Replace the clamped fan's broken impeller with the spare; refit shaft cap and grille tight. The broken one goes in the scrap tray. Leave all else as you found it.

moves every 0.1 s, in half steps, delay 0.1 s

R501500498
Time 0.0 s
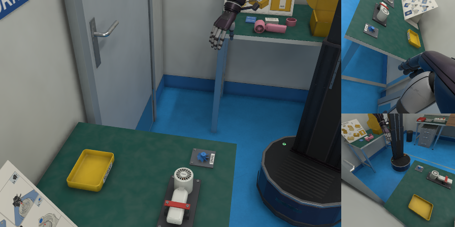C538 R545654561500600500438500422081t513490603i518589604m503590605r489590602l476588586e573575635

hold
R502498497e496492495
Re494484491
Re495480489
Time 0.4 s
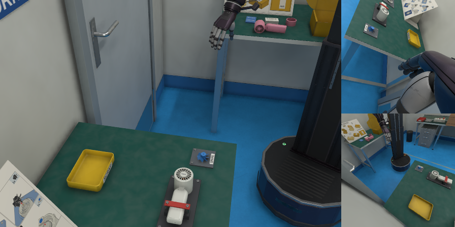C538 R545654561500600500437500422081t513490603i518589604m503590605r489590602l476588586e573574635

Re498486492
Re498482489
R500498500e499482487
Re501480488
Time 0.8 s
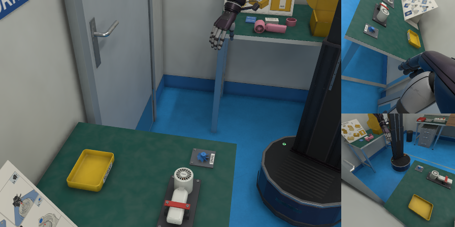C538 R545654561500600500438500422081t513490603i518589604m503590605r489590602l476588586e572572633

Re502484490
Re505488489
Re508490488
Re511488488
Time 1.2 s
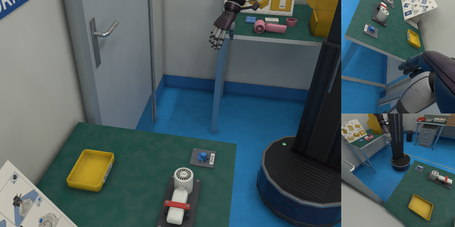C538 R545654561500600500438500422081t513490603i518589604m503590605r489590602l476588586e572569631

Re512488486
Re515490486
Re516488484
Re517488483
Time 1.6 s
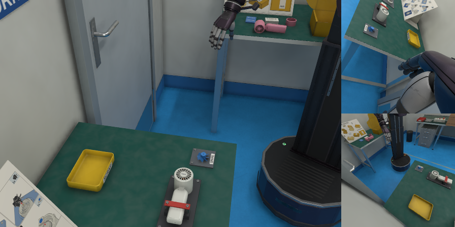C538 R545654561500600500438500422081t513490603i518589604m503590605r489590602l476588586e575567629

Re518490481
Re521490480
R503500499e524488475
Re526488469
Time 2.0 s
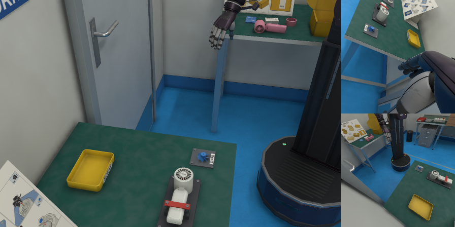C538 R545654561500600500438500422081t513490603i518589604m503590605r489590602l476588586e578565625

Re528486466
R501500498e526488467
Re521492473
Re516494477
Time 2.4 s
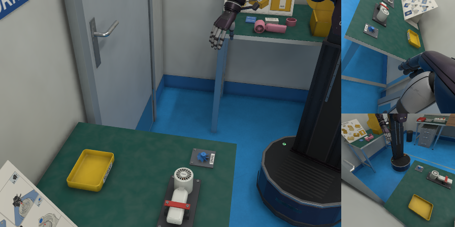C538 R545654561500600500438500422081t513490603i518589604m503590605r489590602l476588586e584562619

hold
Re509498487
hold
hold
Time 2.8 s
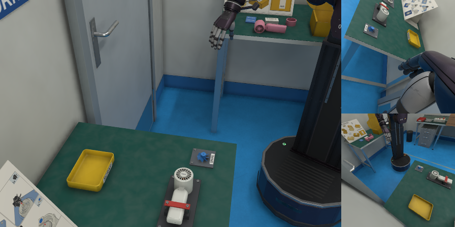C538 R545654561500600500438500422081t513490603i518589604m503590605r489590602l476588586e586561616

hold
hold
R503502499
R503512499e498512499
R501528498e499528497
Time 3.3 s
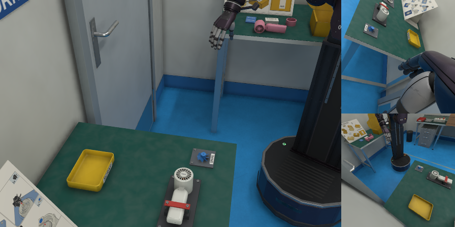C538 R545654561500600500438500422081t513490603i518589604m503590605r489590602l476588586e587562616

R501544498e497546501
R501554498e493558510
R503554499e492558512
R503550499e495552507
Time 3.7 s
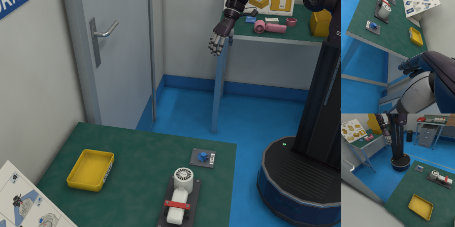C538 R544662561500600500438500422081t513490603i518589604m503590605r489590602l476588586e586570616

R504542498e502542497
R502528497e511526484
hold
hold
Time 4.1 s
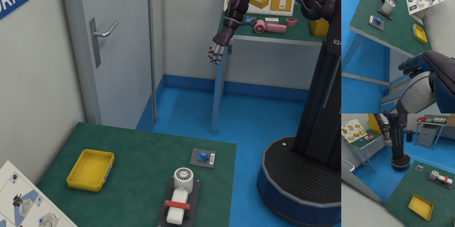C538 R545671561500600500438500422081t513490603i518589604m503590605r489590602l476588586e586578616

hold
hold
hold
hold
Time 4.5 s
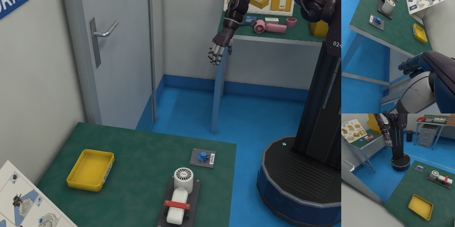C538 R545671561500600500438500422081t513490603i518589604m503590605r489590602l476588586e587578615

B502501499
B507504496
B514507492
B521510489
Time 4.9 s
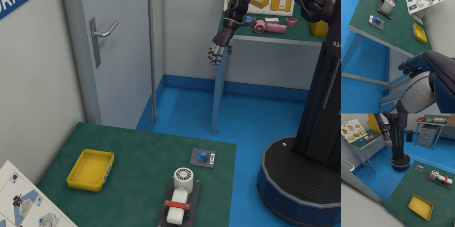C538 R544671561500600500437500422081t513490603i518589604m503590605r489590602l476588586e587578614

B527514486
B532517483
B537518481
B542520478
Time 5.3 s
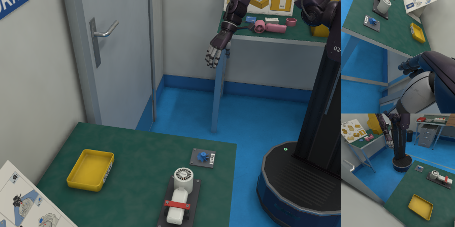C538 R541671554500600500434500425081t513490603i518589604m503590605r489590602l476588586e586578606

B547523475
B552526472
B555527471
B558528469
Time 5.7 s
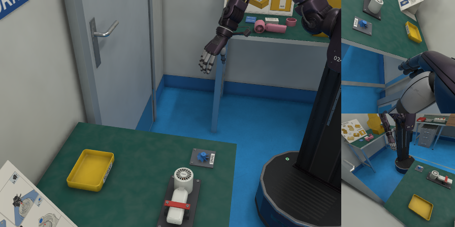C538 R534671543500600500429500430081t513490603i518589604m503590605r489590602l476588586e582578591

B560529469
B562530468
B564530466
B564531465
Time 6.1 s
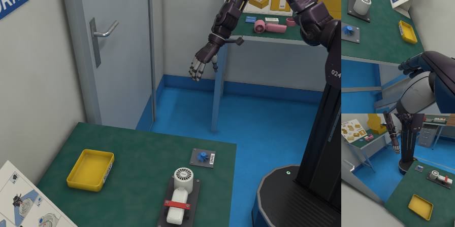C538 R524671528500600500422500437081t513490603i518589604m503590605r489590602l476588586e577578572

B564531466
B563530467
B561529468
B561529468
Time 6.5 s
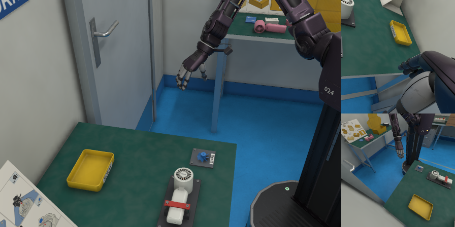C538 R511671514500600500416500446081t513490603i518589604m503590605r489590602l476588586e569578552

B557528470
B553526472
B549524474
B545522476
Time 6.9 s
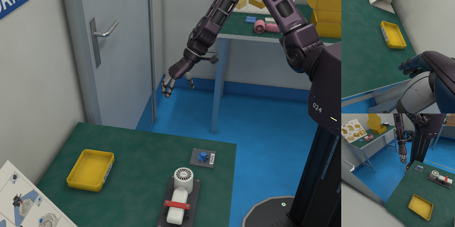C538 R499671503500600500411500454081t513490603i518589604m503590605r489590602l476588586e559578535

B542521478
B536518481
B531515483
B524512487
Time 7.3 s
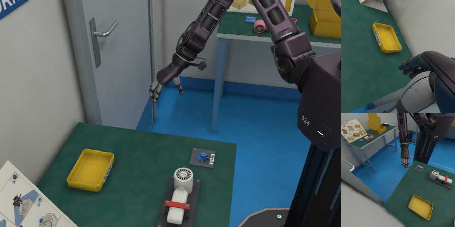C538 R489671495500600500408500460081t513490603i518589604m503590605r489590602l476588586e552578523

B519510490
B513507493
hold
hold
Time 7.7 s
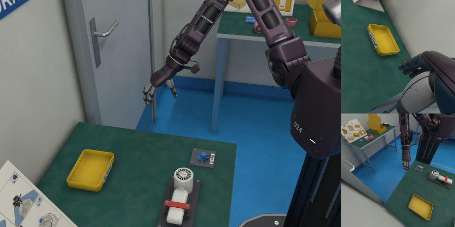C538 R484671492500600500407500463081t513490603i518589604m503590605r489590602l476588586e548578518

hold
hold
hold
hold
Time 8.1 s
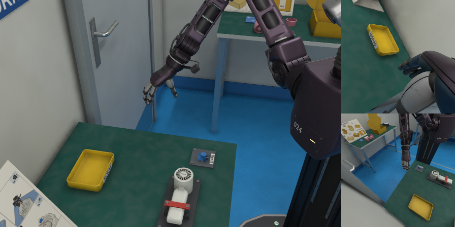C538 R485671492500600500407500463081t513490603i518589604m503590605r489590602l476588586e548578518

E498508
E492526
E488542
E488542
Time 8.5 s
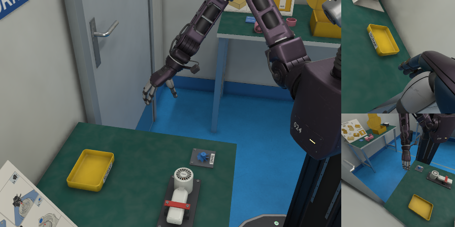C538 R484671492500600500407500463081t513490603i518589604m503590605r489590602l476588586e548578518

hold
hold
hold
hold
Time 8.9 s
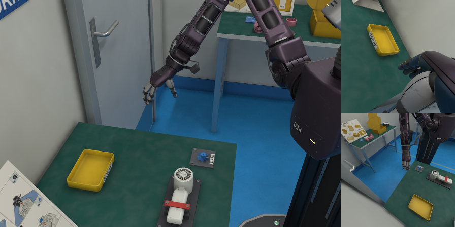C538 R484671492500600500407500463081t513490603i518589604m503590605r489590602l476588586e548578518

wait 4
Rr500495501l500499500
Ri501500500m501500500r500472498l501485506
Ri502500500m502500500r501448478l504459500
Rr502453460l506447479
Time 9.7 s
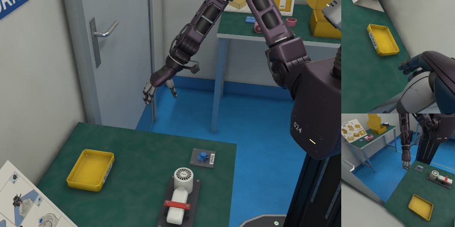C538 R484671492500600500407500463081t513490603i518589604m504590605r490572603l477579590e548578518

Rr501474458l504462462
Rr501493476l501485465
Rl500500483
Rr500500498l501500496
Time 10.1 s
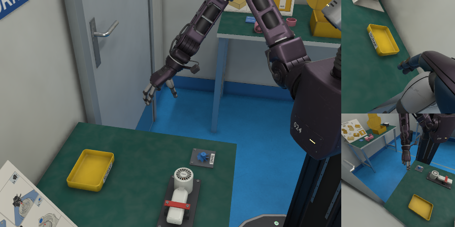C538 R484671492500600500407500463081t513489603i520589604m505590605r492534559l481532554e548578518

Rr500500497l501500497
R502500502500502500500
R502498508498506502500l500500499
R501498516496510502500l500500499
R503500524494512502500
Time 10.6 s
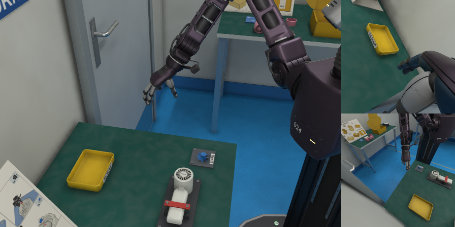C538 R484671493500600499406499465081t513489603i520589604m505590605r492533556l482532550e549579519

R505504530494516502500
R507508530492518502500e532540557
R509514528490520502500e534552563
R511524524486522500500e534562563
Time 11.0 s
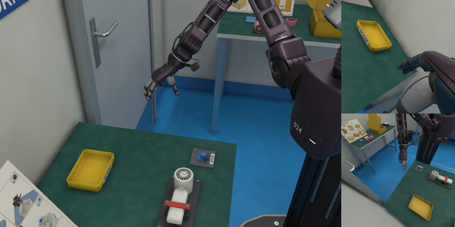C538 R485671499498600495403497475081t513489603i520589604m505590605r492533556l482532550e553583527

R514530514484520497500e528570559
R514538498482518493500e522582557
R513544480480514491500e514594553
R511550462480508487500e503602544
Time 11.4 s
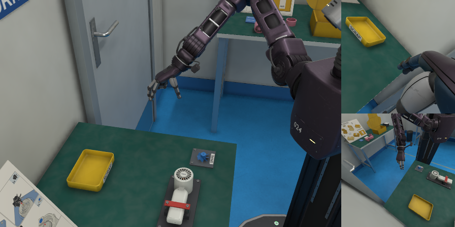C538 R487677502498599484401496489081t513489603i520589604m505590605r492533556l482532550e559597539

R510548440480502485500e487606532
R509546416481496483500e473610521
R509538396483490483500e456608505
R512530380485484483500e440596490
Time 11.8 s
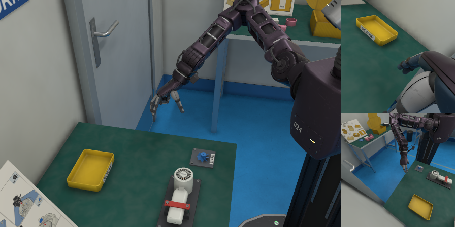C538 R490687491507595470400505492081t513489603i520589604m505590605r492533556l482532550e558618546

R516522366487482484500
R523512361489482484500e417572461
R529504359493482484500e412550449
R535496365498484486500e406526435
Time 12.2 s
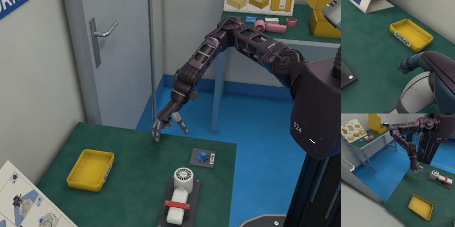C538 R494692465522590463403515480081t513489603i520589604m505590605r492533556l482532550e544636542

R536490379506488490500e410508431
R538486393512490494500e414492425
R535482411516492501500e423472423
R528480431518494509500e433450422
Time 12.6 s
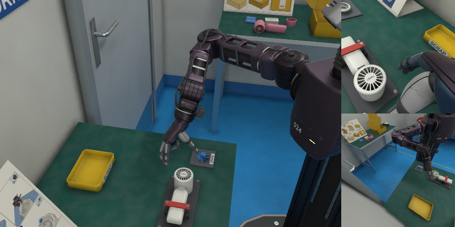C538 R501690441532589468407524471081t513489603i520589604m505590605r492533556l482532550e526639527

R522480447522496513500e445440424
R513478462523498517500e456434430
R505478476521502521500e468432433
R498478488521504523500e478430441
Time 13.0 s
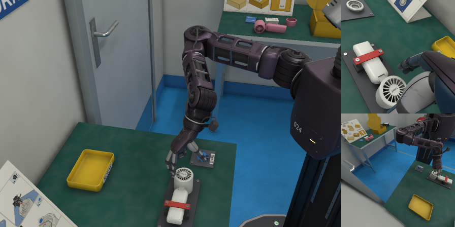C538 R505687430526595482406521472081t513489603i520589604m505590605r492533556l482532550e514628512

R496476494519504523500e486434447
R492478500517504521500e495438456
R490478502513506520500e499446462
R492480504511506518500e501456470
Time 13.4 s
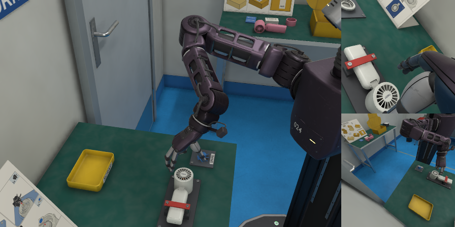C538 R503683429511599494403509476081t513489603i520589604m505590605r492533556l482532550e511615501

R494484504508504514500e503468478
R496490504506502508500e504476486
R498494500e502490494
R500498498502500502500
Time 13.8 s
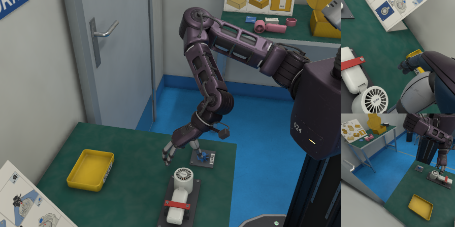C538 R501679430501600499402501480081t513489603i520589604m505590605r492533556l482532550e511608496

hold
hold
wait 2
R504498498
hold
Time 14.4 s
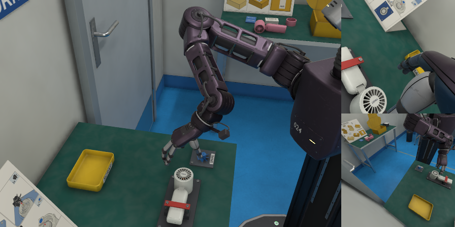C538 R501679430500600500402500480081t513489603i520589604m505590605r492533556l482532550e511607496

hold
hold
R504512498500530500500t500505501i500492501m500495500e496480454
R504526500500562500500e493464410
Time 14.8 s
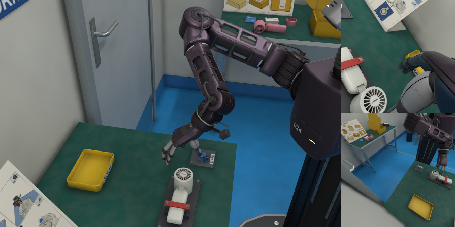C538 R501679430500600500402500481081t513490603i520589604m505590605r492533556l482532550e511607496

R504530500502582500500m500495500e498452380
R502528500502586500500t500506500i500497500m500495500e510450376
R502524502502588502500m500495500e520452379
R504524502500588502500t500505501i500497500m500498500r500500499e528464385
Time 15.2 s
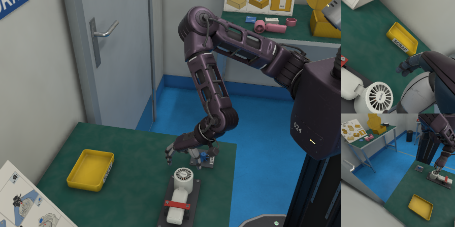C538 R502686431501600500406501535072t513497604i520580605m505583605r492533556l482532550e511599475

R502524500500588502500t500514501i500493501m500493500r500500498l500501499e517492413
R502526500500584500500t499500500i500501500m500499500r500501500l500500501e500522444
R502532500502564500500t500497499i500502500l500500501
R502532500502538500500r500500501
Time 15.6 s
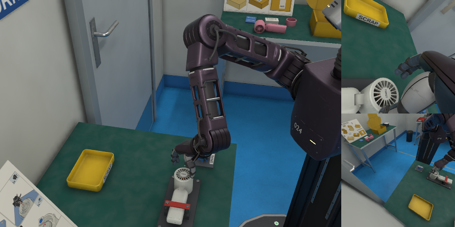C538 R502691431500600500442500581061t512504605i520577606m505578605r492534555l482533550e514597458

R502528500500516500500
R504518498t500506500i500495500m500494500
R502510498500500500500t500504501i500499500m500499500
Rt500514501i500495501m500494500r500500498l500500499
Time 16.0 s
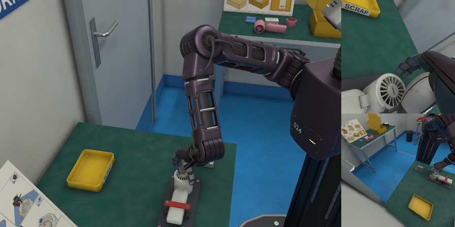C538 R502696431500600500452500587063t513502604i520577606m505577605r492534556l482533550e512602454

Rt500505500i500497500m500495500r500500499l501500500
Rt500502500i500492500
Rt500495499m500495500r500500501
Rt500506500i500501500
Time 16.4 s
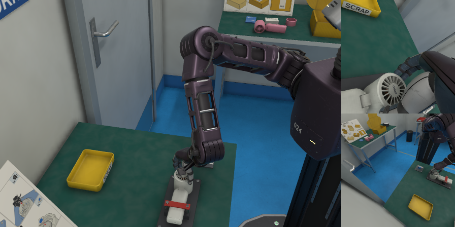C538 R502696431500600500451500587054t513506605i520572606m505573605r492534555l483533550e512603454

Rt501520498i500497500m500492499r500500498l500500498
Rt502531495i499490499m500487497
Ri499488499m500485496
R502498500t502530493i499485498m500481495r500500498l501500498
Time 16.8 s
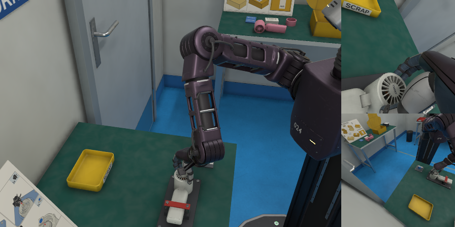C538 R502696431500600500451500587050t513508605i520571606m505571605r492533553l482533548e512603454

Rr500500498
Rr500500498l501500498
Rt501530493i499487499m499482496r500500498l500500498
Rt501528494i499489499m499484496r500500498l500500498
Rt500524496i499491499m500487497r500500498l500500498
Rt500520497i499493499m500489498r500500498
Rt500517498i499494500m500490499r500501498l500501499
R504496500t500515499i499494500m500491499l500501499
Rt500514498i499495500m500490498
Rt500518498i499492500m500488498r499501499l500501499
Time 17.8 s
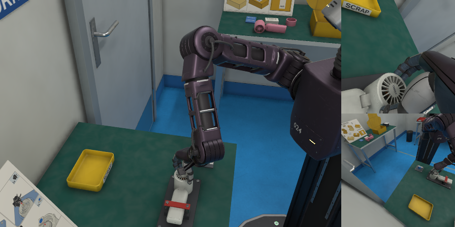C538 R502696431500600500451500587051t513508605i520572605m505571605r492534548l482534544e512603454

Rt501527495i499488499m500484496
Rt501531494i499486499m500482496
Rt501532493r500501500l500501500
R502496500500484500500m499482496
R502496498500456500500t501531493
R502496500500426500500t500529494i499488499m500483496r500501499
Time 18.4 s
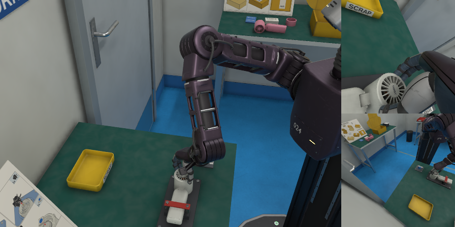C538 R502696431500600500445500584050t515508605i520571606m505570605r492535547l482535543e512603454

R502496500500402500500t497526495i499489499m501485497e494490546
R502496500500388500500t496523496i500490499m501487497e488498572
R502498498498382500500t496521497i500491500m500488498e483514601
R504498498498382500500t498519498i500493500m500489498e481536635
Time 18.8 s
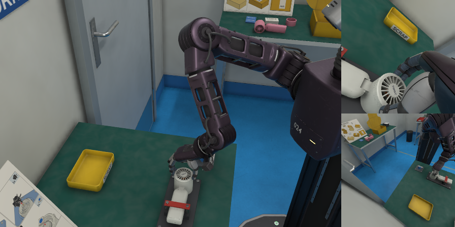C538 R502696431500600501405500531051t513508605i520571605m505571606r492536547l482535543e511601462

R506498498498382500500t499517498i499494500m500490498e488558664
R506498500498384500500t501517498m500488498e506566670
R504498500500382500500t502523496i499490499m500484496e523564657
R504498500500382500500t503530493i499486498m500481495e532550623
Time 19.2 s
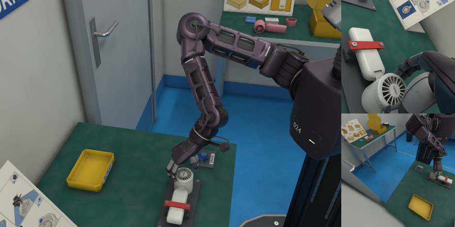C538 R502696431500600500412501453051t511508605i520572606m505572606r492536547l482535543e509610491

R504498500498384498500t503531493i499485498m500480495e529514577
R504498500498398498500e517474521
R504496498496426500500t503528494i499486499m500482496e506470492
R502496498498450500500t504524496i499489499m500485497e500484488
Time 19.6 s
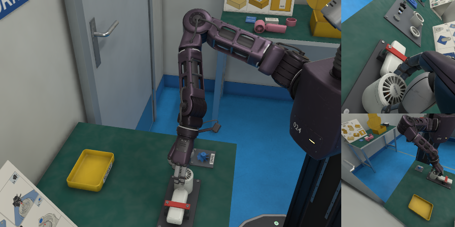C538 R502696431500600501468501405050t511509604i520571605m505572605r492536547l482535543e514613507

R502496498498458498500t504520497i499492500m500487498e498496494
R502498498500460500500t504517498i499493500m500489498
R502498496500458500500t503514499i499494500m500490499
R504498498500442500500t502515499m500489498e499590536
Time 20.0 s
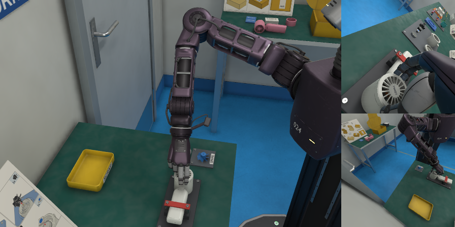C538 R502696431500600500496500400051t513508605i520571606m505571605r492536547l482535543e514612506

R504498500500418500500t502522497i499492499m500487497
R504498502500400500500t503532493i499488499m500484496
R504498498498390500500t503532493i499486499m500482496
R504498498498384500500e468522427
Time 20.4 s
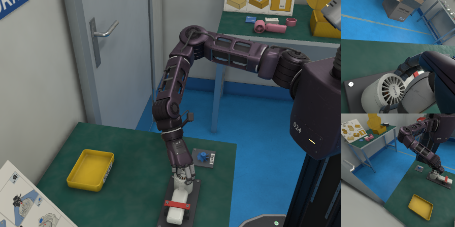C538 R502696431500600501551501414050t513508605i519571605m505571605r492536547l482535543e512627508

R504498498500382500500
R504498498502380500500t502530494i499488499m500483496e471484397
R504498498502380500500t501527495i499490499m500485497e478454381
R504498498500380500500t500525496i499492499m500488497e491416360
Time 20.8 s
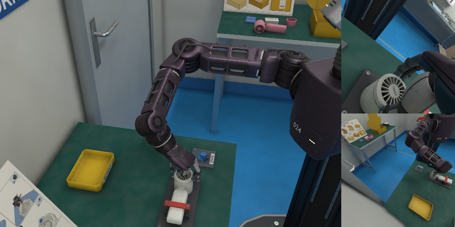C538 R502696431500600499597499477050t514507605i520570606m505570605r492536547l482535543e506630491

R504498498500382502500t500523496i500493499e509402350
R502496500502382504500t498522497i500495500m500490498e525410359
R502496500502380504500t498528495i499492499m500488497e530436387
R500496502502386502500t497529495i499490500m500487497e527458421
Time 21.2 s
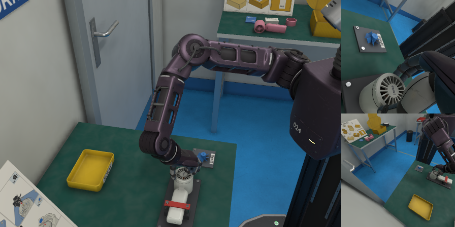C538 R502696431500600499584500555051t516507605i520570606m505569605r492536547l482535543e507613465

R500496502502402502500t497530494i499489499m500486496
R502496500502426502500t498517498i499494499m500492498
R502498500502456502500t500501500i500499500m500499500
R502498500502480502500t501497500i500502500m500501500
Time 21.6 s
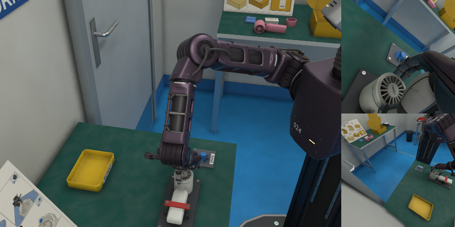C538 R502696431501600500538500593051t515507605i521571605m506570605r492536547l482535543e510608454

R500496500500498504500t500495500i500504500m500503500
R500498500500518504500t498494500i500506500m500507500r500500501l500500501
R500498500500544502500t497496500i499505500m499507500r500499503l500498502e496506510
R500500502502572500500t497498500i499502500m500504500l501498505
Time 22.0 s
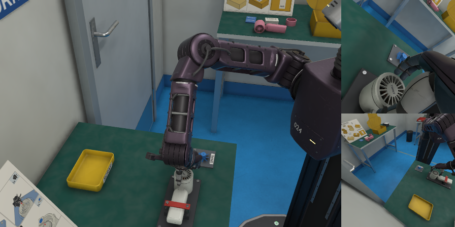C538 R502695431500600500541500591062t515501605i521576606m506575606r492536547l482535543e510607454

R500498500500594500500t498500500r500498505l500499503
R500500500500606500500t499501500m500499500r500500504e478532565
R502500500500610500500r500500503l500500501e477542591
R502500500500610500500r500500502e480550607
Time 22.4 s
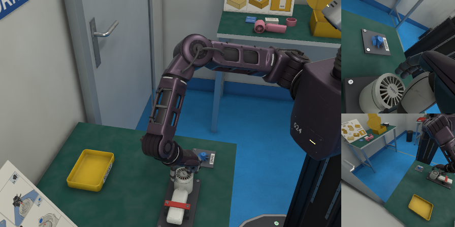C538 R502695431500600500588500547064t513501605i520577605m505578606r492534552l481534547e507612461

R502498500500610500500r500500502l500500501e490550616
R502498500500612500500l500500501e502542618
R502500500500612502500r500500501l500500501e512546620
R502498500500610502500e522540617
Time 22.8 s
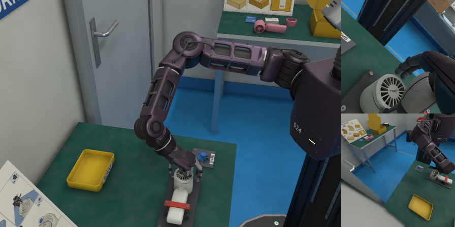C538 R502696431500600500596500473064t513501605i520577605m505577606r492535555l481534548e505621483

R502498500500612502500r500499501l501500501
R502498498498612500500e533502589
R502500498498612502500e533494575
R504500498498602502500l500499501
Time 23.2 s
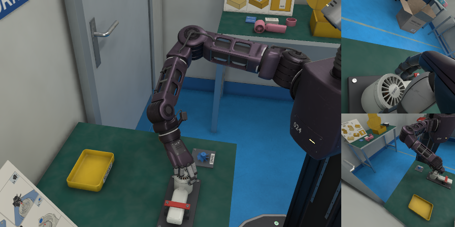C538 R502696431500600501549501413064t513501605i520577605m505577606r492534556l482534549e510625503

R504496496498580502500
R504496496498562500500e510460504
R504498498500554500500e508472504
R506500500500556500500
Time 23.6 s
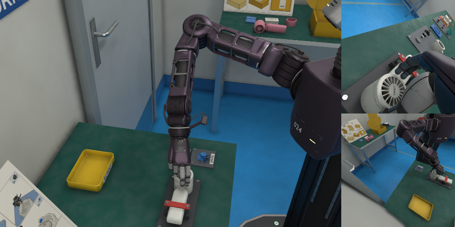C538 R502696431500600501498501400064t513501605i520577605m505577606r492534556l482533550e514619509

R506500498500562500500
R502498498500568500500
R498498498500576500500e500546512
R498498498500590502500
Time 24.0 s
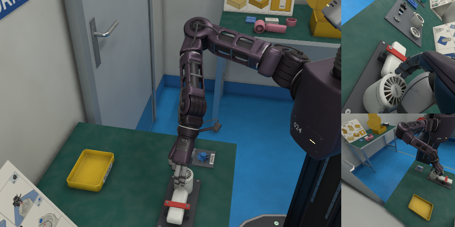C538 R503696431501600501456501410064t513501605i520577605m505577606r492534556l482533550e515622513

R500498496500604502500e475536461
R500498496498612502500e464518431
R500500496500608502500t500505500i500496500m500495500e459484401
R502500496500596500500e464434379
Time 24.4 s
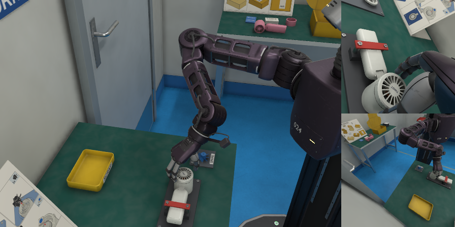C538 R502695431501600499409500459063t513501605i520577605m505577606r492534556l482533550e511629506

R502500498502576502500i500496500m500495500e478412377
R500498502504546502500t499504500i500501500m500500499e493436420
Rt499504500i500501500
Rt500504500m500501500
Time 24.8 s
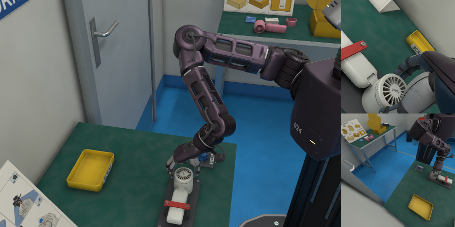C538 R502696430500600500400500503055t513506605i520574605m505574605r492534556l482533550e506617485

Rt500506500i500497500m500496500
Rt501517498i499491500m500490499r500500498l500500498
R502500498500500500500t501528495i499485499m500485498l501500498
R502500498500494500500t502530494i499485499r500500497e502492500
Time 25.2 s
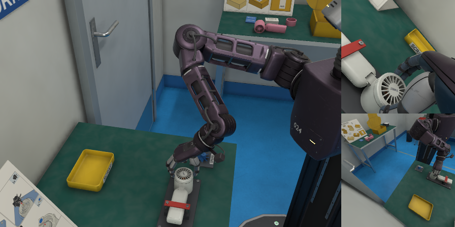C538 R502695431500600500400500503052t513509605i520573606m505572605r492534555l482533549e506616484

R502500498500470500500t502531493i499484498m500484497l501501498e505482520
R502498498500440500500i499484498r500500498
R502500498500414500500r500500498l500500498e519510591
R504500498500398500500t504530493r500500498l500500498e528538619
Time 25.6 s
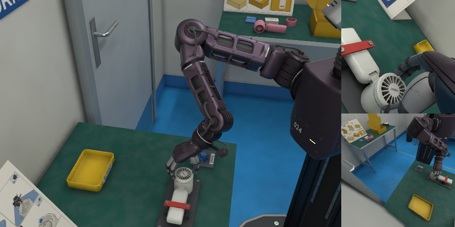C538 R502695431500600500403500476050t512509605i520572605m505572605r492534552l483533547e507614489

R504500498500392500500t504528494i499486499m500486497r500500498e536554621
R504500498498394500500t504523496i499488499m500488498r500500498l500500498e535538591
R504500498498406500500t504520497i499489499m500489498r500500498e524504549
R504500496498416500500t504518498i499490500m500490499r500501498l500501498
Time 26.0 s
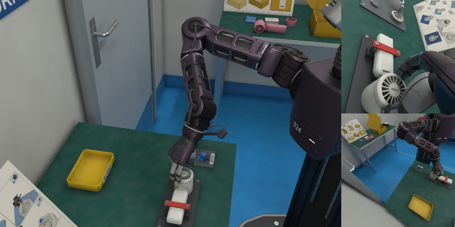C538 R502695431500600501443501418050t512510605i520572605m505572605r492533550l482533545e513621509

R506502496498426498500t504517498i499491500
R504500498498438500500e497444464
R500500498500452502500t506523496i500489499m500489498r500501499l500501499e496490486
R502500498500456500500t505531493i500485498m500486497
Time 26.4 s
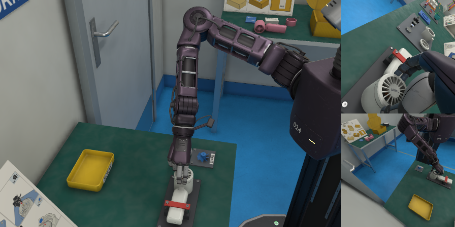C538 R502695431500600500487500401051t512508605i519571605m505571605r492534548l482534543e514611506

R504500498500456498500t504533492m500486497e497566526
R506500498500456498500t502533492i499485498r499501499
R506500498500438498500t502530493e494572510
R506500498500412498500t502528494i499486499m501487498
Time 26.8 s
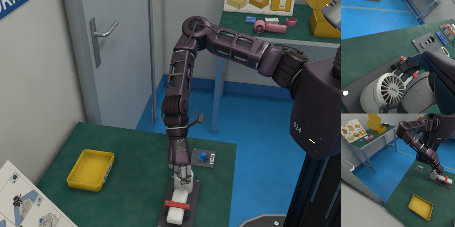C538 R502695431499600501517501402050t514509605i519571605m504571605r492535547l482535542e514620509

R506500498500392498500t502523496i500489499m501490498r500501500
R506502498498386498500t501518498i500491500m501492499e468526429
R506502498498386498500t501514499i500493500m500494499e469508417
R506500498500388498500t501513499i499494500m500495499e471492405
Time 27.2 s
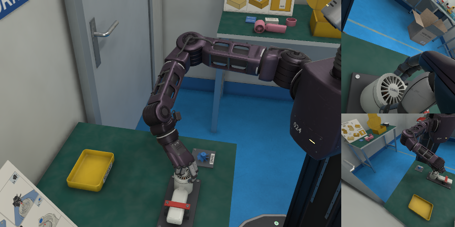C538 R502695431499600500578501437051t513508605i520571605m505571605r491536547l482535542e509630502

R506500498502388498500t501516498m500494499e476470391
R506500498502386498500t502524496i499490499m500491498e486436375
R506500498502386500500t503533492i499486498m500487497e501410358
R504498500502386500500t502534492i499485498m500486497e519408357
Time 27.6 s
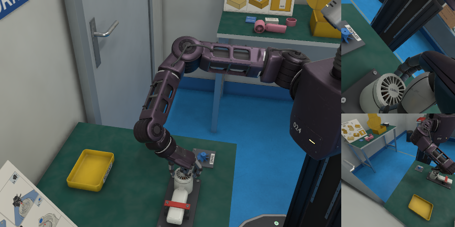C538 R502695431500600499600500509051t514507604i519571605m505570605r492536547l482535542e505624482

R504498502504388500500m500487498e528430375
R504498502504386500500t500530494i499486499m500488498e529452405
R504498502504396500500t499527495i499488499m501489498
R502498502502412500500t499522497i500490500m501492499e515480462
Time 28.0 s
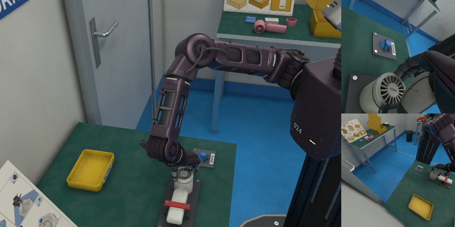C538 R502695431500600499565501576050t514508605i519571605m504570605r492536547l482535542e509609458

R502496500502442500500t499517498i500493500m501494499
R504494500t499514499i500494500m500495499
R504494500t500513499
Rt500515498i499493500m500494499
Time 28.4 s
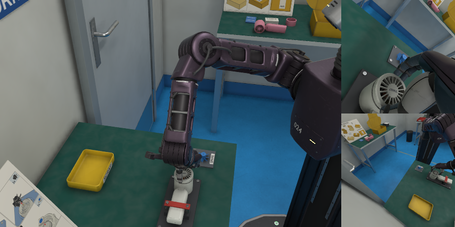C538 R502694431500600499537500593050t513509605i520571605m505571605r492536547l482535542e511606453

Rt501521497i499491500m500491499
Rt501522496i499490499
Rt501516497i499491499
R502500498502504500500t501511499i499493499m500493499
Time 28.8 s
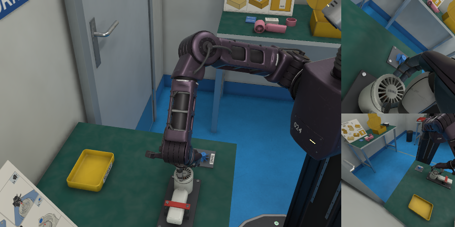C538 R502694431500600500537500593044t512513604i520570606m505569605r492536547l482535542e511606454

R502494498502522500500t501508499i499495499m500495499e500500502
R502488498500544500500t501505500i500496500m500496500l500500501e502494504
R502484500500568502500t501503500i500498500m500498500r500499501e497494516
R500482500500580502500t500492501i500502501m500502501r500498506l501498505e491502532
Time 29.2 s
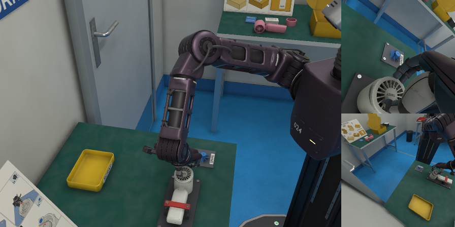C538 R502693431500600500555500584035t513518604i520566605m505566605r492536547l482535543e511605454

R492482508500582500500i500502500l501498505e488504548
R488486510498562500500m500502500
R492492506500532500500
Rr500500502l500500501
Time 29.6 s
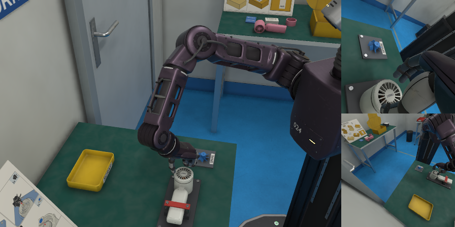C538 R500690432499600499587501548045t513511605i520568605m505568605r492534553l482533548e509606461

Rl500500501
R502498498500502500500t500498500i500502500m500502500l500500501
R502500498500524500500t500487500i500514500m500513500r500500501l500500502e493510524
R504500498500556500500m500513500e484528557
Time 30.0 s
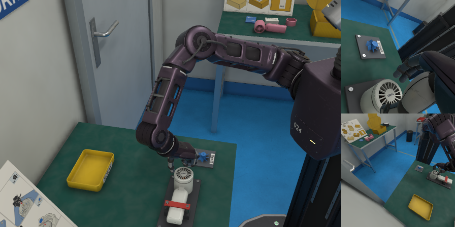C538 R500689432500600500589500545048t513509605i520569605m505569605r492534555l482533549e509606462

R506500498500578500500e483538585
R506500498500586500500e487546598
R506500496500588500500e495548602
R504500496500586500500e503548600
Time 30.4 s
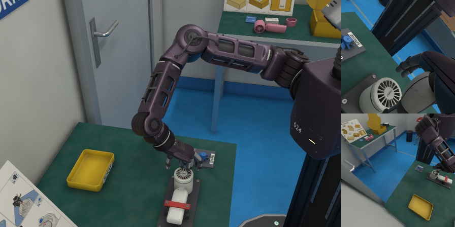C538 R501690432500600500600500494072t513497605i520582605m505581605r492534555l482533550e506612477

R504500496500588500500e511544598
R504500496500586500500e517544595
R506500496500586500500
R506500496500586500500
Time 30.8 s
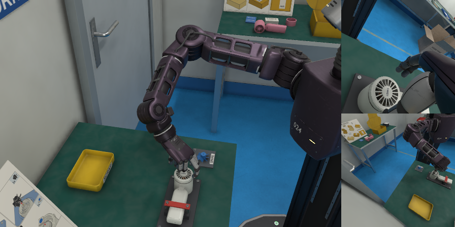C538 R501690431500600501579501439072t513497605i520582605m505581605r492534555l482533550e508621496

R506498496498564500500
hold
hold
R500500498500500500500
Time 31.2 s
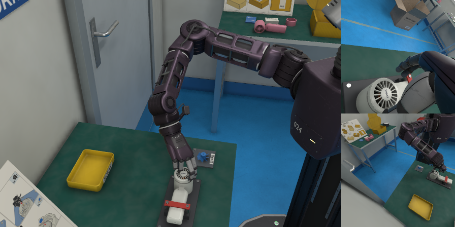C538 R502690431500600500552500415072t513497605i520582605m505581605r492534555l482533550e511621505

hold
R502502498i500499500m500499500
R504512498t500509501i500495501m500495500r500500499l500500499
R502522500t500501500i500499500m500499500r500499500
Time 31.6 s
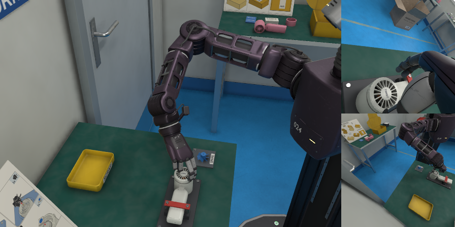C538 R501690431500600500552500415071t513497605i520581605m505581605r492534555l482533550e511622505

R502526500t500513501i500493501m500493500r500500499
R502522498t500497499i500501499m500501500r500500501l501500500
R502516498
R502510498
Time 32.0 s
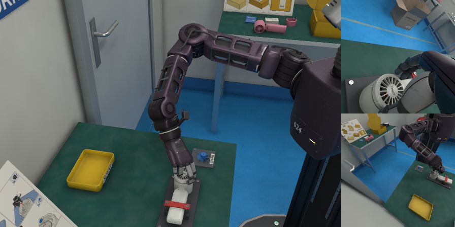C538 R502695431500600500553500415061t513504605i520577606m505577605r492534555l482533550e511624504

hold
hold
Rt500502500i500496500m500497500
Rt500511500i500493500m500489500
Rt500511500i500493500
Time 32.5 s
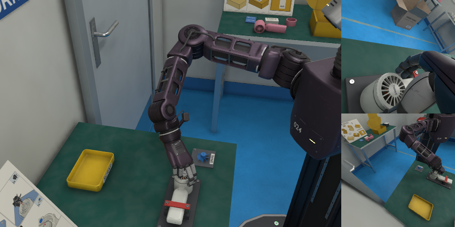C538 R502696431500600500553500415065t513500605i520578605m505578605r492534555l483533550e510625504

R502500500t500504500i500493500m500495500
Rt500501500i500498501
Rt500513499i500493500m500494499r500500498l500500499
Rt501526497i499488500m500488498l500500498
Rt502531495i499485499m500485497r500500497
Rl500500498
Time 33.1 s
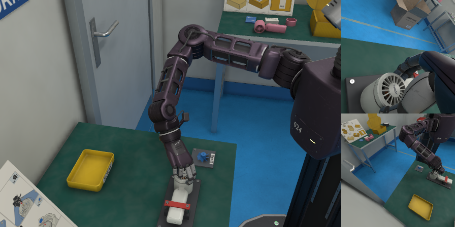C538 R502696431500600500552500415051t513507605i520571605m505571605r492534554l482533548e510625504

Rt502531493i499484498m500483496r500500498l501500498
Rr500500498
Rr500500498l500500498
hold
Rt501528495i498486498m499485497r500500498l500500498
Rt501524496i498488498m499488497r500500498
Rt501520497i499490499m500490498l500501498
Rt501516499i499492500m500492499r500501498
R500500498t500514499i499493500m500493499
Rm500492499l500501499
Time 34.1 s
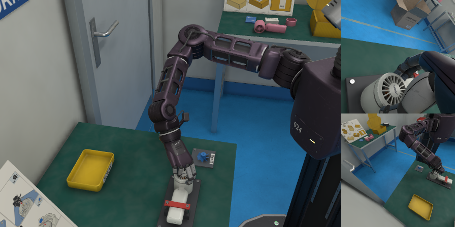C538 R502696431500600500553500415051t513507605i520570605m505570605r492534548l482534543e510625504

Rt501520498i499490499m500490498r499501499
Rt502530494i499485498m500485496l500501500
Rt502532493i499484498m500484496r500501500
R502500498500492500500t502532493m500484496r500501500
R502500498500466500500
R502500498500440500500t501529494i498485498m499485497e483510459
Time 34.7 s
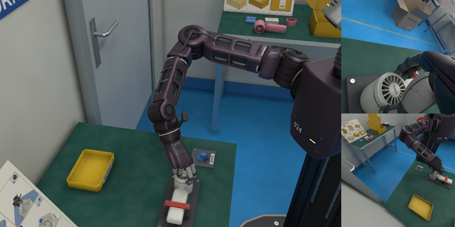C538 R502696431500600500556500417050t514508605i520570605m505570605r492536547l482535543e510625504

R502500498502426500500t499526496i499487499m500487498
R504498500502432500500t494521497i500488499m501490498
R506496504500456500500t488517498i502490499m502493499
R508494506t484513498i503491499m503496499
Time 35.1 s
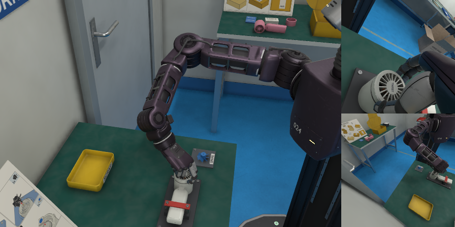C538 R501696430500600500585500448049t523508604i517572605m503567605r491536547l482535543e507627495

R508494508502492500500t485512499i503492500
Rt485514498i502489500m503495499
Rt486520496i500487499m503488498
Rt492528494i499485498m501483496
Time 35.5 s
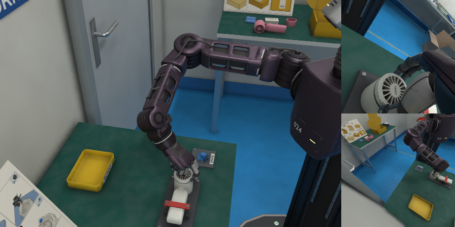C538 R502695431500600500587500451051t511508605i521570605m505572605r491536547l482535543e507628494

Rt500531494i498485498m500481496
R498500494t503528495m499482496
R498504494t504524496i498489499m499484497
R498504494500496500500t501511499i499495500m499493499
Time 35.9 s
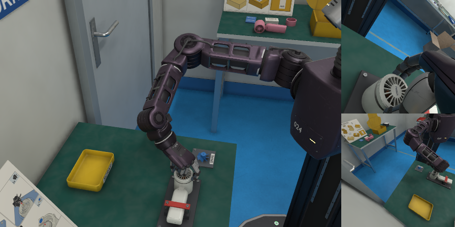C538 R502696431500600501588500452050t508508604i522569605m507571606r491536547l482535543e507628494

R498502494500492500500t498500500i500501500m500501500
R498502496500496502500t497498500i500502500m500503500
R500502496500506502500t497496500i500504500m500505500
R500500498500526500500t500494500i499507500m500507500r500499502l500500501
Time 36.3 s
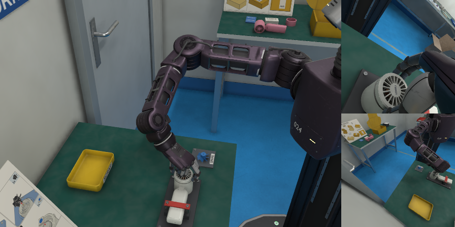C538 R502696431500600501589500455055t508506604i522572605m507574606r491536547l482535543e506628493

R502500498500550500500t503495500i498506500m499503500r500499503l500498504e513490538
R502498500500576502500t504498500i498503500r500497504l500499503
R504498500500596502500t504500500r500499505l501498504
R502498500500602500500l500500502
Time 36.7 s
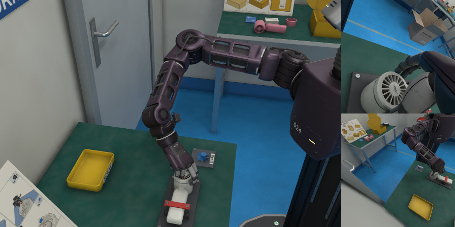C538 R501696431500600501565501424064t510501604i520578605m506578606r492534551l481534546e508627499

R502498500498600500500r500501503e528480555
R502498498498590500500r500500502l500500501
R504498496498576500500l501500501e513466516
R506498496500564500500e510486514
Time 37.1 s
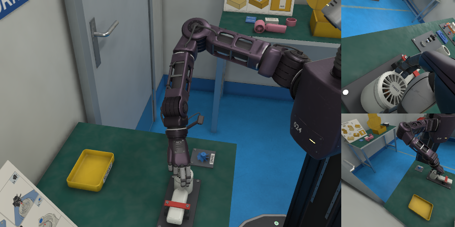C538 R501696431500600501505501400064t512501604i520577605m506578606r492534555l481533548e513622509

R504500496500560500500t501502500i500498500m500498500r500500501l501499502e509526524
R502500498500562500500t501505500i500495500m500495500
R498498500500566500500
R498498498498552502500t500505500i500495500m500495500
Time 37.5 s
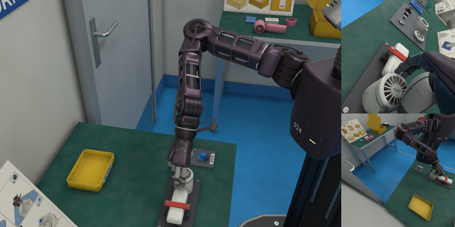C538 R502696431501600501464501407058t513504604i520574605m506574606r492534556l482532550e515624513

R498498498498528502500t500505500i500495500m500495500
Rt500502500i500499500m500499499
Rt500514499i499495500m500494499r500500498l500501499
Rt501526496i499489499m499489497l500500498
R502500498500492500500t501532494i499486499m499486497r500500497
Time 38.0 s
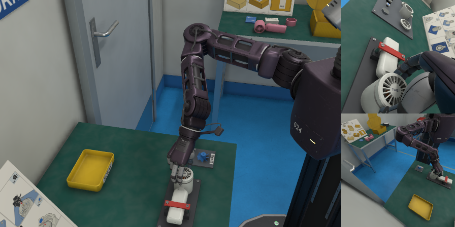C538 R502696431500600500448500415053t513506604i520571605m506572605r492534555l482533550e515628514

R502500498502466500500l501500498
R500500498502440500500t502532493i499484498m500484497r500500498l501500498e502482502
R500498498500428500500t502531493r500500498
R498498498498430500500t502529494i499485498m500485497r500500498l500500498e496502494
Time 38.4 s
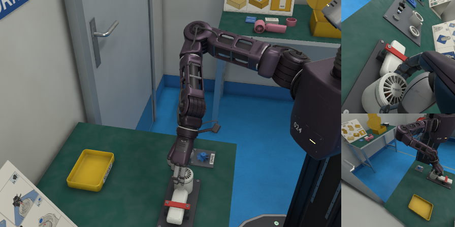C538 R502696431500600501467501406050t513508604i520570605m505571605r492534553l483533547e515626514

R498498498498430500500t501525496i498487499m500487498r500500498l500500498e494534494
R500500498500416500500t500522497i498489499m500489498r500500498
R500500498500400500500t499517498i499492499m500492499r500500498l500501498
R500498498498390500500t499515498i499492499m500492499r500500498
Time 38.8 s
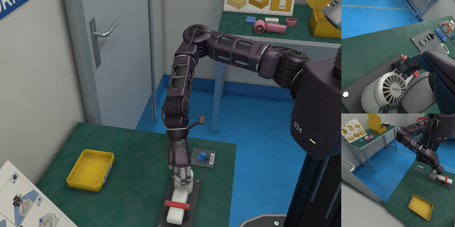C538 R502696431500600501517501402050t514508605i520571605m505571605r492534550l482533545e514630512

R500498498498384498500r500501498
R502498498500382498500t499519497i499490499m500490498l500501499e465510413
R502500496502382500500t499525496i499487499m499487497e465482399
R502500496502382500500t500528495i498486499m499486497r500501499
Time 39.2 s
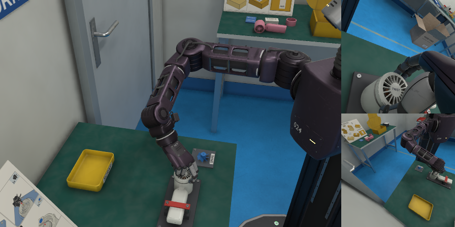C538 R502696431500600500581500441051t514508604i520571605m506571605r492534548l482534544e508635499

R502500496500382500500t500527495l500501499
R502500498502382500500e499384346
R500496498502382502500e519382343
R500496498502382502500t498525496i499488499m500488498r499501500e530416367
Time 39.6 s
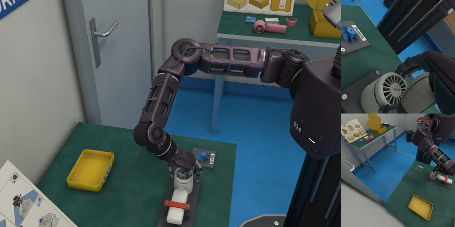C538 R502696431500600499599500517050t514508604i520570605m505570605r492535547l482535543e504621475

R500496500502386502500t498523496m500488498e527452409
R500496500502396500500t498521497i499488499m500489498e522468441
R502498498502410500500t499520497
R502496498502442500500i499489499
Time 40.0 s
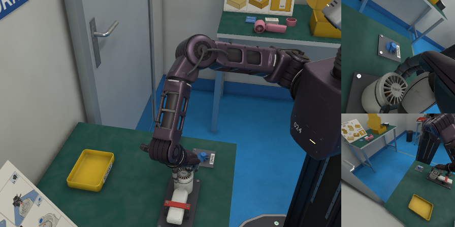C538 R501696431500600499559501581050t512508604i520571605m505571606r491536547l482535542e510609455

R502492498502474502500t500519498m500489498
hold
R502496500t502520497
Rt502523497i499489499m500488498
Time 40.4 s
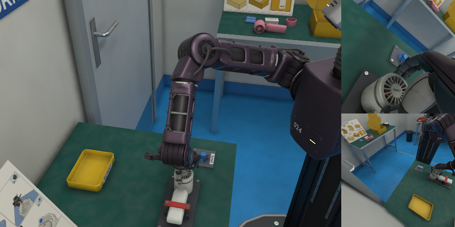C538 R501695431500600500537500593051t511508604i520570605m505571605r491536547l482535542e511607453

Rt503526496i499488499m500487498
Rt503527495i498487498m500486497
R504498500
R504494500
R504488498
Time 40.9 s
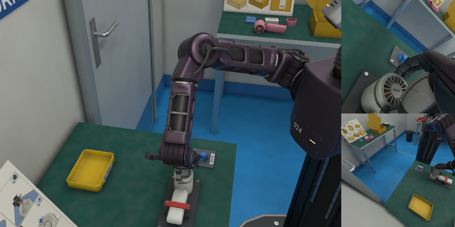C538 R501695431500600500537500593050t512508604i520570605m505571605r491536547l482535542e511607453

R504482498t502524496i499488499m500488498
R502480498500508500500t502522497i499489499m500489498e508482498
R500482498500530500500t502520497i499490499m500490498e508484496
R502486498500554502500t502519497e502492506
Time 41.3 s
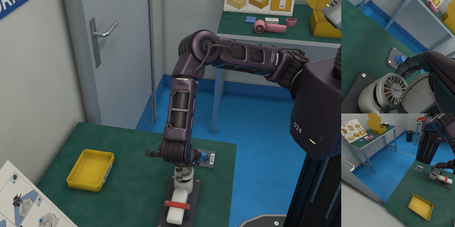C538 R502692431500600500538500592050t512508604i520570605m505571605r491536547l482535542e511605454

R504490500498574502500t501519498i499491500m500491499e491504526
R504492502498572500500e489508534
R502496500500546498500t501521497i499490499m500490498
Rt501524497i499488499m500488498
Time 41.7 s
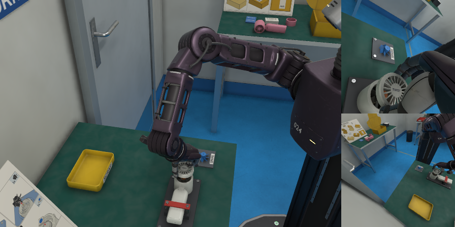C538 R502690431499600499573501568051t513508604i520571605m505571606r491536547l482535542e511604457

R504500498500502500500t502527495i499486498m500486497
hold
R502498500m500487497
Rt502526496i498488499
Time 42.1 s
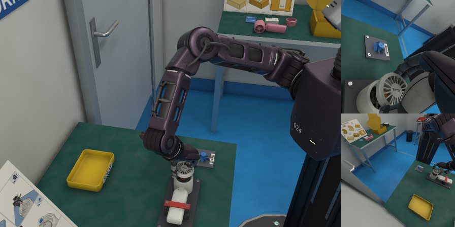C538 R502690431500600499578501562050t513508604i520570605m506571605r491536547l482535542e510605458

Rt502524496m500488498
R498500500500510500500t501523497i499489499m500489498
R490500508500534502500t501522497i499490499m500490498
R480500513500556502500t501521497
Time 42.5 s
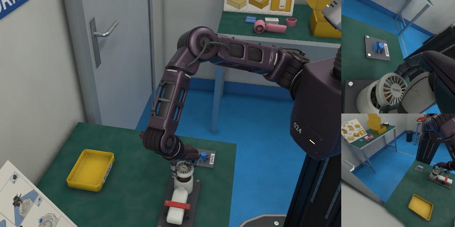C538 R501690431500600499580501561050t513508605i520570605m506571605r491536547l482535542e510605459

R471498515500570500500
R472496513500576498500e484528563
R476496513500580498500t501522497i499489499e485534578
R480498513500580498500t501523497m500489498e491536588
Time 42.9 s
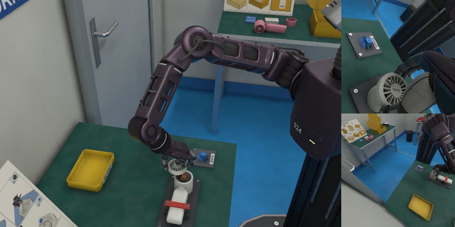C538 R496690434499600500598501521050t513508604i520570605m506571605r491536547l482535542e507609468

R480498513500580500500e497534590
R478498513500580500500e503536592
R478498513500580500500t502524496e509536590
R471498517500576500500e513538584
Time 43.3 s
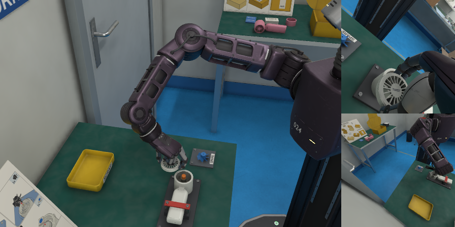C538 R491689436500600500594500466050t513508605i520570605m506571605r491536547l482535542e506616486

R463496523500566500500t502525496i498488499m500488498e514534569
R453502526500550500500t502526496e510538548
R447514530500526502500t502525496e501542520
R449530530
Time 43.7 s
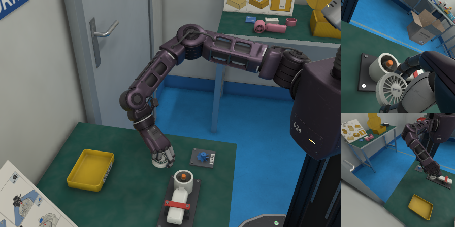C538 R484689441501600500569500428050t513508605i520570605m506571605r491536547l482535542e509623499

R461546523
R478554511
R490556506
R496550502
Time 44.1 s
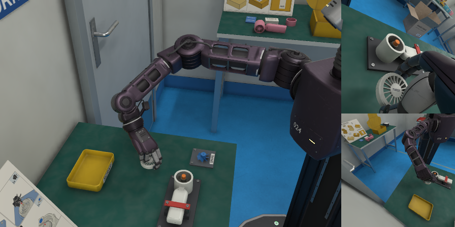C538 R475698446500600500566500425050t513508605i520570605m506571605r491536547l482535542e507631497

R500544500
R502538500
R502530500
R502522500
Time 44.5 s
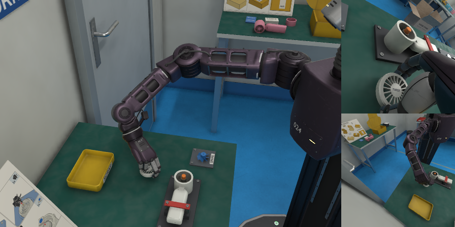C538 R474707446500600500567500425050t513508605i520570605m506571605r491536547l482535542e507637495

R502516498
R502510498t500515499i500493500m500493499e498502494
R502506498t500503500i500499500m500499500e498498494
Rt500498500i500502500m500502500
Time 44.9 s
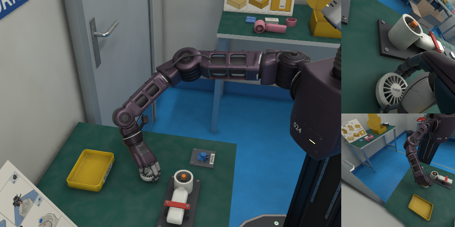C538 R474711446500600500567500425051t513508605i520571605m506571605r491536547l482535542e507639494

Rt500496500i499504500m500504500
Rt500492500i499508500m500508500r500499501l500499501
Rt500492500i500508500m500508500r500499504l501498502
Rt500495500i500505500m500505500r500499503l500499503
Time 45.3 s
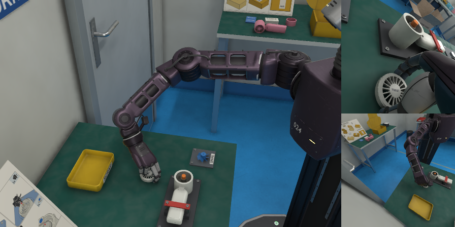C538 R474712446500600500567500425060t513503605i519575606m506575606r491536547l482535543e506639493

Rt500499500m500501500r500499506l501498504
Rr500499504l500499505
Rr500499504
R502492500r500500502
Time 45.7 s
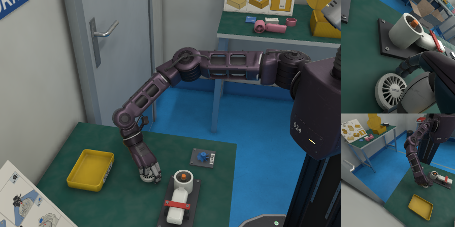C538 R474711446500600500567500425069t513498605i519580606m506580606r491534553l482533547e506639493

R504482500
R506472498l501500501
R508466494
R510466494
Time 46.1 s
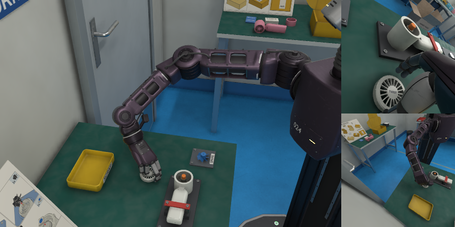C538 R475709446500600500567500425069t513498605i519580606m506580606r491534555l482533549e507637495

R510468494
R508480496
hold
hold
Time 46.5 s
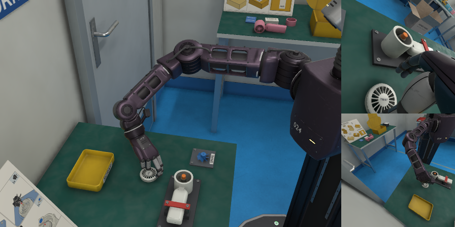C538 R476703445500600500567500425069t513498605i519580606m506580606r491534555l482533550e507634497

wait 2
Rt500499500i499502500m499492499
Rt500496500i497505500m498475489
Rt500493499i495507499m499461472
Rt500492498i495506498m501467462
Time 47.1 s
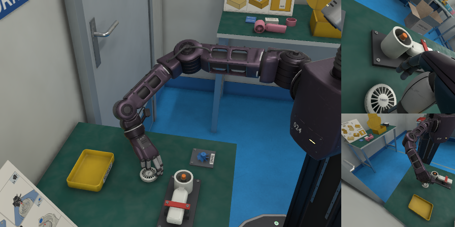C538 R476703445500600500567500425067t513497605i518583606m505570603r491534555l482533550e507634497

Rt500495499m501482472
Ri498502499
Rm500498494
Rm500500495
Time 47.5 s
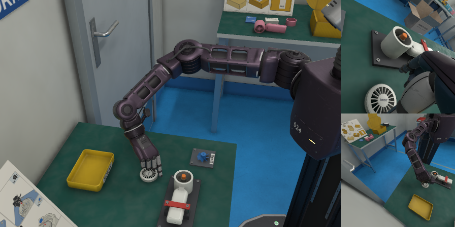C538 R476703445500600500567500425059t513490603i513586605m505537567r491534555l482533550e507634497

R502494500500502500500t500509501i500489501
R502486498500506500500t500511501i500488501
R502474498500512500500t500515501i500487501
R506464496500522500500t500512500i500490499
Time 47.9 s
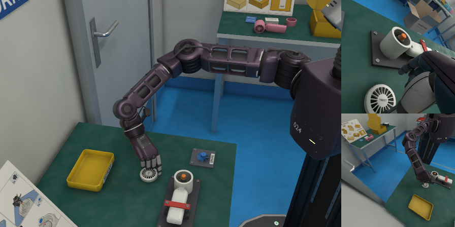C538 R476702445500600500565500424048t513497604i513578606m505537562r491534555l482533550e507633497

R510456494500532500500t500512500i500489500
R516456493500540500500t500512500i500490500
R520458489500546500500t500511500i500488500
R527468485500546500500t500509500i500495500
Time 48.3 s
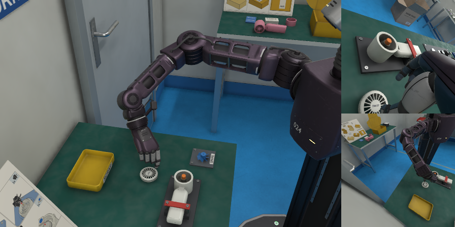C538 R477694444500600501549500413027t513511605i513565606m505537562r491534555l482533550e510628504

R531476481498546500500t500508500i500494500
R535488481498548500500t500501499i500495499
R537494481500548500500t501513496i502482495m500500499r500500499l500501499e521490533
R537498479500546500500t500504499i500495499m501500500r501500500l500501500e517494527
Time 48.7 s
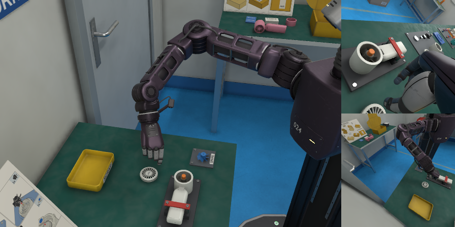C538 R483690441500600500518500402014t513521605i513558605m505537562r491534555l482533550e515623512

R537498477500546500500t501517495i502486495m500500499r500500499l500500499e515494523
R539498477500548498500t500496502i499505502m500500501r500500501l500500501e511494516
R541498477500548498500t499495502i498508502e508498510
R541498475500544500500t499491503i498511503e504506508
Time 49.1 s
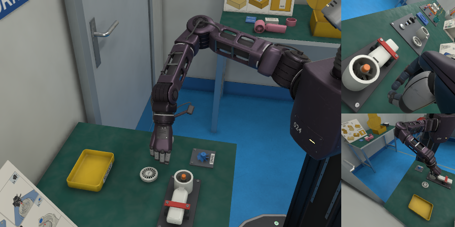C538 R490689437500600501486501401000t514532602i515545602m505537561r492534555l482533549e517622516

R539500475498540500500e500506502
R535502479500534500500
R529502481500526500500
R525502483500516500500
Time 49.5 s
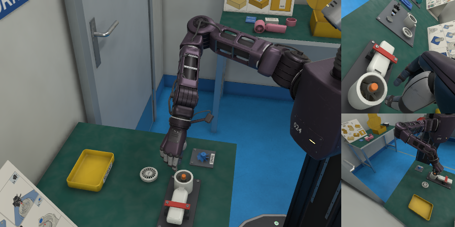C538 R498690433501600500460501408010t513523605i513555605m505537563r492534556l482533550e517623516

R520506487500510500500
R510510492
R504510498
hold
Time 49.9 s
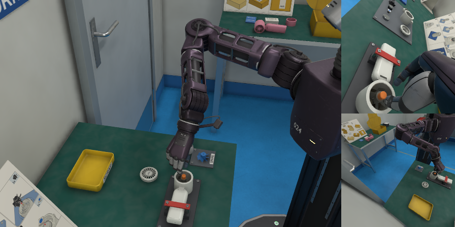C538 R501691431500600500452501412011t513523605i513555605m505537563r492534556l482533550e516625515

R502502500
hold
hold
R502512498t500501500i500499500
R502522498t501507499i501495499m500500499r500500499l500500499
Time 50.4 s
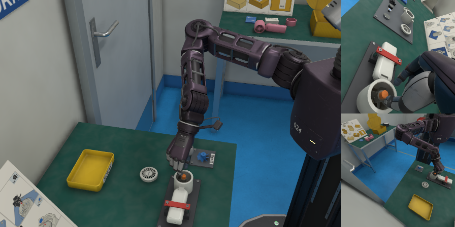C538 R501692431500600500452501412011t513523605i513555605m505537563r492534556l482533550e516625515

R502526498t500501500i500500501m500500499r500500499l500499500
R502524500t501509498i501493498l500500499
R502518500t499498500i499501500m500500501r500500501l501500500
R502512498m500500501r500500501
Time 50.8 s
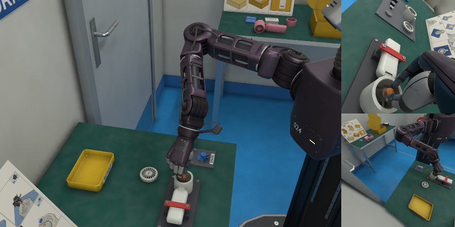C538 R501696431501600500452501412005t513527604i513553605m505537562r492534555l482533550e515628514

R502508498t499496501i499504501
hold
Rt500499500
hold
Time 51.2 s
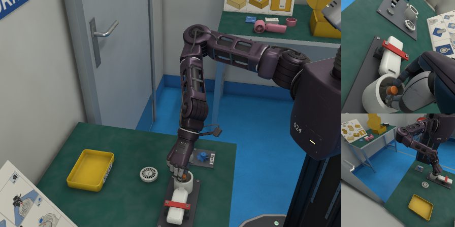C538 R501698431501600500452501412009t512524605i513554605m505537563r492534556l483533550e515629514

Rt500506500i500496500
Rt500505500
Rt500505500i500495500
Rt501500500i500495500
Ri500497500
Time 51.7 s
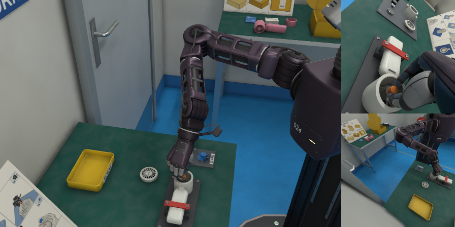C538 R501698431501600500452501412004t512528605i513551606m505537563r492534556l483533550e515629514

Rt501511496i502490496m500500499r500500499
Rt502523491i504481491m500500497r500500497l500500498
Rt503530486i505475486
Rm500500497l500500498
Rm500500497r500500498l500500498
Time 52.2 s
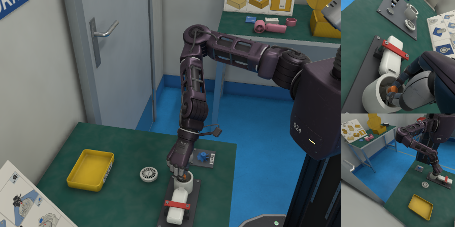C538 R501698431501600500452501412001t513529604i513548605m505537560r492534554l482533548e515629514

Rr500500498
Rm500500497r500500498l500500498
hold
Rm500500497r500500498l500501498
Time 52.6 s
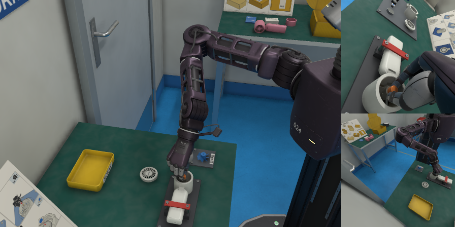C538 R501698431500600500452501412000t512530604i514548605m505537557r492534551l482533546e515629514

hold
R502496498
R502496496t505528487m500501498r500501498l500501498
hold
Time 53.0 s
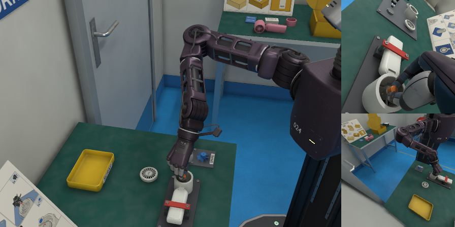C538 R501698431501600500452501412000t512530604i514548605m505537555r492534550l482534545e515629514

hold
R502490498
R502488498t505528486r499501499
R502490498
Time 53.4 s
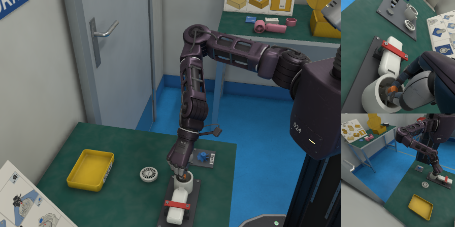C538 R501697431500600500452500412001t512530604i514548605m505538553r492535548l482535543e515629514

R502498498500500500500
hold
hold
hold
hold
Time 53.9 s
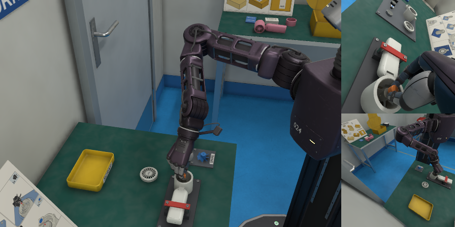C538 R501697431500600500452500412000t512530604i514548605m505538553r491535547l482535543e515628514

hold
R500500500
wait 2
R502500498
Rt506526487r500501500
hold
Rt506522490i504479490
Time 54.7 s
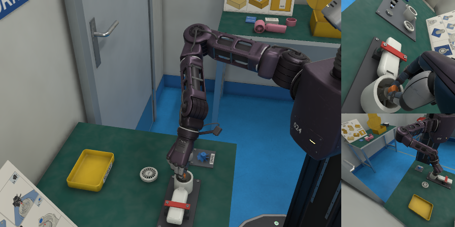C538 R501697431500600500452500412000t512530604i514548605m505538553r491535547l482535543e515629514

Rt505519492i503482492
R502498498t504517493i503484493
R502494498t502516494i503486494
R502488500t500514495i502487495
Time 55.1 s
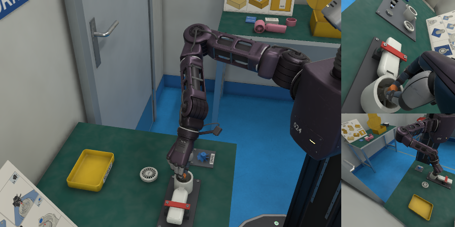C538 R501697431500600500452500412001t515530604i513549605m505538553r491536547l482535543e515628514

R502482500t500513496i501487495
R502480500t500512496
R502480498i502488496
R502486498
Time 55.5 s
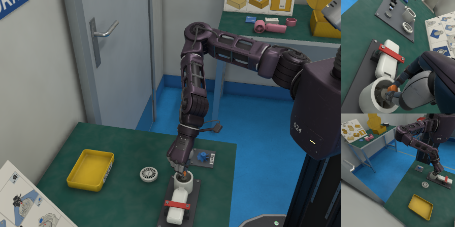C538 R501694431500600500452500412002t514530604i513549605m505538553r491536547l482535543e516627515

Rt501512496i502489496
hold
Rt501511496
hold
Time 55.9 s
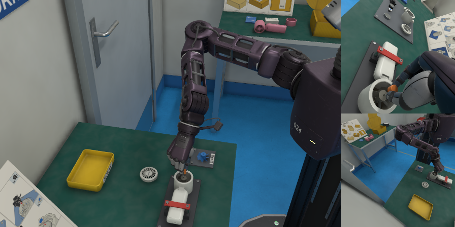C538 R501692431500600500452500412002t514530604i514549605m505538553r491536547l482535543e516626515

R500498502
R497498518e511494516
R493500540e525494535
R488500566e544506560
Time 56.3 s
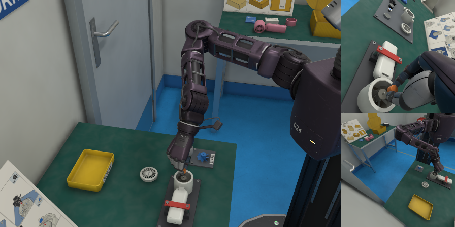C538 R501692432500600500452500412002t514530604i514549605m505538553r491536547l482535543e517626516

R485504580e558524572
R485520576e552524560
R488540562
R491552540
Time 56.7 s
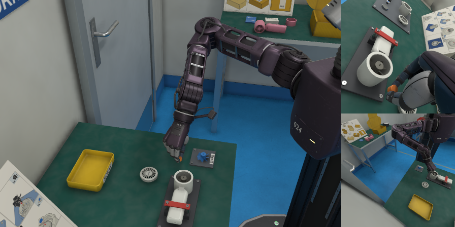C538 R498694447500600500452500412002t514530604i514549605m505538553r491536547l482535543e526629528

R495558524
R498556510
R502550504e498526496
R502540500
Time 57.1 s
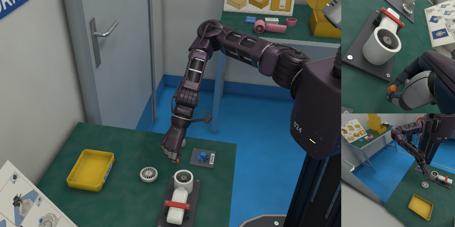C538 R497705453501600500453500412002t514530604i514549605m505538553r491536547l482535543e528632530

R502530500
R500520498
R500514498t500508498i501491497
R502508498t500503499i500497499
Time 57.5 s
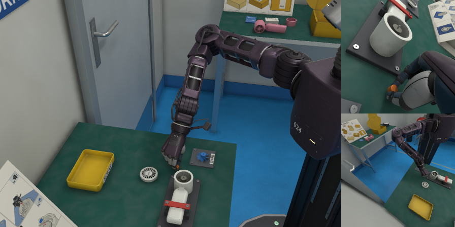C538 R497711453500600500452500412002t514530604i514549605m505538553r491536547l482535543e527636529

R502504498t500499500i500501500
Rt501497500i500503500
Rt501496500i500505500
Rt500493500i500508500m500498503r500498502l500499503
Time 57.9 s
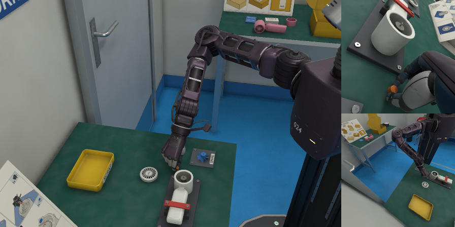C538 R497713453500600500452500412005t513527605i514550605m505538553r491536547l482535543e527637528

Rt499494500i499508500m500499503r500499503
Rt499496500i499507500m500499507r500498506l500498505
Rt499499500i498505500l500500503
Rm500500505r500500503l500500502
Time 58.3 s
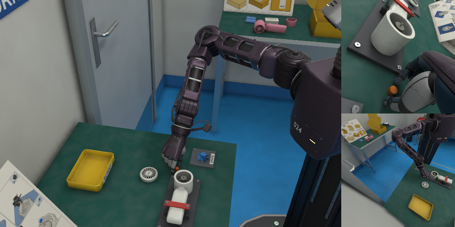C538 R497713453500600500452500412014t513521604i513558605m505537556r491534551l481534546e527637528

R500496498t500502500i500502500m500500503r500500503l501500503
R500486498t500510498i501491499m500500501r500500501l501499501
R502476498t500508498i501493499
R502470494t500497500i501500500
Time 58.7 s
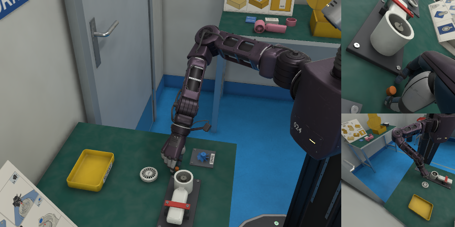C538 R496712453500600500452500412012t513524604i512560605m506536562r491534555l482533549e527636529

R502468492t500484501i500512501m500500501r500500501l500500501
R502468492t500481501i500515501
R504476494
hold
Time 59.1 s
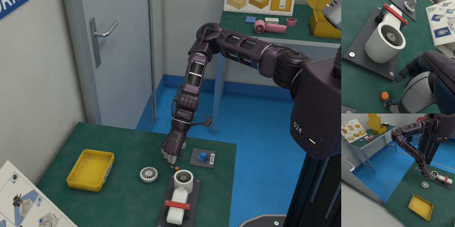C538 R497706452500600500452500412023t513515604i513566605m506536562r491534555l482533550e528634530

Rt500497500
hold
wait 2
Rt500498501i500503501m499500504
Rt500492501i502509501m499503519
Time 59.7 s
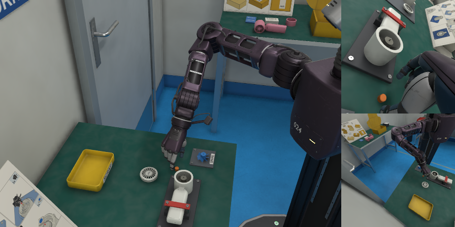C538 R497704452500600500452500412033t513508604i513570605m506536562r491534556l482533550e528634530

Rt500486500i505515500m499521536
Rt500485498i505514498m500542536
Rt500489498i505509498m501549523
Rm501532507
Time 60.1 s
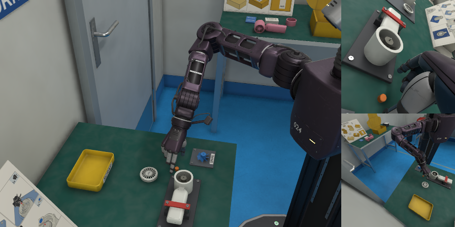C538 R497704452500600500452500412062t513495605i517586605m504554598r491534556l482533550e528634530

Rm501517501
hold
hold
hold
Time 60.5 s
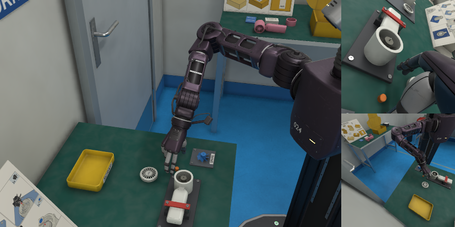C538 R497704452500600500452500412081t513489603i520587605m505588605r491534556l482533550e528634530

R502478498496500502500t500511502i500493501m500493500
R504458494490500506500t500516502i500488501m500489500
R511440482478500511500t500515501i500490500m500489500
R517438471469500517500t500509500m500489500
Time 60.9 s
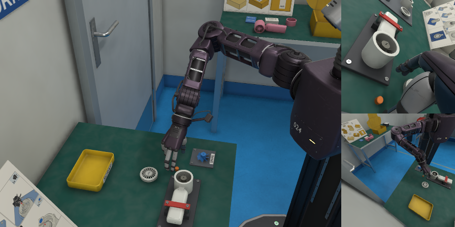C538 R497700451499600497452497412072t513498605i520580607m505583605r491534556l482533550e530633532

R522456453465500521500t500502500i500496499m500495500
R526484441465500519500t500501500i500498500m500495500
R528510441469500517500t500503500i500501500m500499500
R524524451474500513500t501517498i500495500m500493499r500500498l501500499
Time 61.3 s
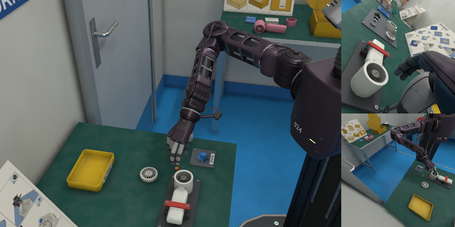C538 R500691442486596475454472416055t513506605i520573606m505574605r491534556l482533550e533636534

R517536467480500509500t500506500i500497500m500496500r500500499
R509542484488500506500t501520497i499487499m500488498r500500498l500500498
R504540494t499491500i500501499m500503500r500500501l500500501
R502534498498500502500
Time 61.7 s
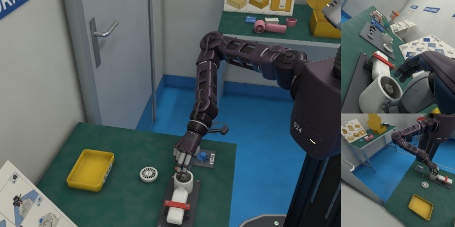C538 R504698435480590462456457421038t513517604i519568606m505567605r491534554l482533549e532644532

R500524498t499484500i501506500m500507501
R500518498t500493500
Rt500498500
hold
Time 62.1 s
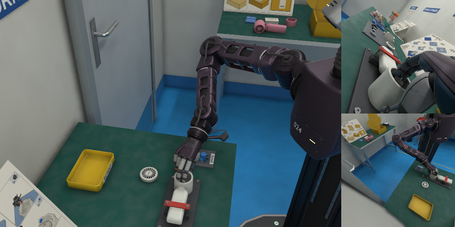C538 R504703435480590461457456421052t512507604i520571605m505572605r491534555l482533550e532648531

hold
R504500504
R506500508
R510500512
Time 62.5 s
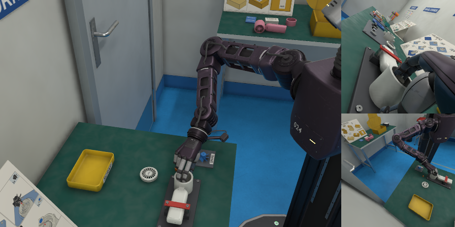C538 R504704436480590461457456421053t512507604i520572605m505572605r491534555l482533550e532648532

R510500512
R508500510
R506498506i499495500m500494499
Ri499493500m501492499
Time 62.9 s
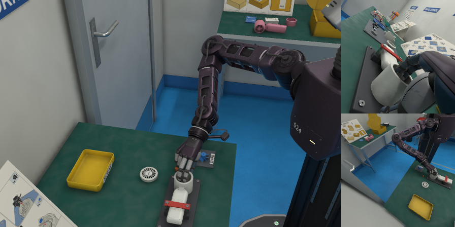C538 R505704437480590462457457421058t512507604i521577605m505577606r491534555l482533550e534648533

Ri498491501m501491499
Ri498490500m501490498
Ri498489500
Ri498488500m501489498
R506494506i498488500m501489498
Ri498488500m501488498
R506492506i498487500m501487498
R506492506i498486500
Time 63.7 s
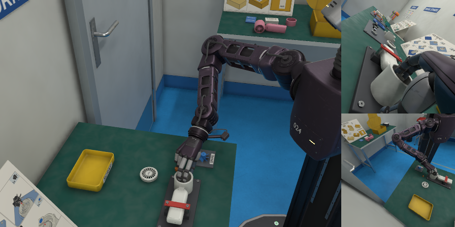C538 R505704437480590462457457421056t512507604i521575605m505575605r491534555l482533550e534648533

R506490506m501487498
R506490506i498486499m501487498
R508488508i497486499
R508490508m501488497
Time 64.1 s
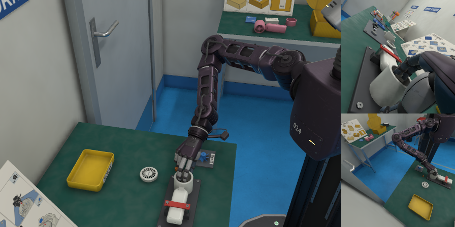C538 R504703437480590462457457421054t512507604i521573606m505572605r491534555l482533550e534647533

R506492506i497486499
R502490498
R498488488
R498480488e488486494
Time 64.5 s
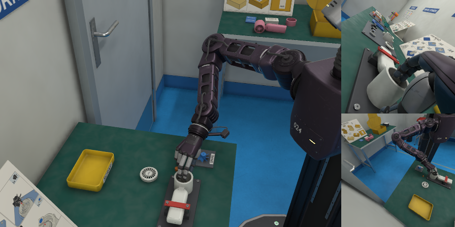C538 R504701437479590462457456421050t512507604i519568605m505570605r491534555l482533550e534646533

R498472494i499497499m501500500
R500468498i500505500m500508502
R502472498i501510500m500510502
R502482498i502510501
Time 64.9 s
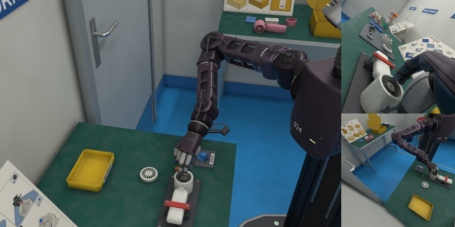C538 R504697436480590461457456421043t512507604i518561604m506564604r491534555l482533550e533643533

hold
hold
hold
hold
hold
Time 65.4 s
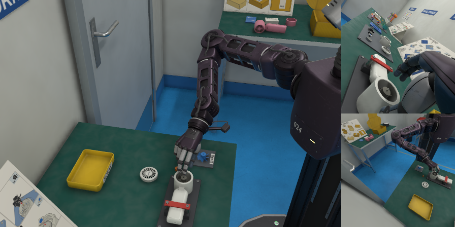C538 R504694436480590461457456421052t512507604i520571605m506571605r491534555l482533550e533642533

hold
R498498498
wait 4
Rt500498500i499503500m499496499
Rt500493501i497509501m498483492
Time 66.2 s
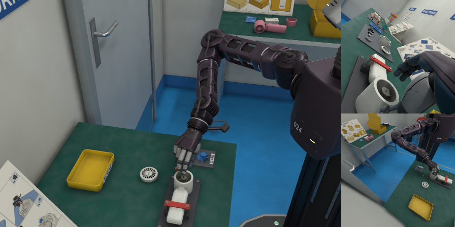C538 R504694436480590461457456421052t512507604i520571605m506571605r491534555l482533550e533642533

Rt500487500i495514499m499471477
Rt500485499i494514498m500472464
Rm502483471
Rm502494482
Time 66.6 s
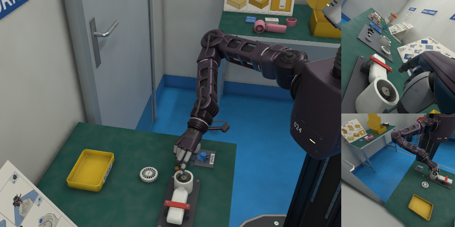C538 R504694436480590461457456421059t512492604i514587605m505540575r491534555l482533550e533642533

Rm500498494
Rm500499495
Rt500509501i499495501
R500500496504500500500t500516501i499489501m500500498
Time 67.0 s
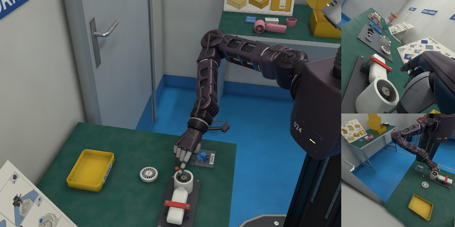C538 R504694436480590461457456421060t512490603i513589604m505536564r491534555l482533550e533642533

R500500494506500498500t500515501i500489501
R498500492508498496500t500512500i500487500
R496498492508500494500t500513500i500487500
R496498492510500494500t500513500i500488500
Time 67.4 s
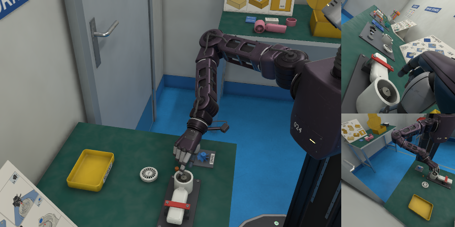C538 R503694435481592465457460419035t512507605i513574605m505536562r491534555l482533550e531641532

R498498492512500494500t500512500i500488500
R496500492512500494500t500508500i500488500
R496500492512500492500t500502500i500494500
R498500492514500492500t501509498i501488498m500500499r500500499l500500499
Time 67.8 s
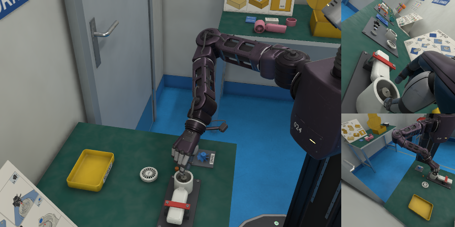C538 R503694434485595472455468417015t512521605i512559605m505536562r491534555l482533550e528639529

R498498492514500492500t500503500i500496500m500501500r501500500l501500500
R498498492514500492500t501512497i502488497m500500499r500500499l500500499
R496498492514500492500t502525490i504477490m500500498r500500498l500500498
R498500492514500492500t500504499i500496499m499500500r499500500l500501500
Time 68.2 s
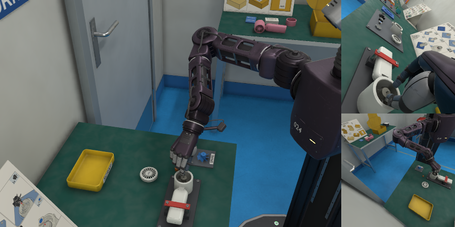C538 R502694433491598481453479414001t513529603i514548604m505537562r492534555l482533550e524636525

R498500492514500494500t499491503i498510504m500500501r500500501l500500501
R498500494512500494500
R498500494512500494500i499508502
R498500494512500494500
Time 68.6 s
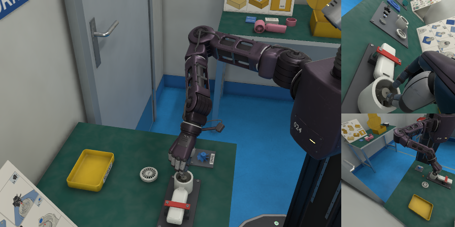C538 R502695432495599490453489413006t512526604i513552606m505537562r492534555l482533550e520633521

R498500492510500494500
R498502492508500494500e487482480
R498502494508500496500e489486482
hold
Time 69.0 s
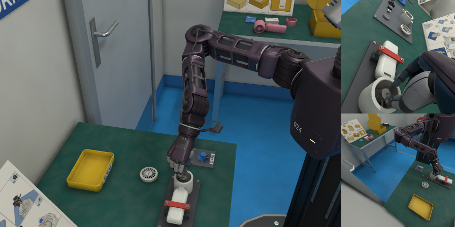C538 R501695431499600497452497412008t512525605i513554605m505537562r492534555l482533550e517631517

hold
hold
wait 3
R504500498
hold
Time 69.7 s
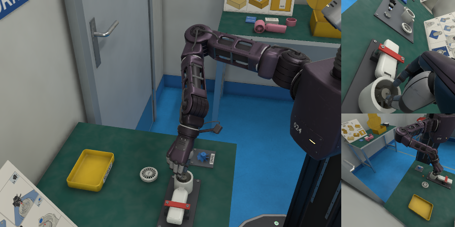C538 R501695431499600499452498412008t512525605i513554605m505537562r492534555l482533550e516630516

hold
hold
R502512500
R502524500
R502526500
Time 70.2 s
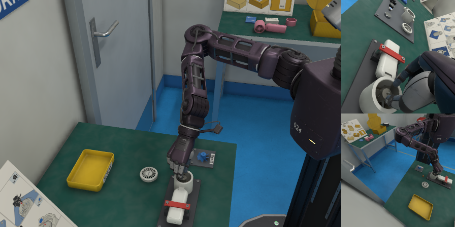C538 R501696431499600499452498412008t512525605i513554605m505537562r492534555l482533550e516630516

R502520498
hold
hold
Rt501502500i500499500
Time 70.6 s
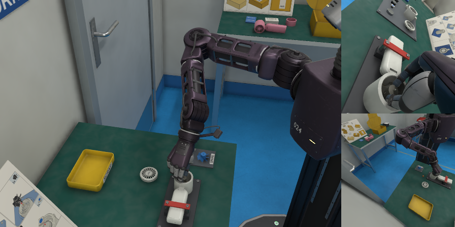C538 R502700431499600499452498412007t512525604i513553605m505537562r492534555l482533550e516633515

Rt501507498i501494498m500500499r500500499l500500499
Rt501511497i501490497m500500497r500500497l501500498
Rt502513496i502489496
Rm500500497l501501498
Rm500500497r500500498l501500498
Ri501490497r500500498
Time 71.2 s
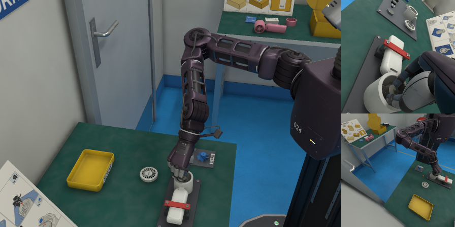C538 R502700431499600499452498412005t513527604i514551605m506537559r492534553l483533548e516633515

Rm500500497r500500498l500500498
hold
Rm500500497r500500498l500500498
hold
R500496498
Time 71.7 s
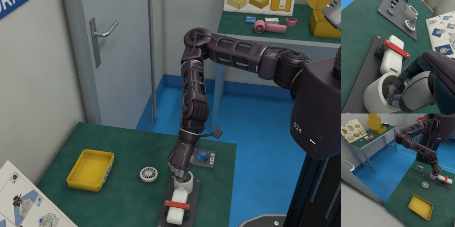C538 R502700431499600499452499412005t512527604i513552605m506537555r492534550l482533545e516633515

R500492498t501511497m500501498r500501498l500501499
R500488498
R502482500
R502470498502500500500
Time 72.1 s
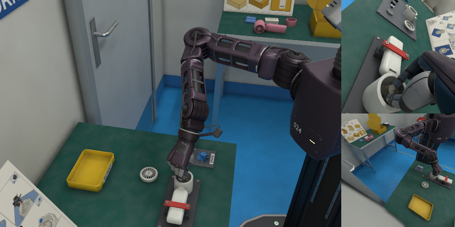C538 R501699431500600499452499412005t512527604i513551605m506538553r492534548l482534544e516632515

R502466498502500498500
R502466498r499501499l500501499
R502476498
R500488498502500500500
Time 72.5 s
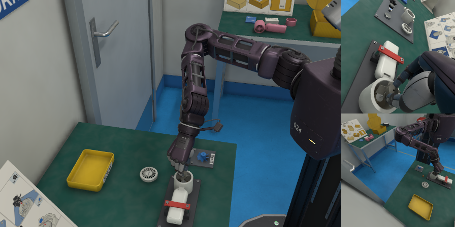C538 R502693431500600499452500412005t512527604i513551605m506538552r492535548l482534543e516629516

hold
hold
hold
R480498505500502500500
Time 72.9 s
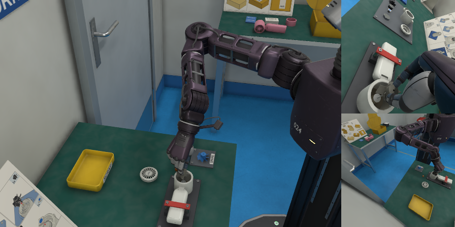C538 R501691431500600500452500412005t512527604i513551605m506538552r491535547l482535543e516628516

R456498511500506500500e502490502
R423500517498512500500e502490502
R401500523498516502500e500492500
R385500528498522502500e496498494
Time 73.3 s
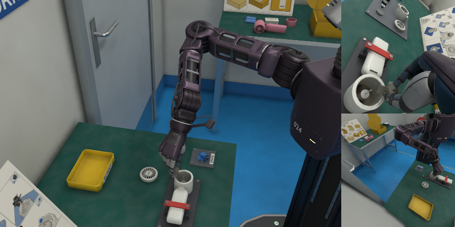C538 R493691433501600500449500414005t512527604i513551605m506538552r491535547l482535543e517626516

R377498530498528502500e489498482
R375500532498530504500
R375500532500532504500
R375500532500532504500
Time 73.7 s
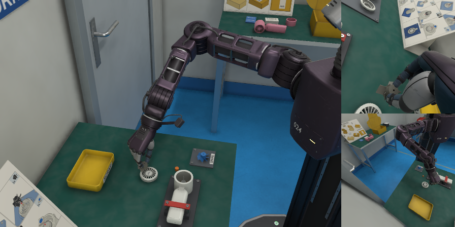C538 R469691439500600498435498424005t512527604i513551605m506538552r491535547l482535543e515626513

R377500530498530504500
R385504528498526504500
R395510526500522504500
R415520521500518504500
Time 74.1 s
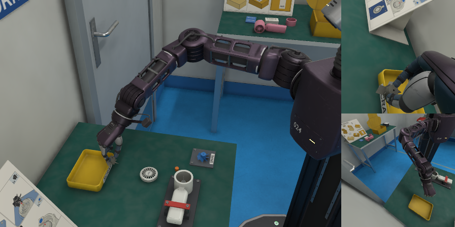C538 R444692445498600497421497439005t512527604i513551605m506538552r491535547l482535543e510629504

R433528516500514502500
R460534509500510502500
R480536505
R494526502
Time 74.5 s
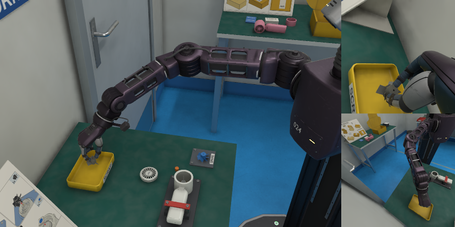C538 R430697449497600497415496447005t512527604i513551605m506538552r491535547l482535543e507636494

hold
hold
hold
hold
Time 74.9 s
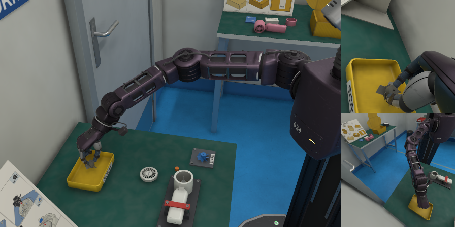C538 R429700449496600497415495447005t512527604i513551605m506538552r491535547l482535543e506639493

hold
R502496498
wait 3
R504512500
R504528500e496510490
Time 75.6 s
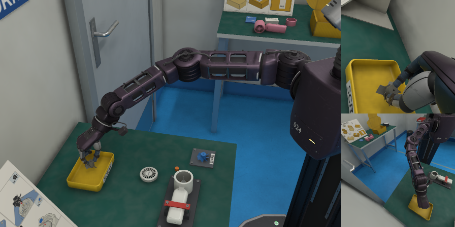C538 R429700449496600497415495447005t512527604i513551605m506538552r491535547l482535543e506639493

R502534498e500514488
R502530498
R504524498
R502516500t501508498i501492498r500501500
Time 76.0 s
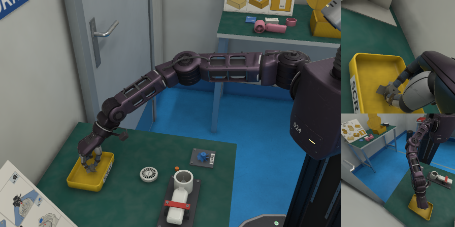C538 R429706449496600497415495447005t512527604i513551605m506538552r491535547l482535543e506641491

R502508500t500503499i500497499
Rt500499500i500501500r500499500
Rt500497500i500503500r500499500
Rt500495500i500505500
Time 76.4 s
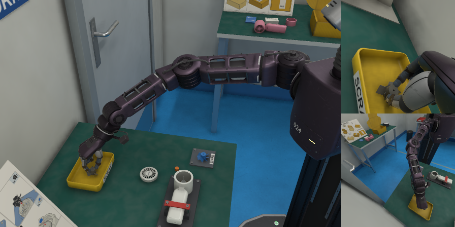C538 R429709449496600497415495447007t512526604i513552605m506538552r491536547l482535543e506643490

Rt500494500i500506500m500499504r500500503l500499503
R502498498i500504500m500498506r500499503
Rm500499506r500499506l501498505
Rm500500505l500500503
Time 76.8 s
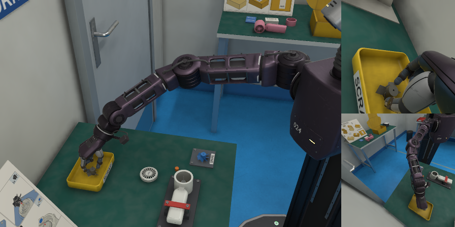C538 R429709449496600497415495447015t512520604i513558605m506537556r491534549l482534545e506643490

Rt501500500m500501504r500500502
R502494500r500500502l500500501
R502484500l501499502
R508472500t500488500i500512500r500500502
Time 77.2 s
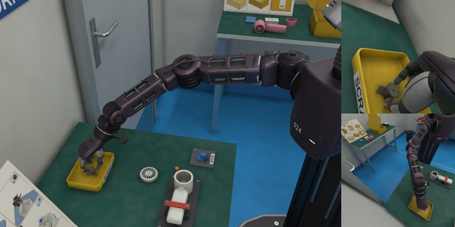C538 R429709449496600497415495447016t513520604i513559605m506537561r492534553l482534548e506643490

R520462503m499500501
R528458503t500490500r500500501
R532460505
R526468503
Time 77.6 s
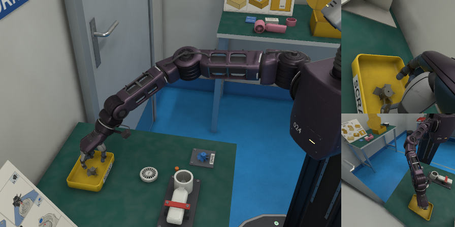C538 R431702449496600497415495447032t512509604i513570605m505537562r492534555l482533550e507637495

hold
hold
R502498498
hold
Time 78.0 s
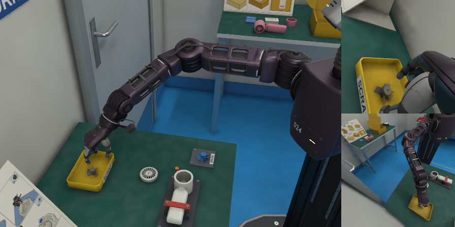C538 R434698450496600497415495447034t513508604i513571605m505537562r492534555l482533550e508634499

hold
Rt500498501i500503501m500500504
Rt500493501i502509501m500503519
Rt500487500i505512500m499522536
Rt500485498i505514498m500544537
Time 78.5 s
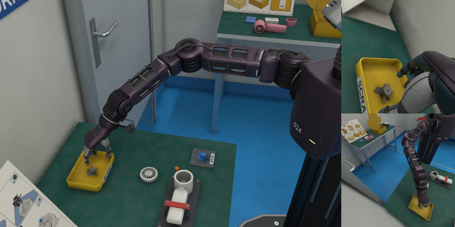C538 R434698450496600497415495447041t513503605i514577606m505537574r492534555l482533550e508634499

Rt500488498i505510498m498547523
Rm502531507
Rm502516500
hold
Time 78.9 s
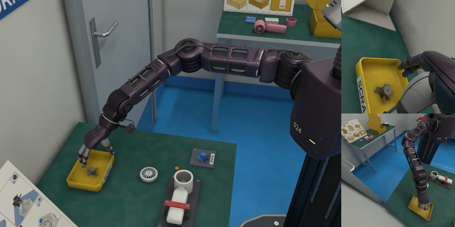C538 R434698450496600497415495447081t512489603i519589604m504585605r492534555l482533550e508634499

R504496500t500505502i500493502m501494500
R516480501500498500500t500512501i500484501m500488500
R532464503500494500500m500488500
R564462510502488500500t500510501i500490500m500488500
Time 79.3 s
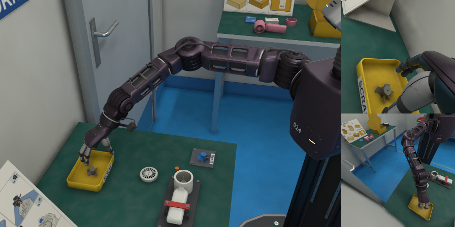C538 R436696450497600497416495447071t512495604i520577606m505580605r492534555l482533550e508633500

R594470515502484500500t500506500i500489500m500488500e537466575
R613482518500478498500i500488500m500488500e547476584
R619492518500474496500t500503498i500489500m500488500e553486582
R621498520502470496500t500508500m500489500
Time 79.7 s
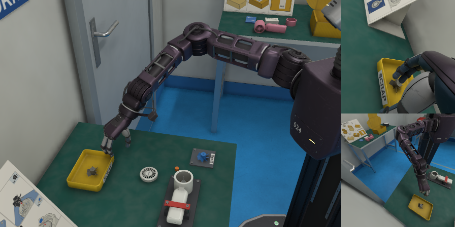C538 R453691453496600497423495437048t513504605i520564606m505566605r492534555l482533550e515627513

R621498518502468498500t500512500i500494500m500495500
R619500518502468496500t500512500m500496500
R619500518502468496500t500511500
R621500518502468496500t500504499i500497499m500496499
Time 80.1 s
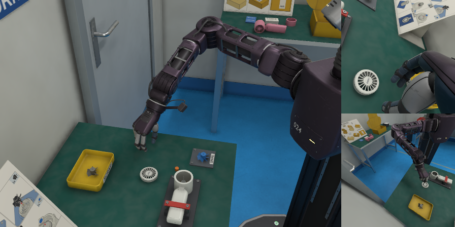C538 R477691457498600498437497422029t513516605i520557606m505558606r492534555l482533550e526628528

R621500518502468498500t501516495i499491497m499491496r500500498l500500499
R619502518502470496500t500503500i500501500m500501500r500501500l500500501
R616506516502472496500m500503501r500500501
R608514516502476496500r500500501l500500501
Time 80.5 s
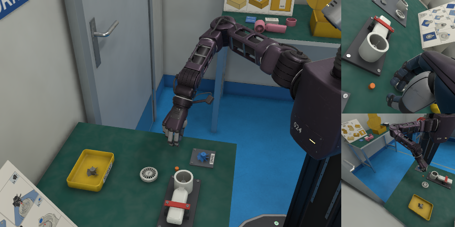C538 R500691462499600499455499411015t513526603i519553604m505553604r492534555l482533550e540632539

R596522513502480498500
R574534510500484498500
R548542506500488498500
R524540503
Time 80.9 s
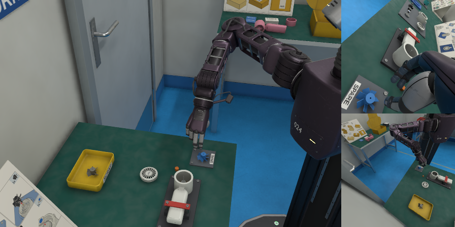C538 R517696464500600500466499406022t513522605i520557605m505556605r492534556l482533550e551636545

R508532498
R502520498
hold
hold
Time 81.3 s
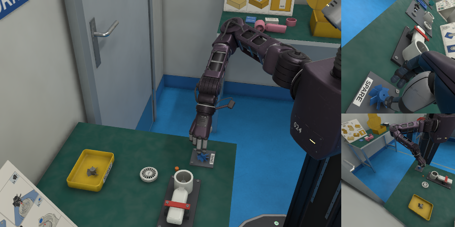C538 R519702465500600500468500405022t513522605i520557605m505556605r492534556l482533550e550636545

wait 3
R500502498
hold
hold
R500500496
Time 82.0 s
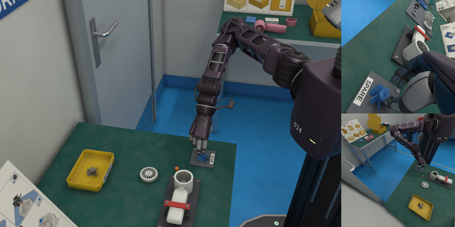C538 R519702465500600500468500405022t513522605i520557605m505556605r492534556l482533550e550636544

hold
hold
R500510500
R500522500
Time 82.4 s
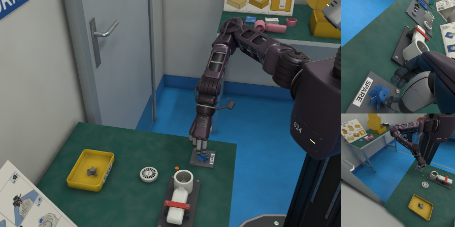C538 R519702465500600500468500405022t513522605i520557605m505556605r492534556l482533550e550636544

R502526500
R502524498
R502518498
R500512498
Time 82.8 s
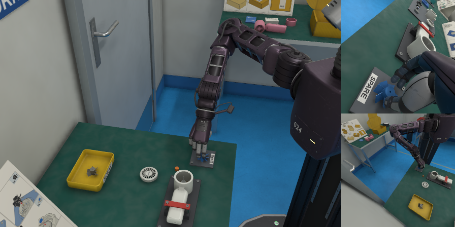C538 R519707465500600500468500405022t513522605i520557605m505556605r492534556l482533550e548636544

R500506498
hold
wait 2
R500500498t500506500i500495500m500495500
hold
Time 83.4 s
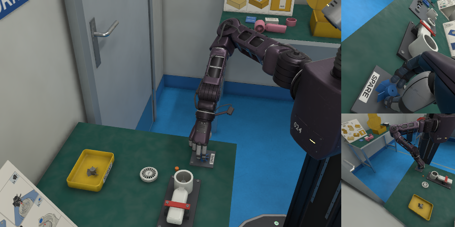C538 R519708465500600500468500405022t513522605i520557605m505556605r492534556l482533550e547636543

Rt500506500i500495500m500495500
Rt500505500i500495500m500495500
Rt500500499i500499500m500497500
Rt501506498i500497499m500498499l500500499
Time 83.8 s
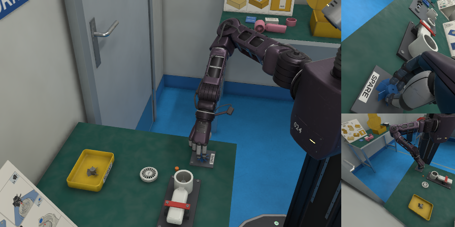C538 R519708465500600500468500405013t512527605i520552606m505551606r492534556l482533550e547636543

Rt501511496i499496498m500497498r500500498l500500498
Rt501511497l501500498
Rr500500497l501500498
Ri499495499l501501498
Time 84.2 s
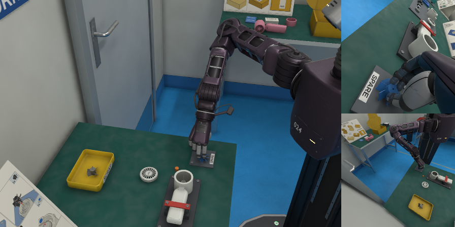C538 R519708465500600500468500405011t513528604i520553605m505551605r492534554l482533549e547636543

Rt501508498r500500498
Ri499494498r500500498l500500498
hold
R500496498r500500498l500500498
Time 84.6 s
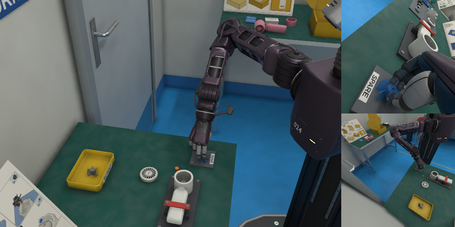C538 R519708465500600500468500405011t513528604i520552605m505551605r492534551l482533546e547636543

R500478498
R500456496r500500498l500501498
R498430490500504500500
R491416478500506500500
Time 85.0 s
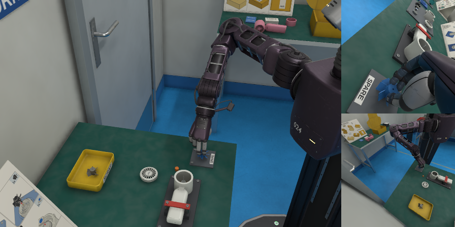C538 R519702465500600500468500405011t512528604i520552605m505551605r492534549l482534544e549636544

R478428453502510500500t501509497r500501499l500501499
R464452431502510500500t501511497m500496498
R453476412500512500500
R451490404500514500500i499494498r500501499
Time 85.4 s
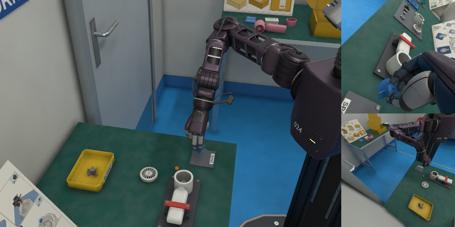C538 R514690455500600500462501408011t512528604i520552605m505550605r492534548l482535543e542634541

R455498408500512500500t502512496i499493498m500495498
R459502417500510500500
R466504431498508502500r499501499
R472506445498506502500
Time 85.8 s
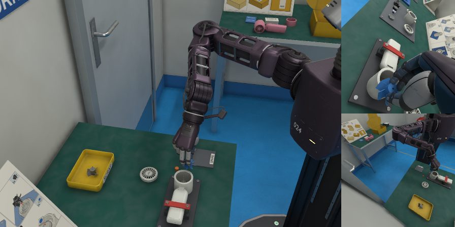C538 R505689437501600501454501411010t513529604i520553605m506550605r492535547l482535543e523630525

R481512463
R491516480t501509497m499496498
R498512492t501507498i499494498m499497499
hold
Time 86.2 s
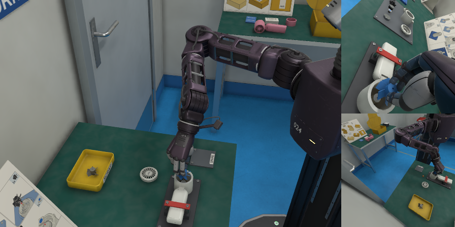C538 R501692431501600500453500412010t513529604i520553605m505550605r491536547l482535543e517631517

Rm500498499
hold
hold
hold
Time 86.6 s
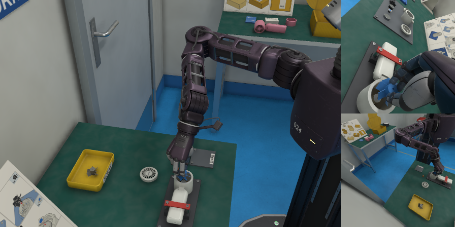C538 R501692431500600500453500412011t513528604i520552605m505550604r491536547l482535543e517631517

hold
hold
R502498500
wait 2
R502500498
hold
R502502500
R502504502
R502506504
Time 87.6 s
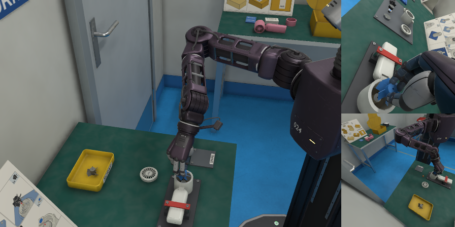C538 R501692431500600500453500412011t513528604i520552605m505550604r491536547l482535543e517632517

R502508502
R502508500
R502506498
R502506498
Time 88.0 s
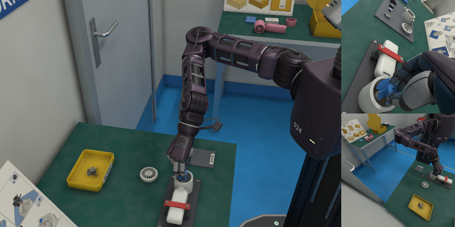C538 R501693432500600500453500412011t513528604i520552605m505550604r491536547l482535543e517632517

R502506498
hold
R502502498
hold
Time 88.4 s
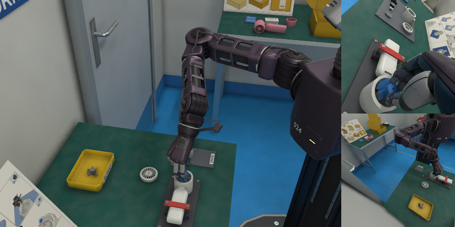C538 R501695432500600500453500412011t513528604i520552605m505550604r491536547l482535543e517633517

hold
hold
R502508500
R502516500
R500520498
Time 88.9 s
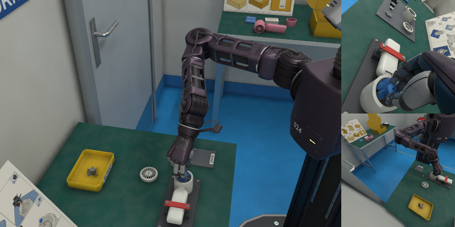C538 R501696432500600500453500412011t513528604i520552605m505550604r491536547l482535543e517633517

R500516498t500506498i499495499m500499500
R502510498t500502500i500498500
Rt500499500i500501500m500501500
Rt500497500i500503500m500503500
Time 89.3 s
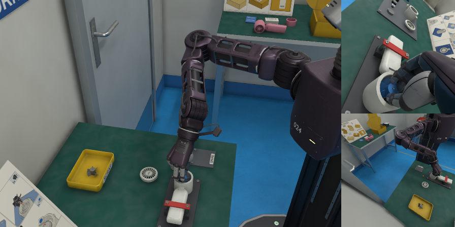C538 R501699432500600500453500412012t512527605i521553606m505550605r491536547l482535543e517635517

hold
hold
R502498498i500499500
R502492496
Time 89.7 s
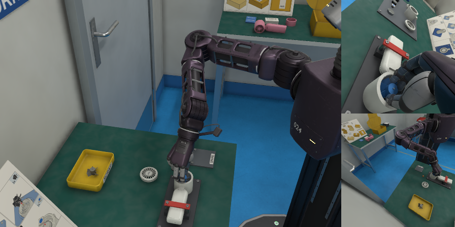C538 R501699432500600500453500412015t512526604i520556606m505551604r491536547l482535543e517635517

R502484496m500502500
R502486496t500498500m500501500r500500501l500500501
Rt500499500r501497503l500499503
Rm500501501r500498505
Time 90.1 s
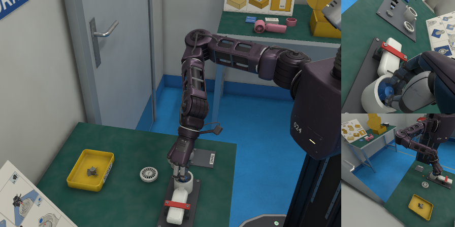C538 R502697431500600500453500412017t512524604i520554606m505554605r491536547l482535543e517634517

Rt500505500i499494500m500496501r500499507l501498506
Rr500500506
Rt500505500m500495500
Rt500501499m500498499
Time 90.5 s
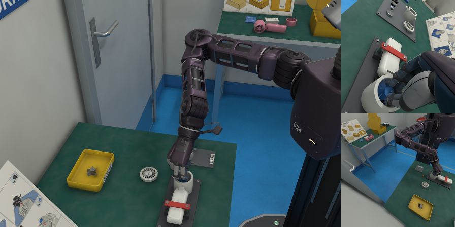C538 R502696431500600500453500412009t512528604i520549606m505550606r492533555l482533549e517634517

Rt501506498i500496498m500497498r500500499l500500499
Rt500501500i500498500m500499500r500501500l501500500
Rt501505499i500497499m500497499r500500499l500500499
Rt501507498i499496499m500496499r500500498l500500498
Rt501509497m500495498l500500498
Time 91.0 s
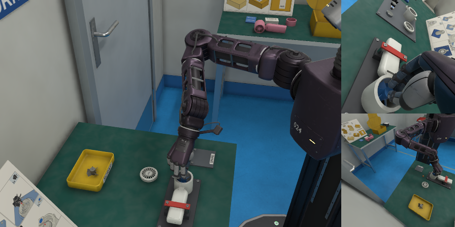C538 R502696431500600500453500412003t513532604i520546605m505548605r492534555l482533550e517634516

Rt500497501i500502501m500501501r500500501l500500501
Rt499495502i501503501m500503502
Ri501503501
hold
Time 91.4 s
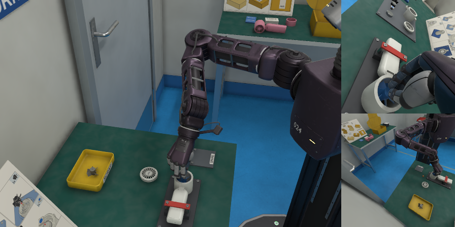C538 R502696431500600500453500412000t513533603i519546605m505546605r492533555l482533549e517634516

hold
R502506498
R502512498
R500516498
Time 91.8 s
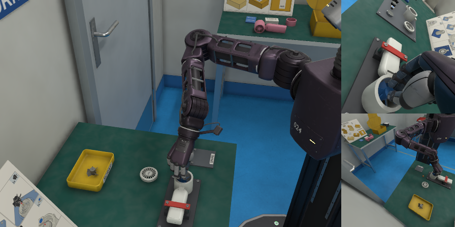C538 R502697431500600500453500412004t512531604i520547606m505547605r492534555l482533550e517634516

R500516498
R502520500
R502524502m501502502
R502524502502502498500m501503502
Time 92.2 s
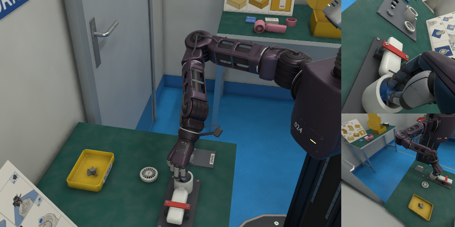C538 R502698431499600499453499412003t512531604i520547606m505546604r492534555l482533550e516635516

R502520502
R502506502m501504503
R502492500t501500501
R502488500
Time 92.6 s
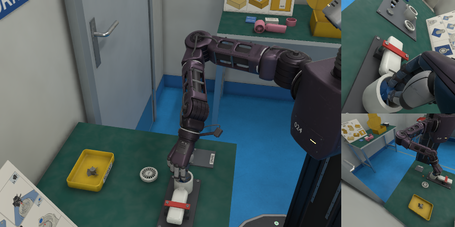C538 R502698431500600500452500412003t513532604i520548606m506547604r492534555l482533550e516636516

Rm500503502
Rm499499500
Rt499500500m499498499
hold
R500494502t500492500i500508500m500507499
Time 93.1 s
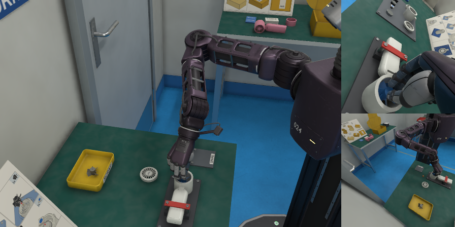C538 R502697431500600500452500412005t513531605i520548606m505549606r492534555l482533550e517635516

R498482510e508484514
R493476534e523480535
R488482566
R483498585
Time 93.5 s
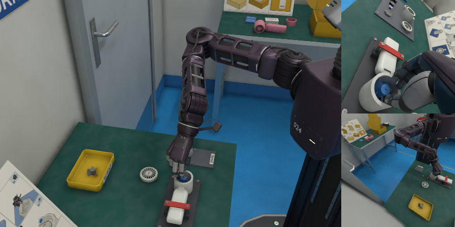C538 R501694434500600500452500412018t513524605i520555606m505555605r492534555l482533550e519632519

R483514587
R486532568
R493546542
R495548520
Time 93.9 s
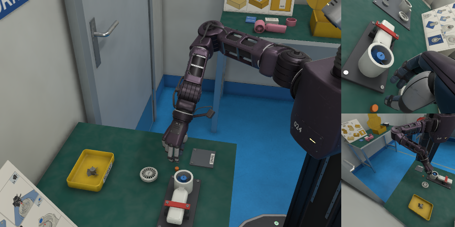C538 R497696450500600500452500412020t513523605i520556606m505556605r492534555l482533550e529633531

R500540506
R502526500
hold
R500502498
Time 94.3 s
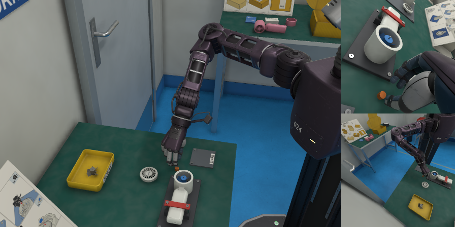C538 R497704453500600500452500412020t513523605i520556606m505556605r492534555l482533550e530635531

hold
hold
hold
R502514498i500499500
R502528498
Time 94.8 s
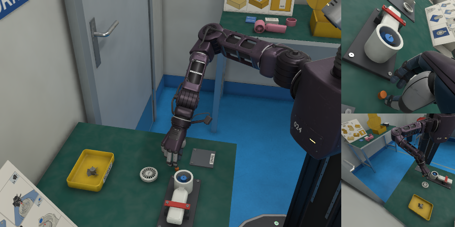C538 R497705453500600500452500412020t513523605i520556606m505556605r492534555l482533550e529636531

R502532498
R502528498
R502520498
R502514498
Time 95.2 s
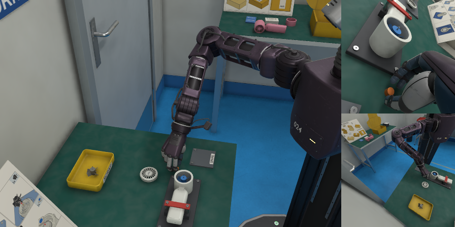C538 R497711453500600500452500412020t513523605i520555606m505556605r492534555l482533550e528638530

R500508498
hold
hold
Rt500507500i500494500m500495500
hold
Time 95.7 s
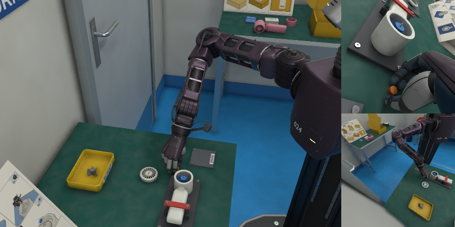C538 R497712453500600500452500412020t513523605i520555606m505556605r492534555l482533550e528638529

Ri500493500m500495500
Rt500507500i500493500m500495500
Rt500502499i500497499m500495500
Ri499499499m500495500
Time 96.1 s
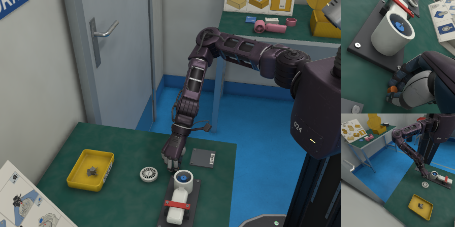C538 R497712453500600500452500412008t513528605i521549606m505550605r492534555l482533550e528638529

Rt500507498i499495498m500499499
Rt500512497i499493498m500498498r500500499l500500499
Rt501514496i499492498m500498498r500500497l501500498
Rm500496498
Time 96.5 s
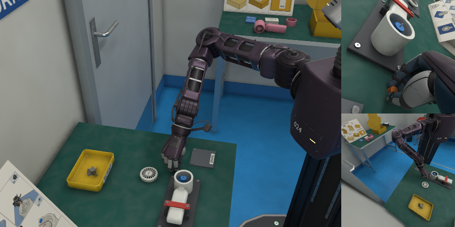C538 R497712453500600500452500412006t513529605i521547606m505548605r492534555l482533550e528638529

Rl501500498
Rm499495498r500500498l500500498
hold
hold
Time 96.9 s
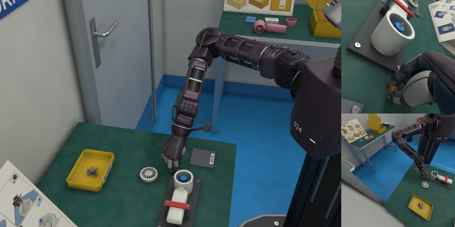C538 R497712453500600500452500412005t512530605i521547606m506549605r492534552l483533547e528638529

R502480498t503511497r500500498l500501498
R502456498
R502428494e510470512
R504414486i497492498r500501498l500501498
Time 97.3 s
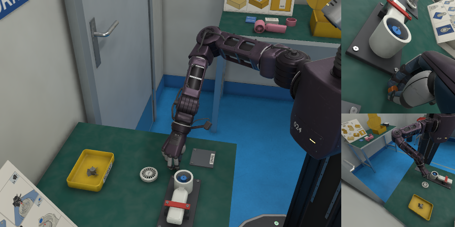C538 R497709453500600500452500412004t512531605i521547606m505548605r492533550l482534545e529637530

R507418466t503511497m500495498
R512436446i497492497
R516462429r499501499
R519484423t503512496
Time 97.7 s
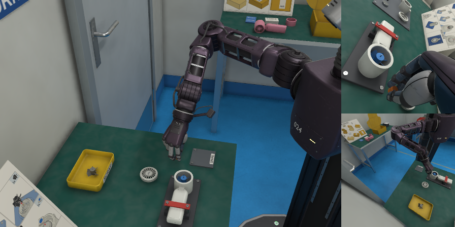C538 R498693447500600500452500412005t512530605i520547607m505548605r492534548l482535543e527632529

R516500429
R514508442
R509516464e477504467
R507518482
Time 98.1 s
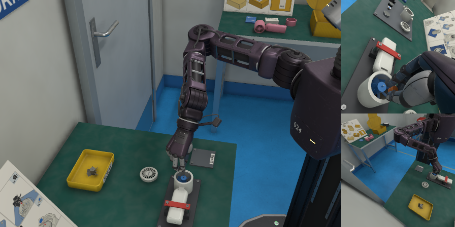C538 R501692434500600500452501412005t513530605i520547606m505548605r491535548l482535543e518632519

R502512492t501512496r500501499
R502506498
hold
hold
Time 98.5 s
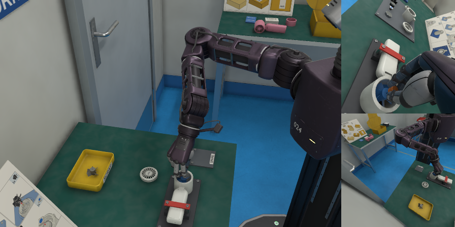C538 R502695431500600500452500412005t513530605i520547606m505548605r491536547l482535543e517632516

hold
R502502498
R504504498
R504506498
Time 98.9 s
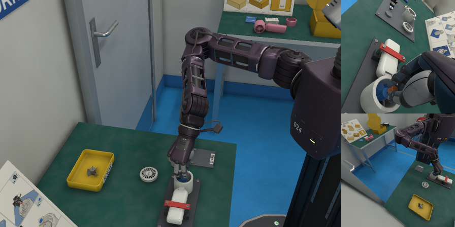C538 R502695431500600500452500412005t512530605i520547606m505548605r491536547l482535543e517633516

R502506498
R502506498
R502506500
R502504500
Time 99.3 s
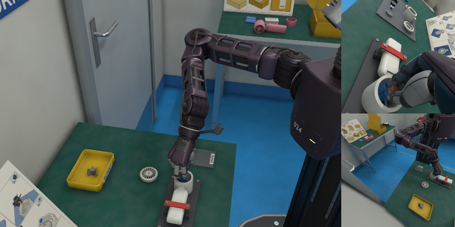C538 R502696431500600500452500412005t512530605i520547606m505548605r491536547l482535543e516633516

R500504500
hold
R502502498
hold
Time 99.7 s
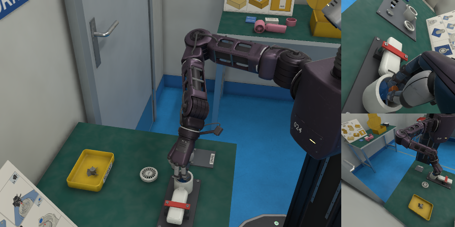C538 R502697431500600500452500412004t512531605i520547606m505548605r491536547l482535543e517634516

hold
hold
Rt501506499i499496499m500498499
Rt501500500i500499500m500499500
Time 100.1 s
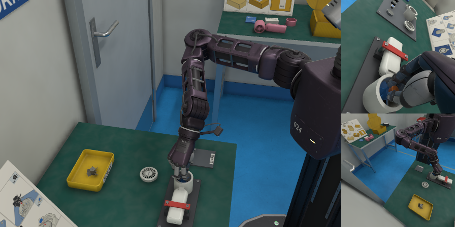C538 R502697431500600500452500412004t512531605i520547606m505548605r491536547l482535543e516634516

R502502498t500498500i500502500m500502500
Rt500496500i500504500m500504500
Rt500495499i499508499m500507499r500500501l500500501
R500496500t500497499i499506499m500506500r500497503l501498502
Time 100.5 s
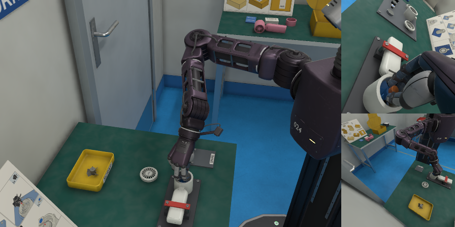C538 R502698431500600500452500412011t512527605i520550606m505551605r491536547l482535543e516634516

R498486498i500503499m500501500r500498505l500499504
R496476498i500499500r500499503l500499503
R498480496t500501500r500500502
Rr500500502l500500501
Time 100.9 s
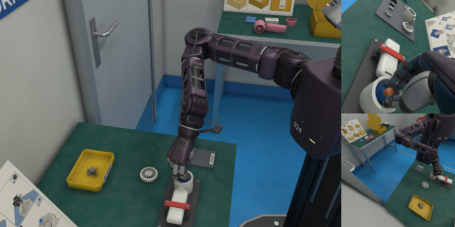C538 R501695431500600500452500412016t512525604i520554606m505553605r491534551l482533547e516633516

R502498498l501500501
Rt500505500i500494500m501495500r500500504l501500503
Rr500500503
Rt500505500i500493499m500495500
Rt500505500i500493499m500495500
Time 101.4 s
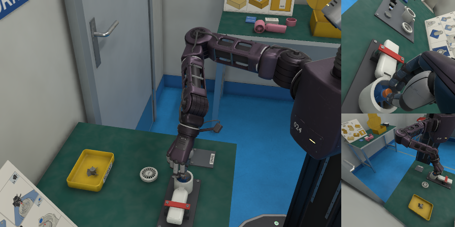C538 R501694431500600500452500412008t512529605i520549606m506550605r491533555l482533549e516632516

Rt500504500m500495500
Rt500505500m500495500
Rt501502499m500499499
Rt501507497i499497499m500497498r500500499l500500499
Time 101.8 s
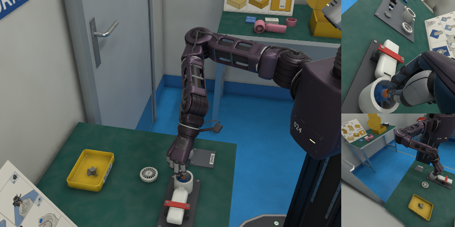C538 R501694431500600500452500412000t512534605i520543605m505544605r491534556l482533550e516632516

Rt501511496i498494498m499495497r500500497l500500498
R502506498t501512496i498494498m499494498
R502510498t501503500i500498500m500498500l501500498
R502514500m500499500r500500498l501500498
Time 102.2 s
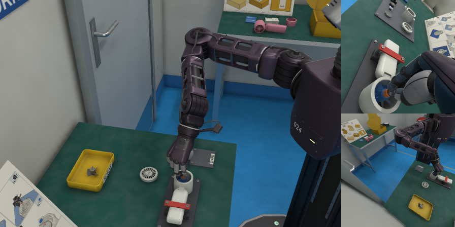C538 R501695431500600500452500412000t512537604i520542605m505542605r492534553l482533548e516633516

R502516500t501505499i499496499m500498499
R502520500t501510497i498494498m500495498r500500498l500500498
R500526500t501510496r500500498
R500526498t501509497
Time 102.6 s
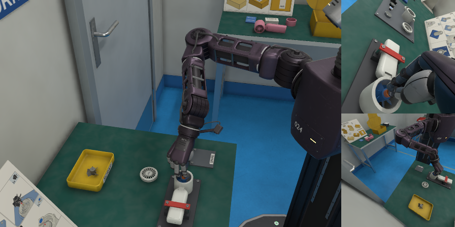C538 R501695431499600499452499412000t513537604i520542605m505543605r492533551l482533546e516633516

R500526496t501508497i499496498m499495498r500501499l500501499
R502526496r500501499
R502526498
R502526500r500501499
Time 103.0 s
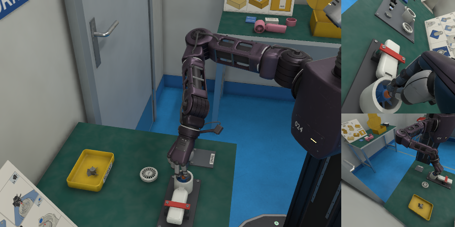C538 R502695431499600500452499412000t511537604i520540605m505542605r492534550l482534545e516633516

R502526504t502509497
R500526504r500501499
R498526504i499497499m500495498
R496526502l500500499
hold
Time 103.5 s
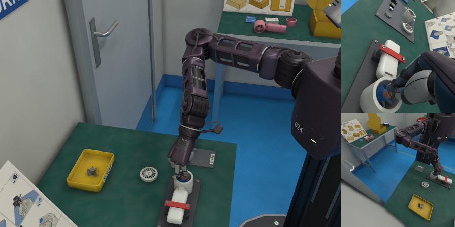C538 R502695431499600499453499412000t511537604i520540605m505542605r492535549l482534545e516634516

R498526500
hold
R500526500
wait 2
R500512500t503516493i498493497m499492496r500500501l500500501
R498500502502498498500t503520491i497491496m499490495
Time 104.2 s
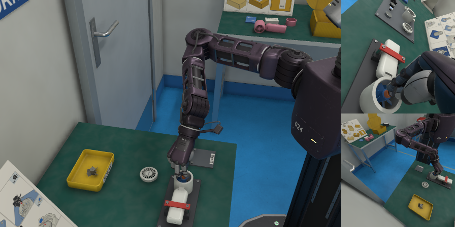C538 R501695431499600500452499412000t512537604i520540605m505542605r492535548l482534544e516634516

R490486506502488498500t502507497i500503500m500501499r500500502
R480476511500476500500t500479502i502522503m501524502r500500503l501498502
R469476519500462500500t500462502i501538501m501533501r500500504l501499505
R461486523500450500500t500460501i500534500m500534500
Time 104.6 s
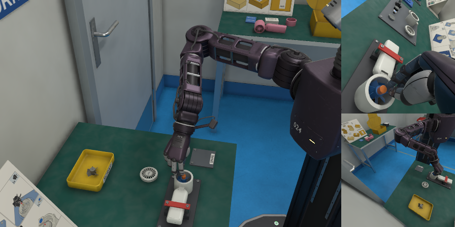C538 R499693433500600501462501407009t513531605i521552607m506554606r492535551l482533546e517631517

R457492523500442500500i498522498l500500503
R459496521498440500500i498509498r500500501
R463498519498440500500l500500501
R467500517500440500500r500499501e485514473
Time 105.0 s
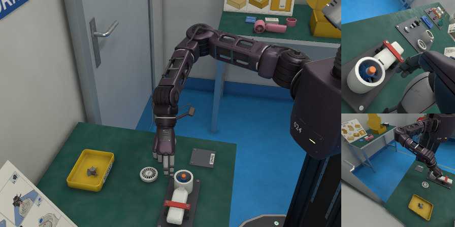C538 R490691438501600501500501400070t513498605i520581606m505581605r492535554l482533549e517630517

R469500517500440502500t500499500m500501500e479510467
R469500517500440502500e475508461
R467502517500442500500r500499501
R467504517500442500500
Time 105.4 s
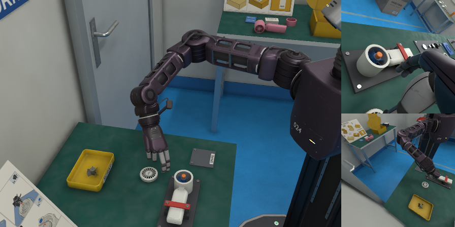C538 R483691441500600500540500408072t512497605i520582605m505582605r492534555l482533550e514632511

R469512519500440500500
R471520517500440500500e474500433
R478530513502446500500e471476421
R484536509502450502500
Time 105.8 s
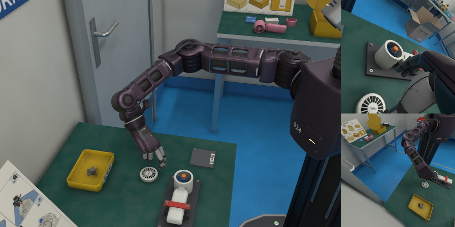C538 R477694445501600499573499432072t512497605i520582605m505582605r492534555l482533550e508635500

R490536506502462502500
R494532504500474502500
R498526502500484502500
R500522502
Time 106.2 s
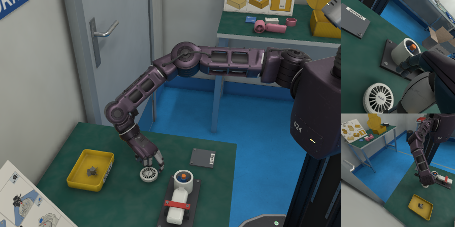C538 R475701446501600500587499451072t512497605i520582605m505582605r492534555l482533550e505630485

R502514500
Re500492492
hold
hold
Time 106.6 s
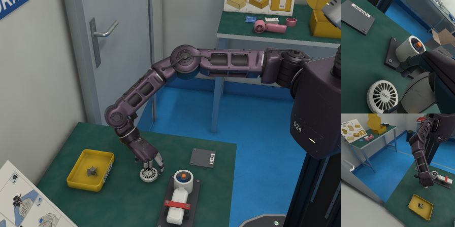C538 R475704446500600500588500453072t512497605i520582605m505582605r492534555l482533550e504631483

hold
R500514498t500503501i500498501m500499500
R498528498t500513501i500494501m500494500r500500499l500500499
R500534496t500506501i500497501m500497500r500501500
R502528498t501516500i500493500m500493499r500500498l500500498
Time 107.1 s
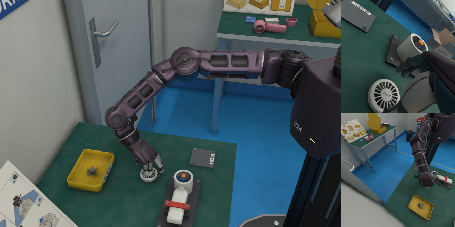C538 R474706446500600500588500452067t513500605i520580606m505580605r492534555l482533550e504633481

R502522498t500494499i500502499m500502500r500500501l500500501
R502514498
R502508500t500488498
Rt500495499
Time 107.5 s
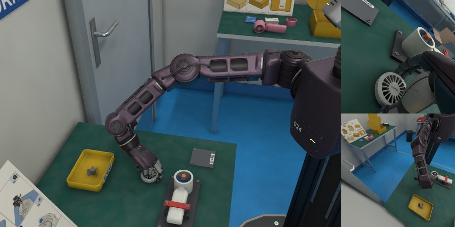C538 R474711446500600500588500452062t513504605i520578606m505578605r492534555l482533550e504637480

hold
R502498498t500507500i500494500m500494500
Rt500504501i500499500m500499500
Rt500514501i500494501m500494500r500500498l500500498
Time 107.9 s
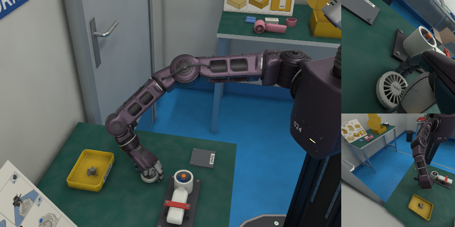C538 R474712446500600500588500452066t513500604i520578605m505579605r492534556l482533550e504637480

Rt500505500i500495500m500495500r499500500l501500500
Rt500502500i500496500
Ri500502500m500498500r500500501l500500501
Rt501513499i500498500m500495499r500500499l500500499
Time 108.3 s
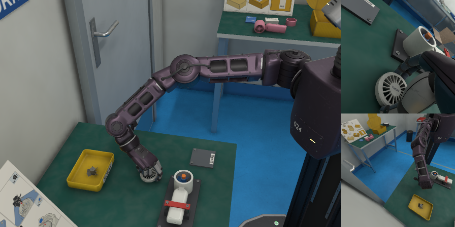C538 R474712446500600500588500452054t513506605i520573606m505573606r491534555l482533550e504637479

Rt502526496i499490500m500490498r500500497l500500498
Rt502530494i499486499m500487497
Rt501527494m500485497l501500498
Rt501529493i499483498m500481496r500500498l501501498
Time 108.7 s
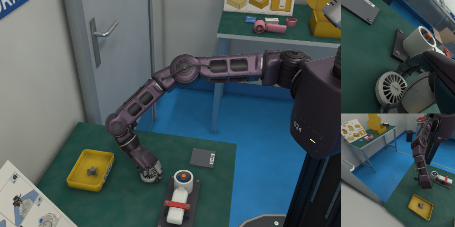C538 R474712446500600500588500452051t513510605i520573606m505573605r491534553l482533549e504637479

Rr500500498
Ri499484498r500500498l500500498
Rt502529494i499486499m500484497r500500498l500500498
R502488500t501525495i499489499m500486497r500500498
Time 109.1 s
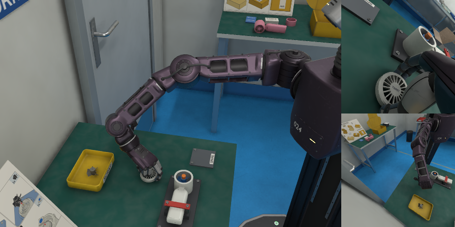C538 R474712446500600500588500452050t513509605i520571605m505572605r491534551l482534546e504637479

R502468500t501522497i499491500m499488498r500501498l500500498e500468504
R506440498t501519497i499492500m499489498r500501498l500501498e502444510
R510414494t501518498i499493500e506424514
R524406487t501518497r500501499
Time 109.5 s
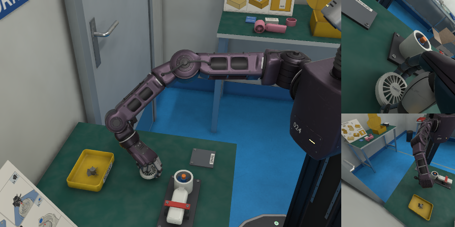C538 R474706446500600500588500452051t513509605i520572606m505572605r492534549l482534544e504632480

R543420477t501524495i499489499m500487497r500501499l500501499e513436534
R561448468500492500500t502530494i499486499m500484497e509462532
R571474462500476500500t502531493r500501499e505486520
R569490462500456500500e498500494
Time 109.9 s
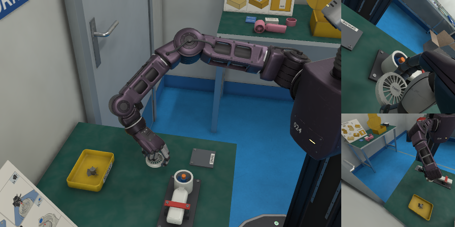C538 R482691442500600500589500454050t513509605i520572605m505572605r492535547l482535543e506618486

R555498468500438498500e495490456
R545500473500426498500t501528494i499487499e499464420
R541500477500420500500t501526495i499488499m500485497e507446402
R539500479500420500500t501523496i499489499m500486497e513450406
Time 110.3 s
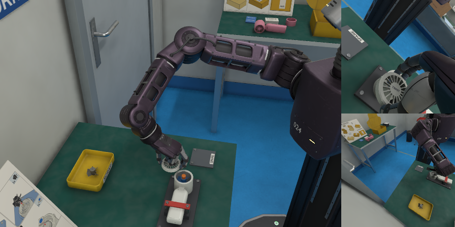C538 R493690436500600500600500491050t513509605i520572606m505572605r492536547l481535543e506615479

R541504479502424500500t501521496i499490499m500488497e515468420
R535510483502438500500t500520497i499491500m500488498e510486444
R522518489500464500500t500519497i499492499m500489498e501506474
R510516494500484500500i499492500e496514492
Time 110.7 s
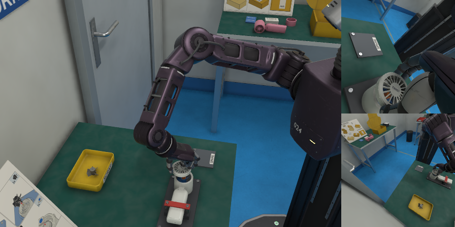C538 R500691432500600500591500541051t513509605i520571605m505572605r492536547l481535543e508608463

R504510498t501522497e498508498
hold
Rt501525496i499489499m500487498
R504498498500500500500t501527495i499488499m500485497
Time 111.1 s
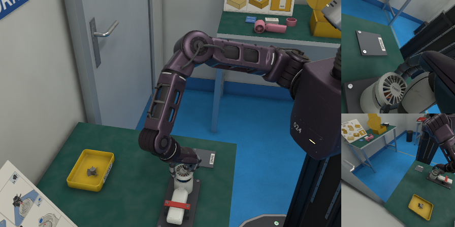C538 R501693431500600500588500548051t513509605i520572606m505572605r492536547l481535543e508610462

Rt501530494i499486499m500484497
Ri499487499
R502502498t502529494
R500510498t502527495i499488499m500485497
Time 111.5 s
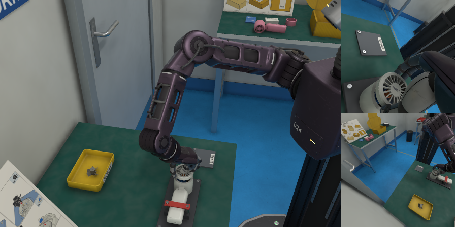C538 R502693431500600500588500548050t512509605i520572605m505572605r492536547l481535543e508609462

R500514498t502525495i499489499m500486497e494518504
R500514498e494520506
R502510500t501523496i499490499m500487498
hold
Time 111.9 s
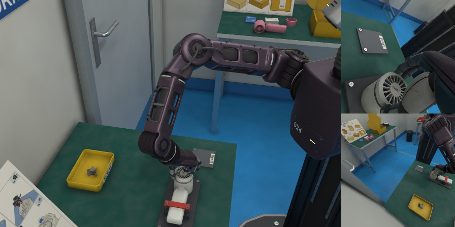C538 R501696431500600500588500548050t512509605i520572605m505572605r492536547l481535543e507612463

R502500498t501521497i499491500m501487498
Rt501520497m501488498
Ri499492500
R502500498500504500500t502522497i499491500
R502500498500528500500t502524496i499490500m500486498e493516530
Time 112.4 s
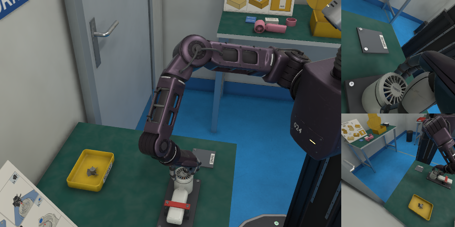C538 R501696431500600500588500548051t512509605i520572605m506572605r492536547l481535543e507613463

R500500500500556502500t502526495i499489499m500486497e488528560
R500502500500584502500t501529494i498487499m499484497e489536588
R502502500500602500500t502530493i498486498m500483496e494542606
R502502500500612500500t502529494e504546620
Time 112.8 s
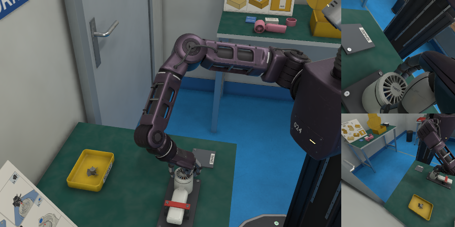C538 R501696431500600501600500507050t513509605i520572606m505572605r492536547l481535543e505617473

R502502500500614500500t502528494i498487499m500484497e514552625
R500500500500614502500t502526495i499488499m500485497e524542619
R500500500498614502500t502523496i499490500m500487498
R500502500498614502500t501521497i499491500m500487498
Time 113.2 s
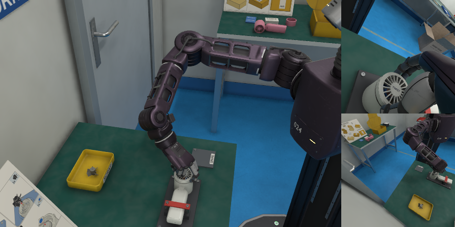C538 R501696431500600501576501436050t513509605i520572605m506572605r492536547l481535543e507626495

R500502500498610500500t500519497m500488498
R500500498498588500500
R500500498500562500500t500520497
R500502498500548500500t500523496i498489499m499486498
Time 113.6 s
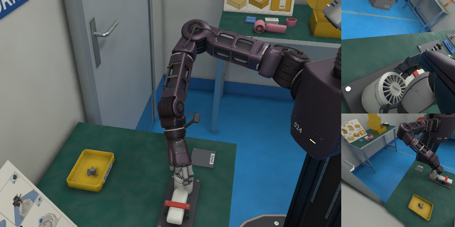C538 R502696431500600500519500402051t514509605i520572605m506572605r492536547l481535543e513623509

R500502498500546502500t501526495i498488499m499485497
R500500500500544500500t500528494i498487499m499484497e503450480
R502500498502544498500m500485497e504486502
R502502498502546498500t500526495i498488499
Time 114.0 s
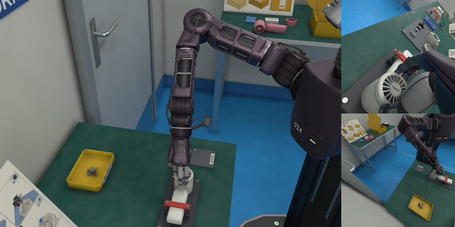C538 R502696431501600500488500401050t514509605i520572605m505572605r492536547l481535543e514613506

R502502498500548500500e509568544
R500500498500548502500t501524496i499490500m500487498
R500502500502556502500t501521496i499491499m500488498
R500502500502578500500t501520497i499491500
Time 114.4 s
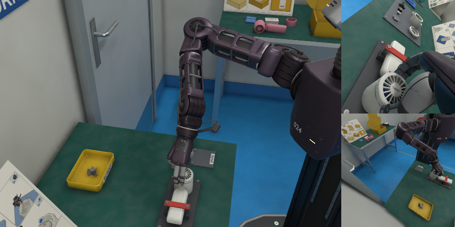C538 R502696431501600500457500410050t513509605i520572605m505572605r492536547l481535543e515623512

R500502500500600500500
R500500498500612500500t500522496e466522439
R500502498500614500500t500524496i498490499m500487498e457488400
R502502496502610500500t500527494i498488499m500485497e457428362
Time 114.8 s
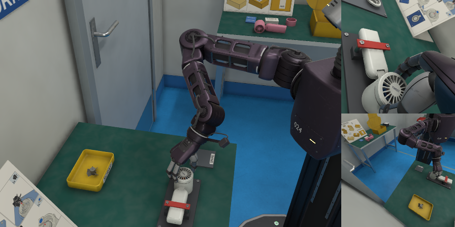C538 R502696431501600499410501456051t514509605i520572606m506572605r492536547l481535543e511630507

R502502498504610500500t500528494e472388333
R500500500504610500500t501526495e496388328
R500500502504612500500t502525496i499490500m500486498e515412346
R500500502504616500500t502523496m500487498e529430361
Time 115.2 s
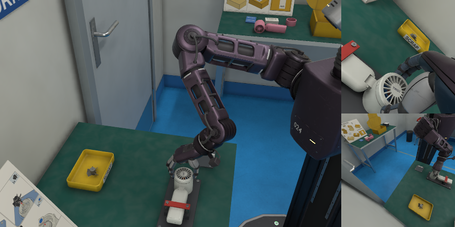C538 R502696431500600498404501529050t512509605i520571605m506572605r492536547l481535543e506614478

R500500502504612500500t502522496i499492499m500488498e530456389
R500500500502598500500t501521497m500489498
R500500500500580498500t501515499i499495500m500492499e511494458
R502500502500552498500t501504500i500499500m500498500e517484461
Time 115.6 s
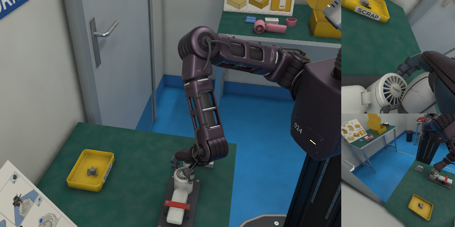C538 R502697431499600500446500584051t512508604i520571605m506571605r492536547l481535543e511605457

R502500500500526500500t500499500i500502501m500501500e519478465
R502500500500504500500t500498500i500504500m500504500
R502500500500488500500t500495500i500506500m500506500
R502500500500462500500t501493500i500506500m500507500r500498502l500499501
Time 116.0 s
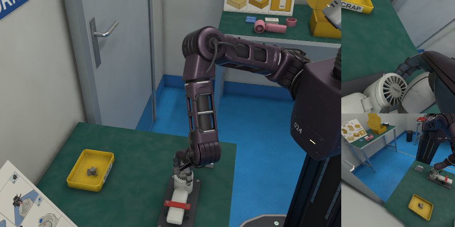C538 R502697431500600500460500592056t512505605i520574606m506574605r492536547l481535543e513602451

R502498500500434500500i500502500m500503500r500498505l501498504e497492522
R502498498500408498500t500499500r500499504l500499503e486502550
R502498498500392500500m500499500r500500503l501499505
R502500500500384500500r500500502e483506581
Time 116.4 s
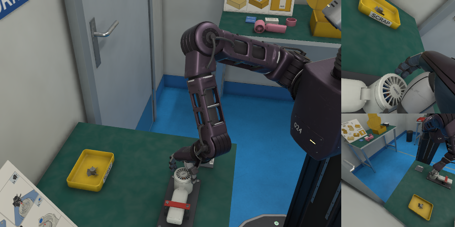C538 R501697431501600500422501562065t513500605i520577606m506578605r492534551l482534546e513601456

R504498498500380500500l500499503e476526619
R504500498498382500500r500500502e477552653
R502500500498384500500l500500501e492566670
R502498500498382500500r500500502e514570671
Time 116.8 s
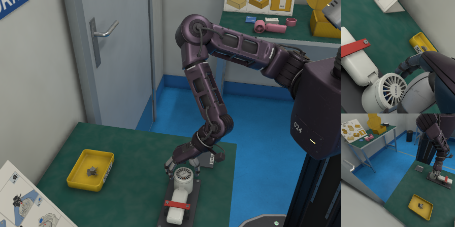C538 R502697431501600500401501485064t512501605i520577606m506578605r492534553l482533549e509605477

R502498500498382500500e529560649
R500498500498384500500e532540609
R500500500498390500500r500500501
R498498498496414500500e512466506
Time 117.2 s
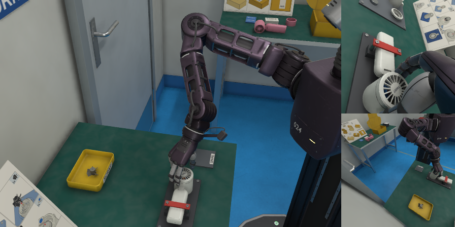C538 R502697431501600502442502419064t512501605i520577606m506578605r492534555l482533550e512616505

R498496498496442500500e506472494
R498496498498456500500
R498498500500458500500e498500494
R498498498500460502500e498518506
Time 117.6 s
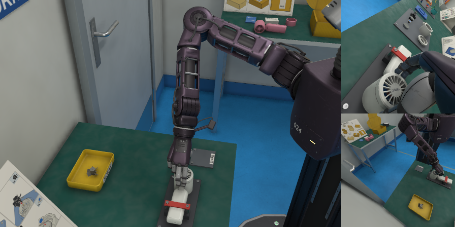C538 R502696431501600501480501402064t512501605i520577606m506578605r492534555l482533550e514611505

R500500496500454502500
R502500498500436500500e497590532
R504498500500418498500
R502498500498404498500
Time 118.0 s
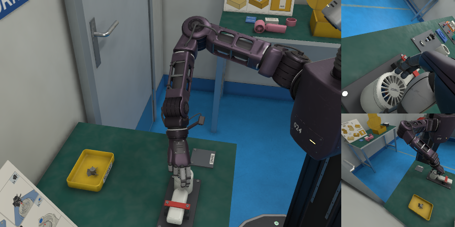C538 R501696431500600501517501402064t512501605i520577606m506578605r492534555l482533550e513620508

R502498498498392500500
R502500496498386500500e468530429
R502500498500382500500e469510413
R502500498500382500500e471488399
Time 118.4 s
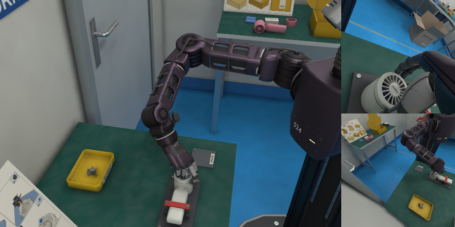C538 R501696431500600500579500439064t512501605i520577606m506578605r492534555l482533550e509631501

R504500498502382502500e478456385
R504498498502380502500e491416364
R500498500502380502500e509398350
R498496502502380502500e525408357
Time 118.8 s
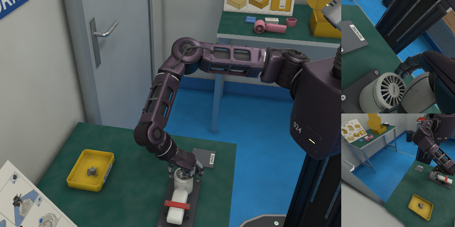C538 R502696430501600499599499516064t512501605i520577606m506578605r492534555l482533550e504623479

R496496504502382504500m500499500e530434389
R498496504502390504500t500510500i500496500m500495500e527456425
R498496504502408502500
R500498502502436502500t500504500m500495500e513482474
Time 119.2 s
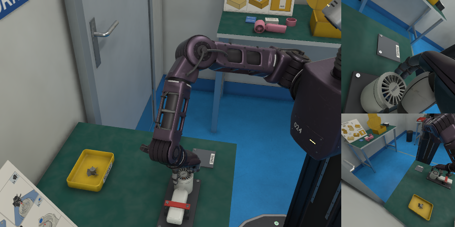C538 R502696430500600499559500581057t512505605i520575606m506575605r492534555l482533550e509610456

Rt500498500i500496500m500495500
R502498500500492502500m499500500
Rt500508500i500498500m500497500
Rt501520498i499493500m500492499r500500498l500500498
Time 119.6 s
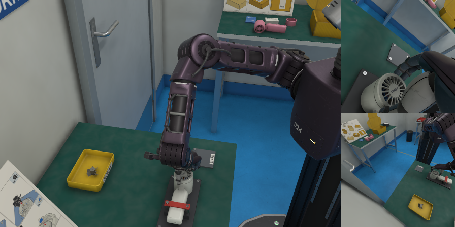C538 R502696431500600500541500591055t513505605i520572606m505573605r492534555l482533550e511607453

R500500498502506500500t502531494i499487499m500486497
R500500500502532500500t502530494i499485499m500485497r500500497l501500498
R502500500500562500500t503530493i499483498m500483496l501501498e491512522
R502500500500590502500r500500498
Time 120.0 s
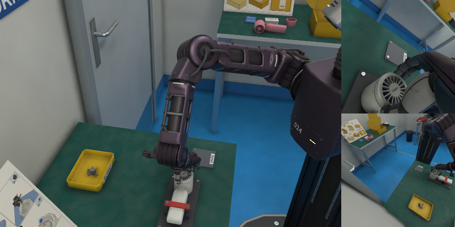C538 R502696431500600500554500584050t512509605i520572606m505572605r492534553l482533548e510608454

R502500500500608502500r500500498l500500498e478532571
R502500500500616500500r500500498l500500498e473552603
R502500500500620500500t503527494i498485498m499485497r500500498e480554619
R502500500500620500500t502524496i499488499m499488498r500500498l500500498e492552626
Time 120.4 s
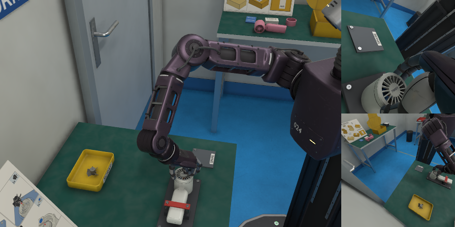C538 R502696431500600500596500527050t512509605i520571605m506571605r492534551l482534545e506614466

R502500498500618500500t502521497i499490499m499489498r500500498e504554628
R502500498498616500500t502518498i499491500m500490499r500501498l500501499e516550627
R502500498498618500500t502517498m500491499l500501499
R502500500500618500500t501516498
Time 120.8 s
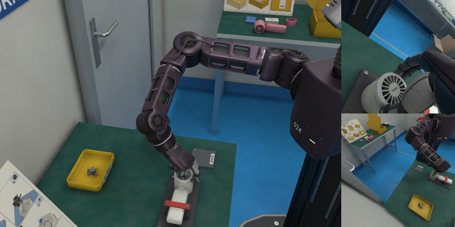C538 R501696431500600501585500448051t513508605i520572605m505571605r492534548l482534543e506625491

R502500498500614500500t501521497i499488499m500489498r499501499e533492581
R502500498500604502500t501528494i499485498m500485497
R502500498498590502500t501530493i499484498m500484497
R500500498498578500500t501531493r500501499
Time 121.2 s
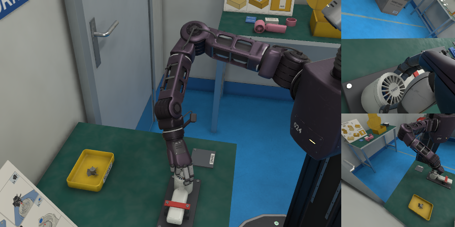C538 R501696431500600501527501404050t513508604i520571605m505571605r491535547l482535543e512623507

R502498498500562500500t501529494m499486497e505430476
R504498498500548498500t501527495i498486499m499487498e503458482
R504500498500540498500t501523496i498489499m500489498
R502500498500542500500t501520497i499491499m500491498e507544536
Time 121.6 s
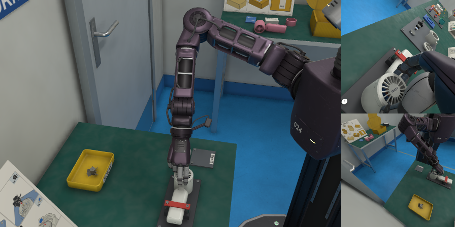C538 R502696431500600500486501401050t512508605i520571605m505571605r492536547l482535543e513612505

R502500498500542500500t502516498i499493500m500492499
R502500498500556500500t503515499m500493499e507578538
R502500498502582500500
R500500500502608502500t503520497i500490499m500490498
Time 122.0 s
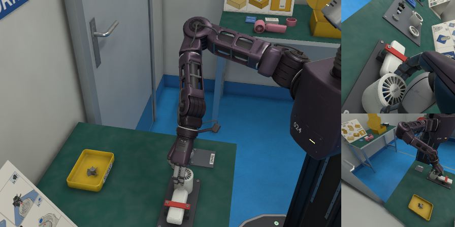C538 R502696431501600501454501411051t512508604i519571605m505571605r492536547l482535543e515622512

R500500498500620502500t504529494i499485498m500485497e470540447
R500500498500620502500t503531493i499484498e459504409
R502500496500616500500m500485497e457436364
R502500496502608500500i499485498e469388337
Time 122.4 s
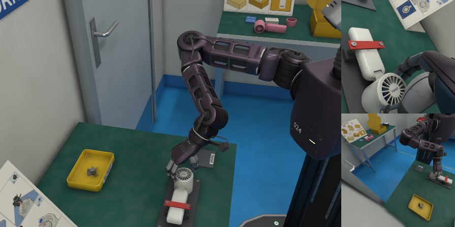C538 R502696431501600499404501470050t512508604i520571605m505571605r492536547l482535543e510630503

R500498500504598502500t504527495i499487499m500486498e491390342
R500498500504580502500t505523496i499489499m500489498e506426378
R500498500504556500500t505519498i499492500m500491499e509454424
R500498500502536500500t505516498i499493500m500492499e510468448
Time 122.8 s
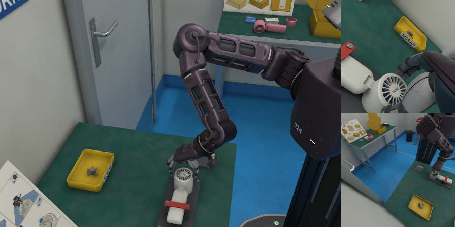C538 R502696431500600499405500530050t511508604i520571605m505571605r492536547l482535543e507611475

R500498500502528500500t505515499m500493499e511472456
R500498500502528500500m500492499e513474456
R500498500502526500500t506521497i499490499m499490498e513476462
R502498500500526500500t507531494i498486499m499486497e513478464
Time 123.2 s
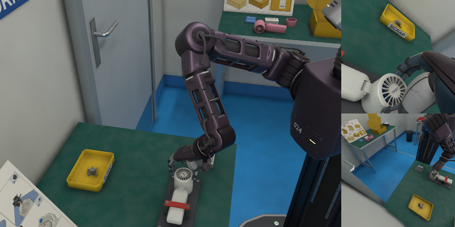C538 R502696431500600499412500548051t511507604i520571605m506571605r492536547l482535543e509606466

R502498500500526500500t507532493i498486498m499485497e511482468
R500498500502526500500t507533492i498485498m499484496
R500498500502528500500t509532493m499485497
R502498500500528500500t511529494i498488498m499486497
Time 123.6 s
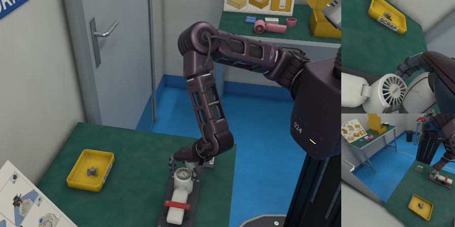C538 R501696431500600500421500562050t508508604i521570605m505571605r492536547l482535543e511603460

R502498502500528500500t514525496i497490499m499488498
R502498502500524500500t516519498i497494500m499491499
R504498500500516500500t514514499i497496500m498493499
R502498500t512511500i497497500m498495499
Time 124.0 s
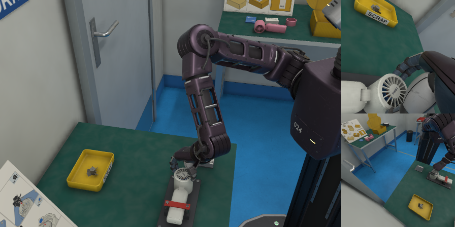C538 R502696431500600499432500573050t505508604i521570605m506571605r492536547l482535543e510604459

Rt511510500i497497500
Rt510514500i497495500m499492499r500500501
R502498500500504500500t510523497i498491499m500489498l500500501
R502498498500512500500t510534493i498485498m500485497
R502500498500522500500t510534492i498484498m500485496
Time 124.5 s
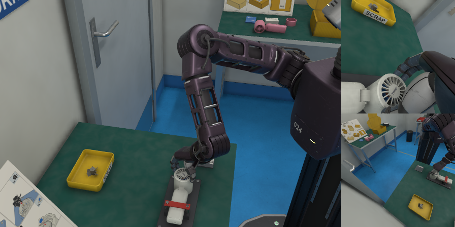C538 R502696431500600499433501574051t510507604i520570606m504571605r492536547l482535543e510604459

R502500498500530500500r500500499
R502498500502532500500t513532493i497485498l500500499e505498484
R502498500502524500500t515528494i496487498m499486497
Rt517523496i496490499m498489498
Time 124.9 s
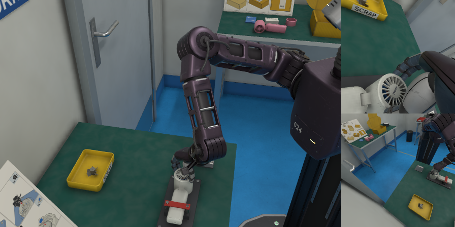C538 R502696431500600500446500584049t507508604i521570605m506570605r492536547l482535543e510605457

Rt514516499i496493500m498492499
Rt512512500i497495500m498494500
Rt510510500i498497500m500496500
R500500498500502500500t510510500r500500501l501500501
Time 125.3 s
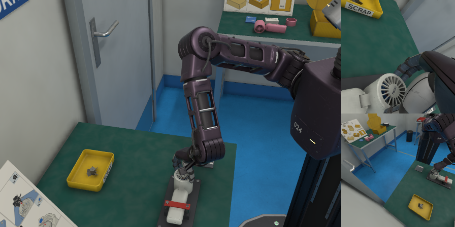C538 R502696431500600500449500586051t507508604i520571606m504570605r492536547l481535543e511605456

R500500498500494500500t513516499i499494500m500493499
R500500498500486500500t513525497i499489499m499489498
R498500498498482500500t513533493i498484498m499485496
R498500498498484500500t507520497i499490499m500491498e504490500
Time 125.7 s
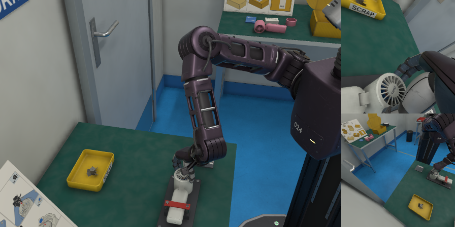C538 R502696431500600500444500583050t510508604i520571606m504570605r492536548l482535544e511604457

Rt499503500i500499500m501499500
Rt497498499i501502500m501503500
Rt497496500i500504500m501505500
Rt499492500i500508500m501510500r500499501l500500501
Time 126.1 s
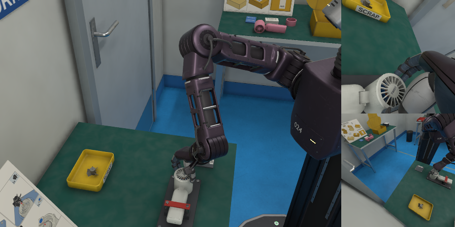C538 R502696431500600499439501580054t509505604i519572605m504571605r492536548l482535544e511603457

R502498498t502490500i500509500m501511500r500499504l500500502
Rt503494500m500507500l500499503
Rt503498500m500503500l500500503
R502492498t502500500r500500502l501498503
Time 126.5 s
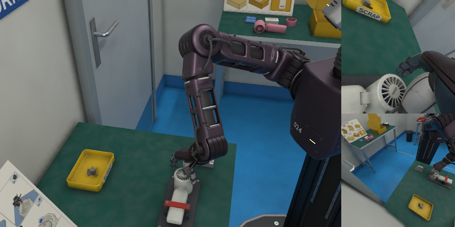C538 R502696431500600499439501580072t510496604i519581606m505582605r492535551l482534546e511603457

R502474498t502500500
R502450500500494502500t501493499i500507499m500508500r500500502l500499502
R502424502500484500500e531432523
R502406508500472500500i500506499r500500502l500500501e545414536
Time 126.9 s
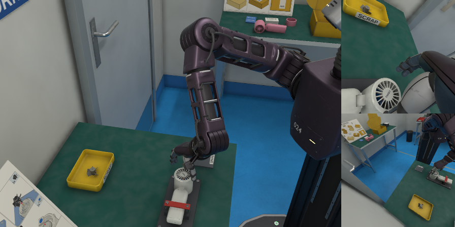C538 R501690431500600499437501578080t512493604i520586605m505586606r492535553l482533549e513599458

R501398518502460500500l500500501e548414562
R501402532502450500500e545428592
R498410550500444500500r500499501e546444622
R496424564500446500500
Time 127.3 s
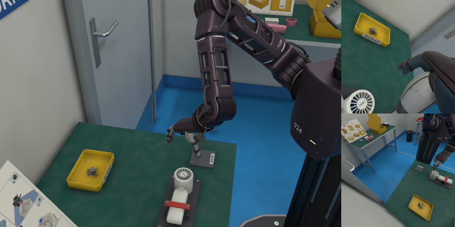C538 R501670436500600500417500556081t512490603i520589604m505590605r492535555l482533550e521583470

R496444570500452500500e537496647
R496464568500460500500e533518637
R496480560502470500500e528528613
R498488550502480500500e525530589
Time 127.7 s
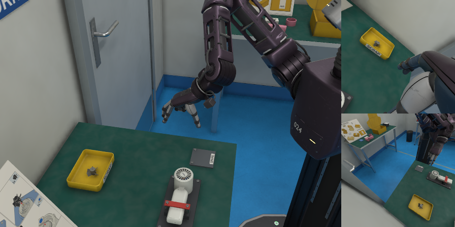C538 R500660450500600499404501528081t512490603i520589604m505590605r492534556l482533550e529581499

R499492536502488500500e516532569
R499494524500492500500
hold
hold
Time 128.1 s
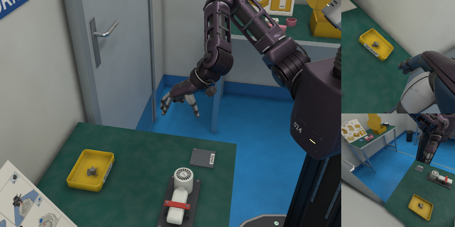C538 R499658457500600499402501519081t512490603i520589604m505590605r492534556l482533550e533586513

hold
R500500498
hold
hold
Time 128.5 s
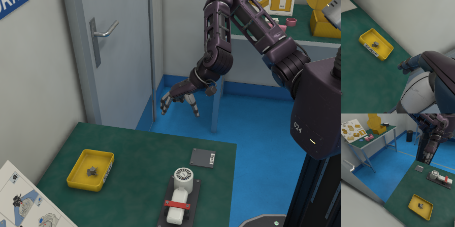C538 R499658457500600499402500519081t512490603i520589604m505590605r492534556l482533550e533587514

hold
hold
hold
hold
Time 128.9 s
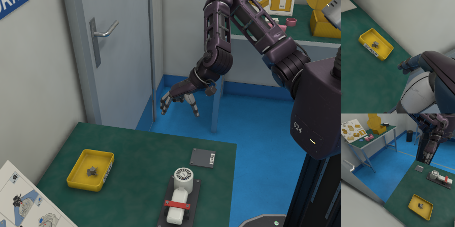C538 R499658457500600499402500519081t512490603i520589604m505590605r492534556l482533550e533587514

hold
hold
hold
hold
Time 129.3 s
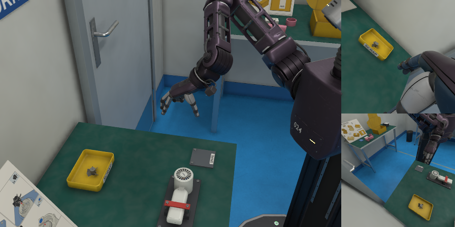C538 R499658457500600499402500519081t512490603i520589604m505590605r492534556l482533550e533587514

done
